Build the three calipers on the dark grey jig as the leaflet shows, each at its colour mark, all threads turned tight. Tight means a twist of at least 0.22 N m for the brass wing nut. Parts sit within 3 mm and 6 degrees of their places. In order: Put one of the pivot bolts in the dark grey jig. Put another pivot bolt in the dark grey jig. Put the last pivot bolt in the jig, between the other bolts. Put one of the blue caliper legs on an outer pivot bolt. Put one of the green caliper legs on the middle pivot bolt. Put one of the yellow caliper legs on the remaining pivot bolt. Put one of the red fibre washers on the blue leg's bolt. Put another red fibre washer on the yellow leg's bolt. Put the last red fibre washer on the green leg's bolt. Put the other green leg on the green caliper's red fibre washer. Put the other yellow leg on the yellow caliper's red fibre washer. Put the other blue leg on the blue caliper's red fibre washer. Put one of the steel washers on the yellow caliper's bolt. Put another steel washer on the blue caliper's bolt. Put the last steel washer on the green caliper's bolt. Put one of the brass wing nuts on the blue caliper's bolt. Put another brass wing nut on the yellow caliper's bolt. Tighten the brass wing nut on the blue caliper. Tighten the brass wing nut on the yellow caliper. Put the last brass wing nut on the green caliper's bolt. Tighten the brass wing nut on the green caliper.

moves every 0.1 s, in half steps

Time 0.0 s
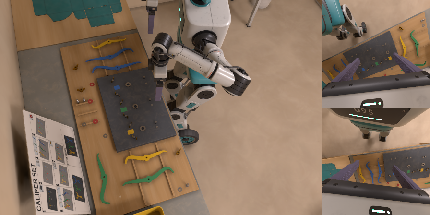C559 R512749514500600500502500400128e514695588 L520757427500600500503500400128e589708402

hold
B496500504
B486500515
B473499530
L508498497 B461498544
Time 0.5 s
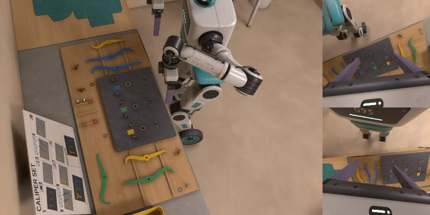C559 R520750510501600500509500400128e517695585 L535757423500600500509500400128e600708403

B451498555
R504498498 B445497563
B441496567
L502498502 B440496568
L502498502 B442497565
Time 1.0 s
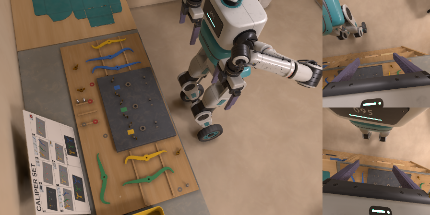C559 R560749498500600500533500406128e537695571 L595757418499600500534500406128e661708414

B448497559
B457498550
B467498538
R494502500 L494502500 B479499524
B493500511
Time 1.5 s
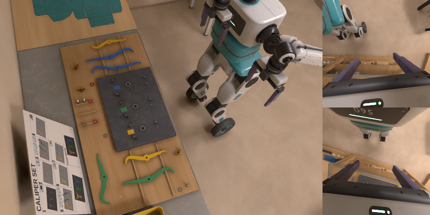C559 R584749497500600500547500412128e552695564 L631757423499600500547500412128e702709431

R494502500 L494500498 B507500510
B520500521
B531501538
R500502496 L502502498 B541502552
B548503562
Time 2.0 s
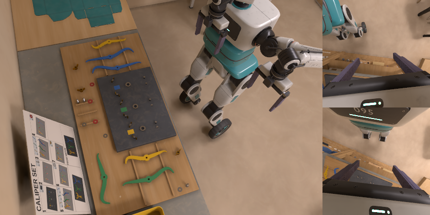C559 R577749481500600500558500419128e539695548 L633757414500600500559500419128e703708432

B552504567
R500500498 B553504567
B550503564
B544502556
B535502545
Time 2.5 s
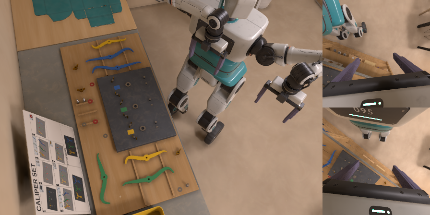C559 R571750451500600500576500435128e519695506 L642757400500600500576500435128e706709434

B524501531
B511500515
R500498506 L498498502 B507500497
B517500479
B533499463
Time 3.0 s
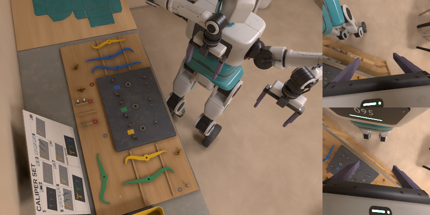C559 R566749445499600500576500435128e513695495 L636756393499600499576500435128e702708430

R491504491 B546498450
L494502494 B553497443
B553497443
B548498448
B538498458
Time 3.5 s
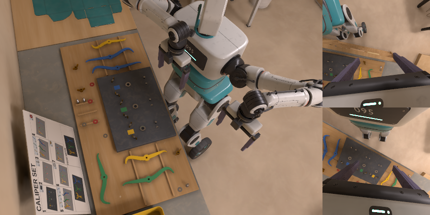C559 R532750434500600500561500421128e492695496 L590757369500600500561500421128e664708392

B524499474
B509500490
L508498503
hold
hold
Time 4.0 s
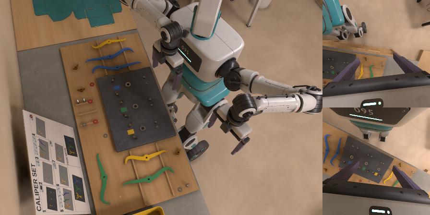C559 R528749434500600500559500419128e488695496 L584756367500600500559500419128e654708385

hold
hold
hold
R482512503500506500460 L500500500500500500460
R456526505500514500460 L500500500500500500460
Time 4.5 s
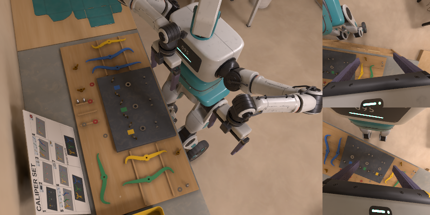C559 R525751434500600500556500417128e487695497 L584757367500600500559500419128e654708385

R426542507500522500460 L498500500500500500460
R406556510500528500500 L500500500500500500460
R393562513500534500500 L500500500500500500460
R387566513500536500500e457534545 L500500500500500500460
R384568511500534502460e463532542 L500500500500500500460
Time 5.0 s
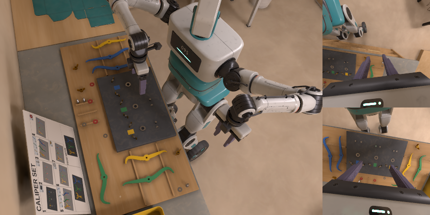C559 R497768437501600500529500404094e474704507 L584757367499600500559500419036e654708385

R384566511500534502460 L500500500500500500478
R387566513500536502460 L500500500
R387568513500536502460
R384566511500536502478
R384566511500536502500
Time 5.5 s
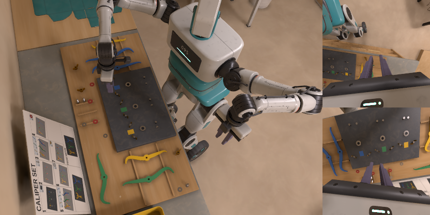C559 R465787441501600501494501400024e465716515 L584757367499600500559500419025e654708385

R387566513498536502500e483538509
R386566511498534502500e486538503
R390564511500532502500e489540491
R400558510500530502500e493536484
R426544507498524502500
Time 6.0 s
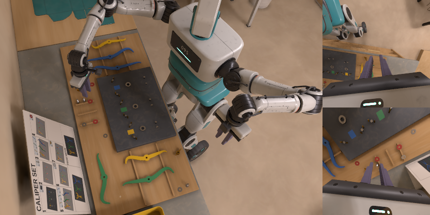C559 R435804444501600501464501407024e461727514 L584757367499600500559500419025e654708385

R452528503498516502500
R476512500
hold
hold
hold
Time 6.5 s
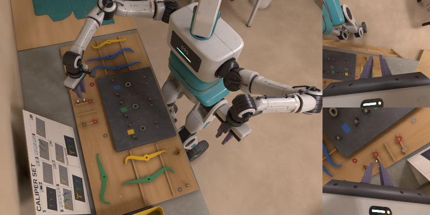C559 R431807444500600500459500409024e461730512 L584757367499600500559500419025e654708385

hold
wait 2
L502504494500496500500
L503510486502492504500
L505516478502488506500
L504524470504482508500e511536485
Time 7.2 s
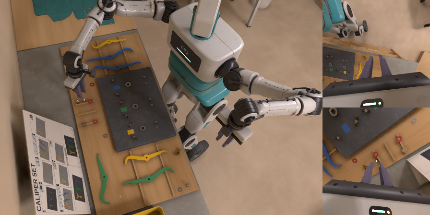C559 R431807444500600500459500409024e461730513 L584759364497600501563503423025e656711384

L504532462505478510500e511550479
L503542458506476508500e509556477
L499552456508476507500e502560474
L491562454508476505500e498566470
L483568457508476503500e490570467
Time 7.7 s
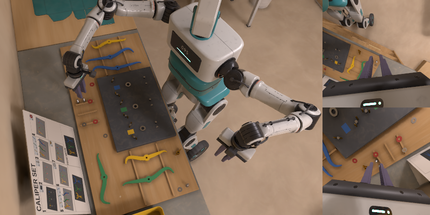C559 R431807444500600500459500409024e461730513 L584772352488599507578514439025e657727377

L476574461506478502500e480568465
L466576466506480500500e474562466
L458574473504484496500e462554462
L454568475502488494500
L451562479497490492500
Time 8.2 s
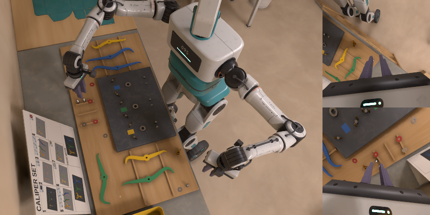C559 R431807444500600500459500409024e461730513 L574792343488599511588516455025e648744367

Re500502500 L451556481495492490500e446532469
L451546483493494490500e450516471
L455534483489496491500e450510477
L463528488489498491500e457506481
L469520490492498493500e465502486
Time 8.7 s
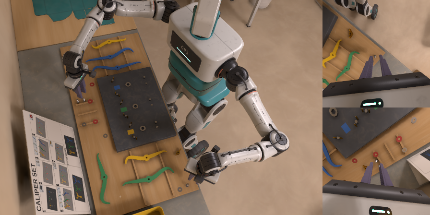C559 R431807444500600500459500409024e461730513 L562804339497600504591504459025e633750360

L475512490492498497500e475504492
L486508495494500498500e486500495
L494504496498500498500
hold
L500500500
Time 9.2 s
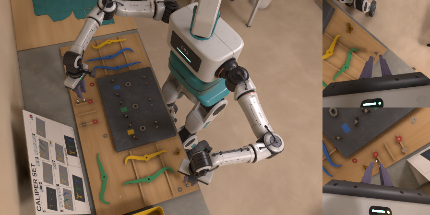C559 R431807444500600500459500409024e461730513 L558806337500600500591500459025e629750358

hold
hold
hold
R500514500 L500516500
R502532500 L500534500
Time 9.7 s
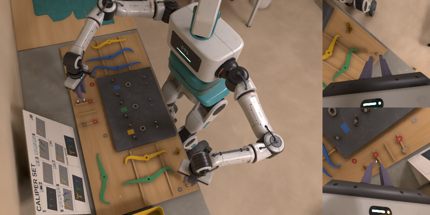C559 R431809444500600500459500409024e461731513 L558808337500600500591500459025e629750358

R502544498 L502548500
R502546498 L502552500
R502536498 L500540500
R502524500500500500476 L500524502498500500476
L500512502
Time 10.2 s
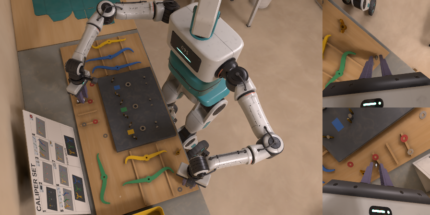C559 R431819444500600500459500409024e460736512 L558819337500600500591499459025e630752359

R500502500
hold
hold
hold
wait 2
R500482500 L500476500
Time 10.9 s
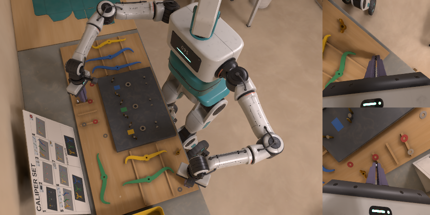C559 R431819444500600500459500409006e460736512 L558819337500600500591500459006e630752359

R500458502 L498452502
R508434505 L489428515500498500500
R523424511e505452522 L474420532502496500500
R552442527 L450446561502494500500
R585470543 L427480589500490500500
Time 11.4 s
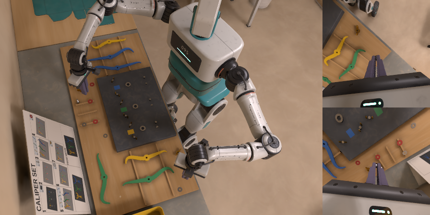C559 R437803447499600500459499409006e461726518 L552802345499600500593500462006e625750357

R599492552 L416498604500488498500e419506485
R606502553e502480564 L414504604502488500500e413504487
R608504553e503484554 L416504602502490502500
R608504553e505486548 L418504603500490502500
R601506552e507490540 L416504604500488500500
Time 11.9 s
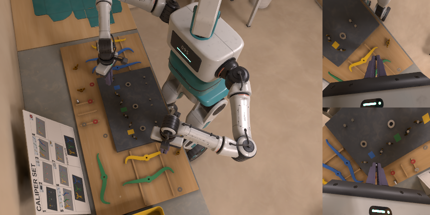C559 R466802461499600499459499409006e462721536 L529802373500600499596499472006e599752355

R591504546e506492530 L416502602502488502500e393494519
R568504534e505496518 L420504597502488502500e401484524
R543502521 L427502589500490502500e410490530
R521502511 L444502568500492502500e430496529
L463502544
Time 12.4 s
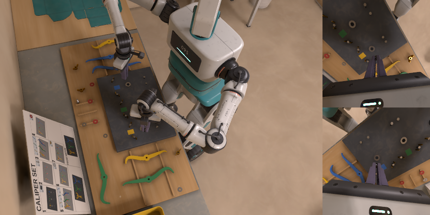C559 R482803470500600500459500409006e463719541 L508803398501600499598499482006e572750362

R502500498 L481500521502498502500
hold
hold
hold
R508514496 L503514508
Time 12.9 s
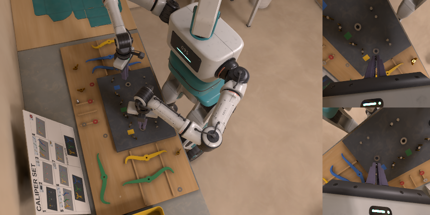C559 R482803470500600500459500409006e463719540 L506803401500600500599500483006e570750364

R515528491500502500500 L505528514
R519534491 L505534516
R518530493 L503530516
R510524495 L503524510
R504520498 L500520502
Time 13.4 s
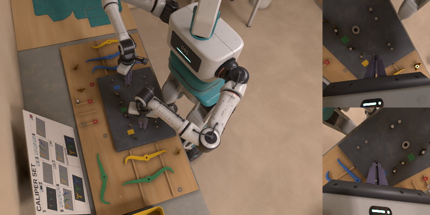C559 R486811468500600500459500409006e462721535 L507811405500600500599500483006e569755364

R500518500 L500518500
R500514502 L500516500
R500508500
hold
hold
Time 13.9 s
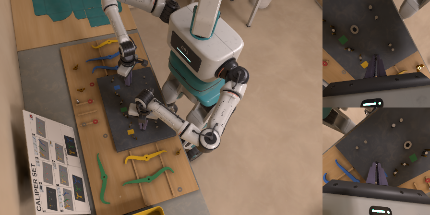C559 R486814468500600500459500409006e461723534 L507814405500600500599500483006e569756364

R500502500500500500518 L500504500500500500532
hold
hold
hold
hold
hold
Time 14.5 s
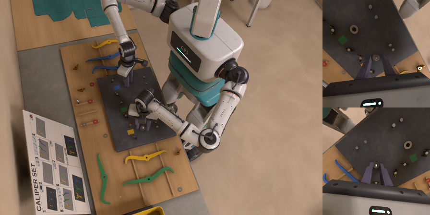C559 R486814468500600500459500409024e461723534 L507814405500600500599500483038e570756364

hold
hold
R500490498 L500488500
R500470500 L500470500
R482454493500502500500 L491454487500496500500
R453450481500506500500e506480506 L476446465500488500500
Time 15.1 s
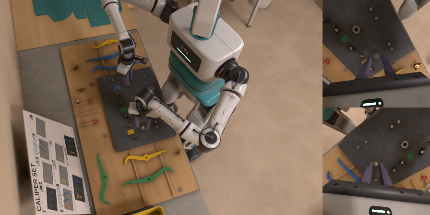C559 R485808467500600500458500409024e462721536 L506808403500600500599500485038e569754364

R422464469500510500500e504488494 L458456439500480500500
R399488458500512500500e497506480 L443480417500474500500
R387506453500512500500e492520466 L432496404500470500500
R383510453500514500500e493518456 L428500400500468500500
R383510453500514502500 L432502404498468500500
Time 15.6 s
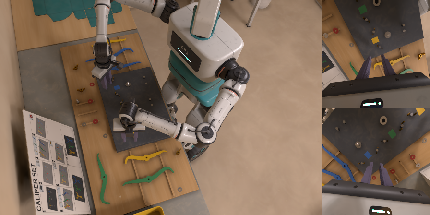C559 R457804456501600500448501415024e461722529 L490802381501600501600499510038e563748368

R383508451500514502500 L436502410496470502500
R387508453498514502500 L447500425496476502500
R393510455498512502500 L465500446498484502500
R412508464500510504500 L480500469498490502500
R436506472500508504500 L489500487
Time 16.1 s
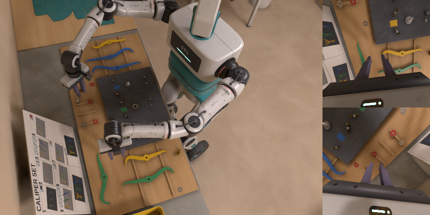C559 R428806444501600501438501422024e462731510 L479802364500600501596499530038e552745377

R463502484
R486502493
R496500498
hold
hold
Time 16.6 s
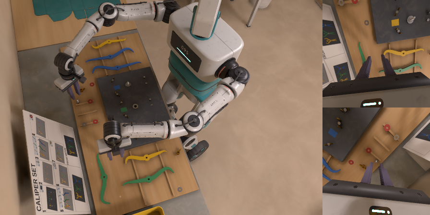C559 R423807442500600500437500423024e463733505 L478802363500600500595500530038e551745377

R500516500
R500532500
R500544500
R502548500
R502538500
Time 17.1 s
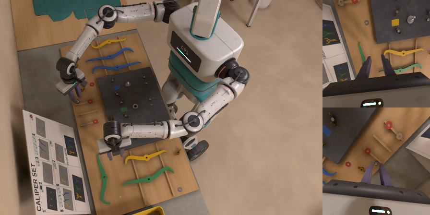C559 R424815442500600500437500423024e462737505 L478802363500600500595500530038e551745377

R500524500500500500476
hold
R500502500
R500500500
hold
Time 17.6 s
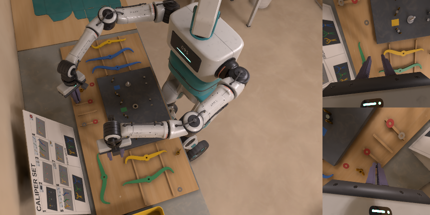C559 R424819442500600500437500423006e462739505 L478802363500600500595500530038e551745377

hold
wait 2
R500482500
R502458500
R510434499500502500500e504458508
R526422498500504500500
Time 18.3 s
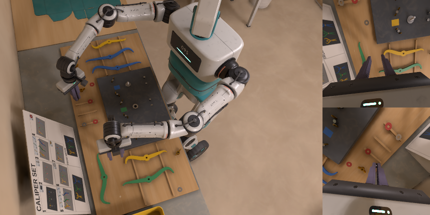C559 R424810442500600500436500423006e462733506 L478802363500600500595500530038e551745377

R560440496500508500500
R596470496500512498500
R614492495500514498500
R620500494500514498500
R622504494502514498500
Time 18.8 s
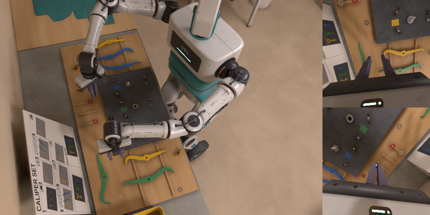C559 R450802440499600500428499430006e463723514 L478802363500600500595500530038e551745377

R622504494500516498500e512470493
R622504492500516498500
R620504494500514498500
R614504493500514498500
R602502494500512498500
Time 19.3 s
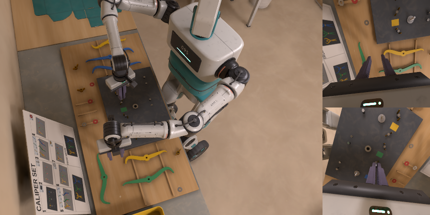C559 R483803439499600500419499442006e467716510 L478802363500600500595500530038e551745377

R576502497500510498500
R548502497500506498500
R522500499 L500500500
R506500500
R500500500
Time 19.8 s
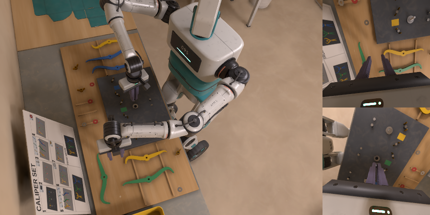C559 R495803438500600500416500446006e469714506 L478802363500600500595500530038e551745377

hold
R500502498
R504514494
R507528488
R509532483
R509530485
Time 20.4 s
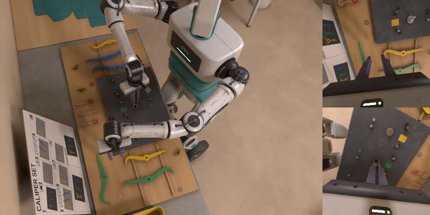C559 R496808436500600500416500446006e469716502 L478802363500600500595500530038e551745377

R505524492
R504520498
R500518500e502502496
R500514500
R500508500
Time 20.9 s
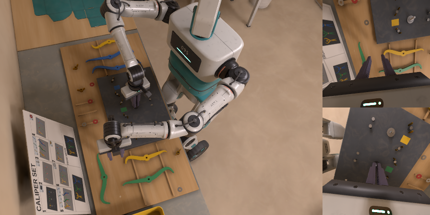C559 R497814435500600500416500446006e469718499 L478802363500600500595500530038e551745377

hold
hold
hold
R500500500
hold
hold
hold
R500500500500500500532
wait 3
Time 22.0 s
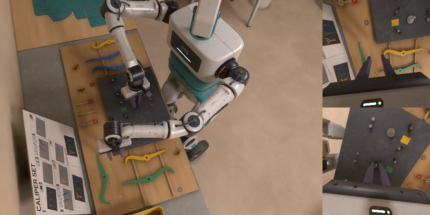C559 R497814435500600500416500446027e469718499 L478802363500600500595500530038e551745377

hold
hold
R500494500 L504500494
R500478500 L515496481500496500500
R496462504500508500500 L532492462500492500500
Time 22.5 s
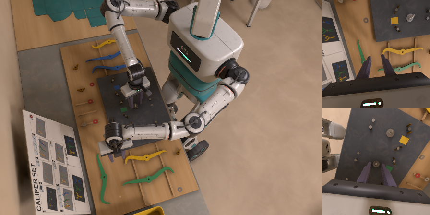C559 R497810435500600500416500446038e470717500 L480802360500600500595500532038e553745375

R487450517500526500500 L548486439500488500500
R474454530500546500500 L561482420500486500500
R465476542500564500500 L569480411500484500500
R459496549502576500500e495478552 L572482407500482498500
R457502549502580500500e497480550 L570480407500482498500
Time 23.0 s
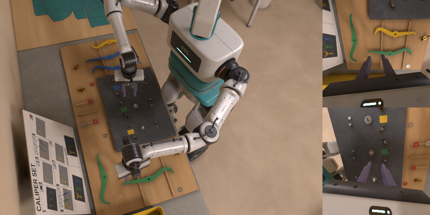C559 R488803445500600500400500499038e469711512 L498797337500600500589500546038e565744366

R457502549500580500500e495486552 L570480409500482500500
R457502551500580500500e497488554 L567482414500484500500
R457502549500578500500e501488550 L555484426498486500500
R459502547500576500500 L539490447498490498500
R465502542502568500500e493506547 L524494466498494498500
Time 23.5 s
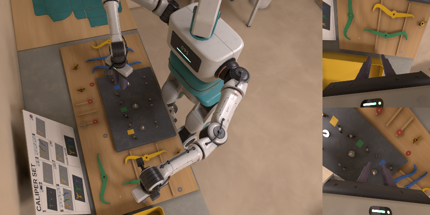C559 R476803459500600499427500568038e468707527 L513793318500600500582500557038e571741363

R472502532502550500500e490516535 L509498487
R483500519502530500500 L502500496
R493500508500514500500 L500500500500500500500
L500500500
hold
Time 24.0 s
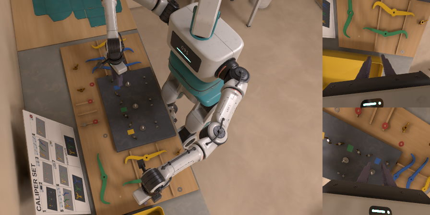C559 R473804462501600499442501582038e467710533 L514792317500600500582500557038e571740363

hold
B500500497
B500500486
B500500469
L496498502 B500500453
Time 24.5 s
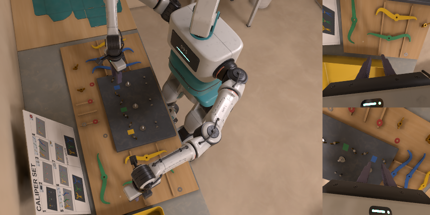C559 R472804469500600500447500585038e469709538 L503793321500600500586500552038e566740363

R498500502500500500500 B500500442
R500500502 L498500502 B500500438
R500500502 B500500440
L500500500 B500500448
B500500461
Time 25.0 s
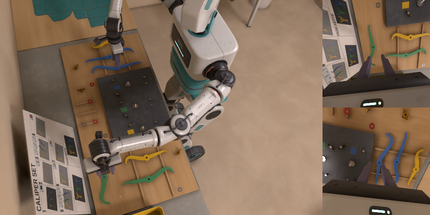C559 R470804494500600499467501594038e483709562 L468792343501600500595500532038e538740370

R502500498 B500500478
L502500496
R500500496 L504500496
R500500498
hold
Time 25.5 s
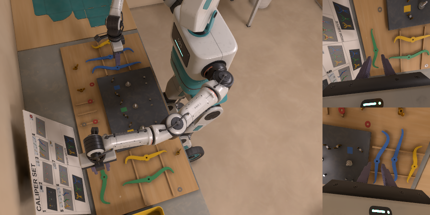C559 R470804496500600500469500595038e485709565 L465792345500600500595500530038e534740371

hold
hold
hold
R500518500 L500520500
R500538502e486526499 L500544502
R500554502e480540501 L498568502
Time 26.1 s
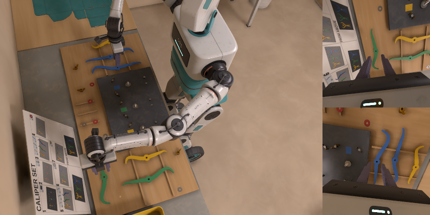C559 R470808496500600500469500595038e484712565 L465797345500600500595500530038e535743370

R498560504e480540497 L496584502
R500550502e486530497 L498588502
R500534500e490526501 L500582502
R500520500e492522504 L500562500
R500510500500500500462e494516504 L500538500
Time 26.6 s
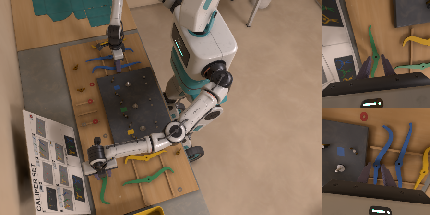C559 R470819497500600500469500595038e480721564 L465819346500600500595500530038e536753370

R500504502e498510504 L500520500500502500500
L500510500500502500462
L500504500
hold
L500500500
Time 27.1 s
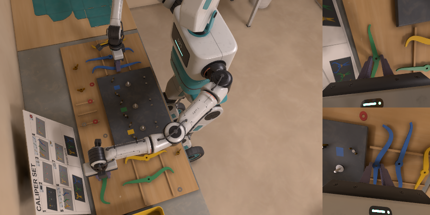C559 R470820497500600500469500595029e480722565 L465822346500600500596500529029e536755370

hold
hold
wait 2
L500480500
L500456502
L503430508500504500500
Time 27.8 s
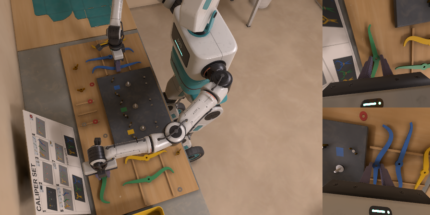C559 R470820497500600500469500595029e480722565 L464817346500600500596500529029e536753370

L505420520500510500500
L515438551500528500500
L525466585500546500500e540496467
L533488604502558498500
L537498614502564498500
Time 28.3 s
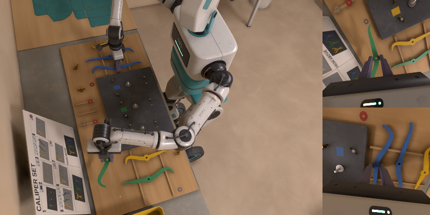C559 R470820497500600500469500595029e480722565 L469803363499600499600501496029e544749363

L538504618502564498500
L538504620504564498500
L536502622504566498500
L536504622502566498500e487500509
L536504620502566498500
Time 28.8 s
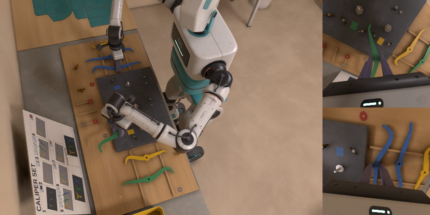C559 R470820497500600500469500595029e480722565 L480804396499600499579500438029e545752362

L536504620502566498500
L538504622502566498500
L536502620502566498500
L533502612502562498500e458484533
L530502600502554498500e458476537
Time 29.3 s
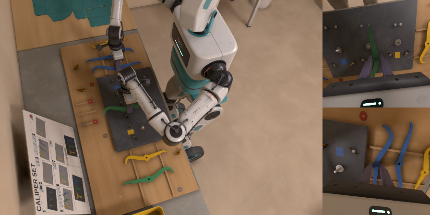C559 R470820497500600500469500595029e480722565 L489805428500600499527499404029e535752370

L523500575502540500500e466488534
L515500549502526500500
L508502526502514500500
L503500508
hold
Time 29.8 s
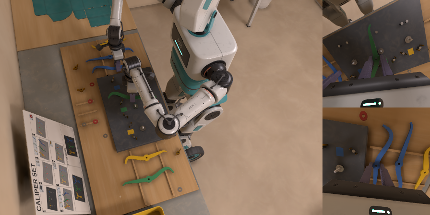C559 R470820497500600500469500595029e480722565 L493805440500600500505500400029e529750376

hold
L507506490
L515510477500502500500
L518512473
L517512477
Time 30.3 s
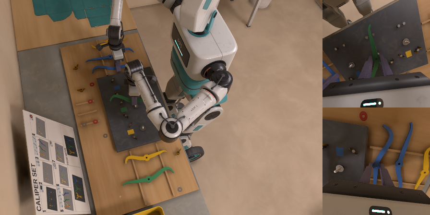C559 R470820497500600500469500595029e480722565 L496807436500600500504500400029e533752372

L509512487
L504512496
L500514500
L500514500
L500518500
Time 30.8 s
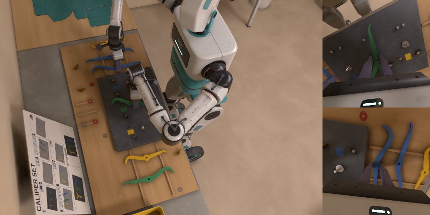C559 R470820497500600500469500595029e480722565 L497810435500600500504500400029e535754370

L500524500
L500524500
L500518500
L500510500
hold
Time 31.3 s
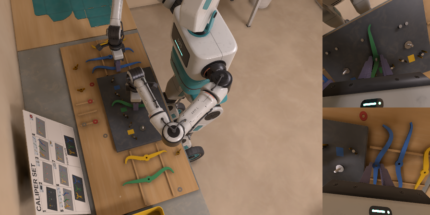C559 R470820497500600500469500595029e480722565 L497816435500600500504500400029e535756370

hold
hold
L500500500500500500510
hold
hold
hold
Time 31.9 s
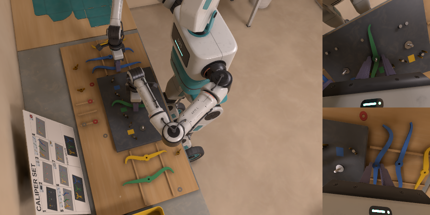C559 R470820497500600500469500595029e480722565 L497816435500600500504500400039e535756370

hold
hold
R500490500 L500488500
R500472500 L500468500
R504450496500502500500 L503450486500498500500
R511428487500504500500 L509440459500496500500
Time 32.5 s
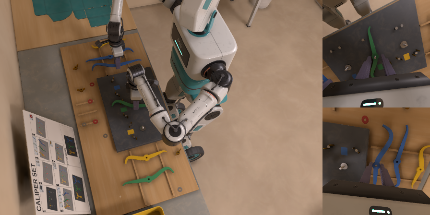C559 R471812496500600499470501595029e481719566 L498807432500600500505500400039e536753370

R530434464500512500500 L517454425500492500500
R554462436502520500500 L523484394500488500500e581486443
R565488422502524500500e495464416 L526504376500486498500e600494440
R567500420500524500500 L528508372500486498500
R556502434498520498500 L528508374498484500500
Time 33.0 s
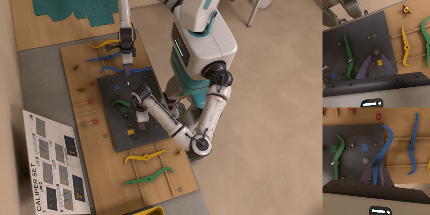C559 R486805478499600501489499599029e482710550 L505805401500600501517501402039e559750355

R539504457498514498500 L528510376498484500500
R518502475498510498500 L526508380498486500500
R507500490 L525506384498488500500
L520506403498490498500
L516504433498492498500
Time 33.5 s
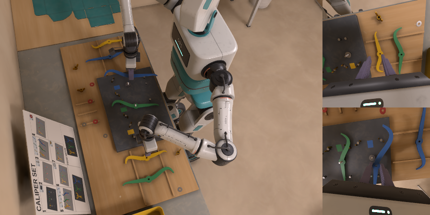C559 R490805473501600500495500600029e482709543 L511807371500600500529500404039e582750350

L508502463498494500500
L503500486
hold
L500500500
hold
R496502494 L498508500
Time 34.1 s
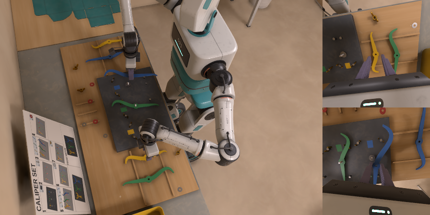C559 R490805474501600500495500600029e482709543 L512807368500600500531500405039e584750350

R489508483 L498522502
R484512475500498502500 L500538502
R482512475 L500548502
R487510481 L500546502
R494512492 L500532502
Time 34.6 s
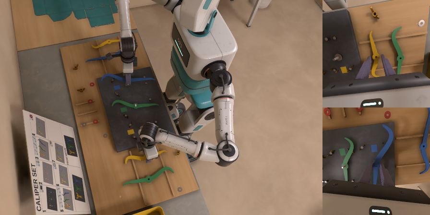C559 R486808468500600500494500600029e480712537 L512817368500600500531500405039e584752350

R500514498 L500520500
R500514500 L500512500
R500516500 L500508500500500500461
R500522500 Le498494500
R500524500
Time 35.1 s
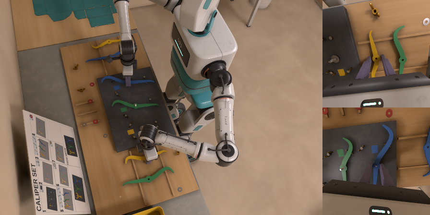C559 R486812468500600500494500600029e479714536 L512820368500600500531500405038e584752350

R500522500
R500514500
hold
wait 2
R500500500500500500510
hold
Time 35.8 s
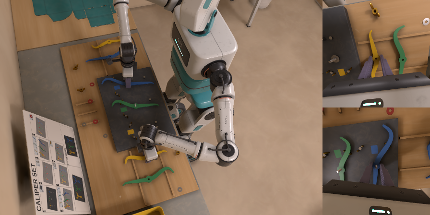C559 R486816468500600500494500600029e479715535 L512820368500600500531500405029e585752350

hold
hold
hold
hold
R500490500 L500490500
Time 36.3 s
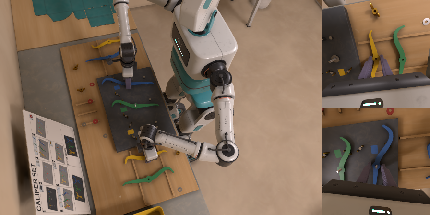C559 R486815468500600500494500600039e479715535 L512820368500600500531500405029e585752350

R500472500 L500472500
R488452501500500500494 L498450506
R468438502 L497430516500502500500
R438452504 L491434543500508500500
R406482504 L483460577500514498500
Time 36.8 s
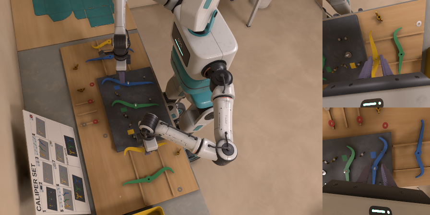C559 R476803468500600499494501600034e480712540 L510805375499600499527500404029e582749350

R386506503 L476486602500520498500e430496508
R378514504 L473500612502520500500
R382512505 L475502608502518500500
R390510505500500502500e490528475 L478504600502518500500
R410510504 L483504581502516500500
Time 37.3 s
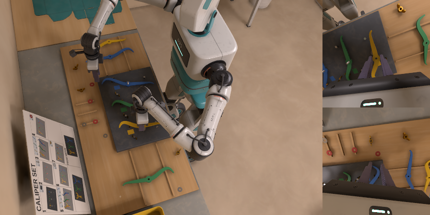C559 R445806470501600500494500600033e476722537 L504805404500600499509499400029e561750354

R438506500 L488504557502510500500
R466504500 L494502532502506500500
R486502499
hold
hold
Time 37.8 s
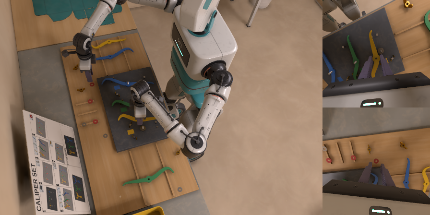C559 R438807470500600500494500600033e476725533 L503805410500600500505500400029e554751357

hold
R500516500 L507504490
R500536500 L517510477
R500554500 L520512475
R500560498 L519512477
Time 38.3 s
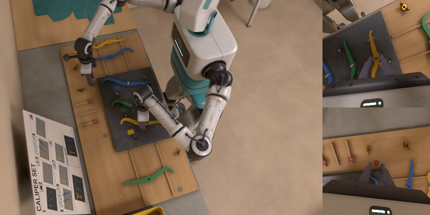C559 R438816470500600500494500600033e475729533 L506807406500600500505500400029e559751355

R500548500 L511512487
R500532500 L504512496
R500518500 L500512500
R500510500500500500467 L500514500
R500504500 L500520500
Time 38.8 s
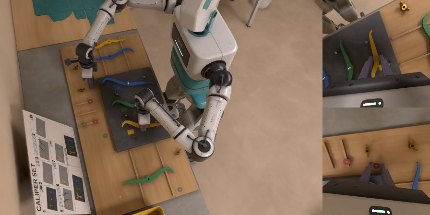C559 R438822470500600500494500600033e474733532 L507811404501600500505500400029e562753354

L500524500
L500524500
L500520500
L500510500
L500502500500500502500
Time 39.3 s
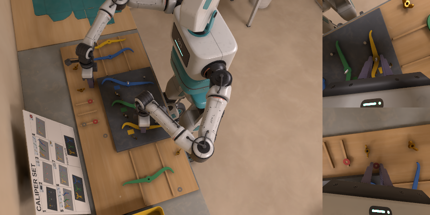C559 R438822470500600500494500600024e474733532 L507816404500600500505500400029e562755354

hold
hold
hold
hold
L500500500500500500510
L500500500500500500509
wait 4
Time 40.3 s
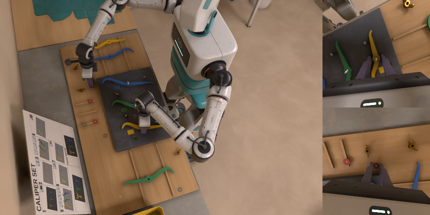C559 R438822470500600500494500600024e474733532 L507816405500600500505500400038e563755354

R500490500 L500490500
R500468500 L498472500
R506438500 L488452501500498500500
R520414499 L472436500500496498500
R554422497 L442444500500494500500
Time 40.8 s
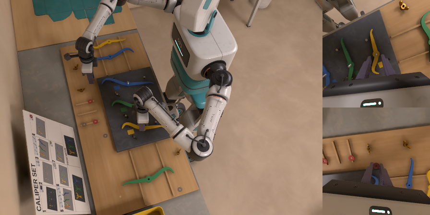C559 R440810469500600500494500600024e475726534 L504806404500600500507500400038e559751355

R596458498e514448529 L408474500500490500500e430484531
R622488496e516454525 L386496501500488500500e419490543
R632502496e515462515 L380502502498488500500e417494551
R632506496 L384502499498488502500e423492555
R628504496 L392500499500488502500
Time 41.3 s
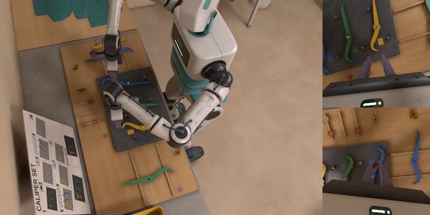C559 R472805469499600500494500600024e480714540 L474802405501600500517500401038e538748368

R608504495 L410500500500490502500
R576504495 L436502500498494504500
R544502497 L464502498
R518500499 L486502499
L496502498
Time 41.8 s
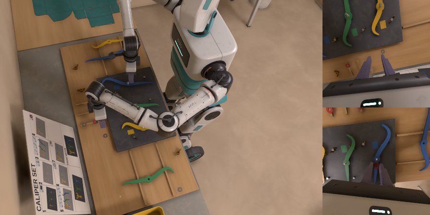C559 R490805468500600500494500600024e482710538 L460802405500600500522500402038e528747377

hold
hold
hold
R492506499 L489504509500498500495
R484512499 L475510522
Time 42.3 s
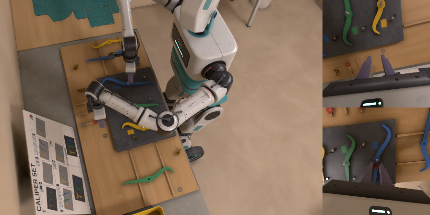C559 R489806468500600500494500600024e481711538 L458803406500600500523500403038e528747378

R482514499 L462516532
R484512499 L456518539
R490512501 L462514534
R496512500 L473510522
R500512500 L487506511
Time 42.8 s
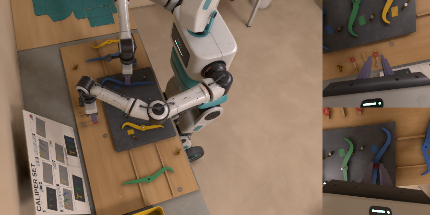C559 R486810468500600500494500600024e480713537 L449807414501600500523500403033e519748390

R500514500
R500516500 L498500500
R500518500
R500516500
R500512500
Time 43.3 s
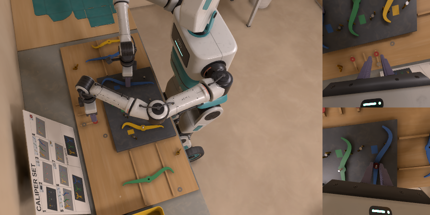C559 R486814468500600500494500600024e479715536 L448807414500600500523500403033e519748390

R500506500
hold
hold
R500500500500500500510
hold
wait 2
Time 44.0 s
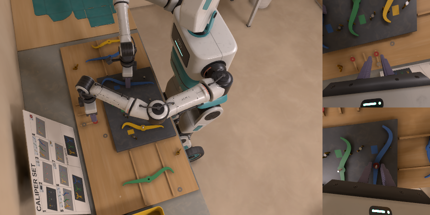C559 R486815468500600500494500600034e479716536 L448807414500600500523500403033e519748390

hold
hold
R500490500 L500508500
R500470500 L500522500
R492454506500494500500 L502536500
R477444519500484500500 L502548500
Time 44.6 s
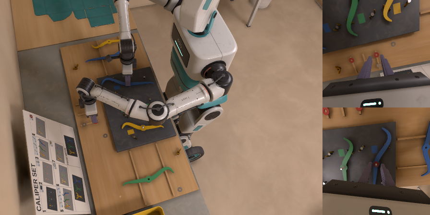C559 R485809468500600500492500600034e480713538 L448811414500600500523500403033e519751390

R468452526500478500500e504484538 L500548500e502518500
R470478526500478500500 L500536500e500510500
R477496519500484500500 L500522500
L500512500
R498500502 L498506500500500500467
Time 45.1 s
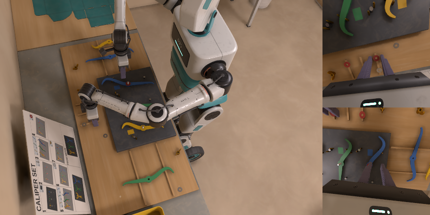C559 R479802474500600499477501597034e480712546 L448820414500600500523500403033e520754390

hold
hold
hold
hold
hold
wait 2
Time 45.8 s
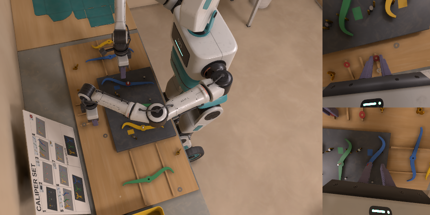C559 R479802474500600500477500597034e480712546 L448821414500600500523500403024e519754390

L500482500
L502460500
L510438497
L526428494
L559444488
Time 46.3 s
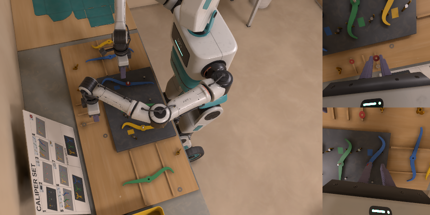C559 R479802474500600499477501597034e480712546 L453806413499600500523500403024e521749387

L593472482e559492418
L611492479e571502415
L615500479
L615504479
L615506479
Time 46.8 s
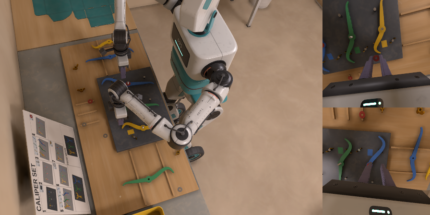C559 R479802474500600499477501597034e480712546 L483805407499600500523500403024e541750365

L607506479
L595506482
L571504487
L546502493
L524502496
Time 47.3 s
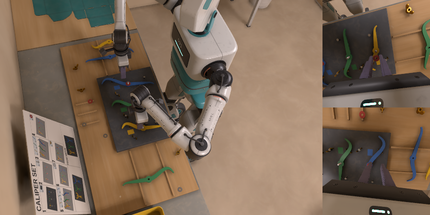C559 R479802474500600499477501597034e480712546 L502805404500600500523500403024e558751356

hold
hold
hold
R483502487 L506506502
R462504470 L514512503
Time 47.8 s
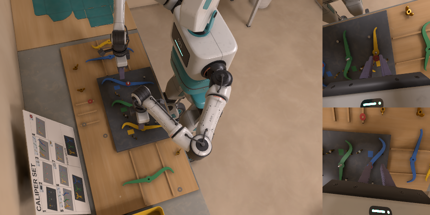C559 R476803472500600499477501597034e480713545 L504806404500600500523500403024e559752355

R439508450 L518512503
R418510433 L516512503
R405510426 L510512501
R401510424500500502500 L502514500
R411510431 L500512500
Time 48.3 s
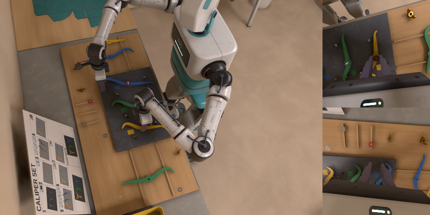C559 R453805453501600500477500597034e478723525 L507810404500600500523500403024e562753354

R424510441 L500510500e504496498
R435508450 L500512502
R449506459 L500516502
R466504474 L500518500
R483500489 L500514500
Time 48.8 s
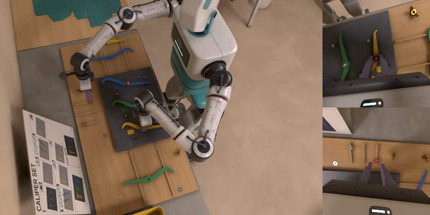C559 R439807443501600500477500597034e483735504 L507814404500600500523500403024e562754354

L500508500
L500504500
R500500498
hold
hold
L500500500500500500514
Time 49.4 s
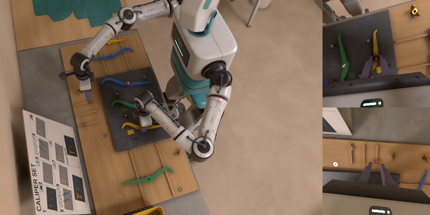C559 R439807442500600500477500597034e484735503 L507815404500600500523500403024e562754354

hold
hold
hold
R500506500 L500492500
R500520500 L500474500
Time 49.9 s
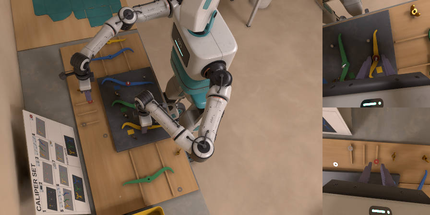C559 R439807442500600500477500597034e484735503 L507814404500600500523500403038e562754354

R500536500 L501456490
R500550500 L504444466
R500550500 L508454435
R500536500 L512482405
R500522500 L515502387500498500500
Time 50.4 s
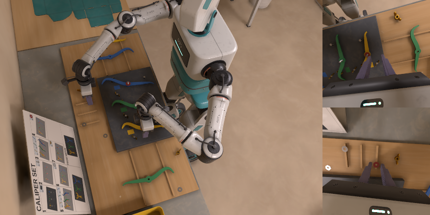C559 R439818442500600500477500597034e483741503 L508803391500600500523500403038e571750351

R500514500 L515510383
R500508500500500500466 L515508383
L515508383498498500500
L515508385
L515508393
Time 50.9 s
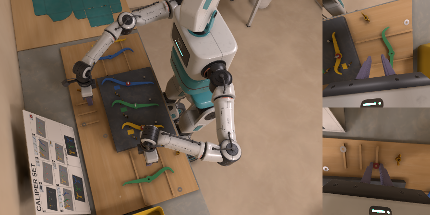C559 R439821442500600500477500597024e483742503 L513806358500600501525501403038e587749350

L512508411498498500500
L506504437e510494499
L504502464e504494500
L501500484e502498500
Le500500500
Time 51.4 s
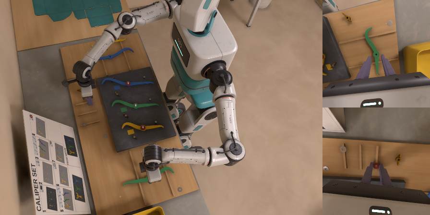C559 R439820442500600500477500597024e483742503 L515807343500600500525500403038e589749350

hold
hold
R500480500 L500514502
R502456500 L500530502
R514432499 L500544500
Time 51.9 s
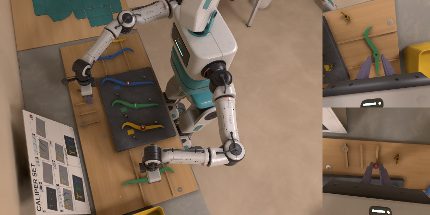C559 R439816442500600500477500597024e483740503 L515810343500600500525500403038e589749350

R536424496 L500550500
R570448494 L500540500
R602480490e496446534 L500526500
R618496489e504450524 L500516502
R623502488 L500508500500500500462
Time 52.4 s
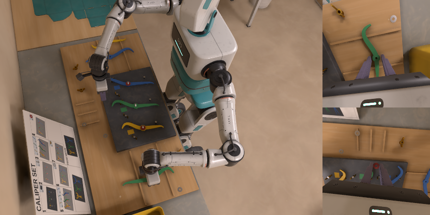C559 R460804440499600500477500597024e482724511 L515819343500600500525500403038e589751350

R625504486 L500504500
R623504486
R617504487
R608504489
R584502491
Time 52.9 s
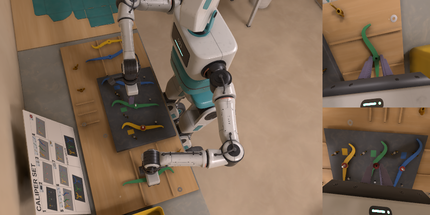C559 R493805437499600500477500597024e486716508 L515820343500600500525500403029e589751350

R554500495
R526500496
hold
hold
R500500500
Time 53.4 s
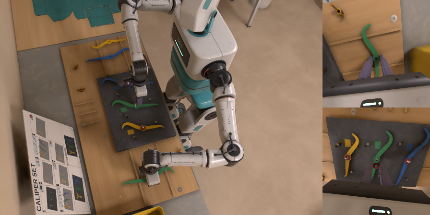C559 R501805436500600500477500597024e488715507 L515820343500600500525500403029e589751350

hold
R492506499
R484510497
R482512495
R484512495
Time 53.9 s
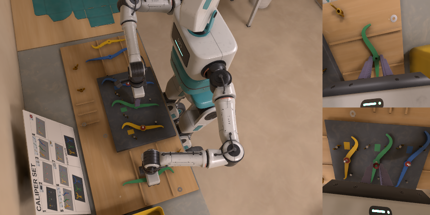C559 R498808435500600500477500597024e487717506 L515820343500600500525500403029e589751350

R490512497
R498514500
R500514500
R500512500
R500514500
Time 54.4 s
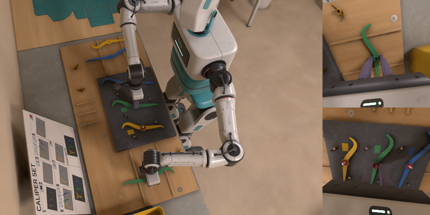C559 R497811435500600500477500597024e487719505 L515820343500600500525500403029e589751350

R500518500
R500516500
R500514500
hold
hold
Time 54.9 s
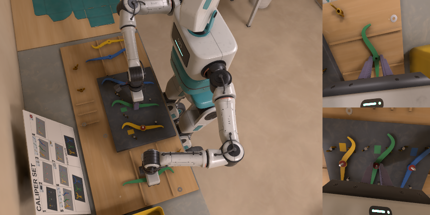C559 R497815435500600500477500597024e487721505 L515820343500600500525500403029e589751350

hold
R500500500500500500514
hold
hold
hold
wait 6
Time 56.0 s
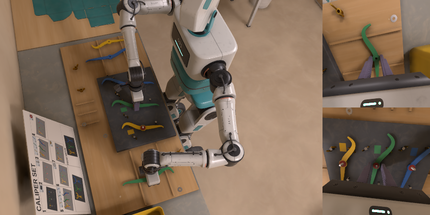C559 R497815435500600500477500597038e487721505 L515820343500600500525500403029e589751350

R500490500 L500490500
R500468500 L500472500
R493452516 L498450506500506500500
R481446545 L497428520500518500500
R469456578500498500500 L495430542500538500500
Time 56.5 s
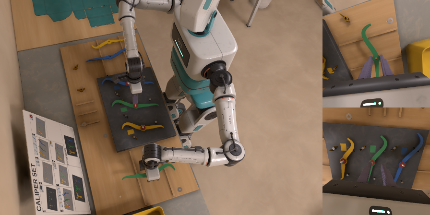C559 R494804442500600500477500597038e486716511 L514807346499600500515500401029e589749350

R461482605 L490458571500562500500
R455502619502498500500 L490486589500578498500e478496499
R454506621502496500500 L488498593500584498500e474496500
R454506623e492498621 L488500593502584500500
R452506623502498498500e502502620 L488502593502584500500
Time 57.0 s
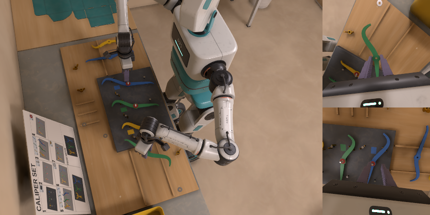C559 R482804475500600499474501597038e480712543 L511804371500600499442500418029e583748350

R452506623502496498500 L488502593502584500500
R452506623502496500500 L488502593502584500500
R454506623 L490502593500584500500
R454506623502498500500e535524606 L490502593500584500500
R452506623502496500500e542526600 L488502591502584500500
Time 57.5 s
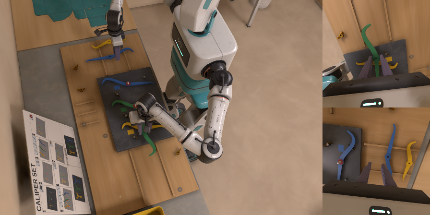C559 R468805509500600499471501596038e486717576 L508804397500600499401500487029e569750352

R452506621e544548595 L488502591502584500500
R454506621502498502500e548556587 L488500593500584500500
R453506617502498502500 L488500593500582500500
R460504599e539542552 L490502591502580500500
R473504572504498500500e526534532 L489502585502578500500
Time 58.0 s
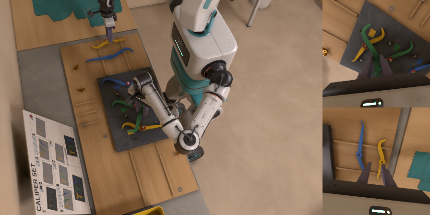C559 R457807538500600499469501595038e500731599 L505805422500600499422500562029e548752361

R483502543 L490500571502566500500
R491500517 L493500551502546500500
L496500530502528500500
R500500500
L500502502500502502500
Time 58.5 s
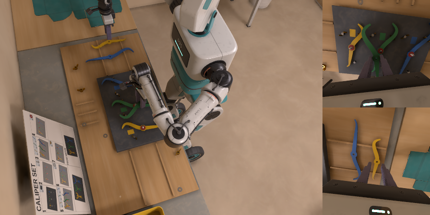C559 R455807542500600500469500595038e501733601 L503805432500600500445500584029e538752368

hold
hold
R498514500 L486504505e491494509
R498528502 L475510510
R498542504 L471512512
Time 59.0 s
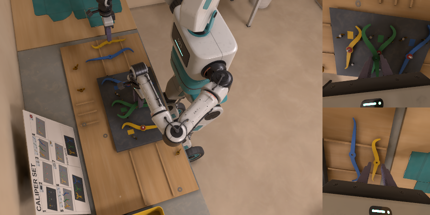C559 R455811542500600500469500595038e501733601 L500807434500600500445500584029e536752369

R498550504 L473512512500502500500
R500540502 L482510507
R500526500 L494512502
R500514498 L502514500
R500510500500500500462 L502514500
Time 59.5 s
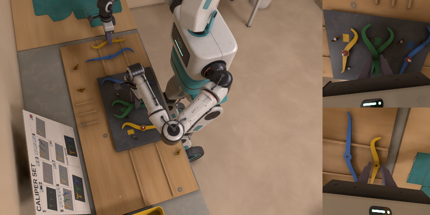C559 R455819543500600500469500595038e500736601 L497810435500600500446500584029e534754371

L500514500
L500516500
L500514498
L500510498
L500506500
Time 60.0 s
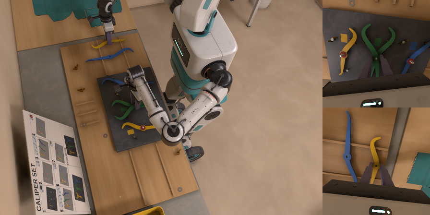C559 R455820543500600500469500595029e500736601 L497814435500600500446500584029e535756371

hold
hold
L500500500500500500510
hold
hold
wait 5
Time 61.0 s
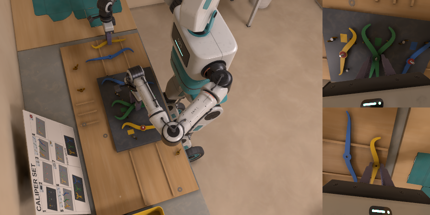C559 R455820543500600500469500595029e500736601 L497814435500600500446500584039e535756371

R500496500 L500496500
R500478500 L500480500
R502454496 L498462496
R507432478 L485452477500498500500
R513422453500502500500 L467450452
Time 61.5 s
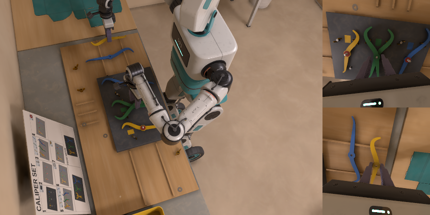C559 R456810541500600500469500595029e500734601 L495806433500600500446500584039e535752370

R525448418e467458460 L449468425500498500500
R535482388e448458435 L436490408500496500500
R538500375e441462418 L434502400500496500500
R540504373e444466407 L432502400500496500500
R540502371e450470401 L432500400498496500500
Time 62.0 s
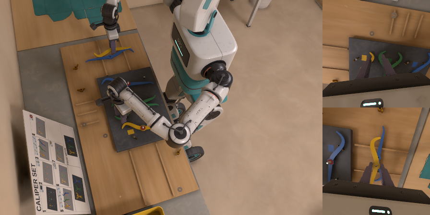C559 R465804511500600501470499595029e487723581 L479802408501600501443500582039e539750366

R538502371 L432500400498496502500
R538502371 L432500400498496502500
R540504371 L432500402498496502500
R538502371 L434502408498496502500
R538502371e492494378 L441502418
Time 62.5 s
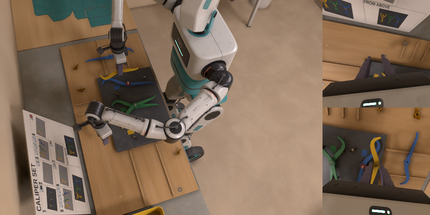C559 R476804476500600501470499595029e477719548 L460802381501600501440500580039e533747372

R538502371e502498380 L456500437496498502500
R536502373498502500500e512504379 L471500460
R534502378 L483500481
R533502386 L494500494498500502500
R524500412 L498500500
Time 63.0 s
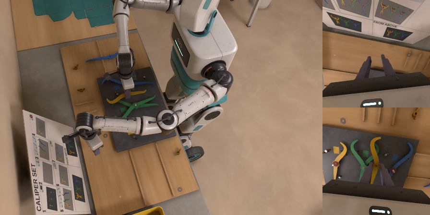C559 R487805442500600502470499596029e482721514 L454802371501600500439500579039e527745378

R514500443
R504500474
R499500492
hold
hold
B500500501
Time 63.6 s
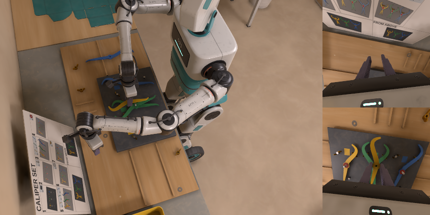C559 R489805434500600500471500596029e484722508 L453802371500600500439500579039e528745378

B500500510
B500500527
R502500498 L502500496 B500500544
B500500555
L502500498 B500500560
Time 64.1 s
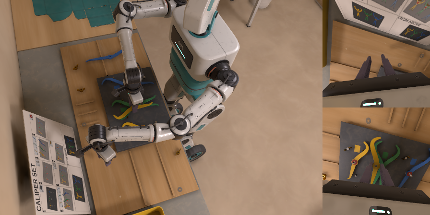C559 R496805424500600500459500591029e483722496 L469802356500600500430500571039e542745372

B500500558
L500500500500498500500 B500500548
L500500502 B500500533
R498500502498500500500 L498500502500500500500 B500500516
L496500504
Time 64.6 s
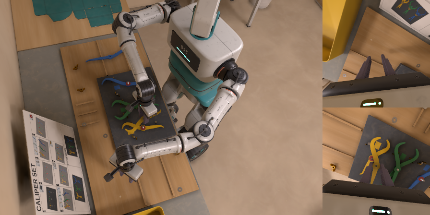C559 R507805411500600500445500584029e483722480 L491802340500600500419500559039e561745367

hold
hold
hold
R499506486 L500500500
R498510472
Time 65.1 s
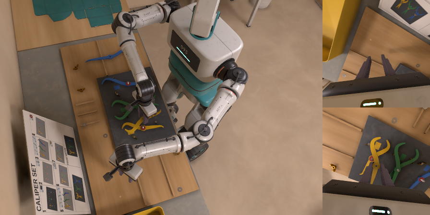C559 R507805410500600500445500584029e483723480 L490802341500600500419500559039e560745367

R500512468
R500512472
R499512484
R500512496
R500512500
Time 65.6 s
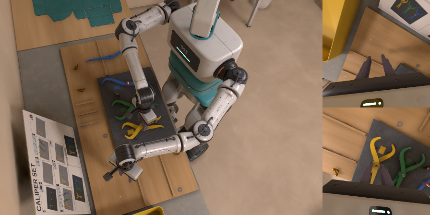C559 R507809405500600500445500584029e486726475 L490803341500600500419500559039e560745367

R500514500
R500516500
R500516500
R500514500
R500510500
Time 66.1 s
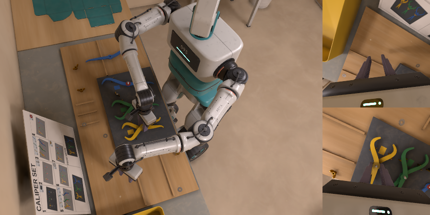C559 R507813405500600500445500584029e486729475 L490803341500600500419500559039e560745367

R500506500
hold
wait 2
R500500500500500500510
hold
hold
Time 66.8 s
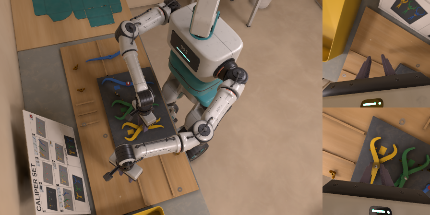C559 R507814405500600500445500584029e486729475 L490803341500600500419500559039e560745367

hold
hold
hold
R500488500
R500470500
R493456516500502500500
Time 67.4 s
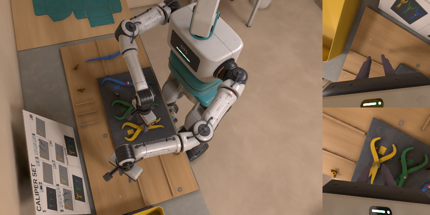C559 R507811405500600500445500584039e486727475 L490803341500600500419500559039e560745367

R483450543500504500500
R469460572500504500500
R458484597500506500500
R453502609502508500500
R451506613502508498500
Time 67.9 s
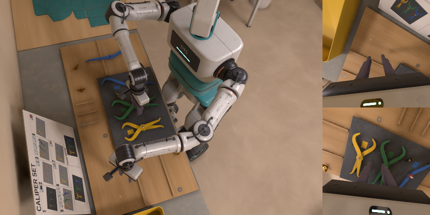C559 R498803426499600499450501587039e474719495 L490803341500600500419500559039e560745367

R451506613502508498500
R451506613502508500500e467490610
R451506615502508500500e477494612
R451506615502508500500e483502617
R451506613502506500500
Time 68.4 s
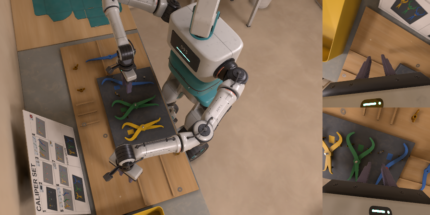C559 R484804457500600498457501590039e464717528 L490803341500600500419500559039e560745367

R451506613504506500500
R451506615504508500500
R449506613502508500500
R449506615502508500500e534532622
R451506615502508500500
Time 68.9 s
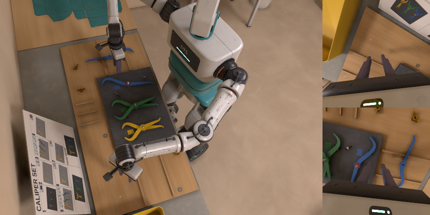C559 R470806488500600499463501593039e469725563 L490803341500600500419500559039e560745367

R453506609502506500500
R455506605504506500500
R461506587504506502500
R474504560502504502500
R484502535
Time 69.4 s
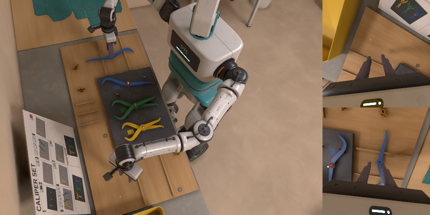C559 R460807513500600498468502595039e481739586 L490802341500600500419500559039e560745367

R493502516504502500500
hold
hold
hold
R498514502 L491502519500500500491
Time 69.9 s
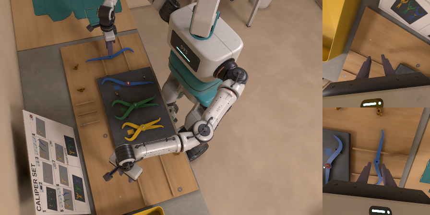C559 R459807515500600500469500595039e482739586 L490803341500600500419500559039e560745367

R498528502 L478504539
R498542500 L464504568
R498548500 L454506589
R498540502 L446508602
R500526502 L443508608
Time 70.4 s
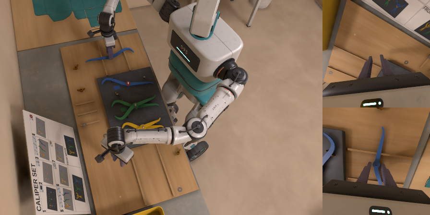C559 R459818515500600500469500595039e481741586 L480804361500600500419500559030e553747372

R500514500 L443508612e449500547
R500508500498500500461e500510502 L445508610e449498551
Re502510502 L446508604e450498559
R500502500 L450508593
L462504571
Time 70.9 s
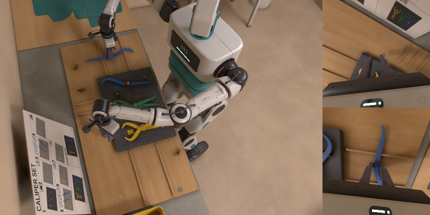C559 R459820515500600500469501595029e482742586 L465806390500600500419500559030e539747388

L477502546
L487502521
hold
hold
hold
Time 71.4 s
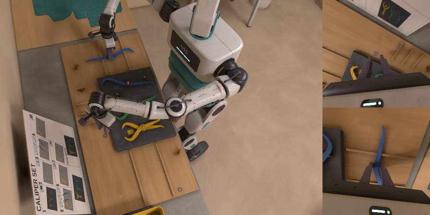C559 R459820515500600499469501595029e482742586 L461807396500600500419500559030e536747394

R500478500 L502518500
R500456498500496500500 L502538500
R505436490502478500500 L502552498
R513428477502458500500 L500558498
R518448463502438500500 L500550498
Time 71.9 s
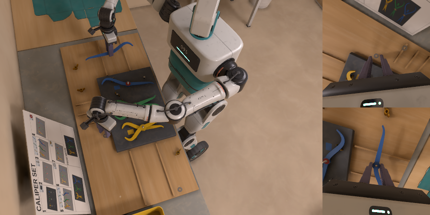C559 R460807513500600500453500588029e481740585 L462817396500600500419500559030e537753393

R521476455500420500500 L500534500
R525494452500414500500 L500518500
R525500452500414500500e473476460 L500510500500500500470
R525500450500412500500e475472459
R523500450500412498500
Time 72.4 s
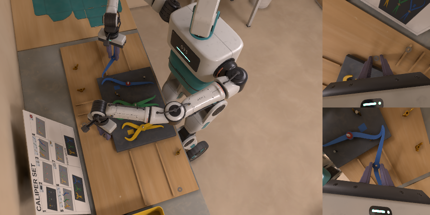C559 R467804499499600500404499527029e473733574 L462822396500600500419500559022e537756393

R523502450500414498500
R523502452498414498500
R525502452498412500500 L500504500
R525502450500412500500e479484449
R523502450500412500500e481486447
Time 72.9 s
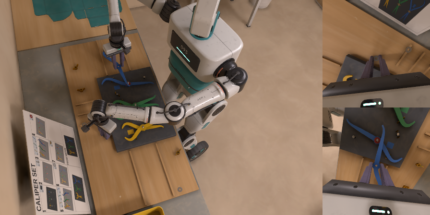C559 R474804486499600500416500445029e466729560 L462822396500600500419500559020e537756393

R523502450500414500500e483490447
R523502452500414500500e485494449
R523500452500412500500e489492447
R523500450500412498500
R523502450500414500500
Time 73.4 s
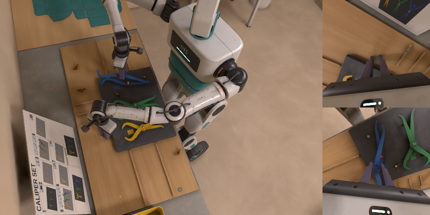C559 R480804472500600500486500401029e462727544 L462822396500600500419500559020e537756394

R523502452500414500500
R523500452498416500500
R518500463498432500500e498500462
R512502475500454500500e500496470
R507500488500476500500
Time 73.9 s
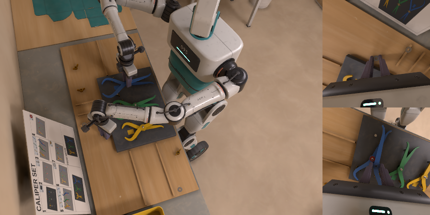C559 R486805461500600500552500414029e461728532 L462822396500600500419500559020e537755394

R502500496
hold
hold
R499506514 L500482500
R500510528 L502456500
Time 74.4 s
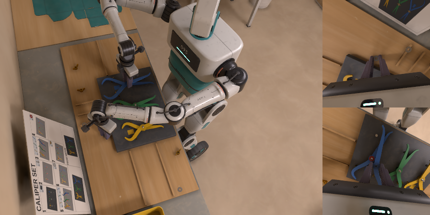C559 R486805462499600500554500416029e461728532 L462821396500600500419500559020e537755393

R502512532 L510426501e507462482
R502512528 L524414506e516458469
R499510516 L549440513e535480448
R500510506 L573474517
R500510500 L591490520
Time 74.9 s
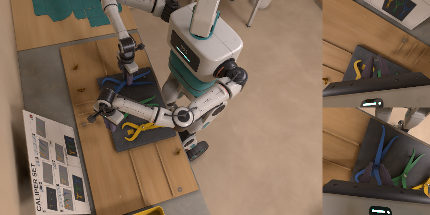C559 R486809468500600500554500416029e461730538 L472805399499600499419500559020e545749381

R500512500 L610498527
R500514500 L622504530
R500514500 L620506530e573508445
R500514500 L608506527e563484456
R500514500 L579504521e546488471
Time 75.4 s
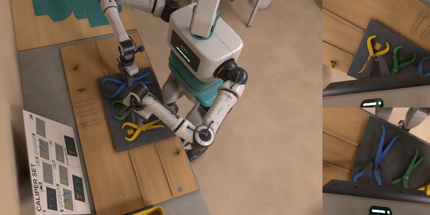C559 R486812468500600500554500416029e460732537 L502805406498600499419499559020e564751365

R500512500 L549502513e527498484
L522502507
hold
L500500500
hold
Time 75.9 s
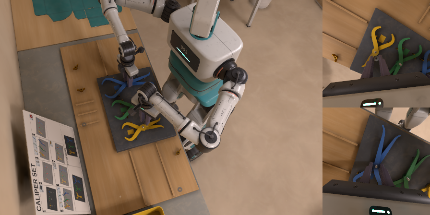C559 R486814468500600500554500416029e460732537 L509805408500600500419500559020e568751363

R500500500500498500510
hold
hold
hold
hold
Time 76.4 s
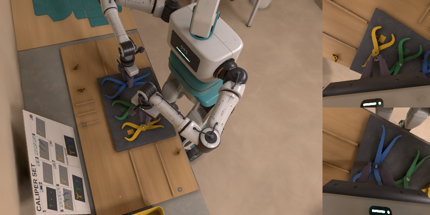C559 R486814468500600500555500416039e460732537 L509805408500600500419500559020e568751363

hold
R500494500 L498502498
R500474500 L494506492
R492456493500502500500 L491510487
R468450472500506500500 L489512485
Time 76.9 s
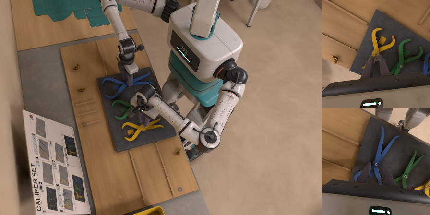C559 R485808467499600500554500416039e461730538 L508806406500600500419500559020e568752363

R445456449500510500500e504478466 L491512487
R423476431500514500500e501488450 L496514492
R411494419500518500500e500502436 L498514498
R404502416500518500500e502512430 L498514500
R405502418500516500500e507512423 L500514500
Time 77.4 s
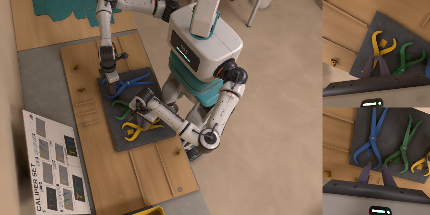C559 R464802448501600500542500409039e461729523 L506810404500600500419500559020e568753363

R411500421498516502500 L500514500
R421500431498516504500 L500514500
R443502450498512502500
R464502468498506502500
R483502485
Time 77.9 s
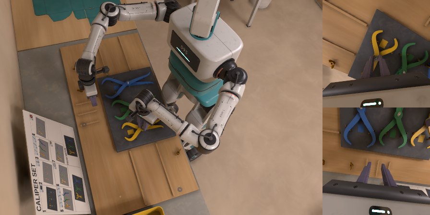C559 R446802432501600500531500405039e465732505 L507813404500600500419500559020e569755363

hold
hold
R498500500
L500500500500500500511
hold
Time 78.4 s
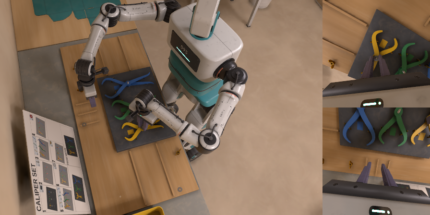C559 R445802432500600500531500405039e465732504 L506813404500600500419500559020e569754363

hold
hold
R496500502500502500491 L500494500
R484500507500504500500 L500474500
R467502514500506500500 L503456490500492500500
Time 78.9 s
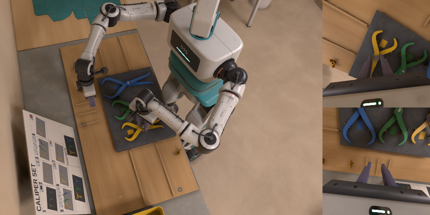C559 R444802432500600500530500405039e465732505 L506810404500600500419500559031e568753363

R443504524500512500500 L509448459500468500500
R430504529500516500500 L513450427500444500500
R426504531500516500500 L518466403500426500500
R432504528500514502500 L519478389500416500500
R449504521500510502500 L523482384500414498500e555484480
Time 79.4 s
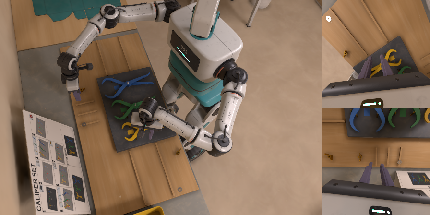C559 R426803440500600499517499401030e464735505 L510799383499600500400499507031e580749358

R471502512502506500500 L523482384500412498500
R486500505 L521482384500412500500
R496500500500500502500 L521482388498414500500
L521484396498420498500
L516486409498432500500
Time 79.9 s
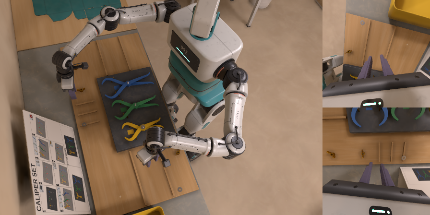C559 R422804441500600500514500401030e465736503 L517794352500600501428501431031e589746355

L510490435498452500500
L508494461498470500500
L503496482498486500500
hold
hold
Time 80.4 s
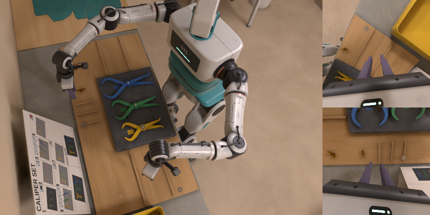C559 R422804441500600500514500401030e465736503 L519792342499600500449500414031e590745355

hold
hold
hold
L498502502
hold
hold
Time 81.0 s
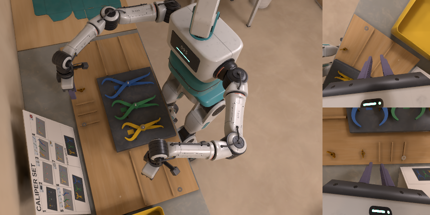C559 R422804441500600500514500401030e465736503 L518793342500600500448500414031e590745355

hold
B500500507
B500500522
R502500498 L504500498 B500500540
R504498496 B500500551
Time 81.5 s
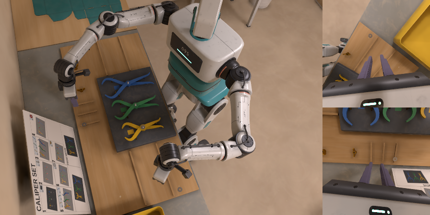C559 R427804428500600500523500403030e464736496 L531793337500600500456500410031e599745356

B500500553
B500500546
B500500531
hold
R496502504 L496500502
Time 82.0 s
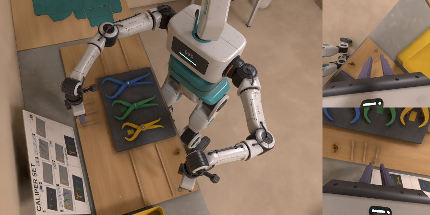C559 R435803409500600500534500406030e465736479 L550793332499600500467500406031e618745360

hold
hold
L502500498
hold
hold
R500504500 L500504500
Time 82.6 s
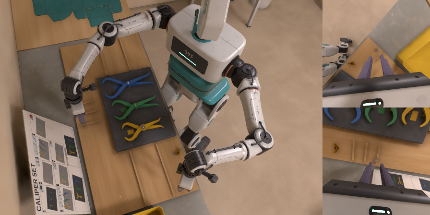C559 R435804410500600500534500406030e464736480 L549793333500600500467500406031e617745360

R502518500 L502522500
R502536498 L502544500
R502554498 L502566500
R504566498 L502584500
R502554498 L502590498
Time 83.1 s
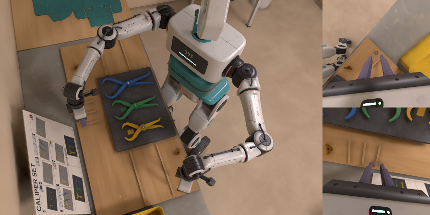C559 R435815410500600500534500406030e464742479 L550807333500600500467500406031e619751360

R500534498 L502584500
R500518500 L502562500
R500510500500500500470 L500540500
L500522500
L500512500500500500470
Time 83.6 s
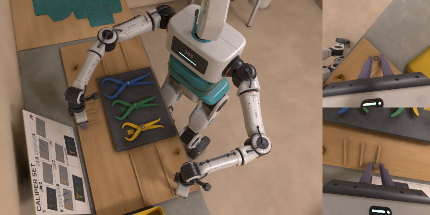C559 R435820410500600500534500406030e464745479 L550822333500600500467500406031e620757361

hold
L500504500
hold
hold
hold
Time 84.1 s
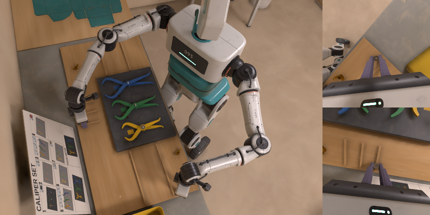C559 R435820410500600500534500406021e464745479 L550822333500600500467500406020e620757361

hold
hold
R500482500
R502458502
R509434509
R519426523
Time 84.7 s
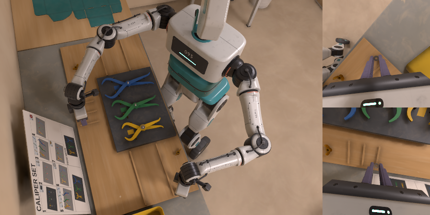C559 R436812411500600500534500406021e463740481 L550822333500600500467500406020e620757361

R535446546
R552478565
R563494578
R572500586e476482594
R578504591 Le504492500
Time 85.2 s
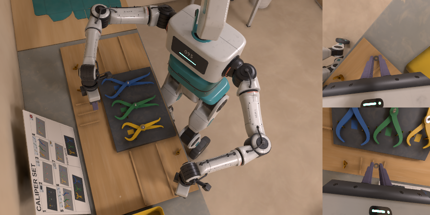C559 R451804429499600499534500406021e454732504 L550822333500600500467500406020e620757361

R580506595
R578504595
R578504595
R576504591
R572504586e506498562
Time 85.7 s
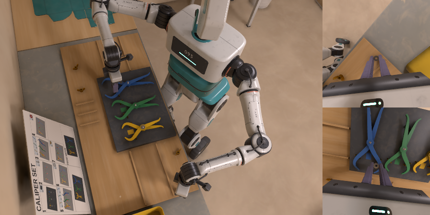C559 R472805455499600499534499406021e453732528 L550822333500600500467500406020e620756361

R559504570
R541502549
R524502529
R511502509
hold
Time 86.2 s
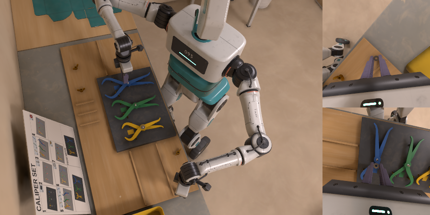C559 R482805467500600500534500406021e454732536 L550822333500600500467500406020e620756361

hold
hold
R508506501
R516510503
R518512505
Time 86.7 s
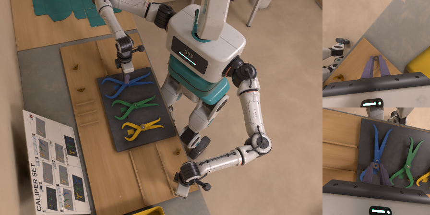C559 R484807467500600500534500406021e453733536 L550822333500600500467500406020e620756361

R516512505
R510512501
R502512500
R500514500
R500514500
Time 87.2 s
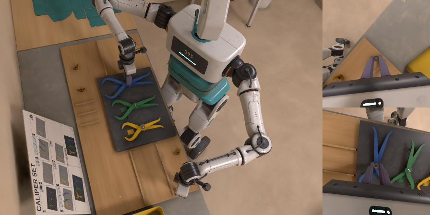C559 R486810468500600500534500406021e453734535 L550822333500600500467500406020e620756361

R500514498
R500514498
R500508500
hold
hold
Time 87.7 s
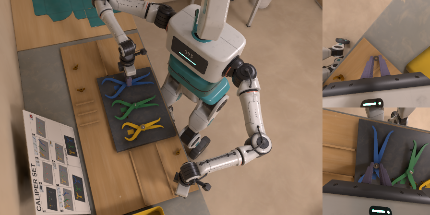C559 R486813468500600500534500406021e453735534 L550822333500600500467500406020e620756361

hold
R498500500500500500510
R498500500500500500509
hold
hold
hold
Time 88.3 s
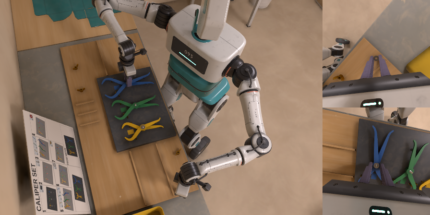C559 R486813468500600500534500406030e453735535 L550822333500600500467500406020e620756361

hold
R500488498 L500492500
R500468498 L502472500
R482456507500516500500 L498442504
R447458521500544500500 L495418512
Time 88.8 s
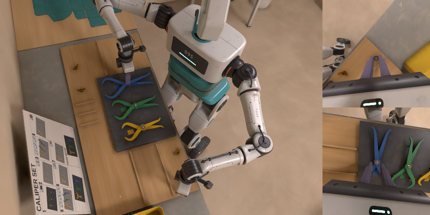C559 R483805469500600500525500403030e454734537 L550813333499600500467500406020e620754360

R418474533500568500500 L478422537
R400494538500582500500e520512567 L459452575
R392504541500590500500 L444480600
R392506541500590500500 L441494608e456500501
R392508541502590502500 L439500612e446500503
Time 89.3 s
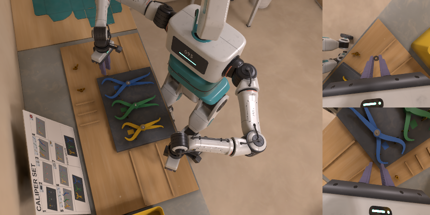C559 R455804480501600499446500416030e459737554 L537804357500600499467499406020e612751360

R390508541502590502500e510514523 L439504612e438500504
R390510541500590502500 L439504610
R390508541500590502500 L439502612
R394506539500588502500 L437500612
R402506536502582502500 L439502610
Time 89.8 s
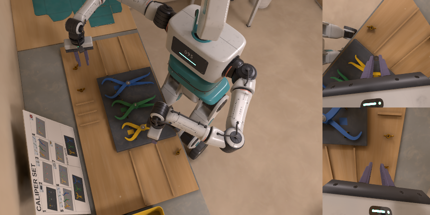C559 R425806491501600500401501486030e460740558 L519805388500600499467499406020e592752364

R418506529502568502500 L439502610
R443504520500546502500 L439502610
R467500510500526504500 L441502612e411494552
R486500503500510504500 L441502612e414492560
L441502608e422494563
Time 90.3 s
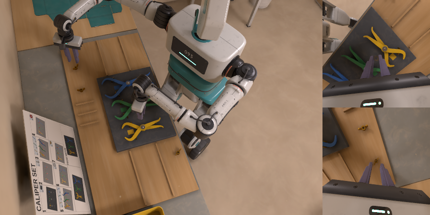C559 R414807495500600500402500518030e459740555 L502805419500600499467500406020e566751377

L442502602
L453500585
L468500560
L482500533
L493500510
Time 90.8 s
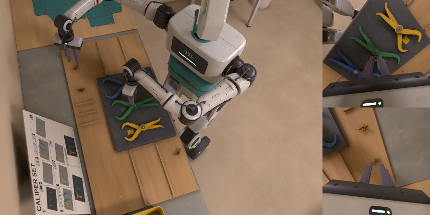C559 R414807495500600500402500518030e459740556 L493805436500600500467500406020e552750392

hold
hold
L500500500
R500510500 L504504498
R500528500 L512508495
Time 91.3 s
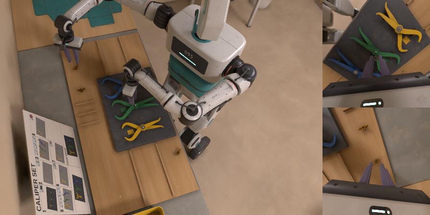C559 R414809495500600500402500517030e459740556 L494806436499600500467500406020e552751391

R500546498e498502496 L518512493
R500556498500498500500 L520512493
R500552498 L514512495
R500538500 L506512498
R500520500500500500470 L500512500500500498500
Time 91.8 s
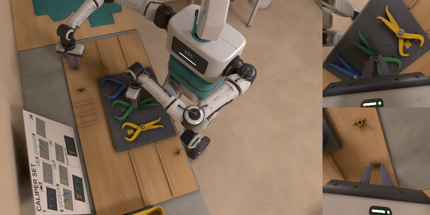C559 R414821495500600500401500517030e458742555 L497809435500600500467500406020e555753388

L500514500
R500502500 L500514500
L500514500
L500512500
hold
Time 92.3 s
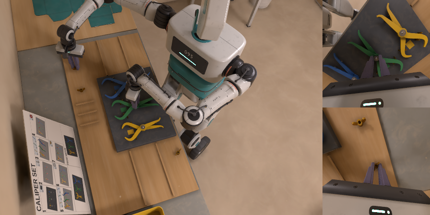C559 R414821495500600500401500517015e458742554 L497813435500600500467500406020e555755388

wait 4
L502500498
hold
hold
L500500500
hold
L500500500500500500511
hold
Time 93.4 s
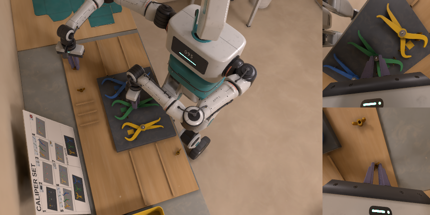C559 R414821495500600500401500517015e458742554 L497813435500600500467500406020e555755388

hold
hold
hold
hold
R500496500 L500496500
R500478500 L500480500
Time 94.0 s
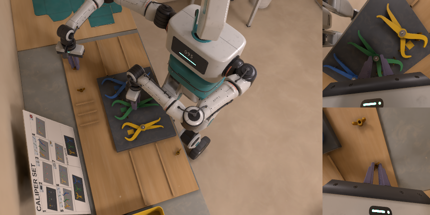C559 R414821495500600500401500517015e458742554 L497812434500600500467500406031e555755388

R502454498500496500500 L504462496500496500500
R512428493500484500500 L522456475500480500500
R525416488500468500500 L545462449500460500500e545466449
R543438481500442500500 L563480426500444500500e572466429
R559472476500420500500 L577498413500432500500e586488428
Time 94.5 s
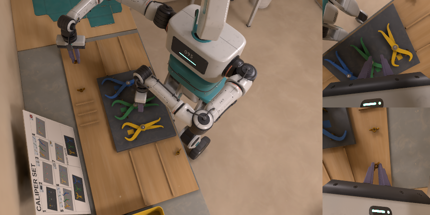C559 R420804492499600500401499490015e460740556 L506803424499600500494500400031e565748378

R566492472502410498500 L580506407502428498500e598504432
R568500472502408498500 L582508407502428498500
R566502470500408498500 L582508407500426498500
R566502472500408498500 L580508407500426498500
R566500472500408498500e498492494 L580508407500428498500
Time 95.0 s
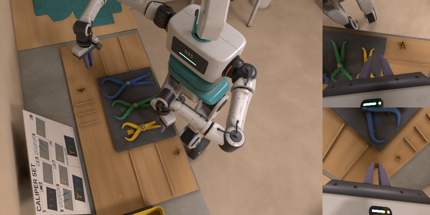C559 R438803485499600500445500416015e460740557 L529805398499600500561501421031e594750363

R566500472500410498500e495488486 L580508409500430498500
R566502472500410500500 L573506417500434498500
R566502472500408500500 L564506428500442498500
R564502472500408498500 L547504447500458498500
R566502472500410498500 L530502464500474498500
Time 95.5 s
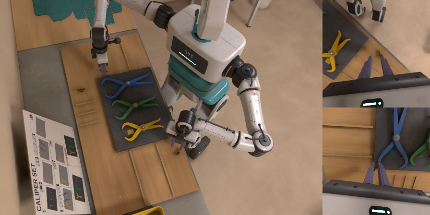C559 R457804477500600500530500405015e458738552 L547807377499600500594501466031e620751360

R566502472500410500500e490484467 L513502483
R564502472500408500500 L504502496498498500500
R564500472500408498500
R566502472500410498500 L500500500500500500500
R566502472500410500500e489488451
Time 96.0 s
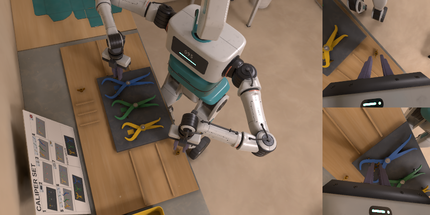C559 R475804469500600500593500463015e454734541 L549807375500600500596500472031e622751360

R562502474500414500500e493482446
R549500479500432500500
R533500486500454498500
R518500493500476498500
hold
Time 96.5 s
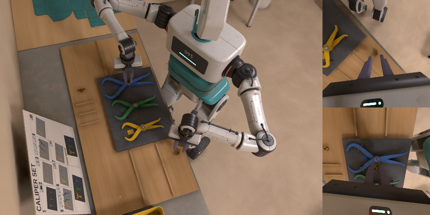C559 R487804464500600500598500518015e453732531 L549807375500600500596500471031e622751360

hold
hold
R497506508500498500500 L500518500
R497510516500494500500 L502538502
R497512518500492500500 L502552504
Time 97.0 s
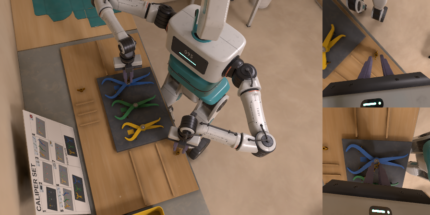C559 R487806466500600500598500522015e453733533 L549812375500600500596500471031e623753360

R497512516500494500500 L502558504e506514502
R497514510500496500500 L502546502
R498516504 L500526500500500500470
R500518500 L500512500
R500516500
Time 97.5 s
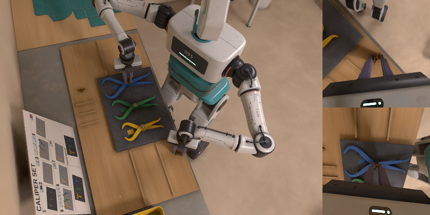C559 R486810468500600500597500524015e453735535 L549821376500600500596500471018e623756361

R500508500
L500500500
hold
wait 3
R500504500500524500500 L498482500
R500504500500554500500 L498462500
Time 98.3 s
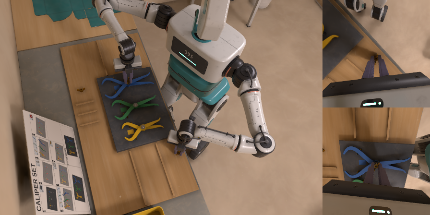C559 R486810468500600500599500517015e453736535 L549820376500600500596500471015e623755361

R500504500500582500500e500494500 L500438500
R500504500500604500500 L494422502500496500500
R500504500500614500500 L471424518500480500500
R500504500500616498500e500496502 L446442535500462498500
R498504500500616498500 L423470549500446498500
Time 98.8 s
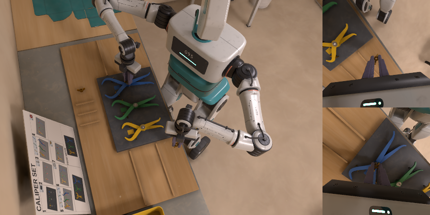C559 R486810468500600500571500430015e453734535 L543802380500600500599500487015e614748360

R500504500500616500500 L407496558500436500500
R500504500500616500500e500496502 L402508560500432502500
R500504500498616500500 L404508560500432502500
R498504500500616500500 L413506556500440502500e410494530
R498504500500616498500 L425506549500448502500e426492531
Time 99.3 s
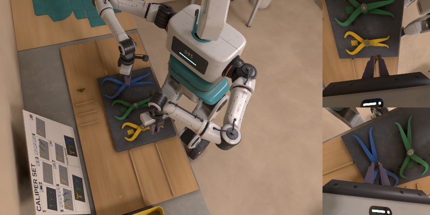C559 R486811468500600500469500405015e453734534 L518802396501600500589499546015e585747366

R498504500500616500500 L446506533500462502500
R500504500500616500500e500494502 L465504520500476502500
R500504500500616500500 L483502509500488502500
R500504500500616500500 L494500502500496502500
R500504500500616500500e500496502
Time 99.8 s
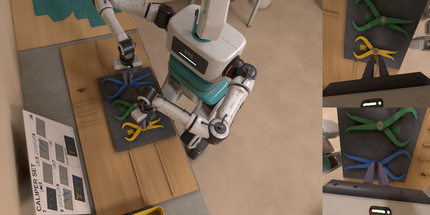C559 R486811468500600500401500485015e453733535 L509803401500600500577500564015e576747370

R500504502500616500500
R500504502500616500500
R500504500500616500500e500494500
R500504500500616500500
R500504500500616500500
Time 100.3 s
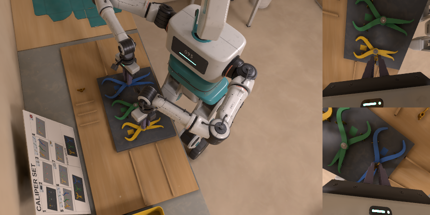C559 R486811468500600500442500581015e454731535 L509803401500600500577500564015e577747370

R500504500500616500500e500496498
R500504500500616498500
R500504500500616498500e502492500
R500504500500612500500
R500504500500592500500
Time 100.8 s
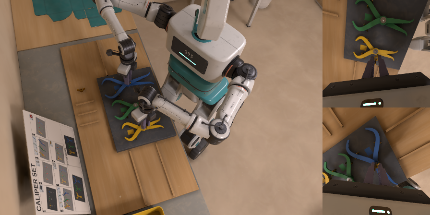C559 R486811468500600500545501589015e454730535 L509803401500600500577500564015e577747370

R500504500500566500537
R500504500500536498500
hold
hold
hold
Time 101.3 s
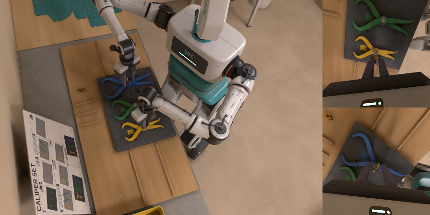C559 R486811468500600500570500571052e454730535 L509803401500600500577500564015e577747370

hold
hold
hold
hold
R500500500500476502500 L494510506500496500500
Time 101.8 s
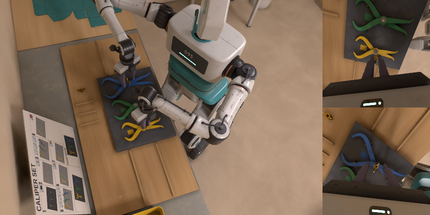C559 R486811468500600500570500571052e454730535 L509803401500600500577500564015e577747370

R500500500500448502500 L491518513500490500500
R500500500500420500500e502498496 L489520515500488500500
R498500500500396500500 L489518513500490500500
R498498500500388500500 L495518508
R500500500500386500500e500502500 L498518504
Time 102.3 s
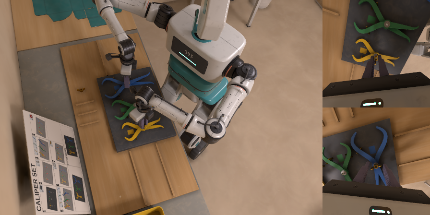C559 R486811468500600500497500600052e454731535 L507808405500600500571500570015e574749372

R500500500500386500500 L500516500
R500500500500386500500 L500514498
R500500500500386500500 L500510500
R500500500500384500500e500500500
R500500500500384500500
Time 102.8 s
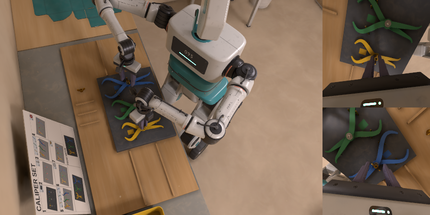C559 R486811468500600500409500542052e453732535 L507810405500600500571500570015e574751372

R500500498500386500500
R500500500500386500500
R500498500500386500500e500500500
R500500500500386500500
R500500500500386500500
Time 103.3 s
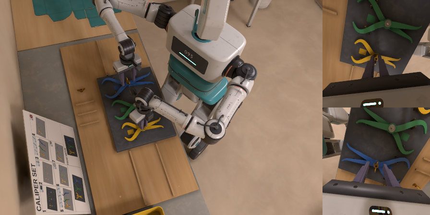C559 R486811468500600500421500438052e453733535 L507810405500600500571500570015e574751372

R500500500500386500500e500502500
R498500500500386500500
R500500500500386500500
R500500500500386500500e500500500
R500500500500386500500
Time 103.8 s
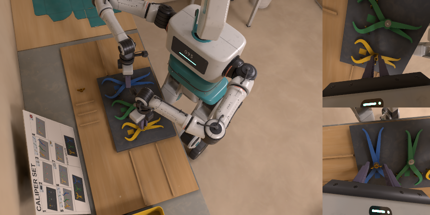C559 R486811468500600500520500402052e453734535 L507810405500600500571500570015e574751372

R500500500500386500500
R498500500500386500500
R498498498500384502500e500498498
R500500500500384502500
R502500500502390500500
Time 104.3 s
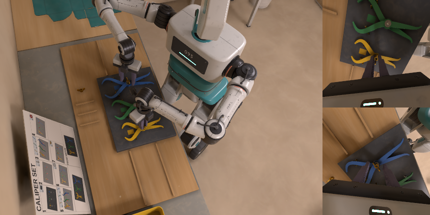C559 R486811468500600500597500474052e453735535 L507810405500600500571500570015e574751372

R500500500502412500500
R500500500500436500460e500496502
R500500500500466500460
R500500500500490500460
hold
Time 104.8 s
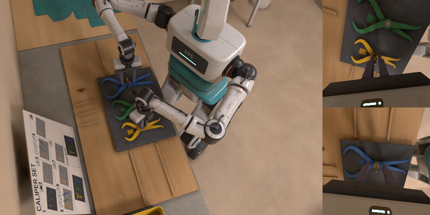C559 R486811468500600500597500525037e453735535 L507810405500600500571500570015e574751372

R500500500500500500463
hold
hold
hold
R498500500500524500500 L500504500500524500500
R498500500500554500500 L500504500500552500500
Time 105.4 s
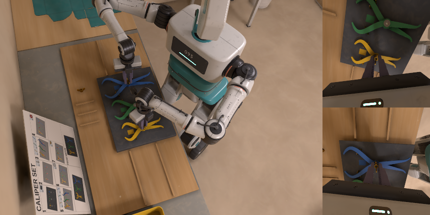C559 R486811468500600500598500518016e453735535 L507810405500600500576500565015e574751372

R500500498500582500500 L500504500500582500500
R500500498500604500500e500494502 L502504500500604500500
R498500498500612500500 L502504500500614500500e498492500
R498500498500614500500 L502504500500616500500
R498500498500614502500e498498500 L500504500500616500500
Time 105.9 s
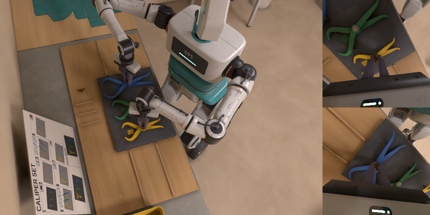C559 R486811468501600500571500430015e453735535 L507810405499600500597501475015e574750371

R498500500500614502500 L500504500500616498500
R498500500500616502500e500492500 L500504500498616500500
R498500500500616500500 L500504500498616500500
R498500500500614500500 L500504500500616500500
R498500500500614500500e502492502 L500504500500616500500
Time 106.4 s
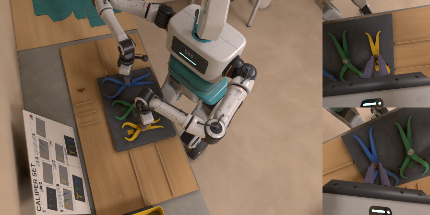C559 R486811468501600500469500405015e453734535 L507810404500600500522500402015e574750371

R498500500500616502500 L500504500500616500500
R498500500500616502500 L500504500500616500500e500496500
R498500500500614500500 L500504500500616500500
R498502502500614500500 L500504500500616500500
R498500502500614500500e504494498 L500504500500616500500
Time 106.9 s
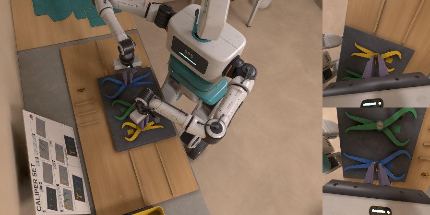C559 R486811468500600500401500485015e453733535 L507810404500600500422500437015e574749371

R498500502500614500500 L500504500500616500500e500496500
R498500500502616500500 L500504500500616500500
R500500500502616502500 L500504500500616500500
R500500500502614502500 L500504500500616500500
R500500500500614500500e502492500 L500504500500616500500e500496500
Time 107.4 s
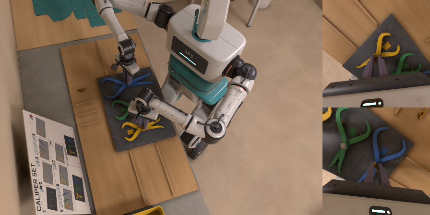C559 R486811468500600500442500582015e453732535 L507811404500600500409500541015e574749371

R500500500500614500500 L500504500500616500500
R500500500500614500500 L500504500500616500500
R500500500500616500500e502494500 L500504500500616500500
R500500500500612500500 L502504500500612500500
R500500500502590500500 L502504500500592500500e504496498
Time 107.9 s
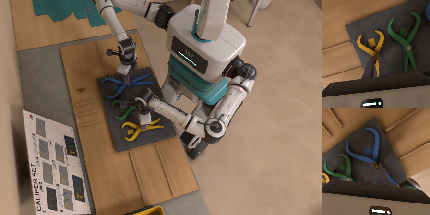C559 R486811468500600499546501589015e454730535 L506811404500600500495500600015e574749371

R500500500502564500537 L502504500500566500537
R500500500500534500500 L502504500500534500500
L500504500500512498500
R498500500500502500500 L500504500500502498500
hold
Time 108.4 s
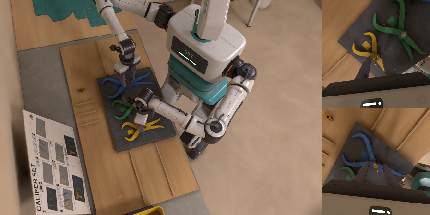C559 R486811468500600500571500570052e454730535 L507811404500600500526500597051e574748372

R500500500
hold
hold
R500500500500476500500 L500498500500476500500
R500500500500448500500 L500498500500448500500
R500500500500420500500e500500502 L500500500500418500500
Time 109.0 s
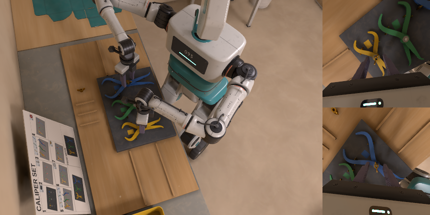C559 R486811468500600500556500583052e454730535 L507811404500600500506500600052e574748372

R500502500500398500500 L500500500500396500500
R500500500500388500500e500502500 L500500500500388500500e502496500
R500500500500388500500 L500500500500386500500
R500500500500388500500 L500500500500384500500
R500500500500386500500e500504498 L500500500500384500500
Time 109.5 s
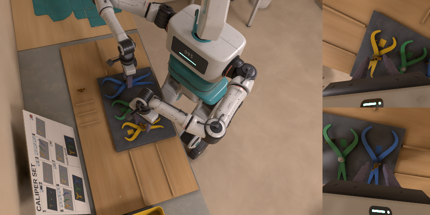C559 R486811468500600500457500590052e454731535 L507811404500600500416500554052e574749371

R500500500500386500500 L500500500500386500500
R500500500500388500500 L502500500500386500500e498494500
R500500500500388500500e500502500 L502500500500386500500
R500500500500388500500 L500498500500386500500
R502500500500388500500 L500500500500386500500
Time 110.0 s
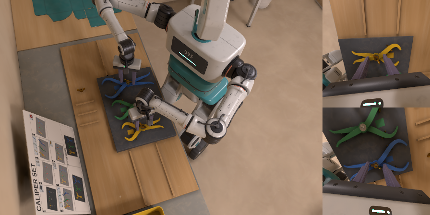C559 R486811468500600500400500504052e453732535 L507811404499600500414499449052e574748371

R500502500500388500500e498504504 L498500500500386498500
R500500500500388500500 L500500500502384500500
R500500500500388500500 L500500500500384500500
R500500500500386500500e500502502 L500500500500386500500
R498500500500386500500 L500500502500386500500
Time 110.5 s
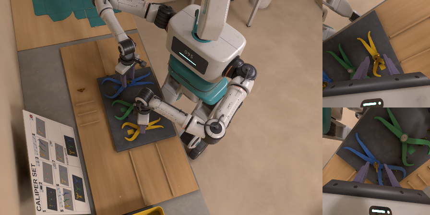C559 R486811468500600500450500413052e453734535 L507811404500600500507500400052e574750372

R500500500500388500500 L500500500500386500500e500498500
R500500500500388500500 L500500500502386500500
R500500500500388500500 L500500500502386500500
R500500500500388500500e500502500 L500500498500384500500e498500498
R500500500500388500500 L500500500500384500500
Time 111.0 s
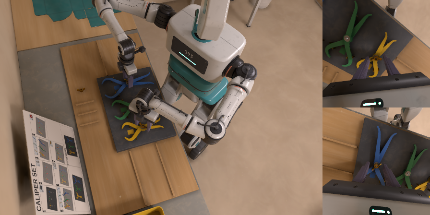C559 R486811468500600500554500416052e453735535 L507811404500600500592500462052e574750371

R500500500500392500500 L500498500500386500500
R500500500500412502500e500498496 L500500500500386500500e500500498
R500500500500436502460 L500500500500390500500
R500500500500466500460 L500500500500410500500
R500500500500490500460 L500500500500436500460
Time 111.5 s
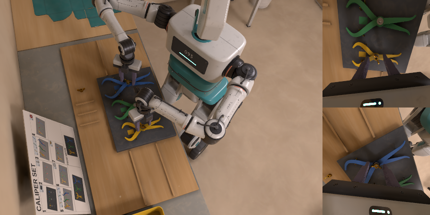C559 R486811468500600500596500472049e453735535 L507811404500600500581500559052e574751372

R500500500500500500460 L500500500500466500460
R500500500500500500490 L500500500500490500460
R500500500500500500490
R500500500500502500490 L500500500500500500460
L500500500500500500478
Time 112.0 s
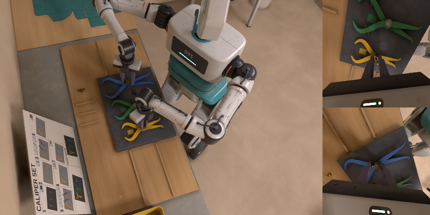C559 R486811468500600500596500472041e453735535 L507810404500600500571500571016e574751372

hold
hold
R500500500500504500500 L500500500500504500500
R500500500500524500500 L500500500500524500500
R500500500500548500500 L500500500500550500500
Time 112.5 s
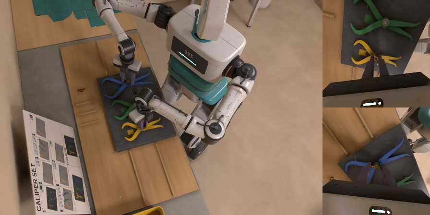C559 R486811468500600500591500459041e453735535 L507810404500600500580500561016e574751372

R500500500500578500500e500494498 L500500500500580500500e500494496
R500500500500602498500 L500500500500604500500
R500500500500610498500 L500500500500614500500
R500500500500612500500e500494502 L500500500500616500500
R500500500500614500500 L500500500500614500500
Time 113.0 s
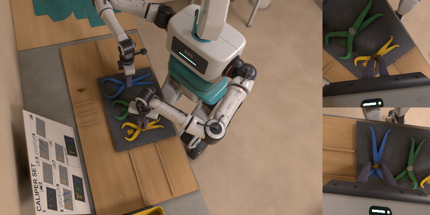C559 R486811468500600500516500401041e453734535 L507811404500600500593500465015e574750371

R500500500500614500500 L500500500500614500500e500494500
R498500500500612500500 L500500500500616500500
R498500500500612500500 L500500500500616500500
R498500500500614500500e504494498 L500500500498614500500
R498500500500614502500 L500500500498614500500e498490500
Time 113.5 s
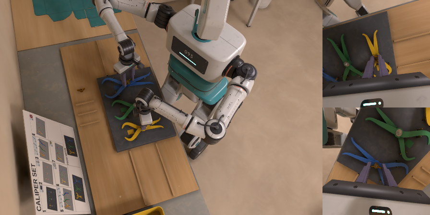C559 R486811468501600500420501440041e453733535 L507811404499600500510500401015e574750371

R498500500500612502500 L500500500500616500500
R498500500500612502500 L500500500500616500500
R498500500500612502500e500490498 L500500500498614500500
R498500500500612502500 L500500500498614500500
R498500500500614500500 L500500500500616500500
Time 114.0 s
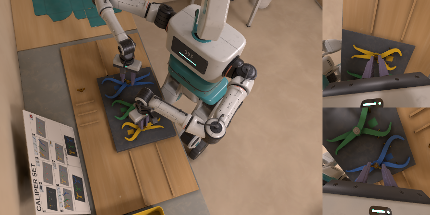C559 R486811468500600500409501542041e454732535 L507811405500600500416500446015e574749372

R498500500500614500500e502494498 L500500500500616500500e502496500
R498500500502612502500 L500500500500614500500
R498500500502612502500 L500500500500614500500
R498500502500612500500e504492498 L500500500500616502500
R498500502500612500500 L500500500500616502500
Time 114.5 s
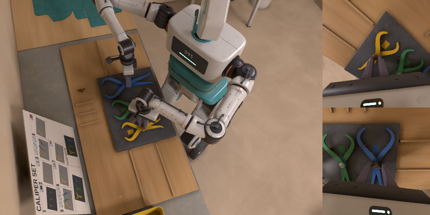C559 R486811468501600499495501600041e454731535 L507811405500600500414500552015e574749371

R498500502502614500500 L500500500500614500500e500494500
R500500502502610500500 L500500500500614500500
R500500502502588502500 L500500500500616500500
R500500500502562502511 L500500500500612500500
R500500500502534500500 L500500500500590500500e500496500
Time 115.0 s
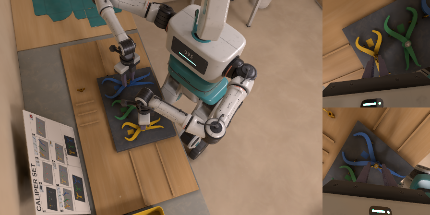C559 R486811468500600500570500572041e454730534 L507811404500600500504500600015e574749371

L500500500500564500537
L500500500500534500500
R500500502500500500500
L500500500500502500500
R500500500
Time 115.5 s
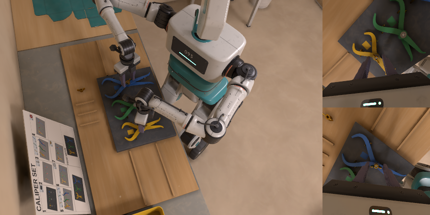C559 R486811468500600500571500570052e454730535 L507811404500600499526501596052e574748371

hold
hold
hold
R500500500500464500500 L500500500500476500500
R500500500500428500500e500498502 L500500500500448500500
R500500500500406500500 L500500500500420500500
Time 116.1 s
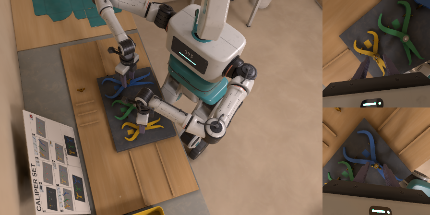C559 R486811468500600500549500587052e454730534 L507811404500600499507500600052e574748371

R500500500500392500500 L500500500500398500500e500498500
R500500500500386500500 L498500500500390500500
R500500500500384500500 L498500500500388500500
R500500500500384500500 L500500500500388500500e504502498
R500500498500384500500e500500502 L500500500500388500500
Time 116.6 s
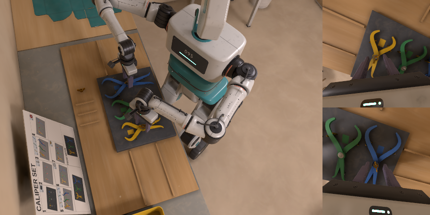C559 R486811468500600500446500584052e453732534 L506811404500600500418500557052e574749372

R500500500500384500500 L500500500500388500500
R500500500500386500500 L500500500500388500500e500498500
R500500500500386500500 L502500500500388500500
R500500500500384500500 L500500500500388500500
R500500500500384500500e500504504 L500500500500388500500e498500500
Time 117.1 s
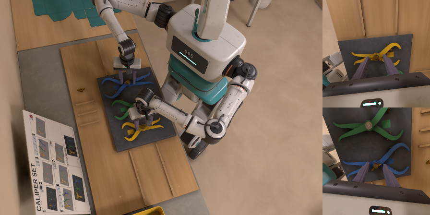C559 R486811468500600500401500489052e453733534 L507811404500600500411500454052e574749371

R500500500500386500500 L500500500500390498500
R500500500500386500500 L500500500500390500500
R500500500500384500500e500502502 L500500500500388500500e502498502
R500500500500384500500 L502500500500388500500
R500500500500386500500 L500500500500388500500
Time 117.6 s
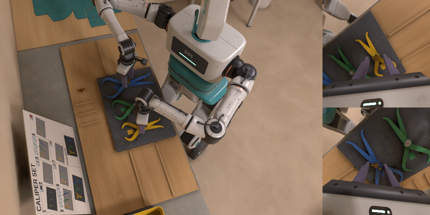C559 R486811468500600500466500406052e453734535 L507811404500600499498499400052e574749371

R498500500500386500500e500502502 L500500500502388500500
R500500500502384500500 L500500500502388500500
R500500500502384500500 L500500500500388500500e500498500
R500500500500388500500 L500500500500388500500
R500500500500400500500 L500500500500388500500
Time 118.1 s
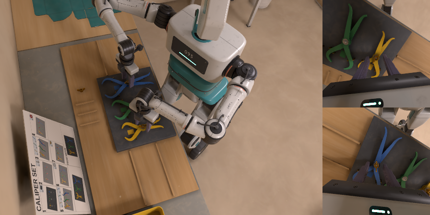C559 R486811468500600500568500427052e453735535 L507811404500600500587500451052e574750371

R500500500500418500460e500500500 L500500500500392500500
R500500500500452500460 L498500500500412500500
R500500500500484500460 L500500500502438500460e500498500
R500500500500498500460 L500500500502466500460
R500500500500502500476 L500500500500490500460
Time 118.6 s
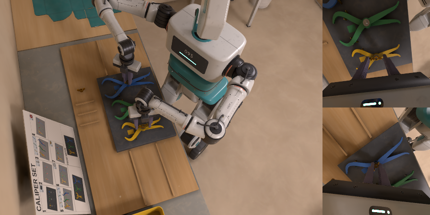C559 R486811468500600500591500460015e453735535 L507811404500600500598500521052e574750372

hold
R500502500500500500500 L500500500500500500490
L500500500500500500490
R500502500500506500500 L500500500500504500490
R500502500500536500500 L500500500500524500500
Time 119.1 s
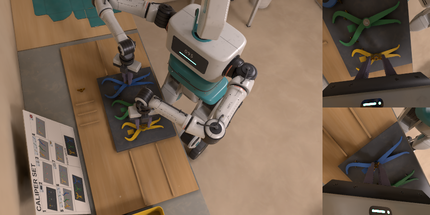C559 R486811468500600500589500454015e453735535 L507811404500600500598500518041e574750372

R500502500500568500500 L500500500500550500500
R500502500500594500500 L500500500500580500500
R500502500500610500500e502494500 L500500500500602500500
R500502500500616500500 L500500500500610500500e498494500
R500502500500616500500 L500500500500610500500
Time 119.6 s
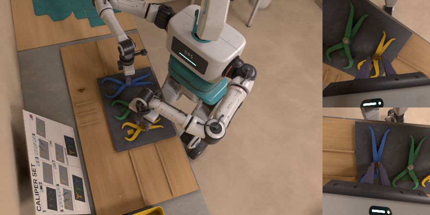C559 R486811468500600501513501401015e453734535 L507811404500600500577500436041e574750372

R500502500498616500500e500498504 L500500500500612500500
R500502500498616500500 L500500500500612500500
R500502498500616500500 L500500500500612500500
R500502498500616500500e500496498 L500500500500612500500
R498502498500616500500 L500500500500612500500
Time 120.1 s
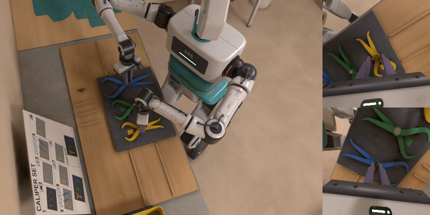C559 R486811468500600500417501444015e453733535 L507811404500600500480500402041e574750372

R498502498498616500500e502492502 L500500500498612500500e498492498
R498502500498616502500 L500500500498612500500
R498502500500616502500 L500500500500612500500
R498502500500616500500e502494500 L500500498500612500500
R498502500500616500500 L500500498500612500500
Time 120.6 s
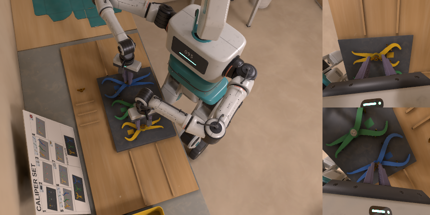C559 R486811468501600499414501550015e454732535 L507811405500600500404500471041e574749372

R498502500500616502500 L500500498500612500500e504494498
R498502500502616502500 L500500498500612500500
R498502500502614500500 L500500498500612500500
R498502500500614500500e502492498 L500500498500612500500
R498502500500616500500 L500500500500612502500
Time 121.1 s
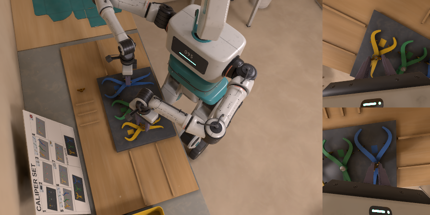C559 R486811468500600499506501600015e454731535 L507811404500600500430500571041e574749372

R498502500502614500500 L500500500500612502500e504494498
R498502500502602500500 L498500500498612500500
R498502500500582500537 L498500500498608500500
R498502502500548500500 L498500500500588500500
L500500500500564500511
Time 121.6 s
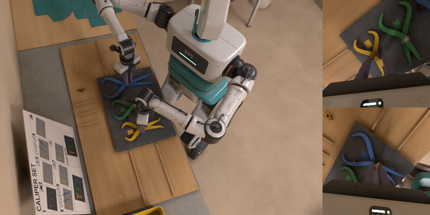C559 R486811468500600499571500570016e454730535 L507811404500600500517500599041e574749372

L500500500500534500500
R500500500
hold
hold
hold
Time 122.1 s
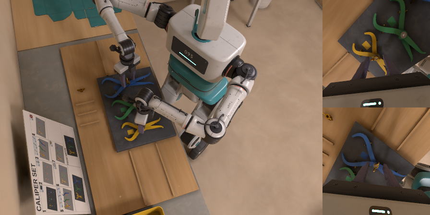C559 R486811468500600500571500571052e454731535 L507811404500600500526500597052e574749372

R500500500500476500500 L500500500500464500500e502492498
R500500500500450500500e502496498 L500500500500426500500
R500500500500422500500 L500500500500404500500
R500500498500400500500 L500500500500392500500
R500500500500392500500 L500502500500386500500
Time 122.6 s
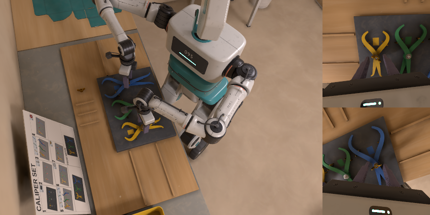C559 R486811468500600500511500599052e454731535 L507811404500600500448500586052e574748371

R500500500500390500500e500500500 L498502500500384500500
R500500500500388500500 L500500500500384500500
R500500500500388500500 L500498500500386500500e500500500
R500500500500390500500 L500500500500386500500
R500500500498390500500 L500502500500384500500e500500500
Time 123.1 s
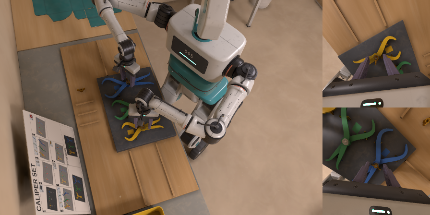C559 R486811468500600500418500557052e453732534 L507811404500600500400500491052e574749371

R500500500498388500500 L500502500500384500500
R500500500500388500500 L500498500500386500500
R500502500500390500500e502500496 L500500500500386498500e496498498
R500500500500390500500 L500500500500384498500
R500498500500390500500 L500498500500384500500
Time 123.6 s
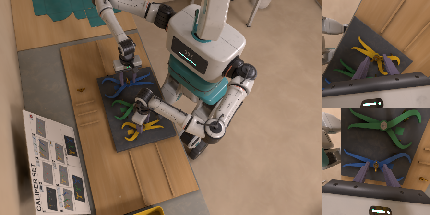C559 R486811468500600500410500456052e453733535 L506811404500600500464500407052e574749372

R500500500500390500500 L500500500500384500500
R500502500500388500500e500500500 L502502500500386500500e500498500
R500500500500388500500 L500500500500386500500
R500498500500390500500 L500498500500384500500
R500500500500390500500 L500500500502384500500
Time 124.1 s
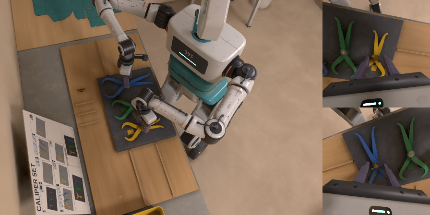C559 R486811468500600500496500400052e453734535 L507811404500600500568500426052e574750372

R498502500500390500500e500500500 L500502500500386500500e502500500
R500500500500390500500 L500500500500388500500
R500500500500390500500 L500500502500398500500
R500500502500388500500 L500500500500416500460
R500500500500388500500e500498500 L498500500500452500460
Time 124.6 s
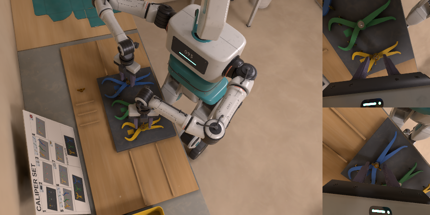C559 R486811468500600500586500449052e453736535 L507811404500600500600500509052e574751372

R500500500500394502500 L500500500500484500460
R500500500500414502500
R500500500500438500460
R500500500500466500460 L500500500500500500469
R500500500500490500460
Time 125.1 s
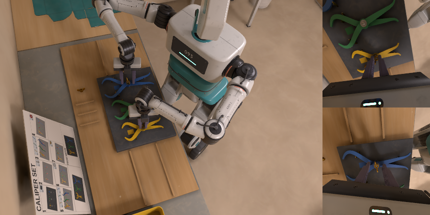C559 R486811468500600500600500507035e453736535 L507811404500600500599500512015e574751372

R500500500500500500460
R500500500500502500476
hold
hold
hold
R500500500500530500500 L500500500500536500500e504494498
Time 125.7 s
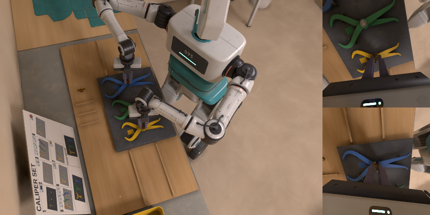C559 R486811468500600500600500503015e453736535 L507811404500600500600500508015e574751372

R500500500500564500500 L500500500500574500500
R500500500500590500500 L500500500500596500500
R498500500500606500500e502494500 L500500500500610500500
R498500500500614500500 L500500500500616500500e498492500
R498500500500616500500 L500500500500616500500
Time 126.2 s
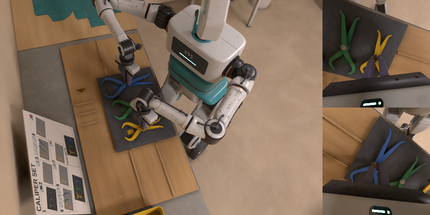C559 R486811468500600500561500420015e453735535 L507811404500600500561500421015e574750371

R498500500500616500500e500494502 L500500500500614500500
R498500500500616500500 L500500500500614500500
R498500500500616502500 L500500500498616500500
R498500500500616502500e500494500 L500500500498616500500
R498500500500614500500 L500500500500616500500
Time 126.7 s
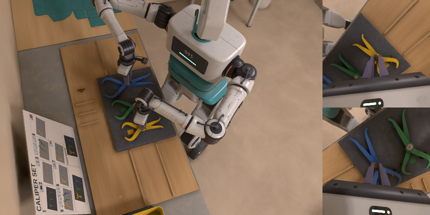C559 R486811468500600500455500411015e453734535 L507811404500600500457500410015e574750371

R498500500500614500500 L500500500500616500500
R498500500500616502500e502494496 L500500500500616500500e500492502
R498500500500616502500 L500500500498616500500
R498500500500616502500 L500500500498614500500
R498500500500616502500e500492502 L500500500500614500500
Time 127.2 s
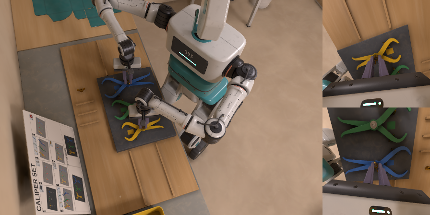C559 R486811468501600500400501501015e453733535 L507811405500600500400500499015e574749372

R498500500500616502500 L500500498500616500500
R498500500500616502500 L500500498500616500500e500496500
R498502500500616502500 L500500500500616500500
R498502500500614502500e500494500 L500500500500616500500
R498502500500616500500 L500500500500616500500
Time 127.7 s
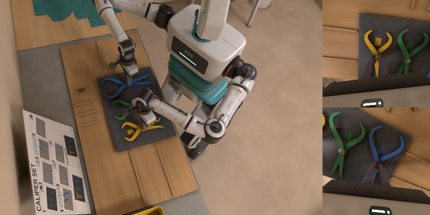C559 R486811468500600500455500589015e453732535 L507811404500600500455500589015e574749372

R498502500500614500500e502492500 L500500500500612500500e502496498
R498502500500598500500 L500500500500602500500
R498502500500578500500 L500500500500584500537
R498502500500546500500 L500500500500548500500
R498502500500518500500 L500500500502516500500
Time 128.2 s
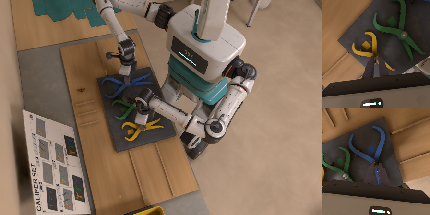C559 R486811468500600500520500598015e454731535 L507811404500600500526500597023e574749371

hold
L498500500500500500500
hold
hold
hold
R498502500500506500519
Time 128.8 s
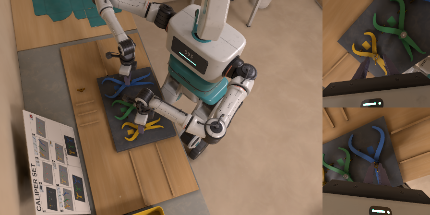C559 R486811468500600500521500598015e454731535 L507811404500600500526500597052e574749371

hold
hold
hold
hold
hold
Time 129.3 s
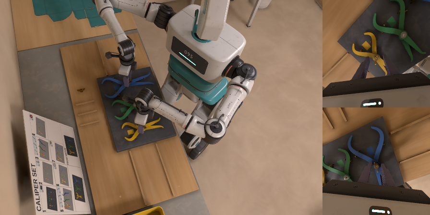C559 R486812468500600500523500597034e454731535 L507811404500600500526500597052e574749371

R502488500 L500500500500488500500
R502470500 L500500500500464500500
R490454499500494500496 L500500500500436500500e498494500
R468440496500484500500 L500500500500410500500
R437454492500472500500e507488518 L500500500500394500500
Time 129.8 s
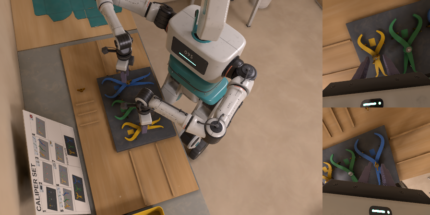C559 R481800467500600499515501599034e455729537 L507811405500600500470500595052e574748371

R405488486500458500500 L500500500500388500500
R387512483500448502500 L500502500500388500500
R381518484500446502500 L500502500500390498500
R381518484500446502500 L500500500500390500500
R381518484500446502500 L500500500500388500500e500496500
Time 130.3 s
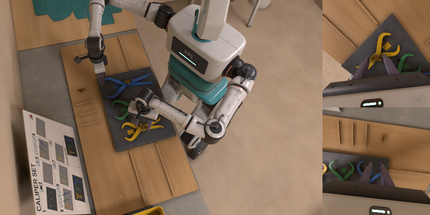C559 R450803463501600500466500594030e454732538 L507811405500600500402500519052e574749371

R385516485500448502500 L500500498500388500500
R395516485498452504500 L500500500500388500500
R415514487498462504500 L500500500500388500500
R439510492500474502500 L500498500500390500500e500500500
R466506494500484502500 L500500500502390500500
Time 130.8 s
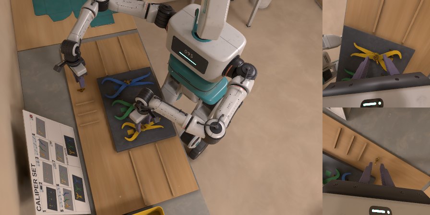C559 R427807460501600500435501576030e452734530 L506811404499600500437499422052e574749371

L500500500502388500500e498496500
R498500498e502498502 L502500500500388498500
L500500500500390498500
L500500500500390500500
L500502500500388500500
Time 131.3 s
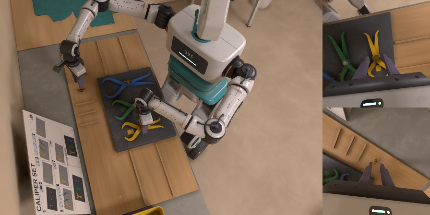C559 R426807459500600500434500575030e452734529 L507811404500600500538500408052e574749372

L500500500500388500500
L500500500500388500500
L500500500500388500500e500500500
L500500500500390500500
L500500500500390500500
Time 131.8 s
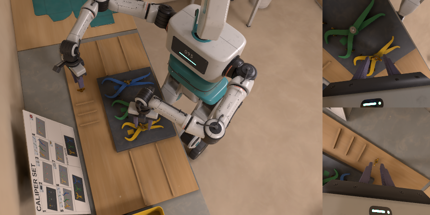C559 R426807459500600500434500575030e452734529 L507811404500600499599500490052e574750372

L500500500500388500500
L500500500500402500500e504498498
L500500500500424500500
L500500500500452502460
L500500500500480502460
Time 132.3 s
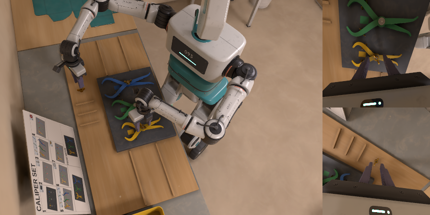C559 R426807459500600500434500575030e452734529 L507811404500600500582500557052e574751372

L500500500500496500460
hold
L500500502500502500460
L500500500500500500480
hold
hold
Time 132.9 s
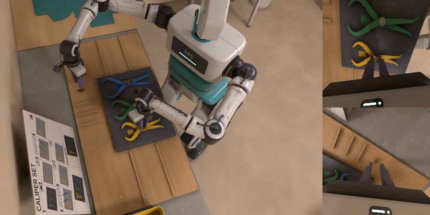C559 R426807459500600500434500575030e452734529 L507811404500600500582500558015e574751372

hold
hold
R500518500 L500500500500532500500
R500538500 L500500500500564500500
R500554500 L500500500500588500500
R498558498 L500500500500606500500e500496500
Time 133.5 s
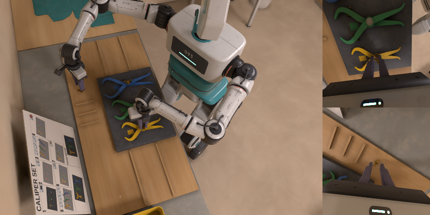C559 R426814459500600500434500575030e452737529 L507811404500600500598500518015e574751372

R500548500 L500500500500614500500
R500530500500502500470 L500500500500616500500
R500512500 L500500500500616500500e498492500
L500500500500616500500
L500500500498616500500
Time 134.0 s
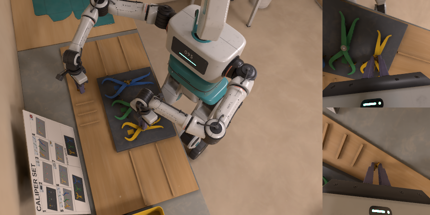C559 R426821459500600500435500576015e452740528 L507811405500600500560500420015e574750371

R500500500 L500500500498616500500
L500500500500616500500
L500500500500616500500e504492498
L500500500500614500500
L500500500500614500500
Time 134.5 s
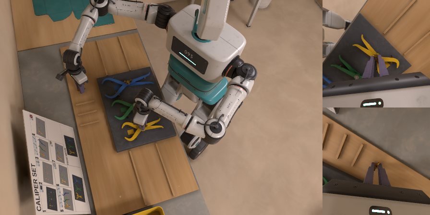C559 R426821459500600500435500576015e451739528 L507811405500600500455500411015e574749372

L500500500500616502500
L500500500500616502500
L500500500500616500500e500494500
L500500500498616500500
L500500500500616502500
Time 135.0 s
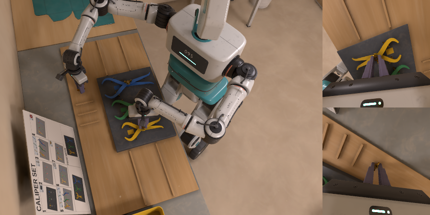C559 R426821459500600500435500576015e451739528 L507812405500600500400500501015e574749372

L500500500500616502500
L500500500500616500500e504494498
L500500500500612500500
L500500500500598500500
L500500500500578500500
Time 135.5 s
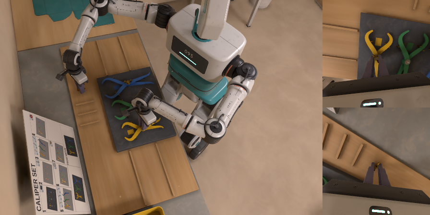C559 R426821459500600500435500576015e451739528 L507812404500600500449500586015e574749372

L500500500500546500500
hold
hold
L500500500500506500519
hold
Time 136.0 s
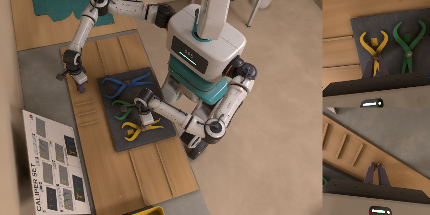C559 R426821459500600500435500576015e451739528 L507812404500600500466500594015e574749372

L500500500500504500500
hold
R500496500 L500496500
R500478500 L500480500
R500456500498498500500 L502458496
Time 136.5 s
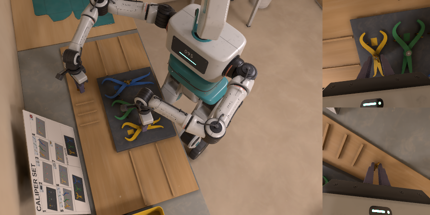C559 R426819459500600500435500576015e452738528 L506810404500600500468500595034e574748372

R504428500500494500500 L511438481500496500500
R510412497500484500500 L519428459500492500500e531458484
R527428488502456500500 L535444428500486500500
R543454483502428500500 L548466403500482500500
R551478479500416500500e502486494 L552476397500480500500
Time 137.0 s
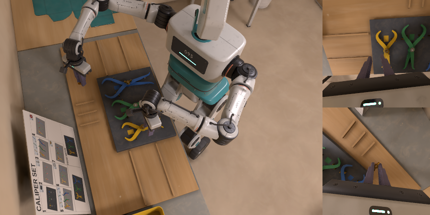C559 R431801457500600500414500550015e453733529 L514795389499600500459500591034e585741366

R551494479500414500500e501490492 L546478405500482498500
R551502481500412498500 L534484430500486498500
R551502481500412498500 L521490455500490500500
R551502481500412500500 L511494477
R551502481500412500500
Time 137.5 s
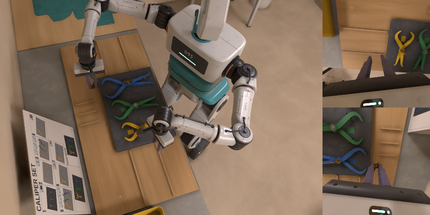C559 R446801451499600500405499468015e452732526 L522791372499600501449499586034e595740363

R551504481502412498500e499498484
R551504479500412498500e501492480 L500502500
R553502479500414500500e500496476
R553500481500414500500
R551502481500412498500
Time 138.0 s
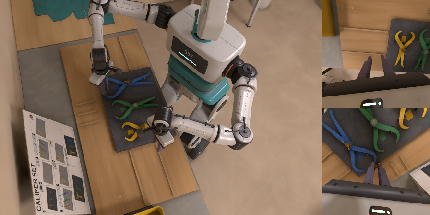C559 R460801446500600500461500408015e452732520 L522791372500600500449500586034e595740363

R551504481500412498500
R551502481500412500500
R551502481500412500500e502498472
R551502481500414500500e504496468
R551502481500414500500e504500468
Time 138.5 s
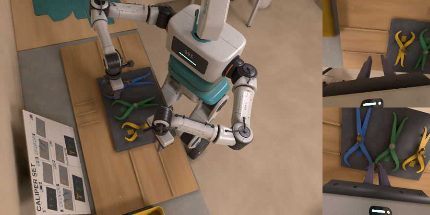C559 R474802440500600500544500410015e453732512 L522791372500600500449500586034e595740363

R551502479500412500500e506500464
R551502479500412498500
R551502481500412498500
R551502481500412500500
R551502481498412500500
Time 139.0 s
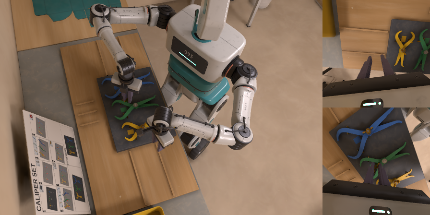C559 R489803435500600500597500474015e455733502 L522791372500600500449500586034e595740363

R549502481498416500500e513500459
R539502483500434500500
R527500490500454500500
R514500495500476500500
hold
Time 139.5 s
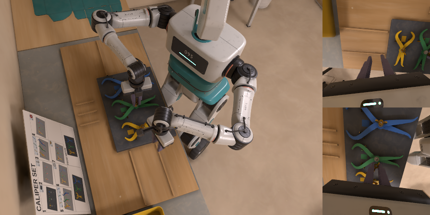C559 R498803431500600500596500528015e457734494 L522791372500600500449500586034e595740363

hold
R497508508500496500500
R495516516500492500500
R495520518500492500500
R495518516500494500500
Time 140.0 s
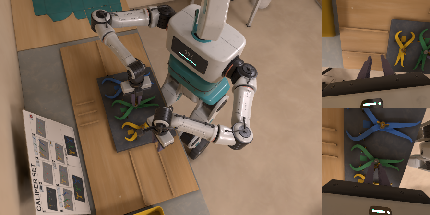C559 R497806434500600500594500533015e456736497 L522791372500600500449500586034e595740363

R497518508500496500500
R498518502
R500516500
R500514500
R500510500
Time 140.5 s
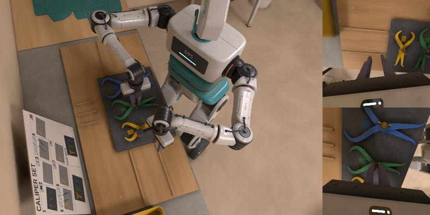C559 R497811435500600500594500535015e455738497 L522791372500600500449500586034e595740363

hold
hold
R500502500500524500500
R500502500500552500500
R500504500500582500500e500490502
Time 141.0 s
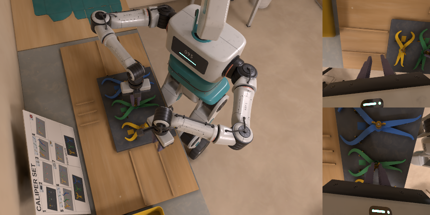C559 R497811435500600500599500516015e455738497 L522791372500600500449500586034e595740363

R500504500500604500500
R500502500500612500500
R500504500500616500500
R500504500500616500500
R500504500500614500500e500490502
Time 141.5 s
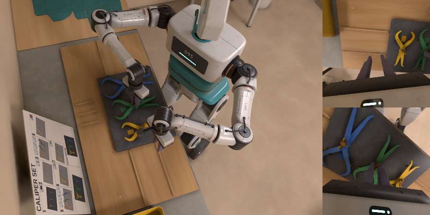C559 R497811435499600500563500422015e456736497 L523791372500600500449500586034e595740363

R500504500500614498500
R500504500500616500500
R500504500500616500500
R500504500500614500500e502488500
R500504500500614500500
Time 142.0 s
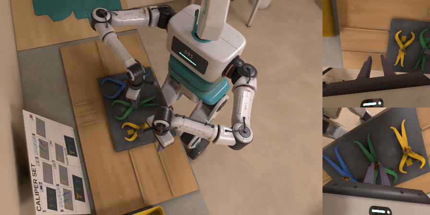C559 R497811435500600500460500408015e456733497 L522791372500600500449500586034e595740363

R500504500500616500500
R500504500500616500500
R500504500500616500500e502488500
R500504500498614500500
R500502500498614500500
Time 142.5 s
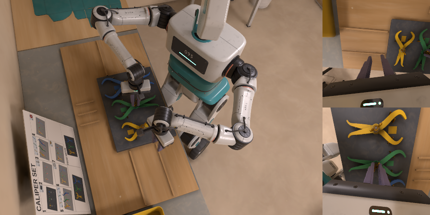C559 R497811435499600500400499494015e457731497 L522791372500600500449500586034e595740363

R500502500500616498500
R500502500500616498500e504486500
R500504500500614500500
R500504500500614500500
R500504500500614500500
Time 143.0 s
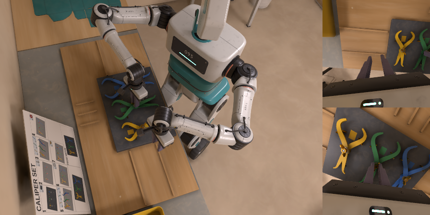C559 R497811435500600500450500587015e457728497 L523791372500600500449500586034e595740363

R500504500500614500500e506484498
R500504500500614500500
R500504500500610500500
R500502500500590500500
R500504500500564500537
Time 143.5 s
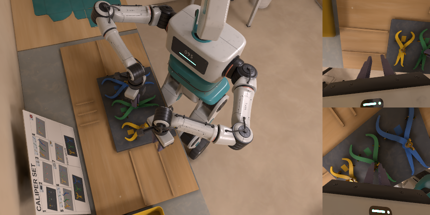C559 R497811435500600500548500588015e459724497 L523791372500600500449500586034e595740363

R500502500500534500500
R500502500500512500500
hold
hold
hold
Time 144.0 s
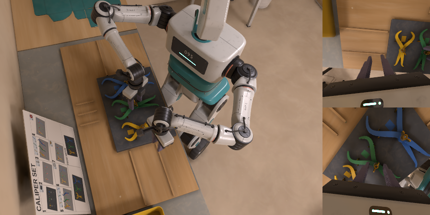C559 R497811435500600500561500579052e459724497 L522791372500600500449500586034e595740363

R500500500
hold
hold
R500500500500496500500
R500500500500474500500
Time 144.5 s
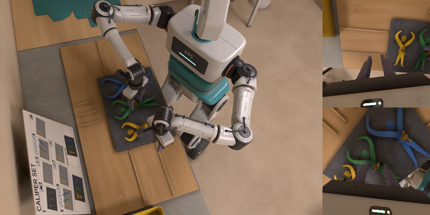C559 R497811435500600500560500580052e459724497 L522791372500600500449500586034e595740363

R500500500500450500500
R500500500500420500500e498506500
R500500500500396500500
R500500500500388500500
R498500500500386500500
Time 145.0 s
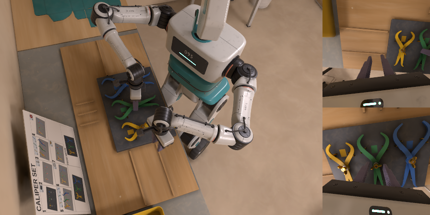C559 R497811435500600500484500599052e458727497 L522791372500600500449500586034e595740363

R498500500500386500500
R500500500500386500500e498506500
R500500500500386500500
R500498500500386500500
R500500500500386500500
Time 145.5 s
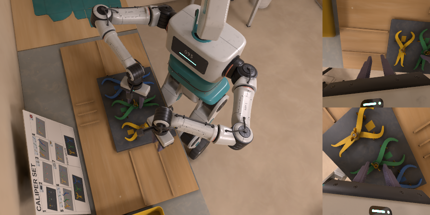C559 R497811435500600500405500530052e457730497 L522791372500600500449500586034e595740363

R500500500500386500500
R502500500500386500500e498508500
R500500500500386500500
R500500500500386500500
R500500500500386500500e498506502
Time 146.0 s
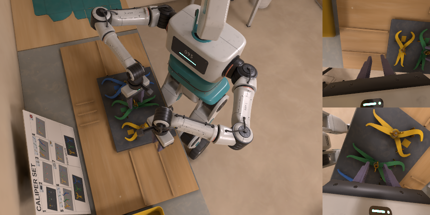C559 R497811435500600500430500429052e456733498 L522791372500600500449500586034e595740363

R500500500500386500500
R500498498500386500500
R500498500500386500500
R500500500500386500500e498504502
R500500500500386500500
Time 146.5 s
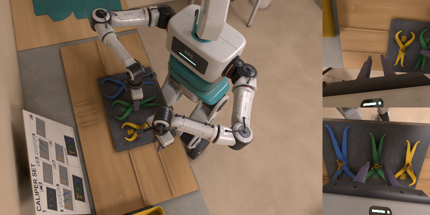C559 R497811435500600500532500405052e456735498 L522791372500600500449500586034e595740363

R500500500500386500500 L500500500
R500500500500386500500
R500500500500386502500e500502498
R500500500500386502500
R500500500500390500500
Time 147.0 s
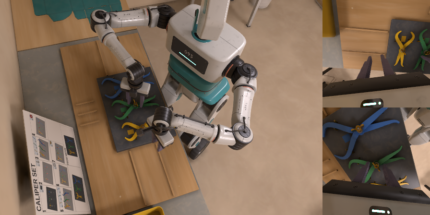C559 R497811435500600500599500486052e455737498 L522791372500600500449500586034e595740363

R500500500500412500500
R500500500500436500460
R500500500500466500460
R500500500500490500460
hold
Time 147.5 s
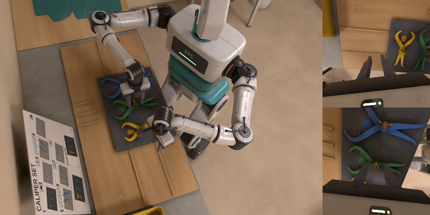C559 R497811435500600500593500536049e455739498 L522791372500600500449500586034e595740363

R500500500500500500460
R500500500500500500474
hold
hold
R500500500500504500500
R500500500500526500500
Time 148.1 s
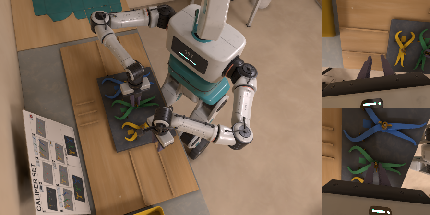C559 R497811435500600500594500535016e455739498 L522791372500600500449500586034e595740363

R500500500500552500500e504490496
R500500500500580500500
R500500500500602500500
R498500500500612500500
R498500500500616500500e502488500
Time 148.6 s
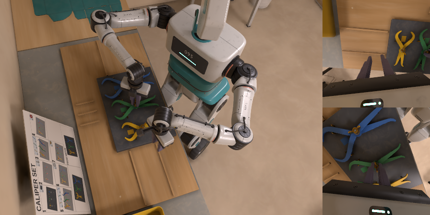C559 R497811435500600500590500457015e455737498 L522791372500600500449500586034e595740363

R498500500500616500500
R498500500500614500500
R498500500500614500500
R498500500500616500500e502488500
R498500500500616500500
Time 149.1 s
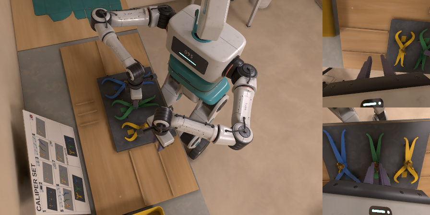C559 R497811435500600500501500400015e456734498 L522791372500600500449500586034e595740363

R498500500500616500500
R498500500500616500500
R498500500500614500500e504486498
R498500500500614502500
R500500500500616502500
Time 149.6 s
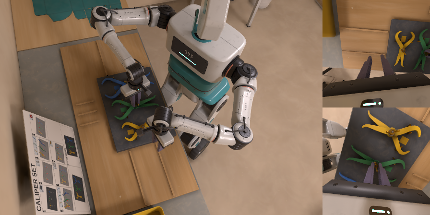C559 R497811435500600500411500454015e456732498 L522791372500600500449500586034e595740363

R500500500500616500500
R498500500500614500500e502486502
R498500500500614500500
R500500500500616500500
R500500500500616502500
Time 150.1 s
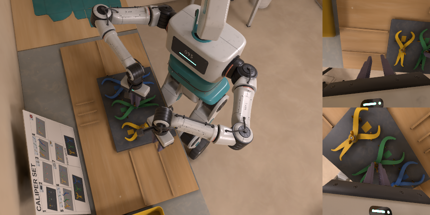C559 R497811435501600500419501559015e457729498 L522791372500600500449500586034e595740363

R500500500500614502500e506482496
R498500500500614500500
R498500500500616500500
R498500500502616500500e506482498
R498500500502610500500
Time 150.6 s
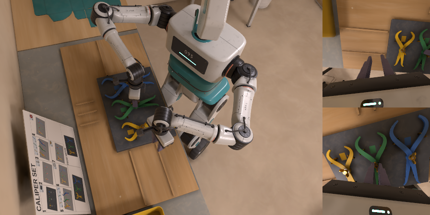C559 R497811435501600500517500599015e458725497 L522791372500600500449500586034e595740363

R498500500500590502500
R500500500500564502537
R500500500500534500500
R498500500500512500500
hold
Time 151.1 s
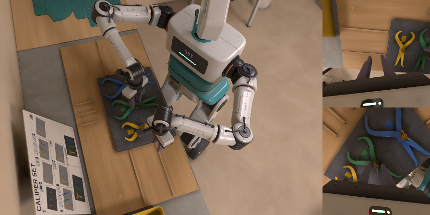C559 R497811435500600500564500577047e459723497 L522791372500600500449500586034e595740363

hold
hold
hold
hold
R502500500500476500500
R502500500500448500500
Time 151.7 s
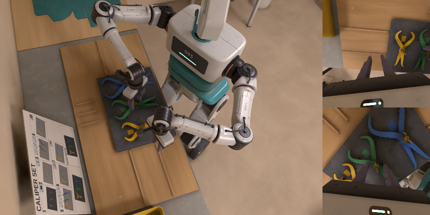C559 R497811435500600500553500585052e459724497 L522791372500600500449500586034e595740363

R500500500500420500500
R500500500500398500500e498510500
R500500500500388500500
R500500500500388500500
R500500500500388500500
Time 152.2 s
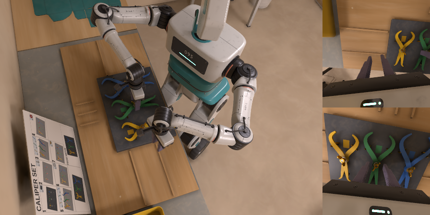C559 R497811435500600500458500591052e458727497 L522791372500600500449500586034e595740363

R500500500500388500500e498510498
R498500500500388500500
R500500500500388500500
R500502500500388500500
R500500500498386500500e498506502
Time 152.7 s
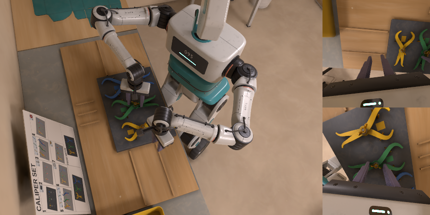C559 R497811435500600500400500505052e457731497 L522791372500600500449500586034e595740363

R500500500500388500500
R500500500500388500500
R500500500500388500500
R500500500500388500500
R500502500500386500500e498504502
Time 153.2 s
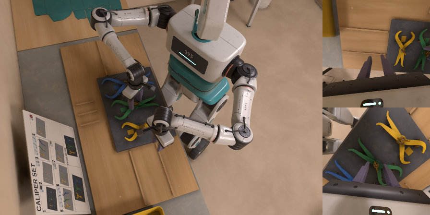C559 R497811435500600500449500414052e456734498 L522791372500600500449500586034e595740363

R500500500500386500500
R500498500500388500500
R500500500500388500500
R500502500500388500500
R500500500500388500500e500502500
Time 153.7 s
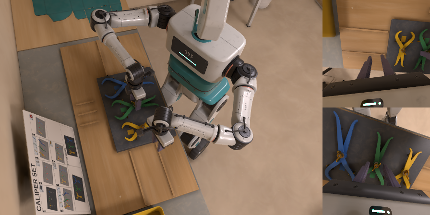C559 R497811435500600500553499415052e455736498 L522791372500600500449500586034e595740363

R500500500500388502500
R500500500500392502500
R500500500500412500500
R500500500500436500460
R500500500500466500460
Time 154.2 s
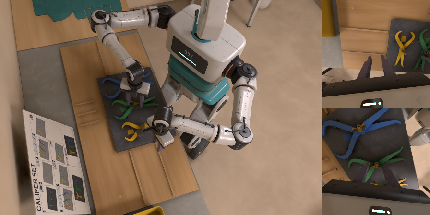C559 R497811435500600500598500480052e455738498 L522791372500600500449500586034e595740363

R500500500500490500460
hold
R500500500500500500490
R500500500500500500490
R500500500500504500490
R500500500500526500500
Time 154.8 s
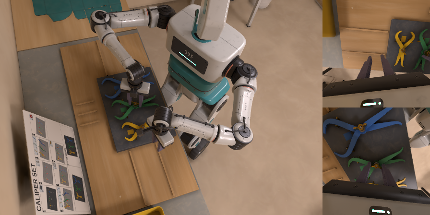C559 R497811435500600500598500478041e455738498 L522791372500600500449500586034e595740363

R500500500500550500500
R500500500500578500500e504488496
R500500500500602500500
R500500500500612500500
R500500500500612500500
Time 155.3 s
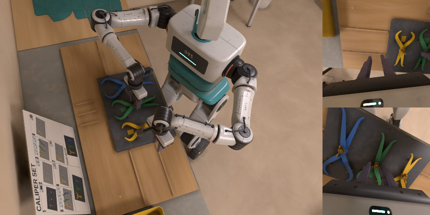C559 R497811435500600500546500411041e456736498 L522791372500600500449500586034e595740363

R500500500500612500500e502488500
R498500500500612500500
R498500500500614500500
R498500500500614500500
R498500500500612500500e502490500
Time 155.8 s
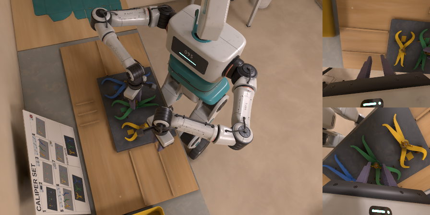C559 R497811435501600500443501418041e456734498 L522791372500600500449500586034e595740363

R498500500500612502500
R498500500500614502500
R498500500500614502500e504486498
R498500500500612502500
R498500500500612502500
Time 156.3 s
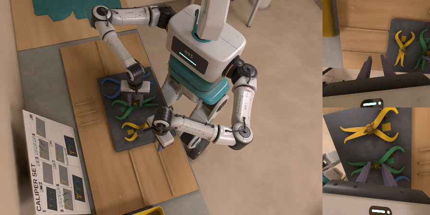C559 R497811435500600500401500512041e456731497 L522791372500600500449500586034e595740363

R498500500500612502500
R498500500500612500500e504484500
R498500500500614500500
R498500500500614502500
R498500502502612502500
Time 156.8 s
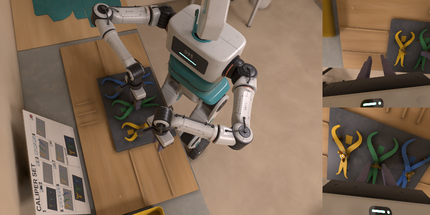C559 R497811435500600500465501594041e457728498 L522791372500600500449500586034e595740363

R498500502502612500500e506482498
R498500502500614500500
R500500502500610502500
R500500502502588502500
R500500500502562500511
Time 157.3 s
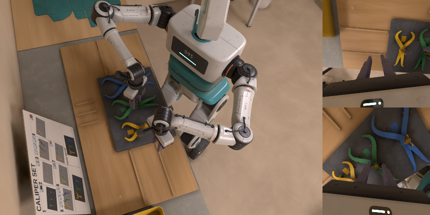C559 R497811435500600499556501583041e458724497 L522791372500600500449500586034e595740363

R500500500502534500500
hold
hold
hold
hold
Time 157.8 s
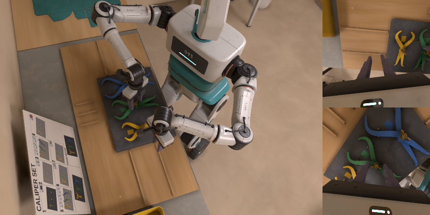C559 R497811435500600500564500577052e459724497 L522791372500600500449500586034e595740363

hold
R500500500
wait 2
R500500500500466500500
R500500500500428500500
R500500500500404500500
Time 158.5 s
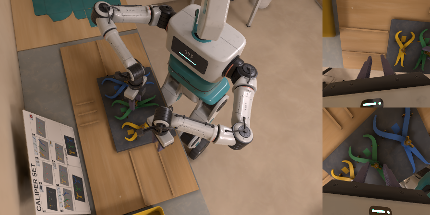C559 R497811435500600500541500591052e458725497 L522791372500600500449500586034e595740363

R500500500500392500500e496508504
R500500500500386500500
R500500500500384500500
R500500500500384500500
R500500500500386500500e496510502
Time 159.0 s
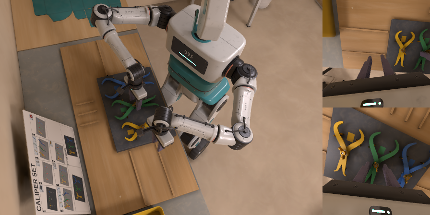C559 R497811435500600500438500578052e457729497 L522791372500600500449500586034e595740363

R500500500500386500500
R500500500500384500500
R498500500500384500500
R500500500500386500500e498508500
R500500500500386500500
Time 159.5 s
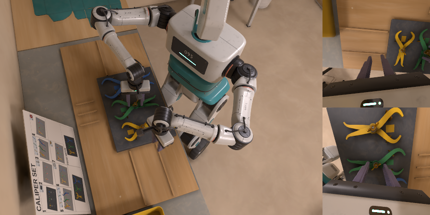C559 R497811435500600500402500480052e456732497 L522791372500600500449500586034e595740363

R500500500500384500500
R500502500500384500500e498504502
R500502500500384500500
R500500500500386500500
R500500500500386500500
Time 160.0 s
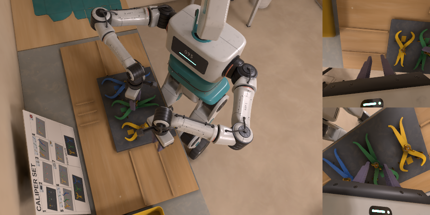C559 R497811435500600500475500403052e456734498 L522791372500600500449500586034e595740363

R500500500500384500500
R500500500502384502500
R500500500500386502500e502502496
R500500500500388500500
R500500500500398500500
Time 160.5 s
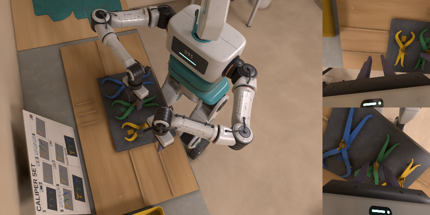C559 R497811435500600500575500434052e455737498 L522791372500600500449500586034e595740363

R500500500500418500460
R500500502500454500460
R500500500500484500460
hold
hold
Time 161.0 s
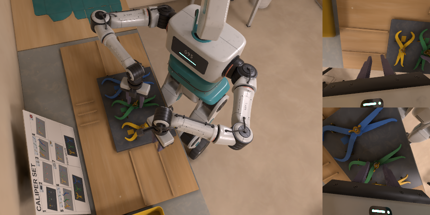C559 R497811435500600500595500469052e455738498 L522791372500600500449500586034e595740363

hold
R500498500500500500460
hold
hold
R500500500
R500500500500506500500
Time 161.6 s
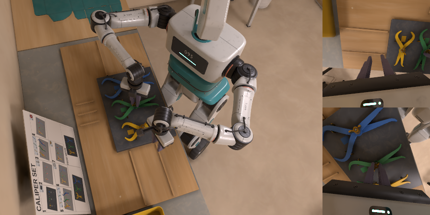C559 R497811435500600500595500469015e455738498 L522791372500600500449500586034e595740363

R500500500500536500500
R500500500500570500500e502492498
R500500500500594500500
R500500500500608500500
R500500500500614500500e502488500
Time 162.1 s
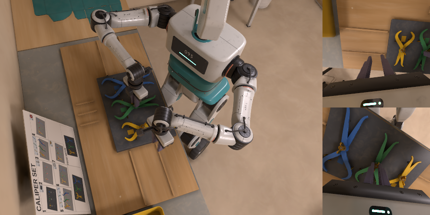C559 R497811435500600500553500415015e455737498 L522791372500600500449500586034e595740363

R500500500500614500500
R500500500500616500500
R498500500500616500500
R498500500500616500500e502490500
R498500500500616500500
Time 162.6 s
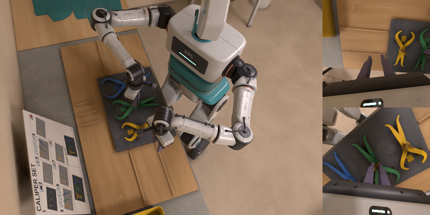C559 R497811435501600500448501415015e456734498 L522791372500600500449500586034e595740363

R498500500500616502500
R498500500500616502500e504486498
R498500500500614502500
R498500500500614502500
R498500500500616502500
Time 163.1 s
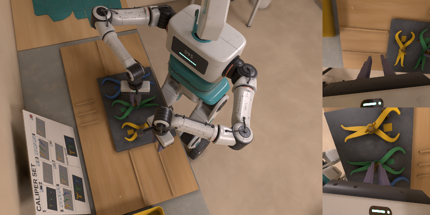C559 R497811435500600500400500509015e456731497 L522791372500600500449500586034e595740363

R498500500500616502500e504482500
R498500500500616500500
R498500500500616500500
R498500500500616502500
R498500500502614502500e506482496
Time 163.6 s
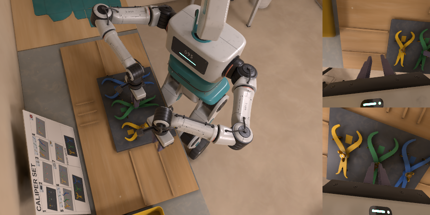C559 R497811435500600499465501593015e457728498 L522791372500600500449500586034e595740363

R498500500502614500500
R498500502500614500500
R498500502500602502500
R498500500502582502537
R500500500502548500500
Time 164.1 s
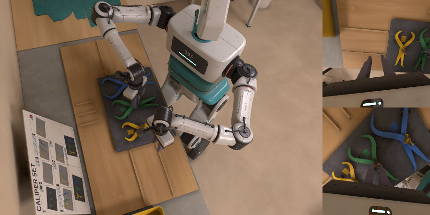C559 R497811435500600500558500581015e458725497 L522791372500600500449500586034e595740363

hold
hold
hold
hold
hold
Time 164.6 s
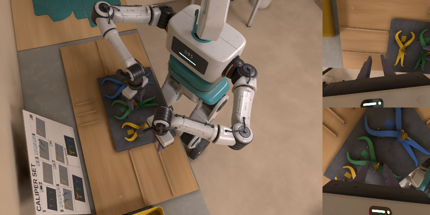C559 R497811435500600500563500577052e458725497 L522791372500600500449500586034e595740363

hold
R500500500500476500500e500496500
R500500500500448500500
R500500500500422500500
R500500500500400500500
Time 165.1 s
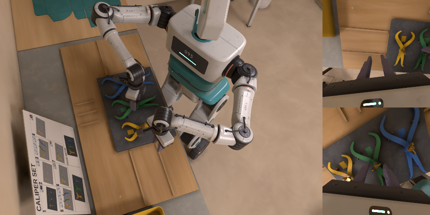C559 R497811435500600500522500598052e458725497 L522791372500600500449500586034e595740363

R500500500500390500500
R500500500500390500500
R498500500498390500500e498504504
R498500502500388500500
R500500500500388500500
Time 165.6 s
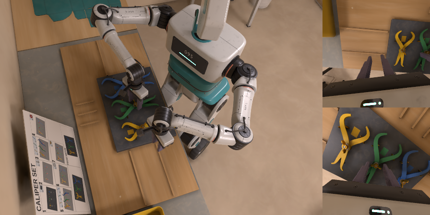C559 R497811435500600500425500566052e457729497 L522791372500600500449500586034e595740363

R500500500500390500500
R500500500500390500500
R500500500500388500500
R500500500500388500500e498504502
R500500500500390500500
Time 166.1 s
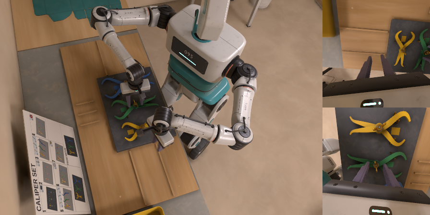C559 R496811435500600500406500465052e456732497 L522791372500600500449500586034e595740363

R500500500500390500500
R500500500500388500500
R500500500500388500500
R500500500500390500500e498504502
R500500500500390500500
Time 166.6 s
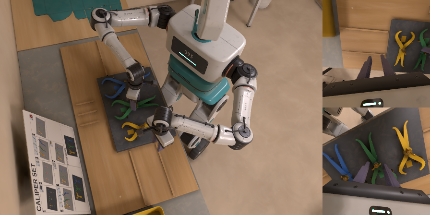C559 R496811435500600500485500401052e456735498 L522791372500600500449500586034e595740363

R500500500500388500500
R500500500500388500500
R500500500500388500500e502504496
R500500500500390500500
R500500500500390500500
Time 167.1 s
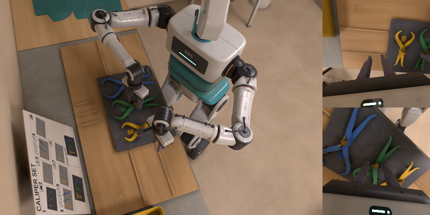C559 R497811435500600500580499440052e455737498 L522791372500600500449500586034e595740363

R500500500500388502500
R500500500500392502500e500504498
R502500500500412500500
R500500500500438500460
R498500500500468500460
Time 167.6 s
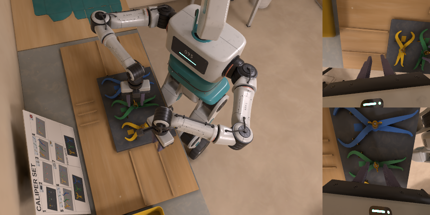C559 R497811435500600500599500517052e455738498 L522791372500600500449500586034e595740363

R500502500500490500460
hold
R500500500500500500460
R500500500500502500478
hold
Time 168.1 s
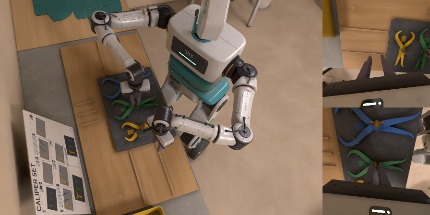C559 R497811435500600500598500518015e455739498 L522791372500600500449500586034e595740363

hold
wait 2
R500500500500530500500
R500500500500564500500e504490496
R500500500500590500500
R500500500500606500500
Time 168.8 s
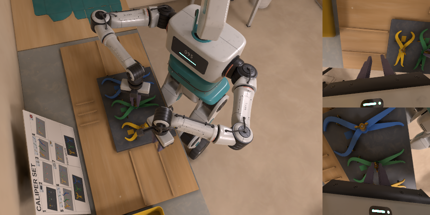C559 R497811435500600500597500475015e455737498 L522791372500600500449500586034e595740363

R500500500500614500500
R500500500500616500500e502492498
R498500500500616500500
R498500500500614500500
R498500500500614500500e502490500
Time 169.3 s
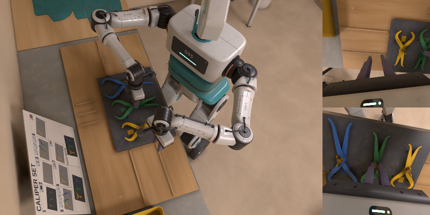C559 R497811435500600500521500402015e456736497 L522791372500600500449500586034e595740363

R498500500500616500500
R498500500500616500500
R498500500500616500500e502490500
R498500500500616502500
R498500500500616502500
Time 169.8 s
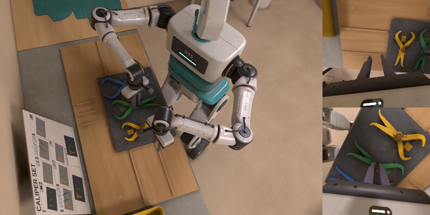C559 R497812435501600500422501438015e456733497 L522791372500600500449500586034e595740363

R498500500500616502500e502486500
R498500500500616500500
R498500500500614502500
R500500500500616502500
R500500500500616500500e504484500
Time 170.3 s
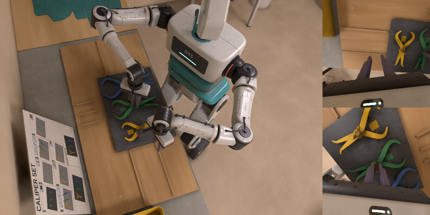C559 R497812435500600500410500543015e457731497 L522791372500600500449500586034e595740363

R500500500500616500500
R500500500500616500500
R500500500500612500500
R500500500500598500500
R500500500500578500500e506486498
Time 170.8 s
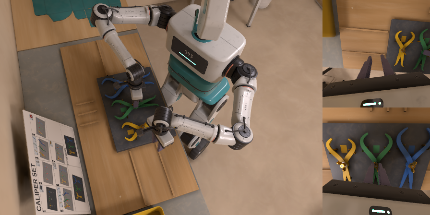C559 R497812435500600500490500600015e457728497 L522791372500600500449500586034e595740363

R500500500500546500500
R500500500500518500500
hold
hold
R498500500500506500519
hold
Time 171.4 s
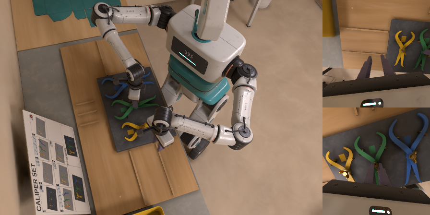C559 R497812435500600500509500600015e458726497 L522791372500600500449500586034e595740363

hold
hold
hold
hold
R502488500
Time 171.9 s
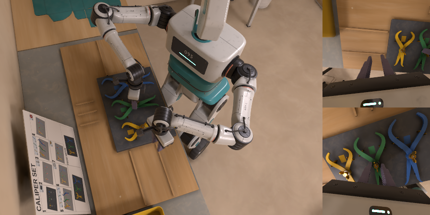C559 R496811435500600500511500599034e458726497 L522791372500600500449500586034e595740363

R502470500
R497450512
R492434533
R484440565
R474466598
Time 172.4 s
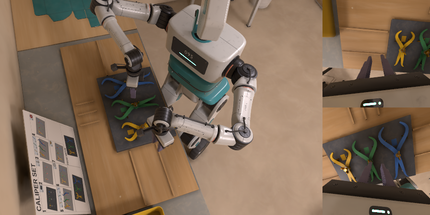C559 R494797446500600499511501599034e457721508 L522791372500600500449500586034e595740363

R469486616
R470492622
R470492622e509528638
R470492622e523536641
R470492622
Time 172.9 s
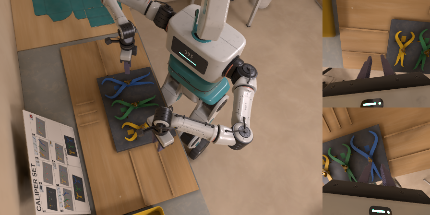C559 R485794479500600498511501599034e457728546 L522791372500600500449499586034e595740363

R468490622
R468490622
R468492622
R471492612
R476494594
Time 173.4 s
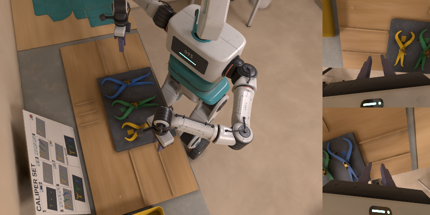C559 R477792511500600498511502599034e477752579 L522791372500600500449500586034e595740363

R479496579e565538546
R482496565e561510542
R485496553e550492531
R490496533e529492518
R495498512
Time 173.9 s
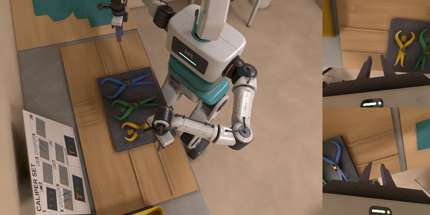C559 R473791525500600499511501599034e492757589 L522791372500600500449500586034e595740363

hold
hold
hold
hold
hold
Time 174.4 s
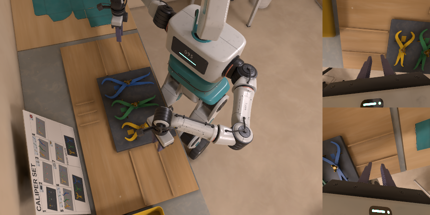C559 R473791525500600500511500599034e492757589 L522791372500600500449500586034e595740363

hold
hold
hold
hold
hold
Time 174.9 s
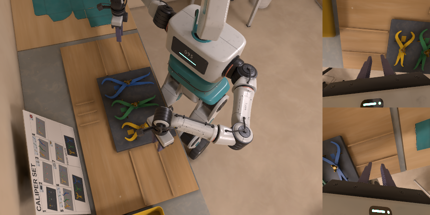C559 R473791525500600500511500599034e492757589 L522791372500600500449500586034e595740363

done
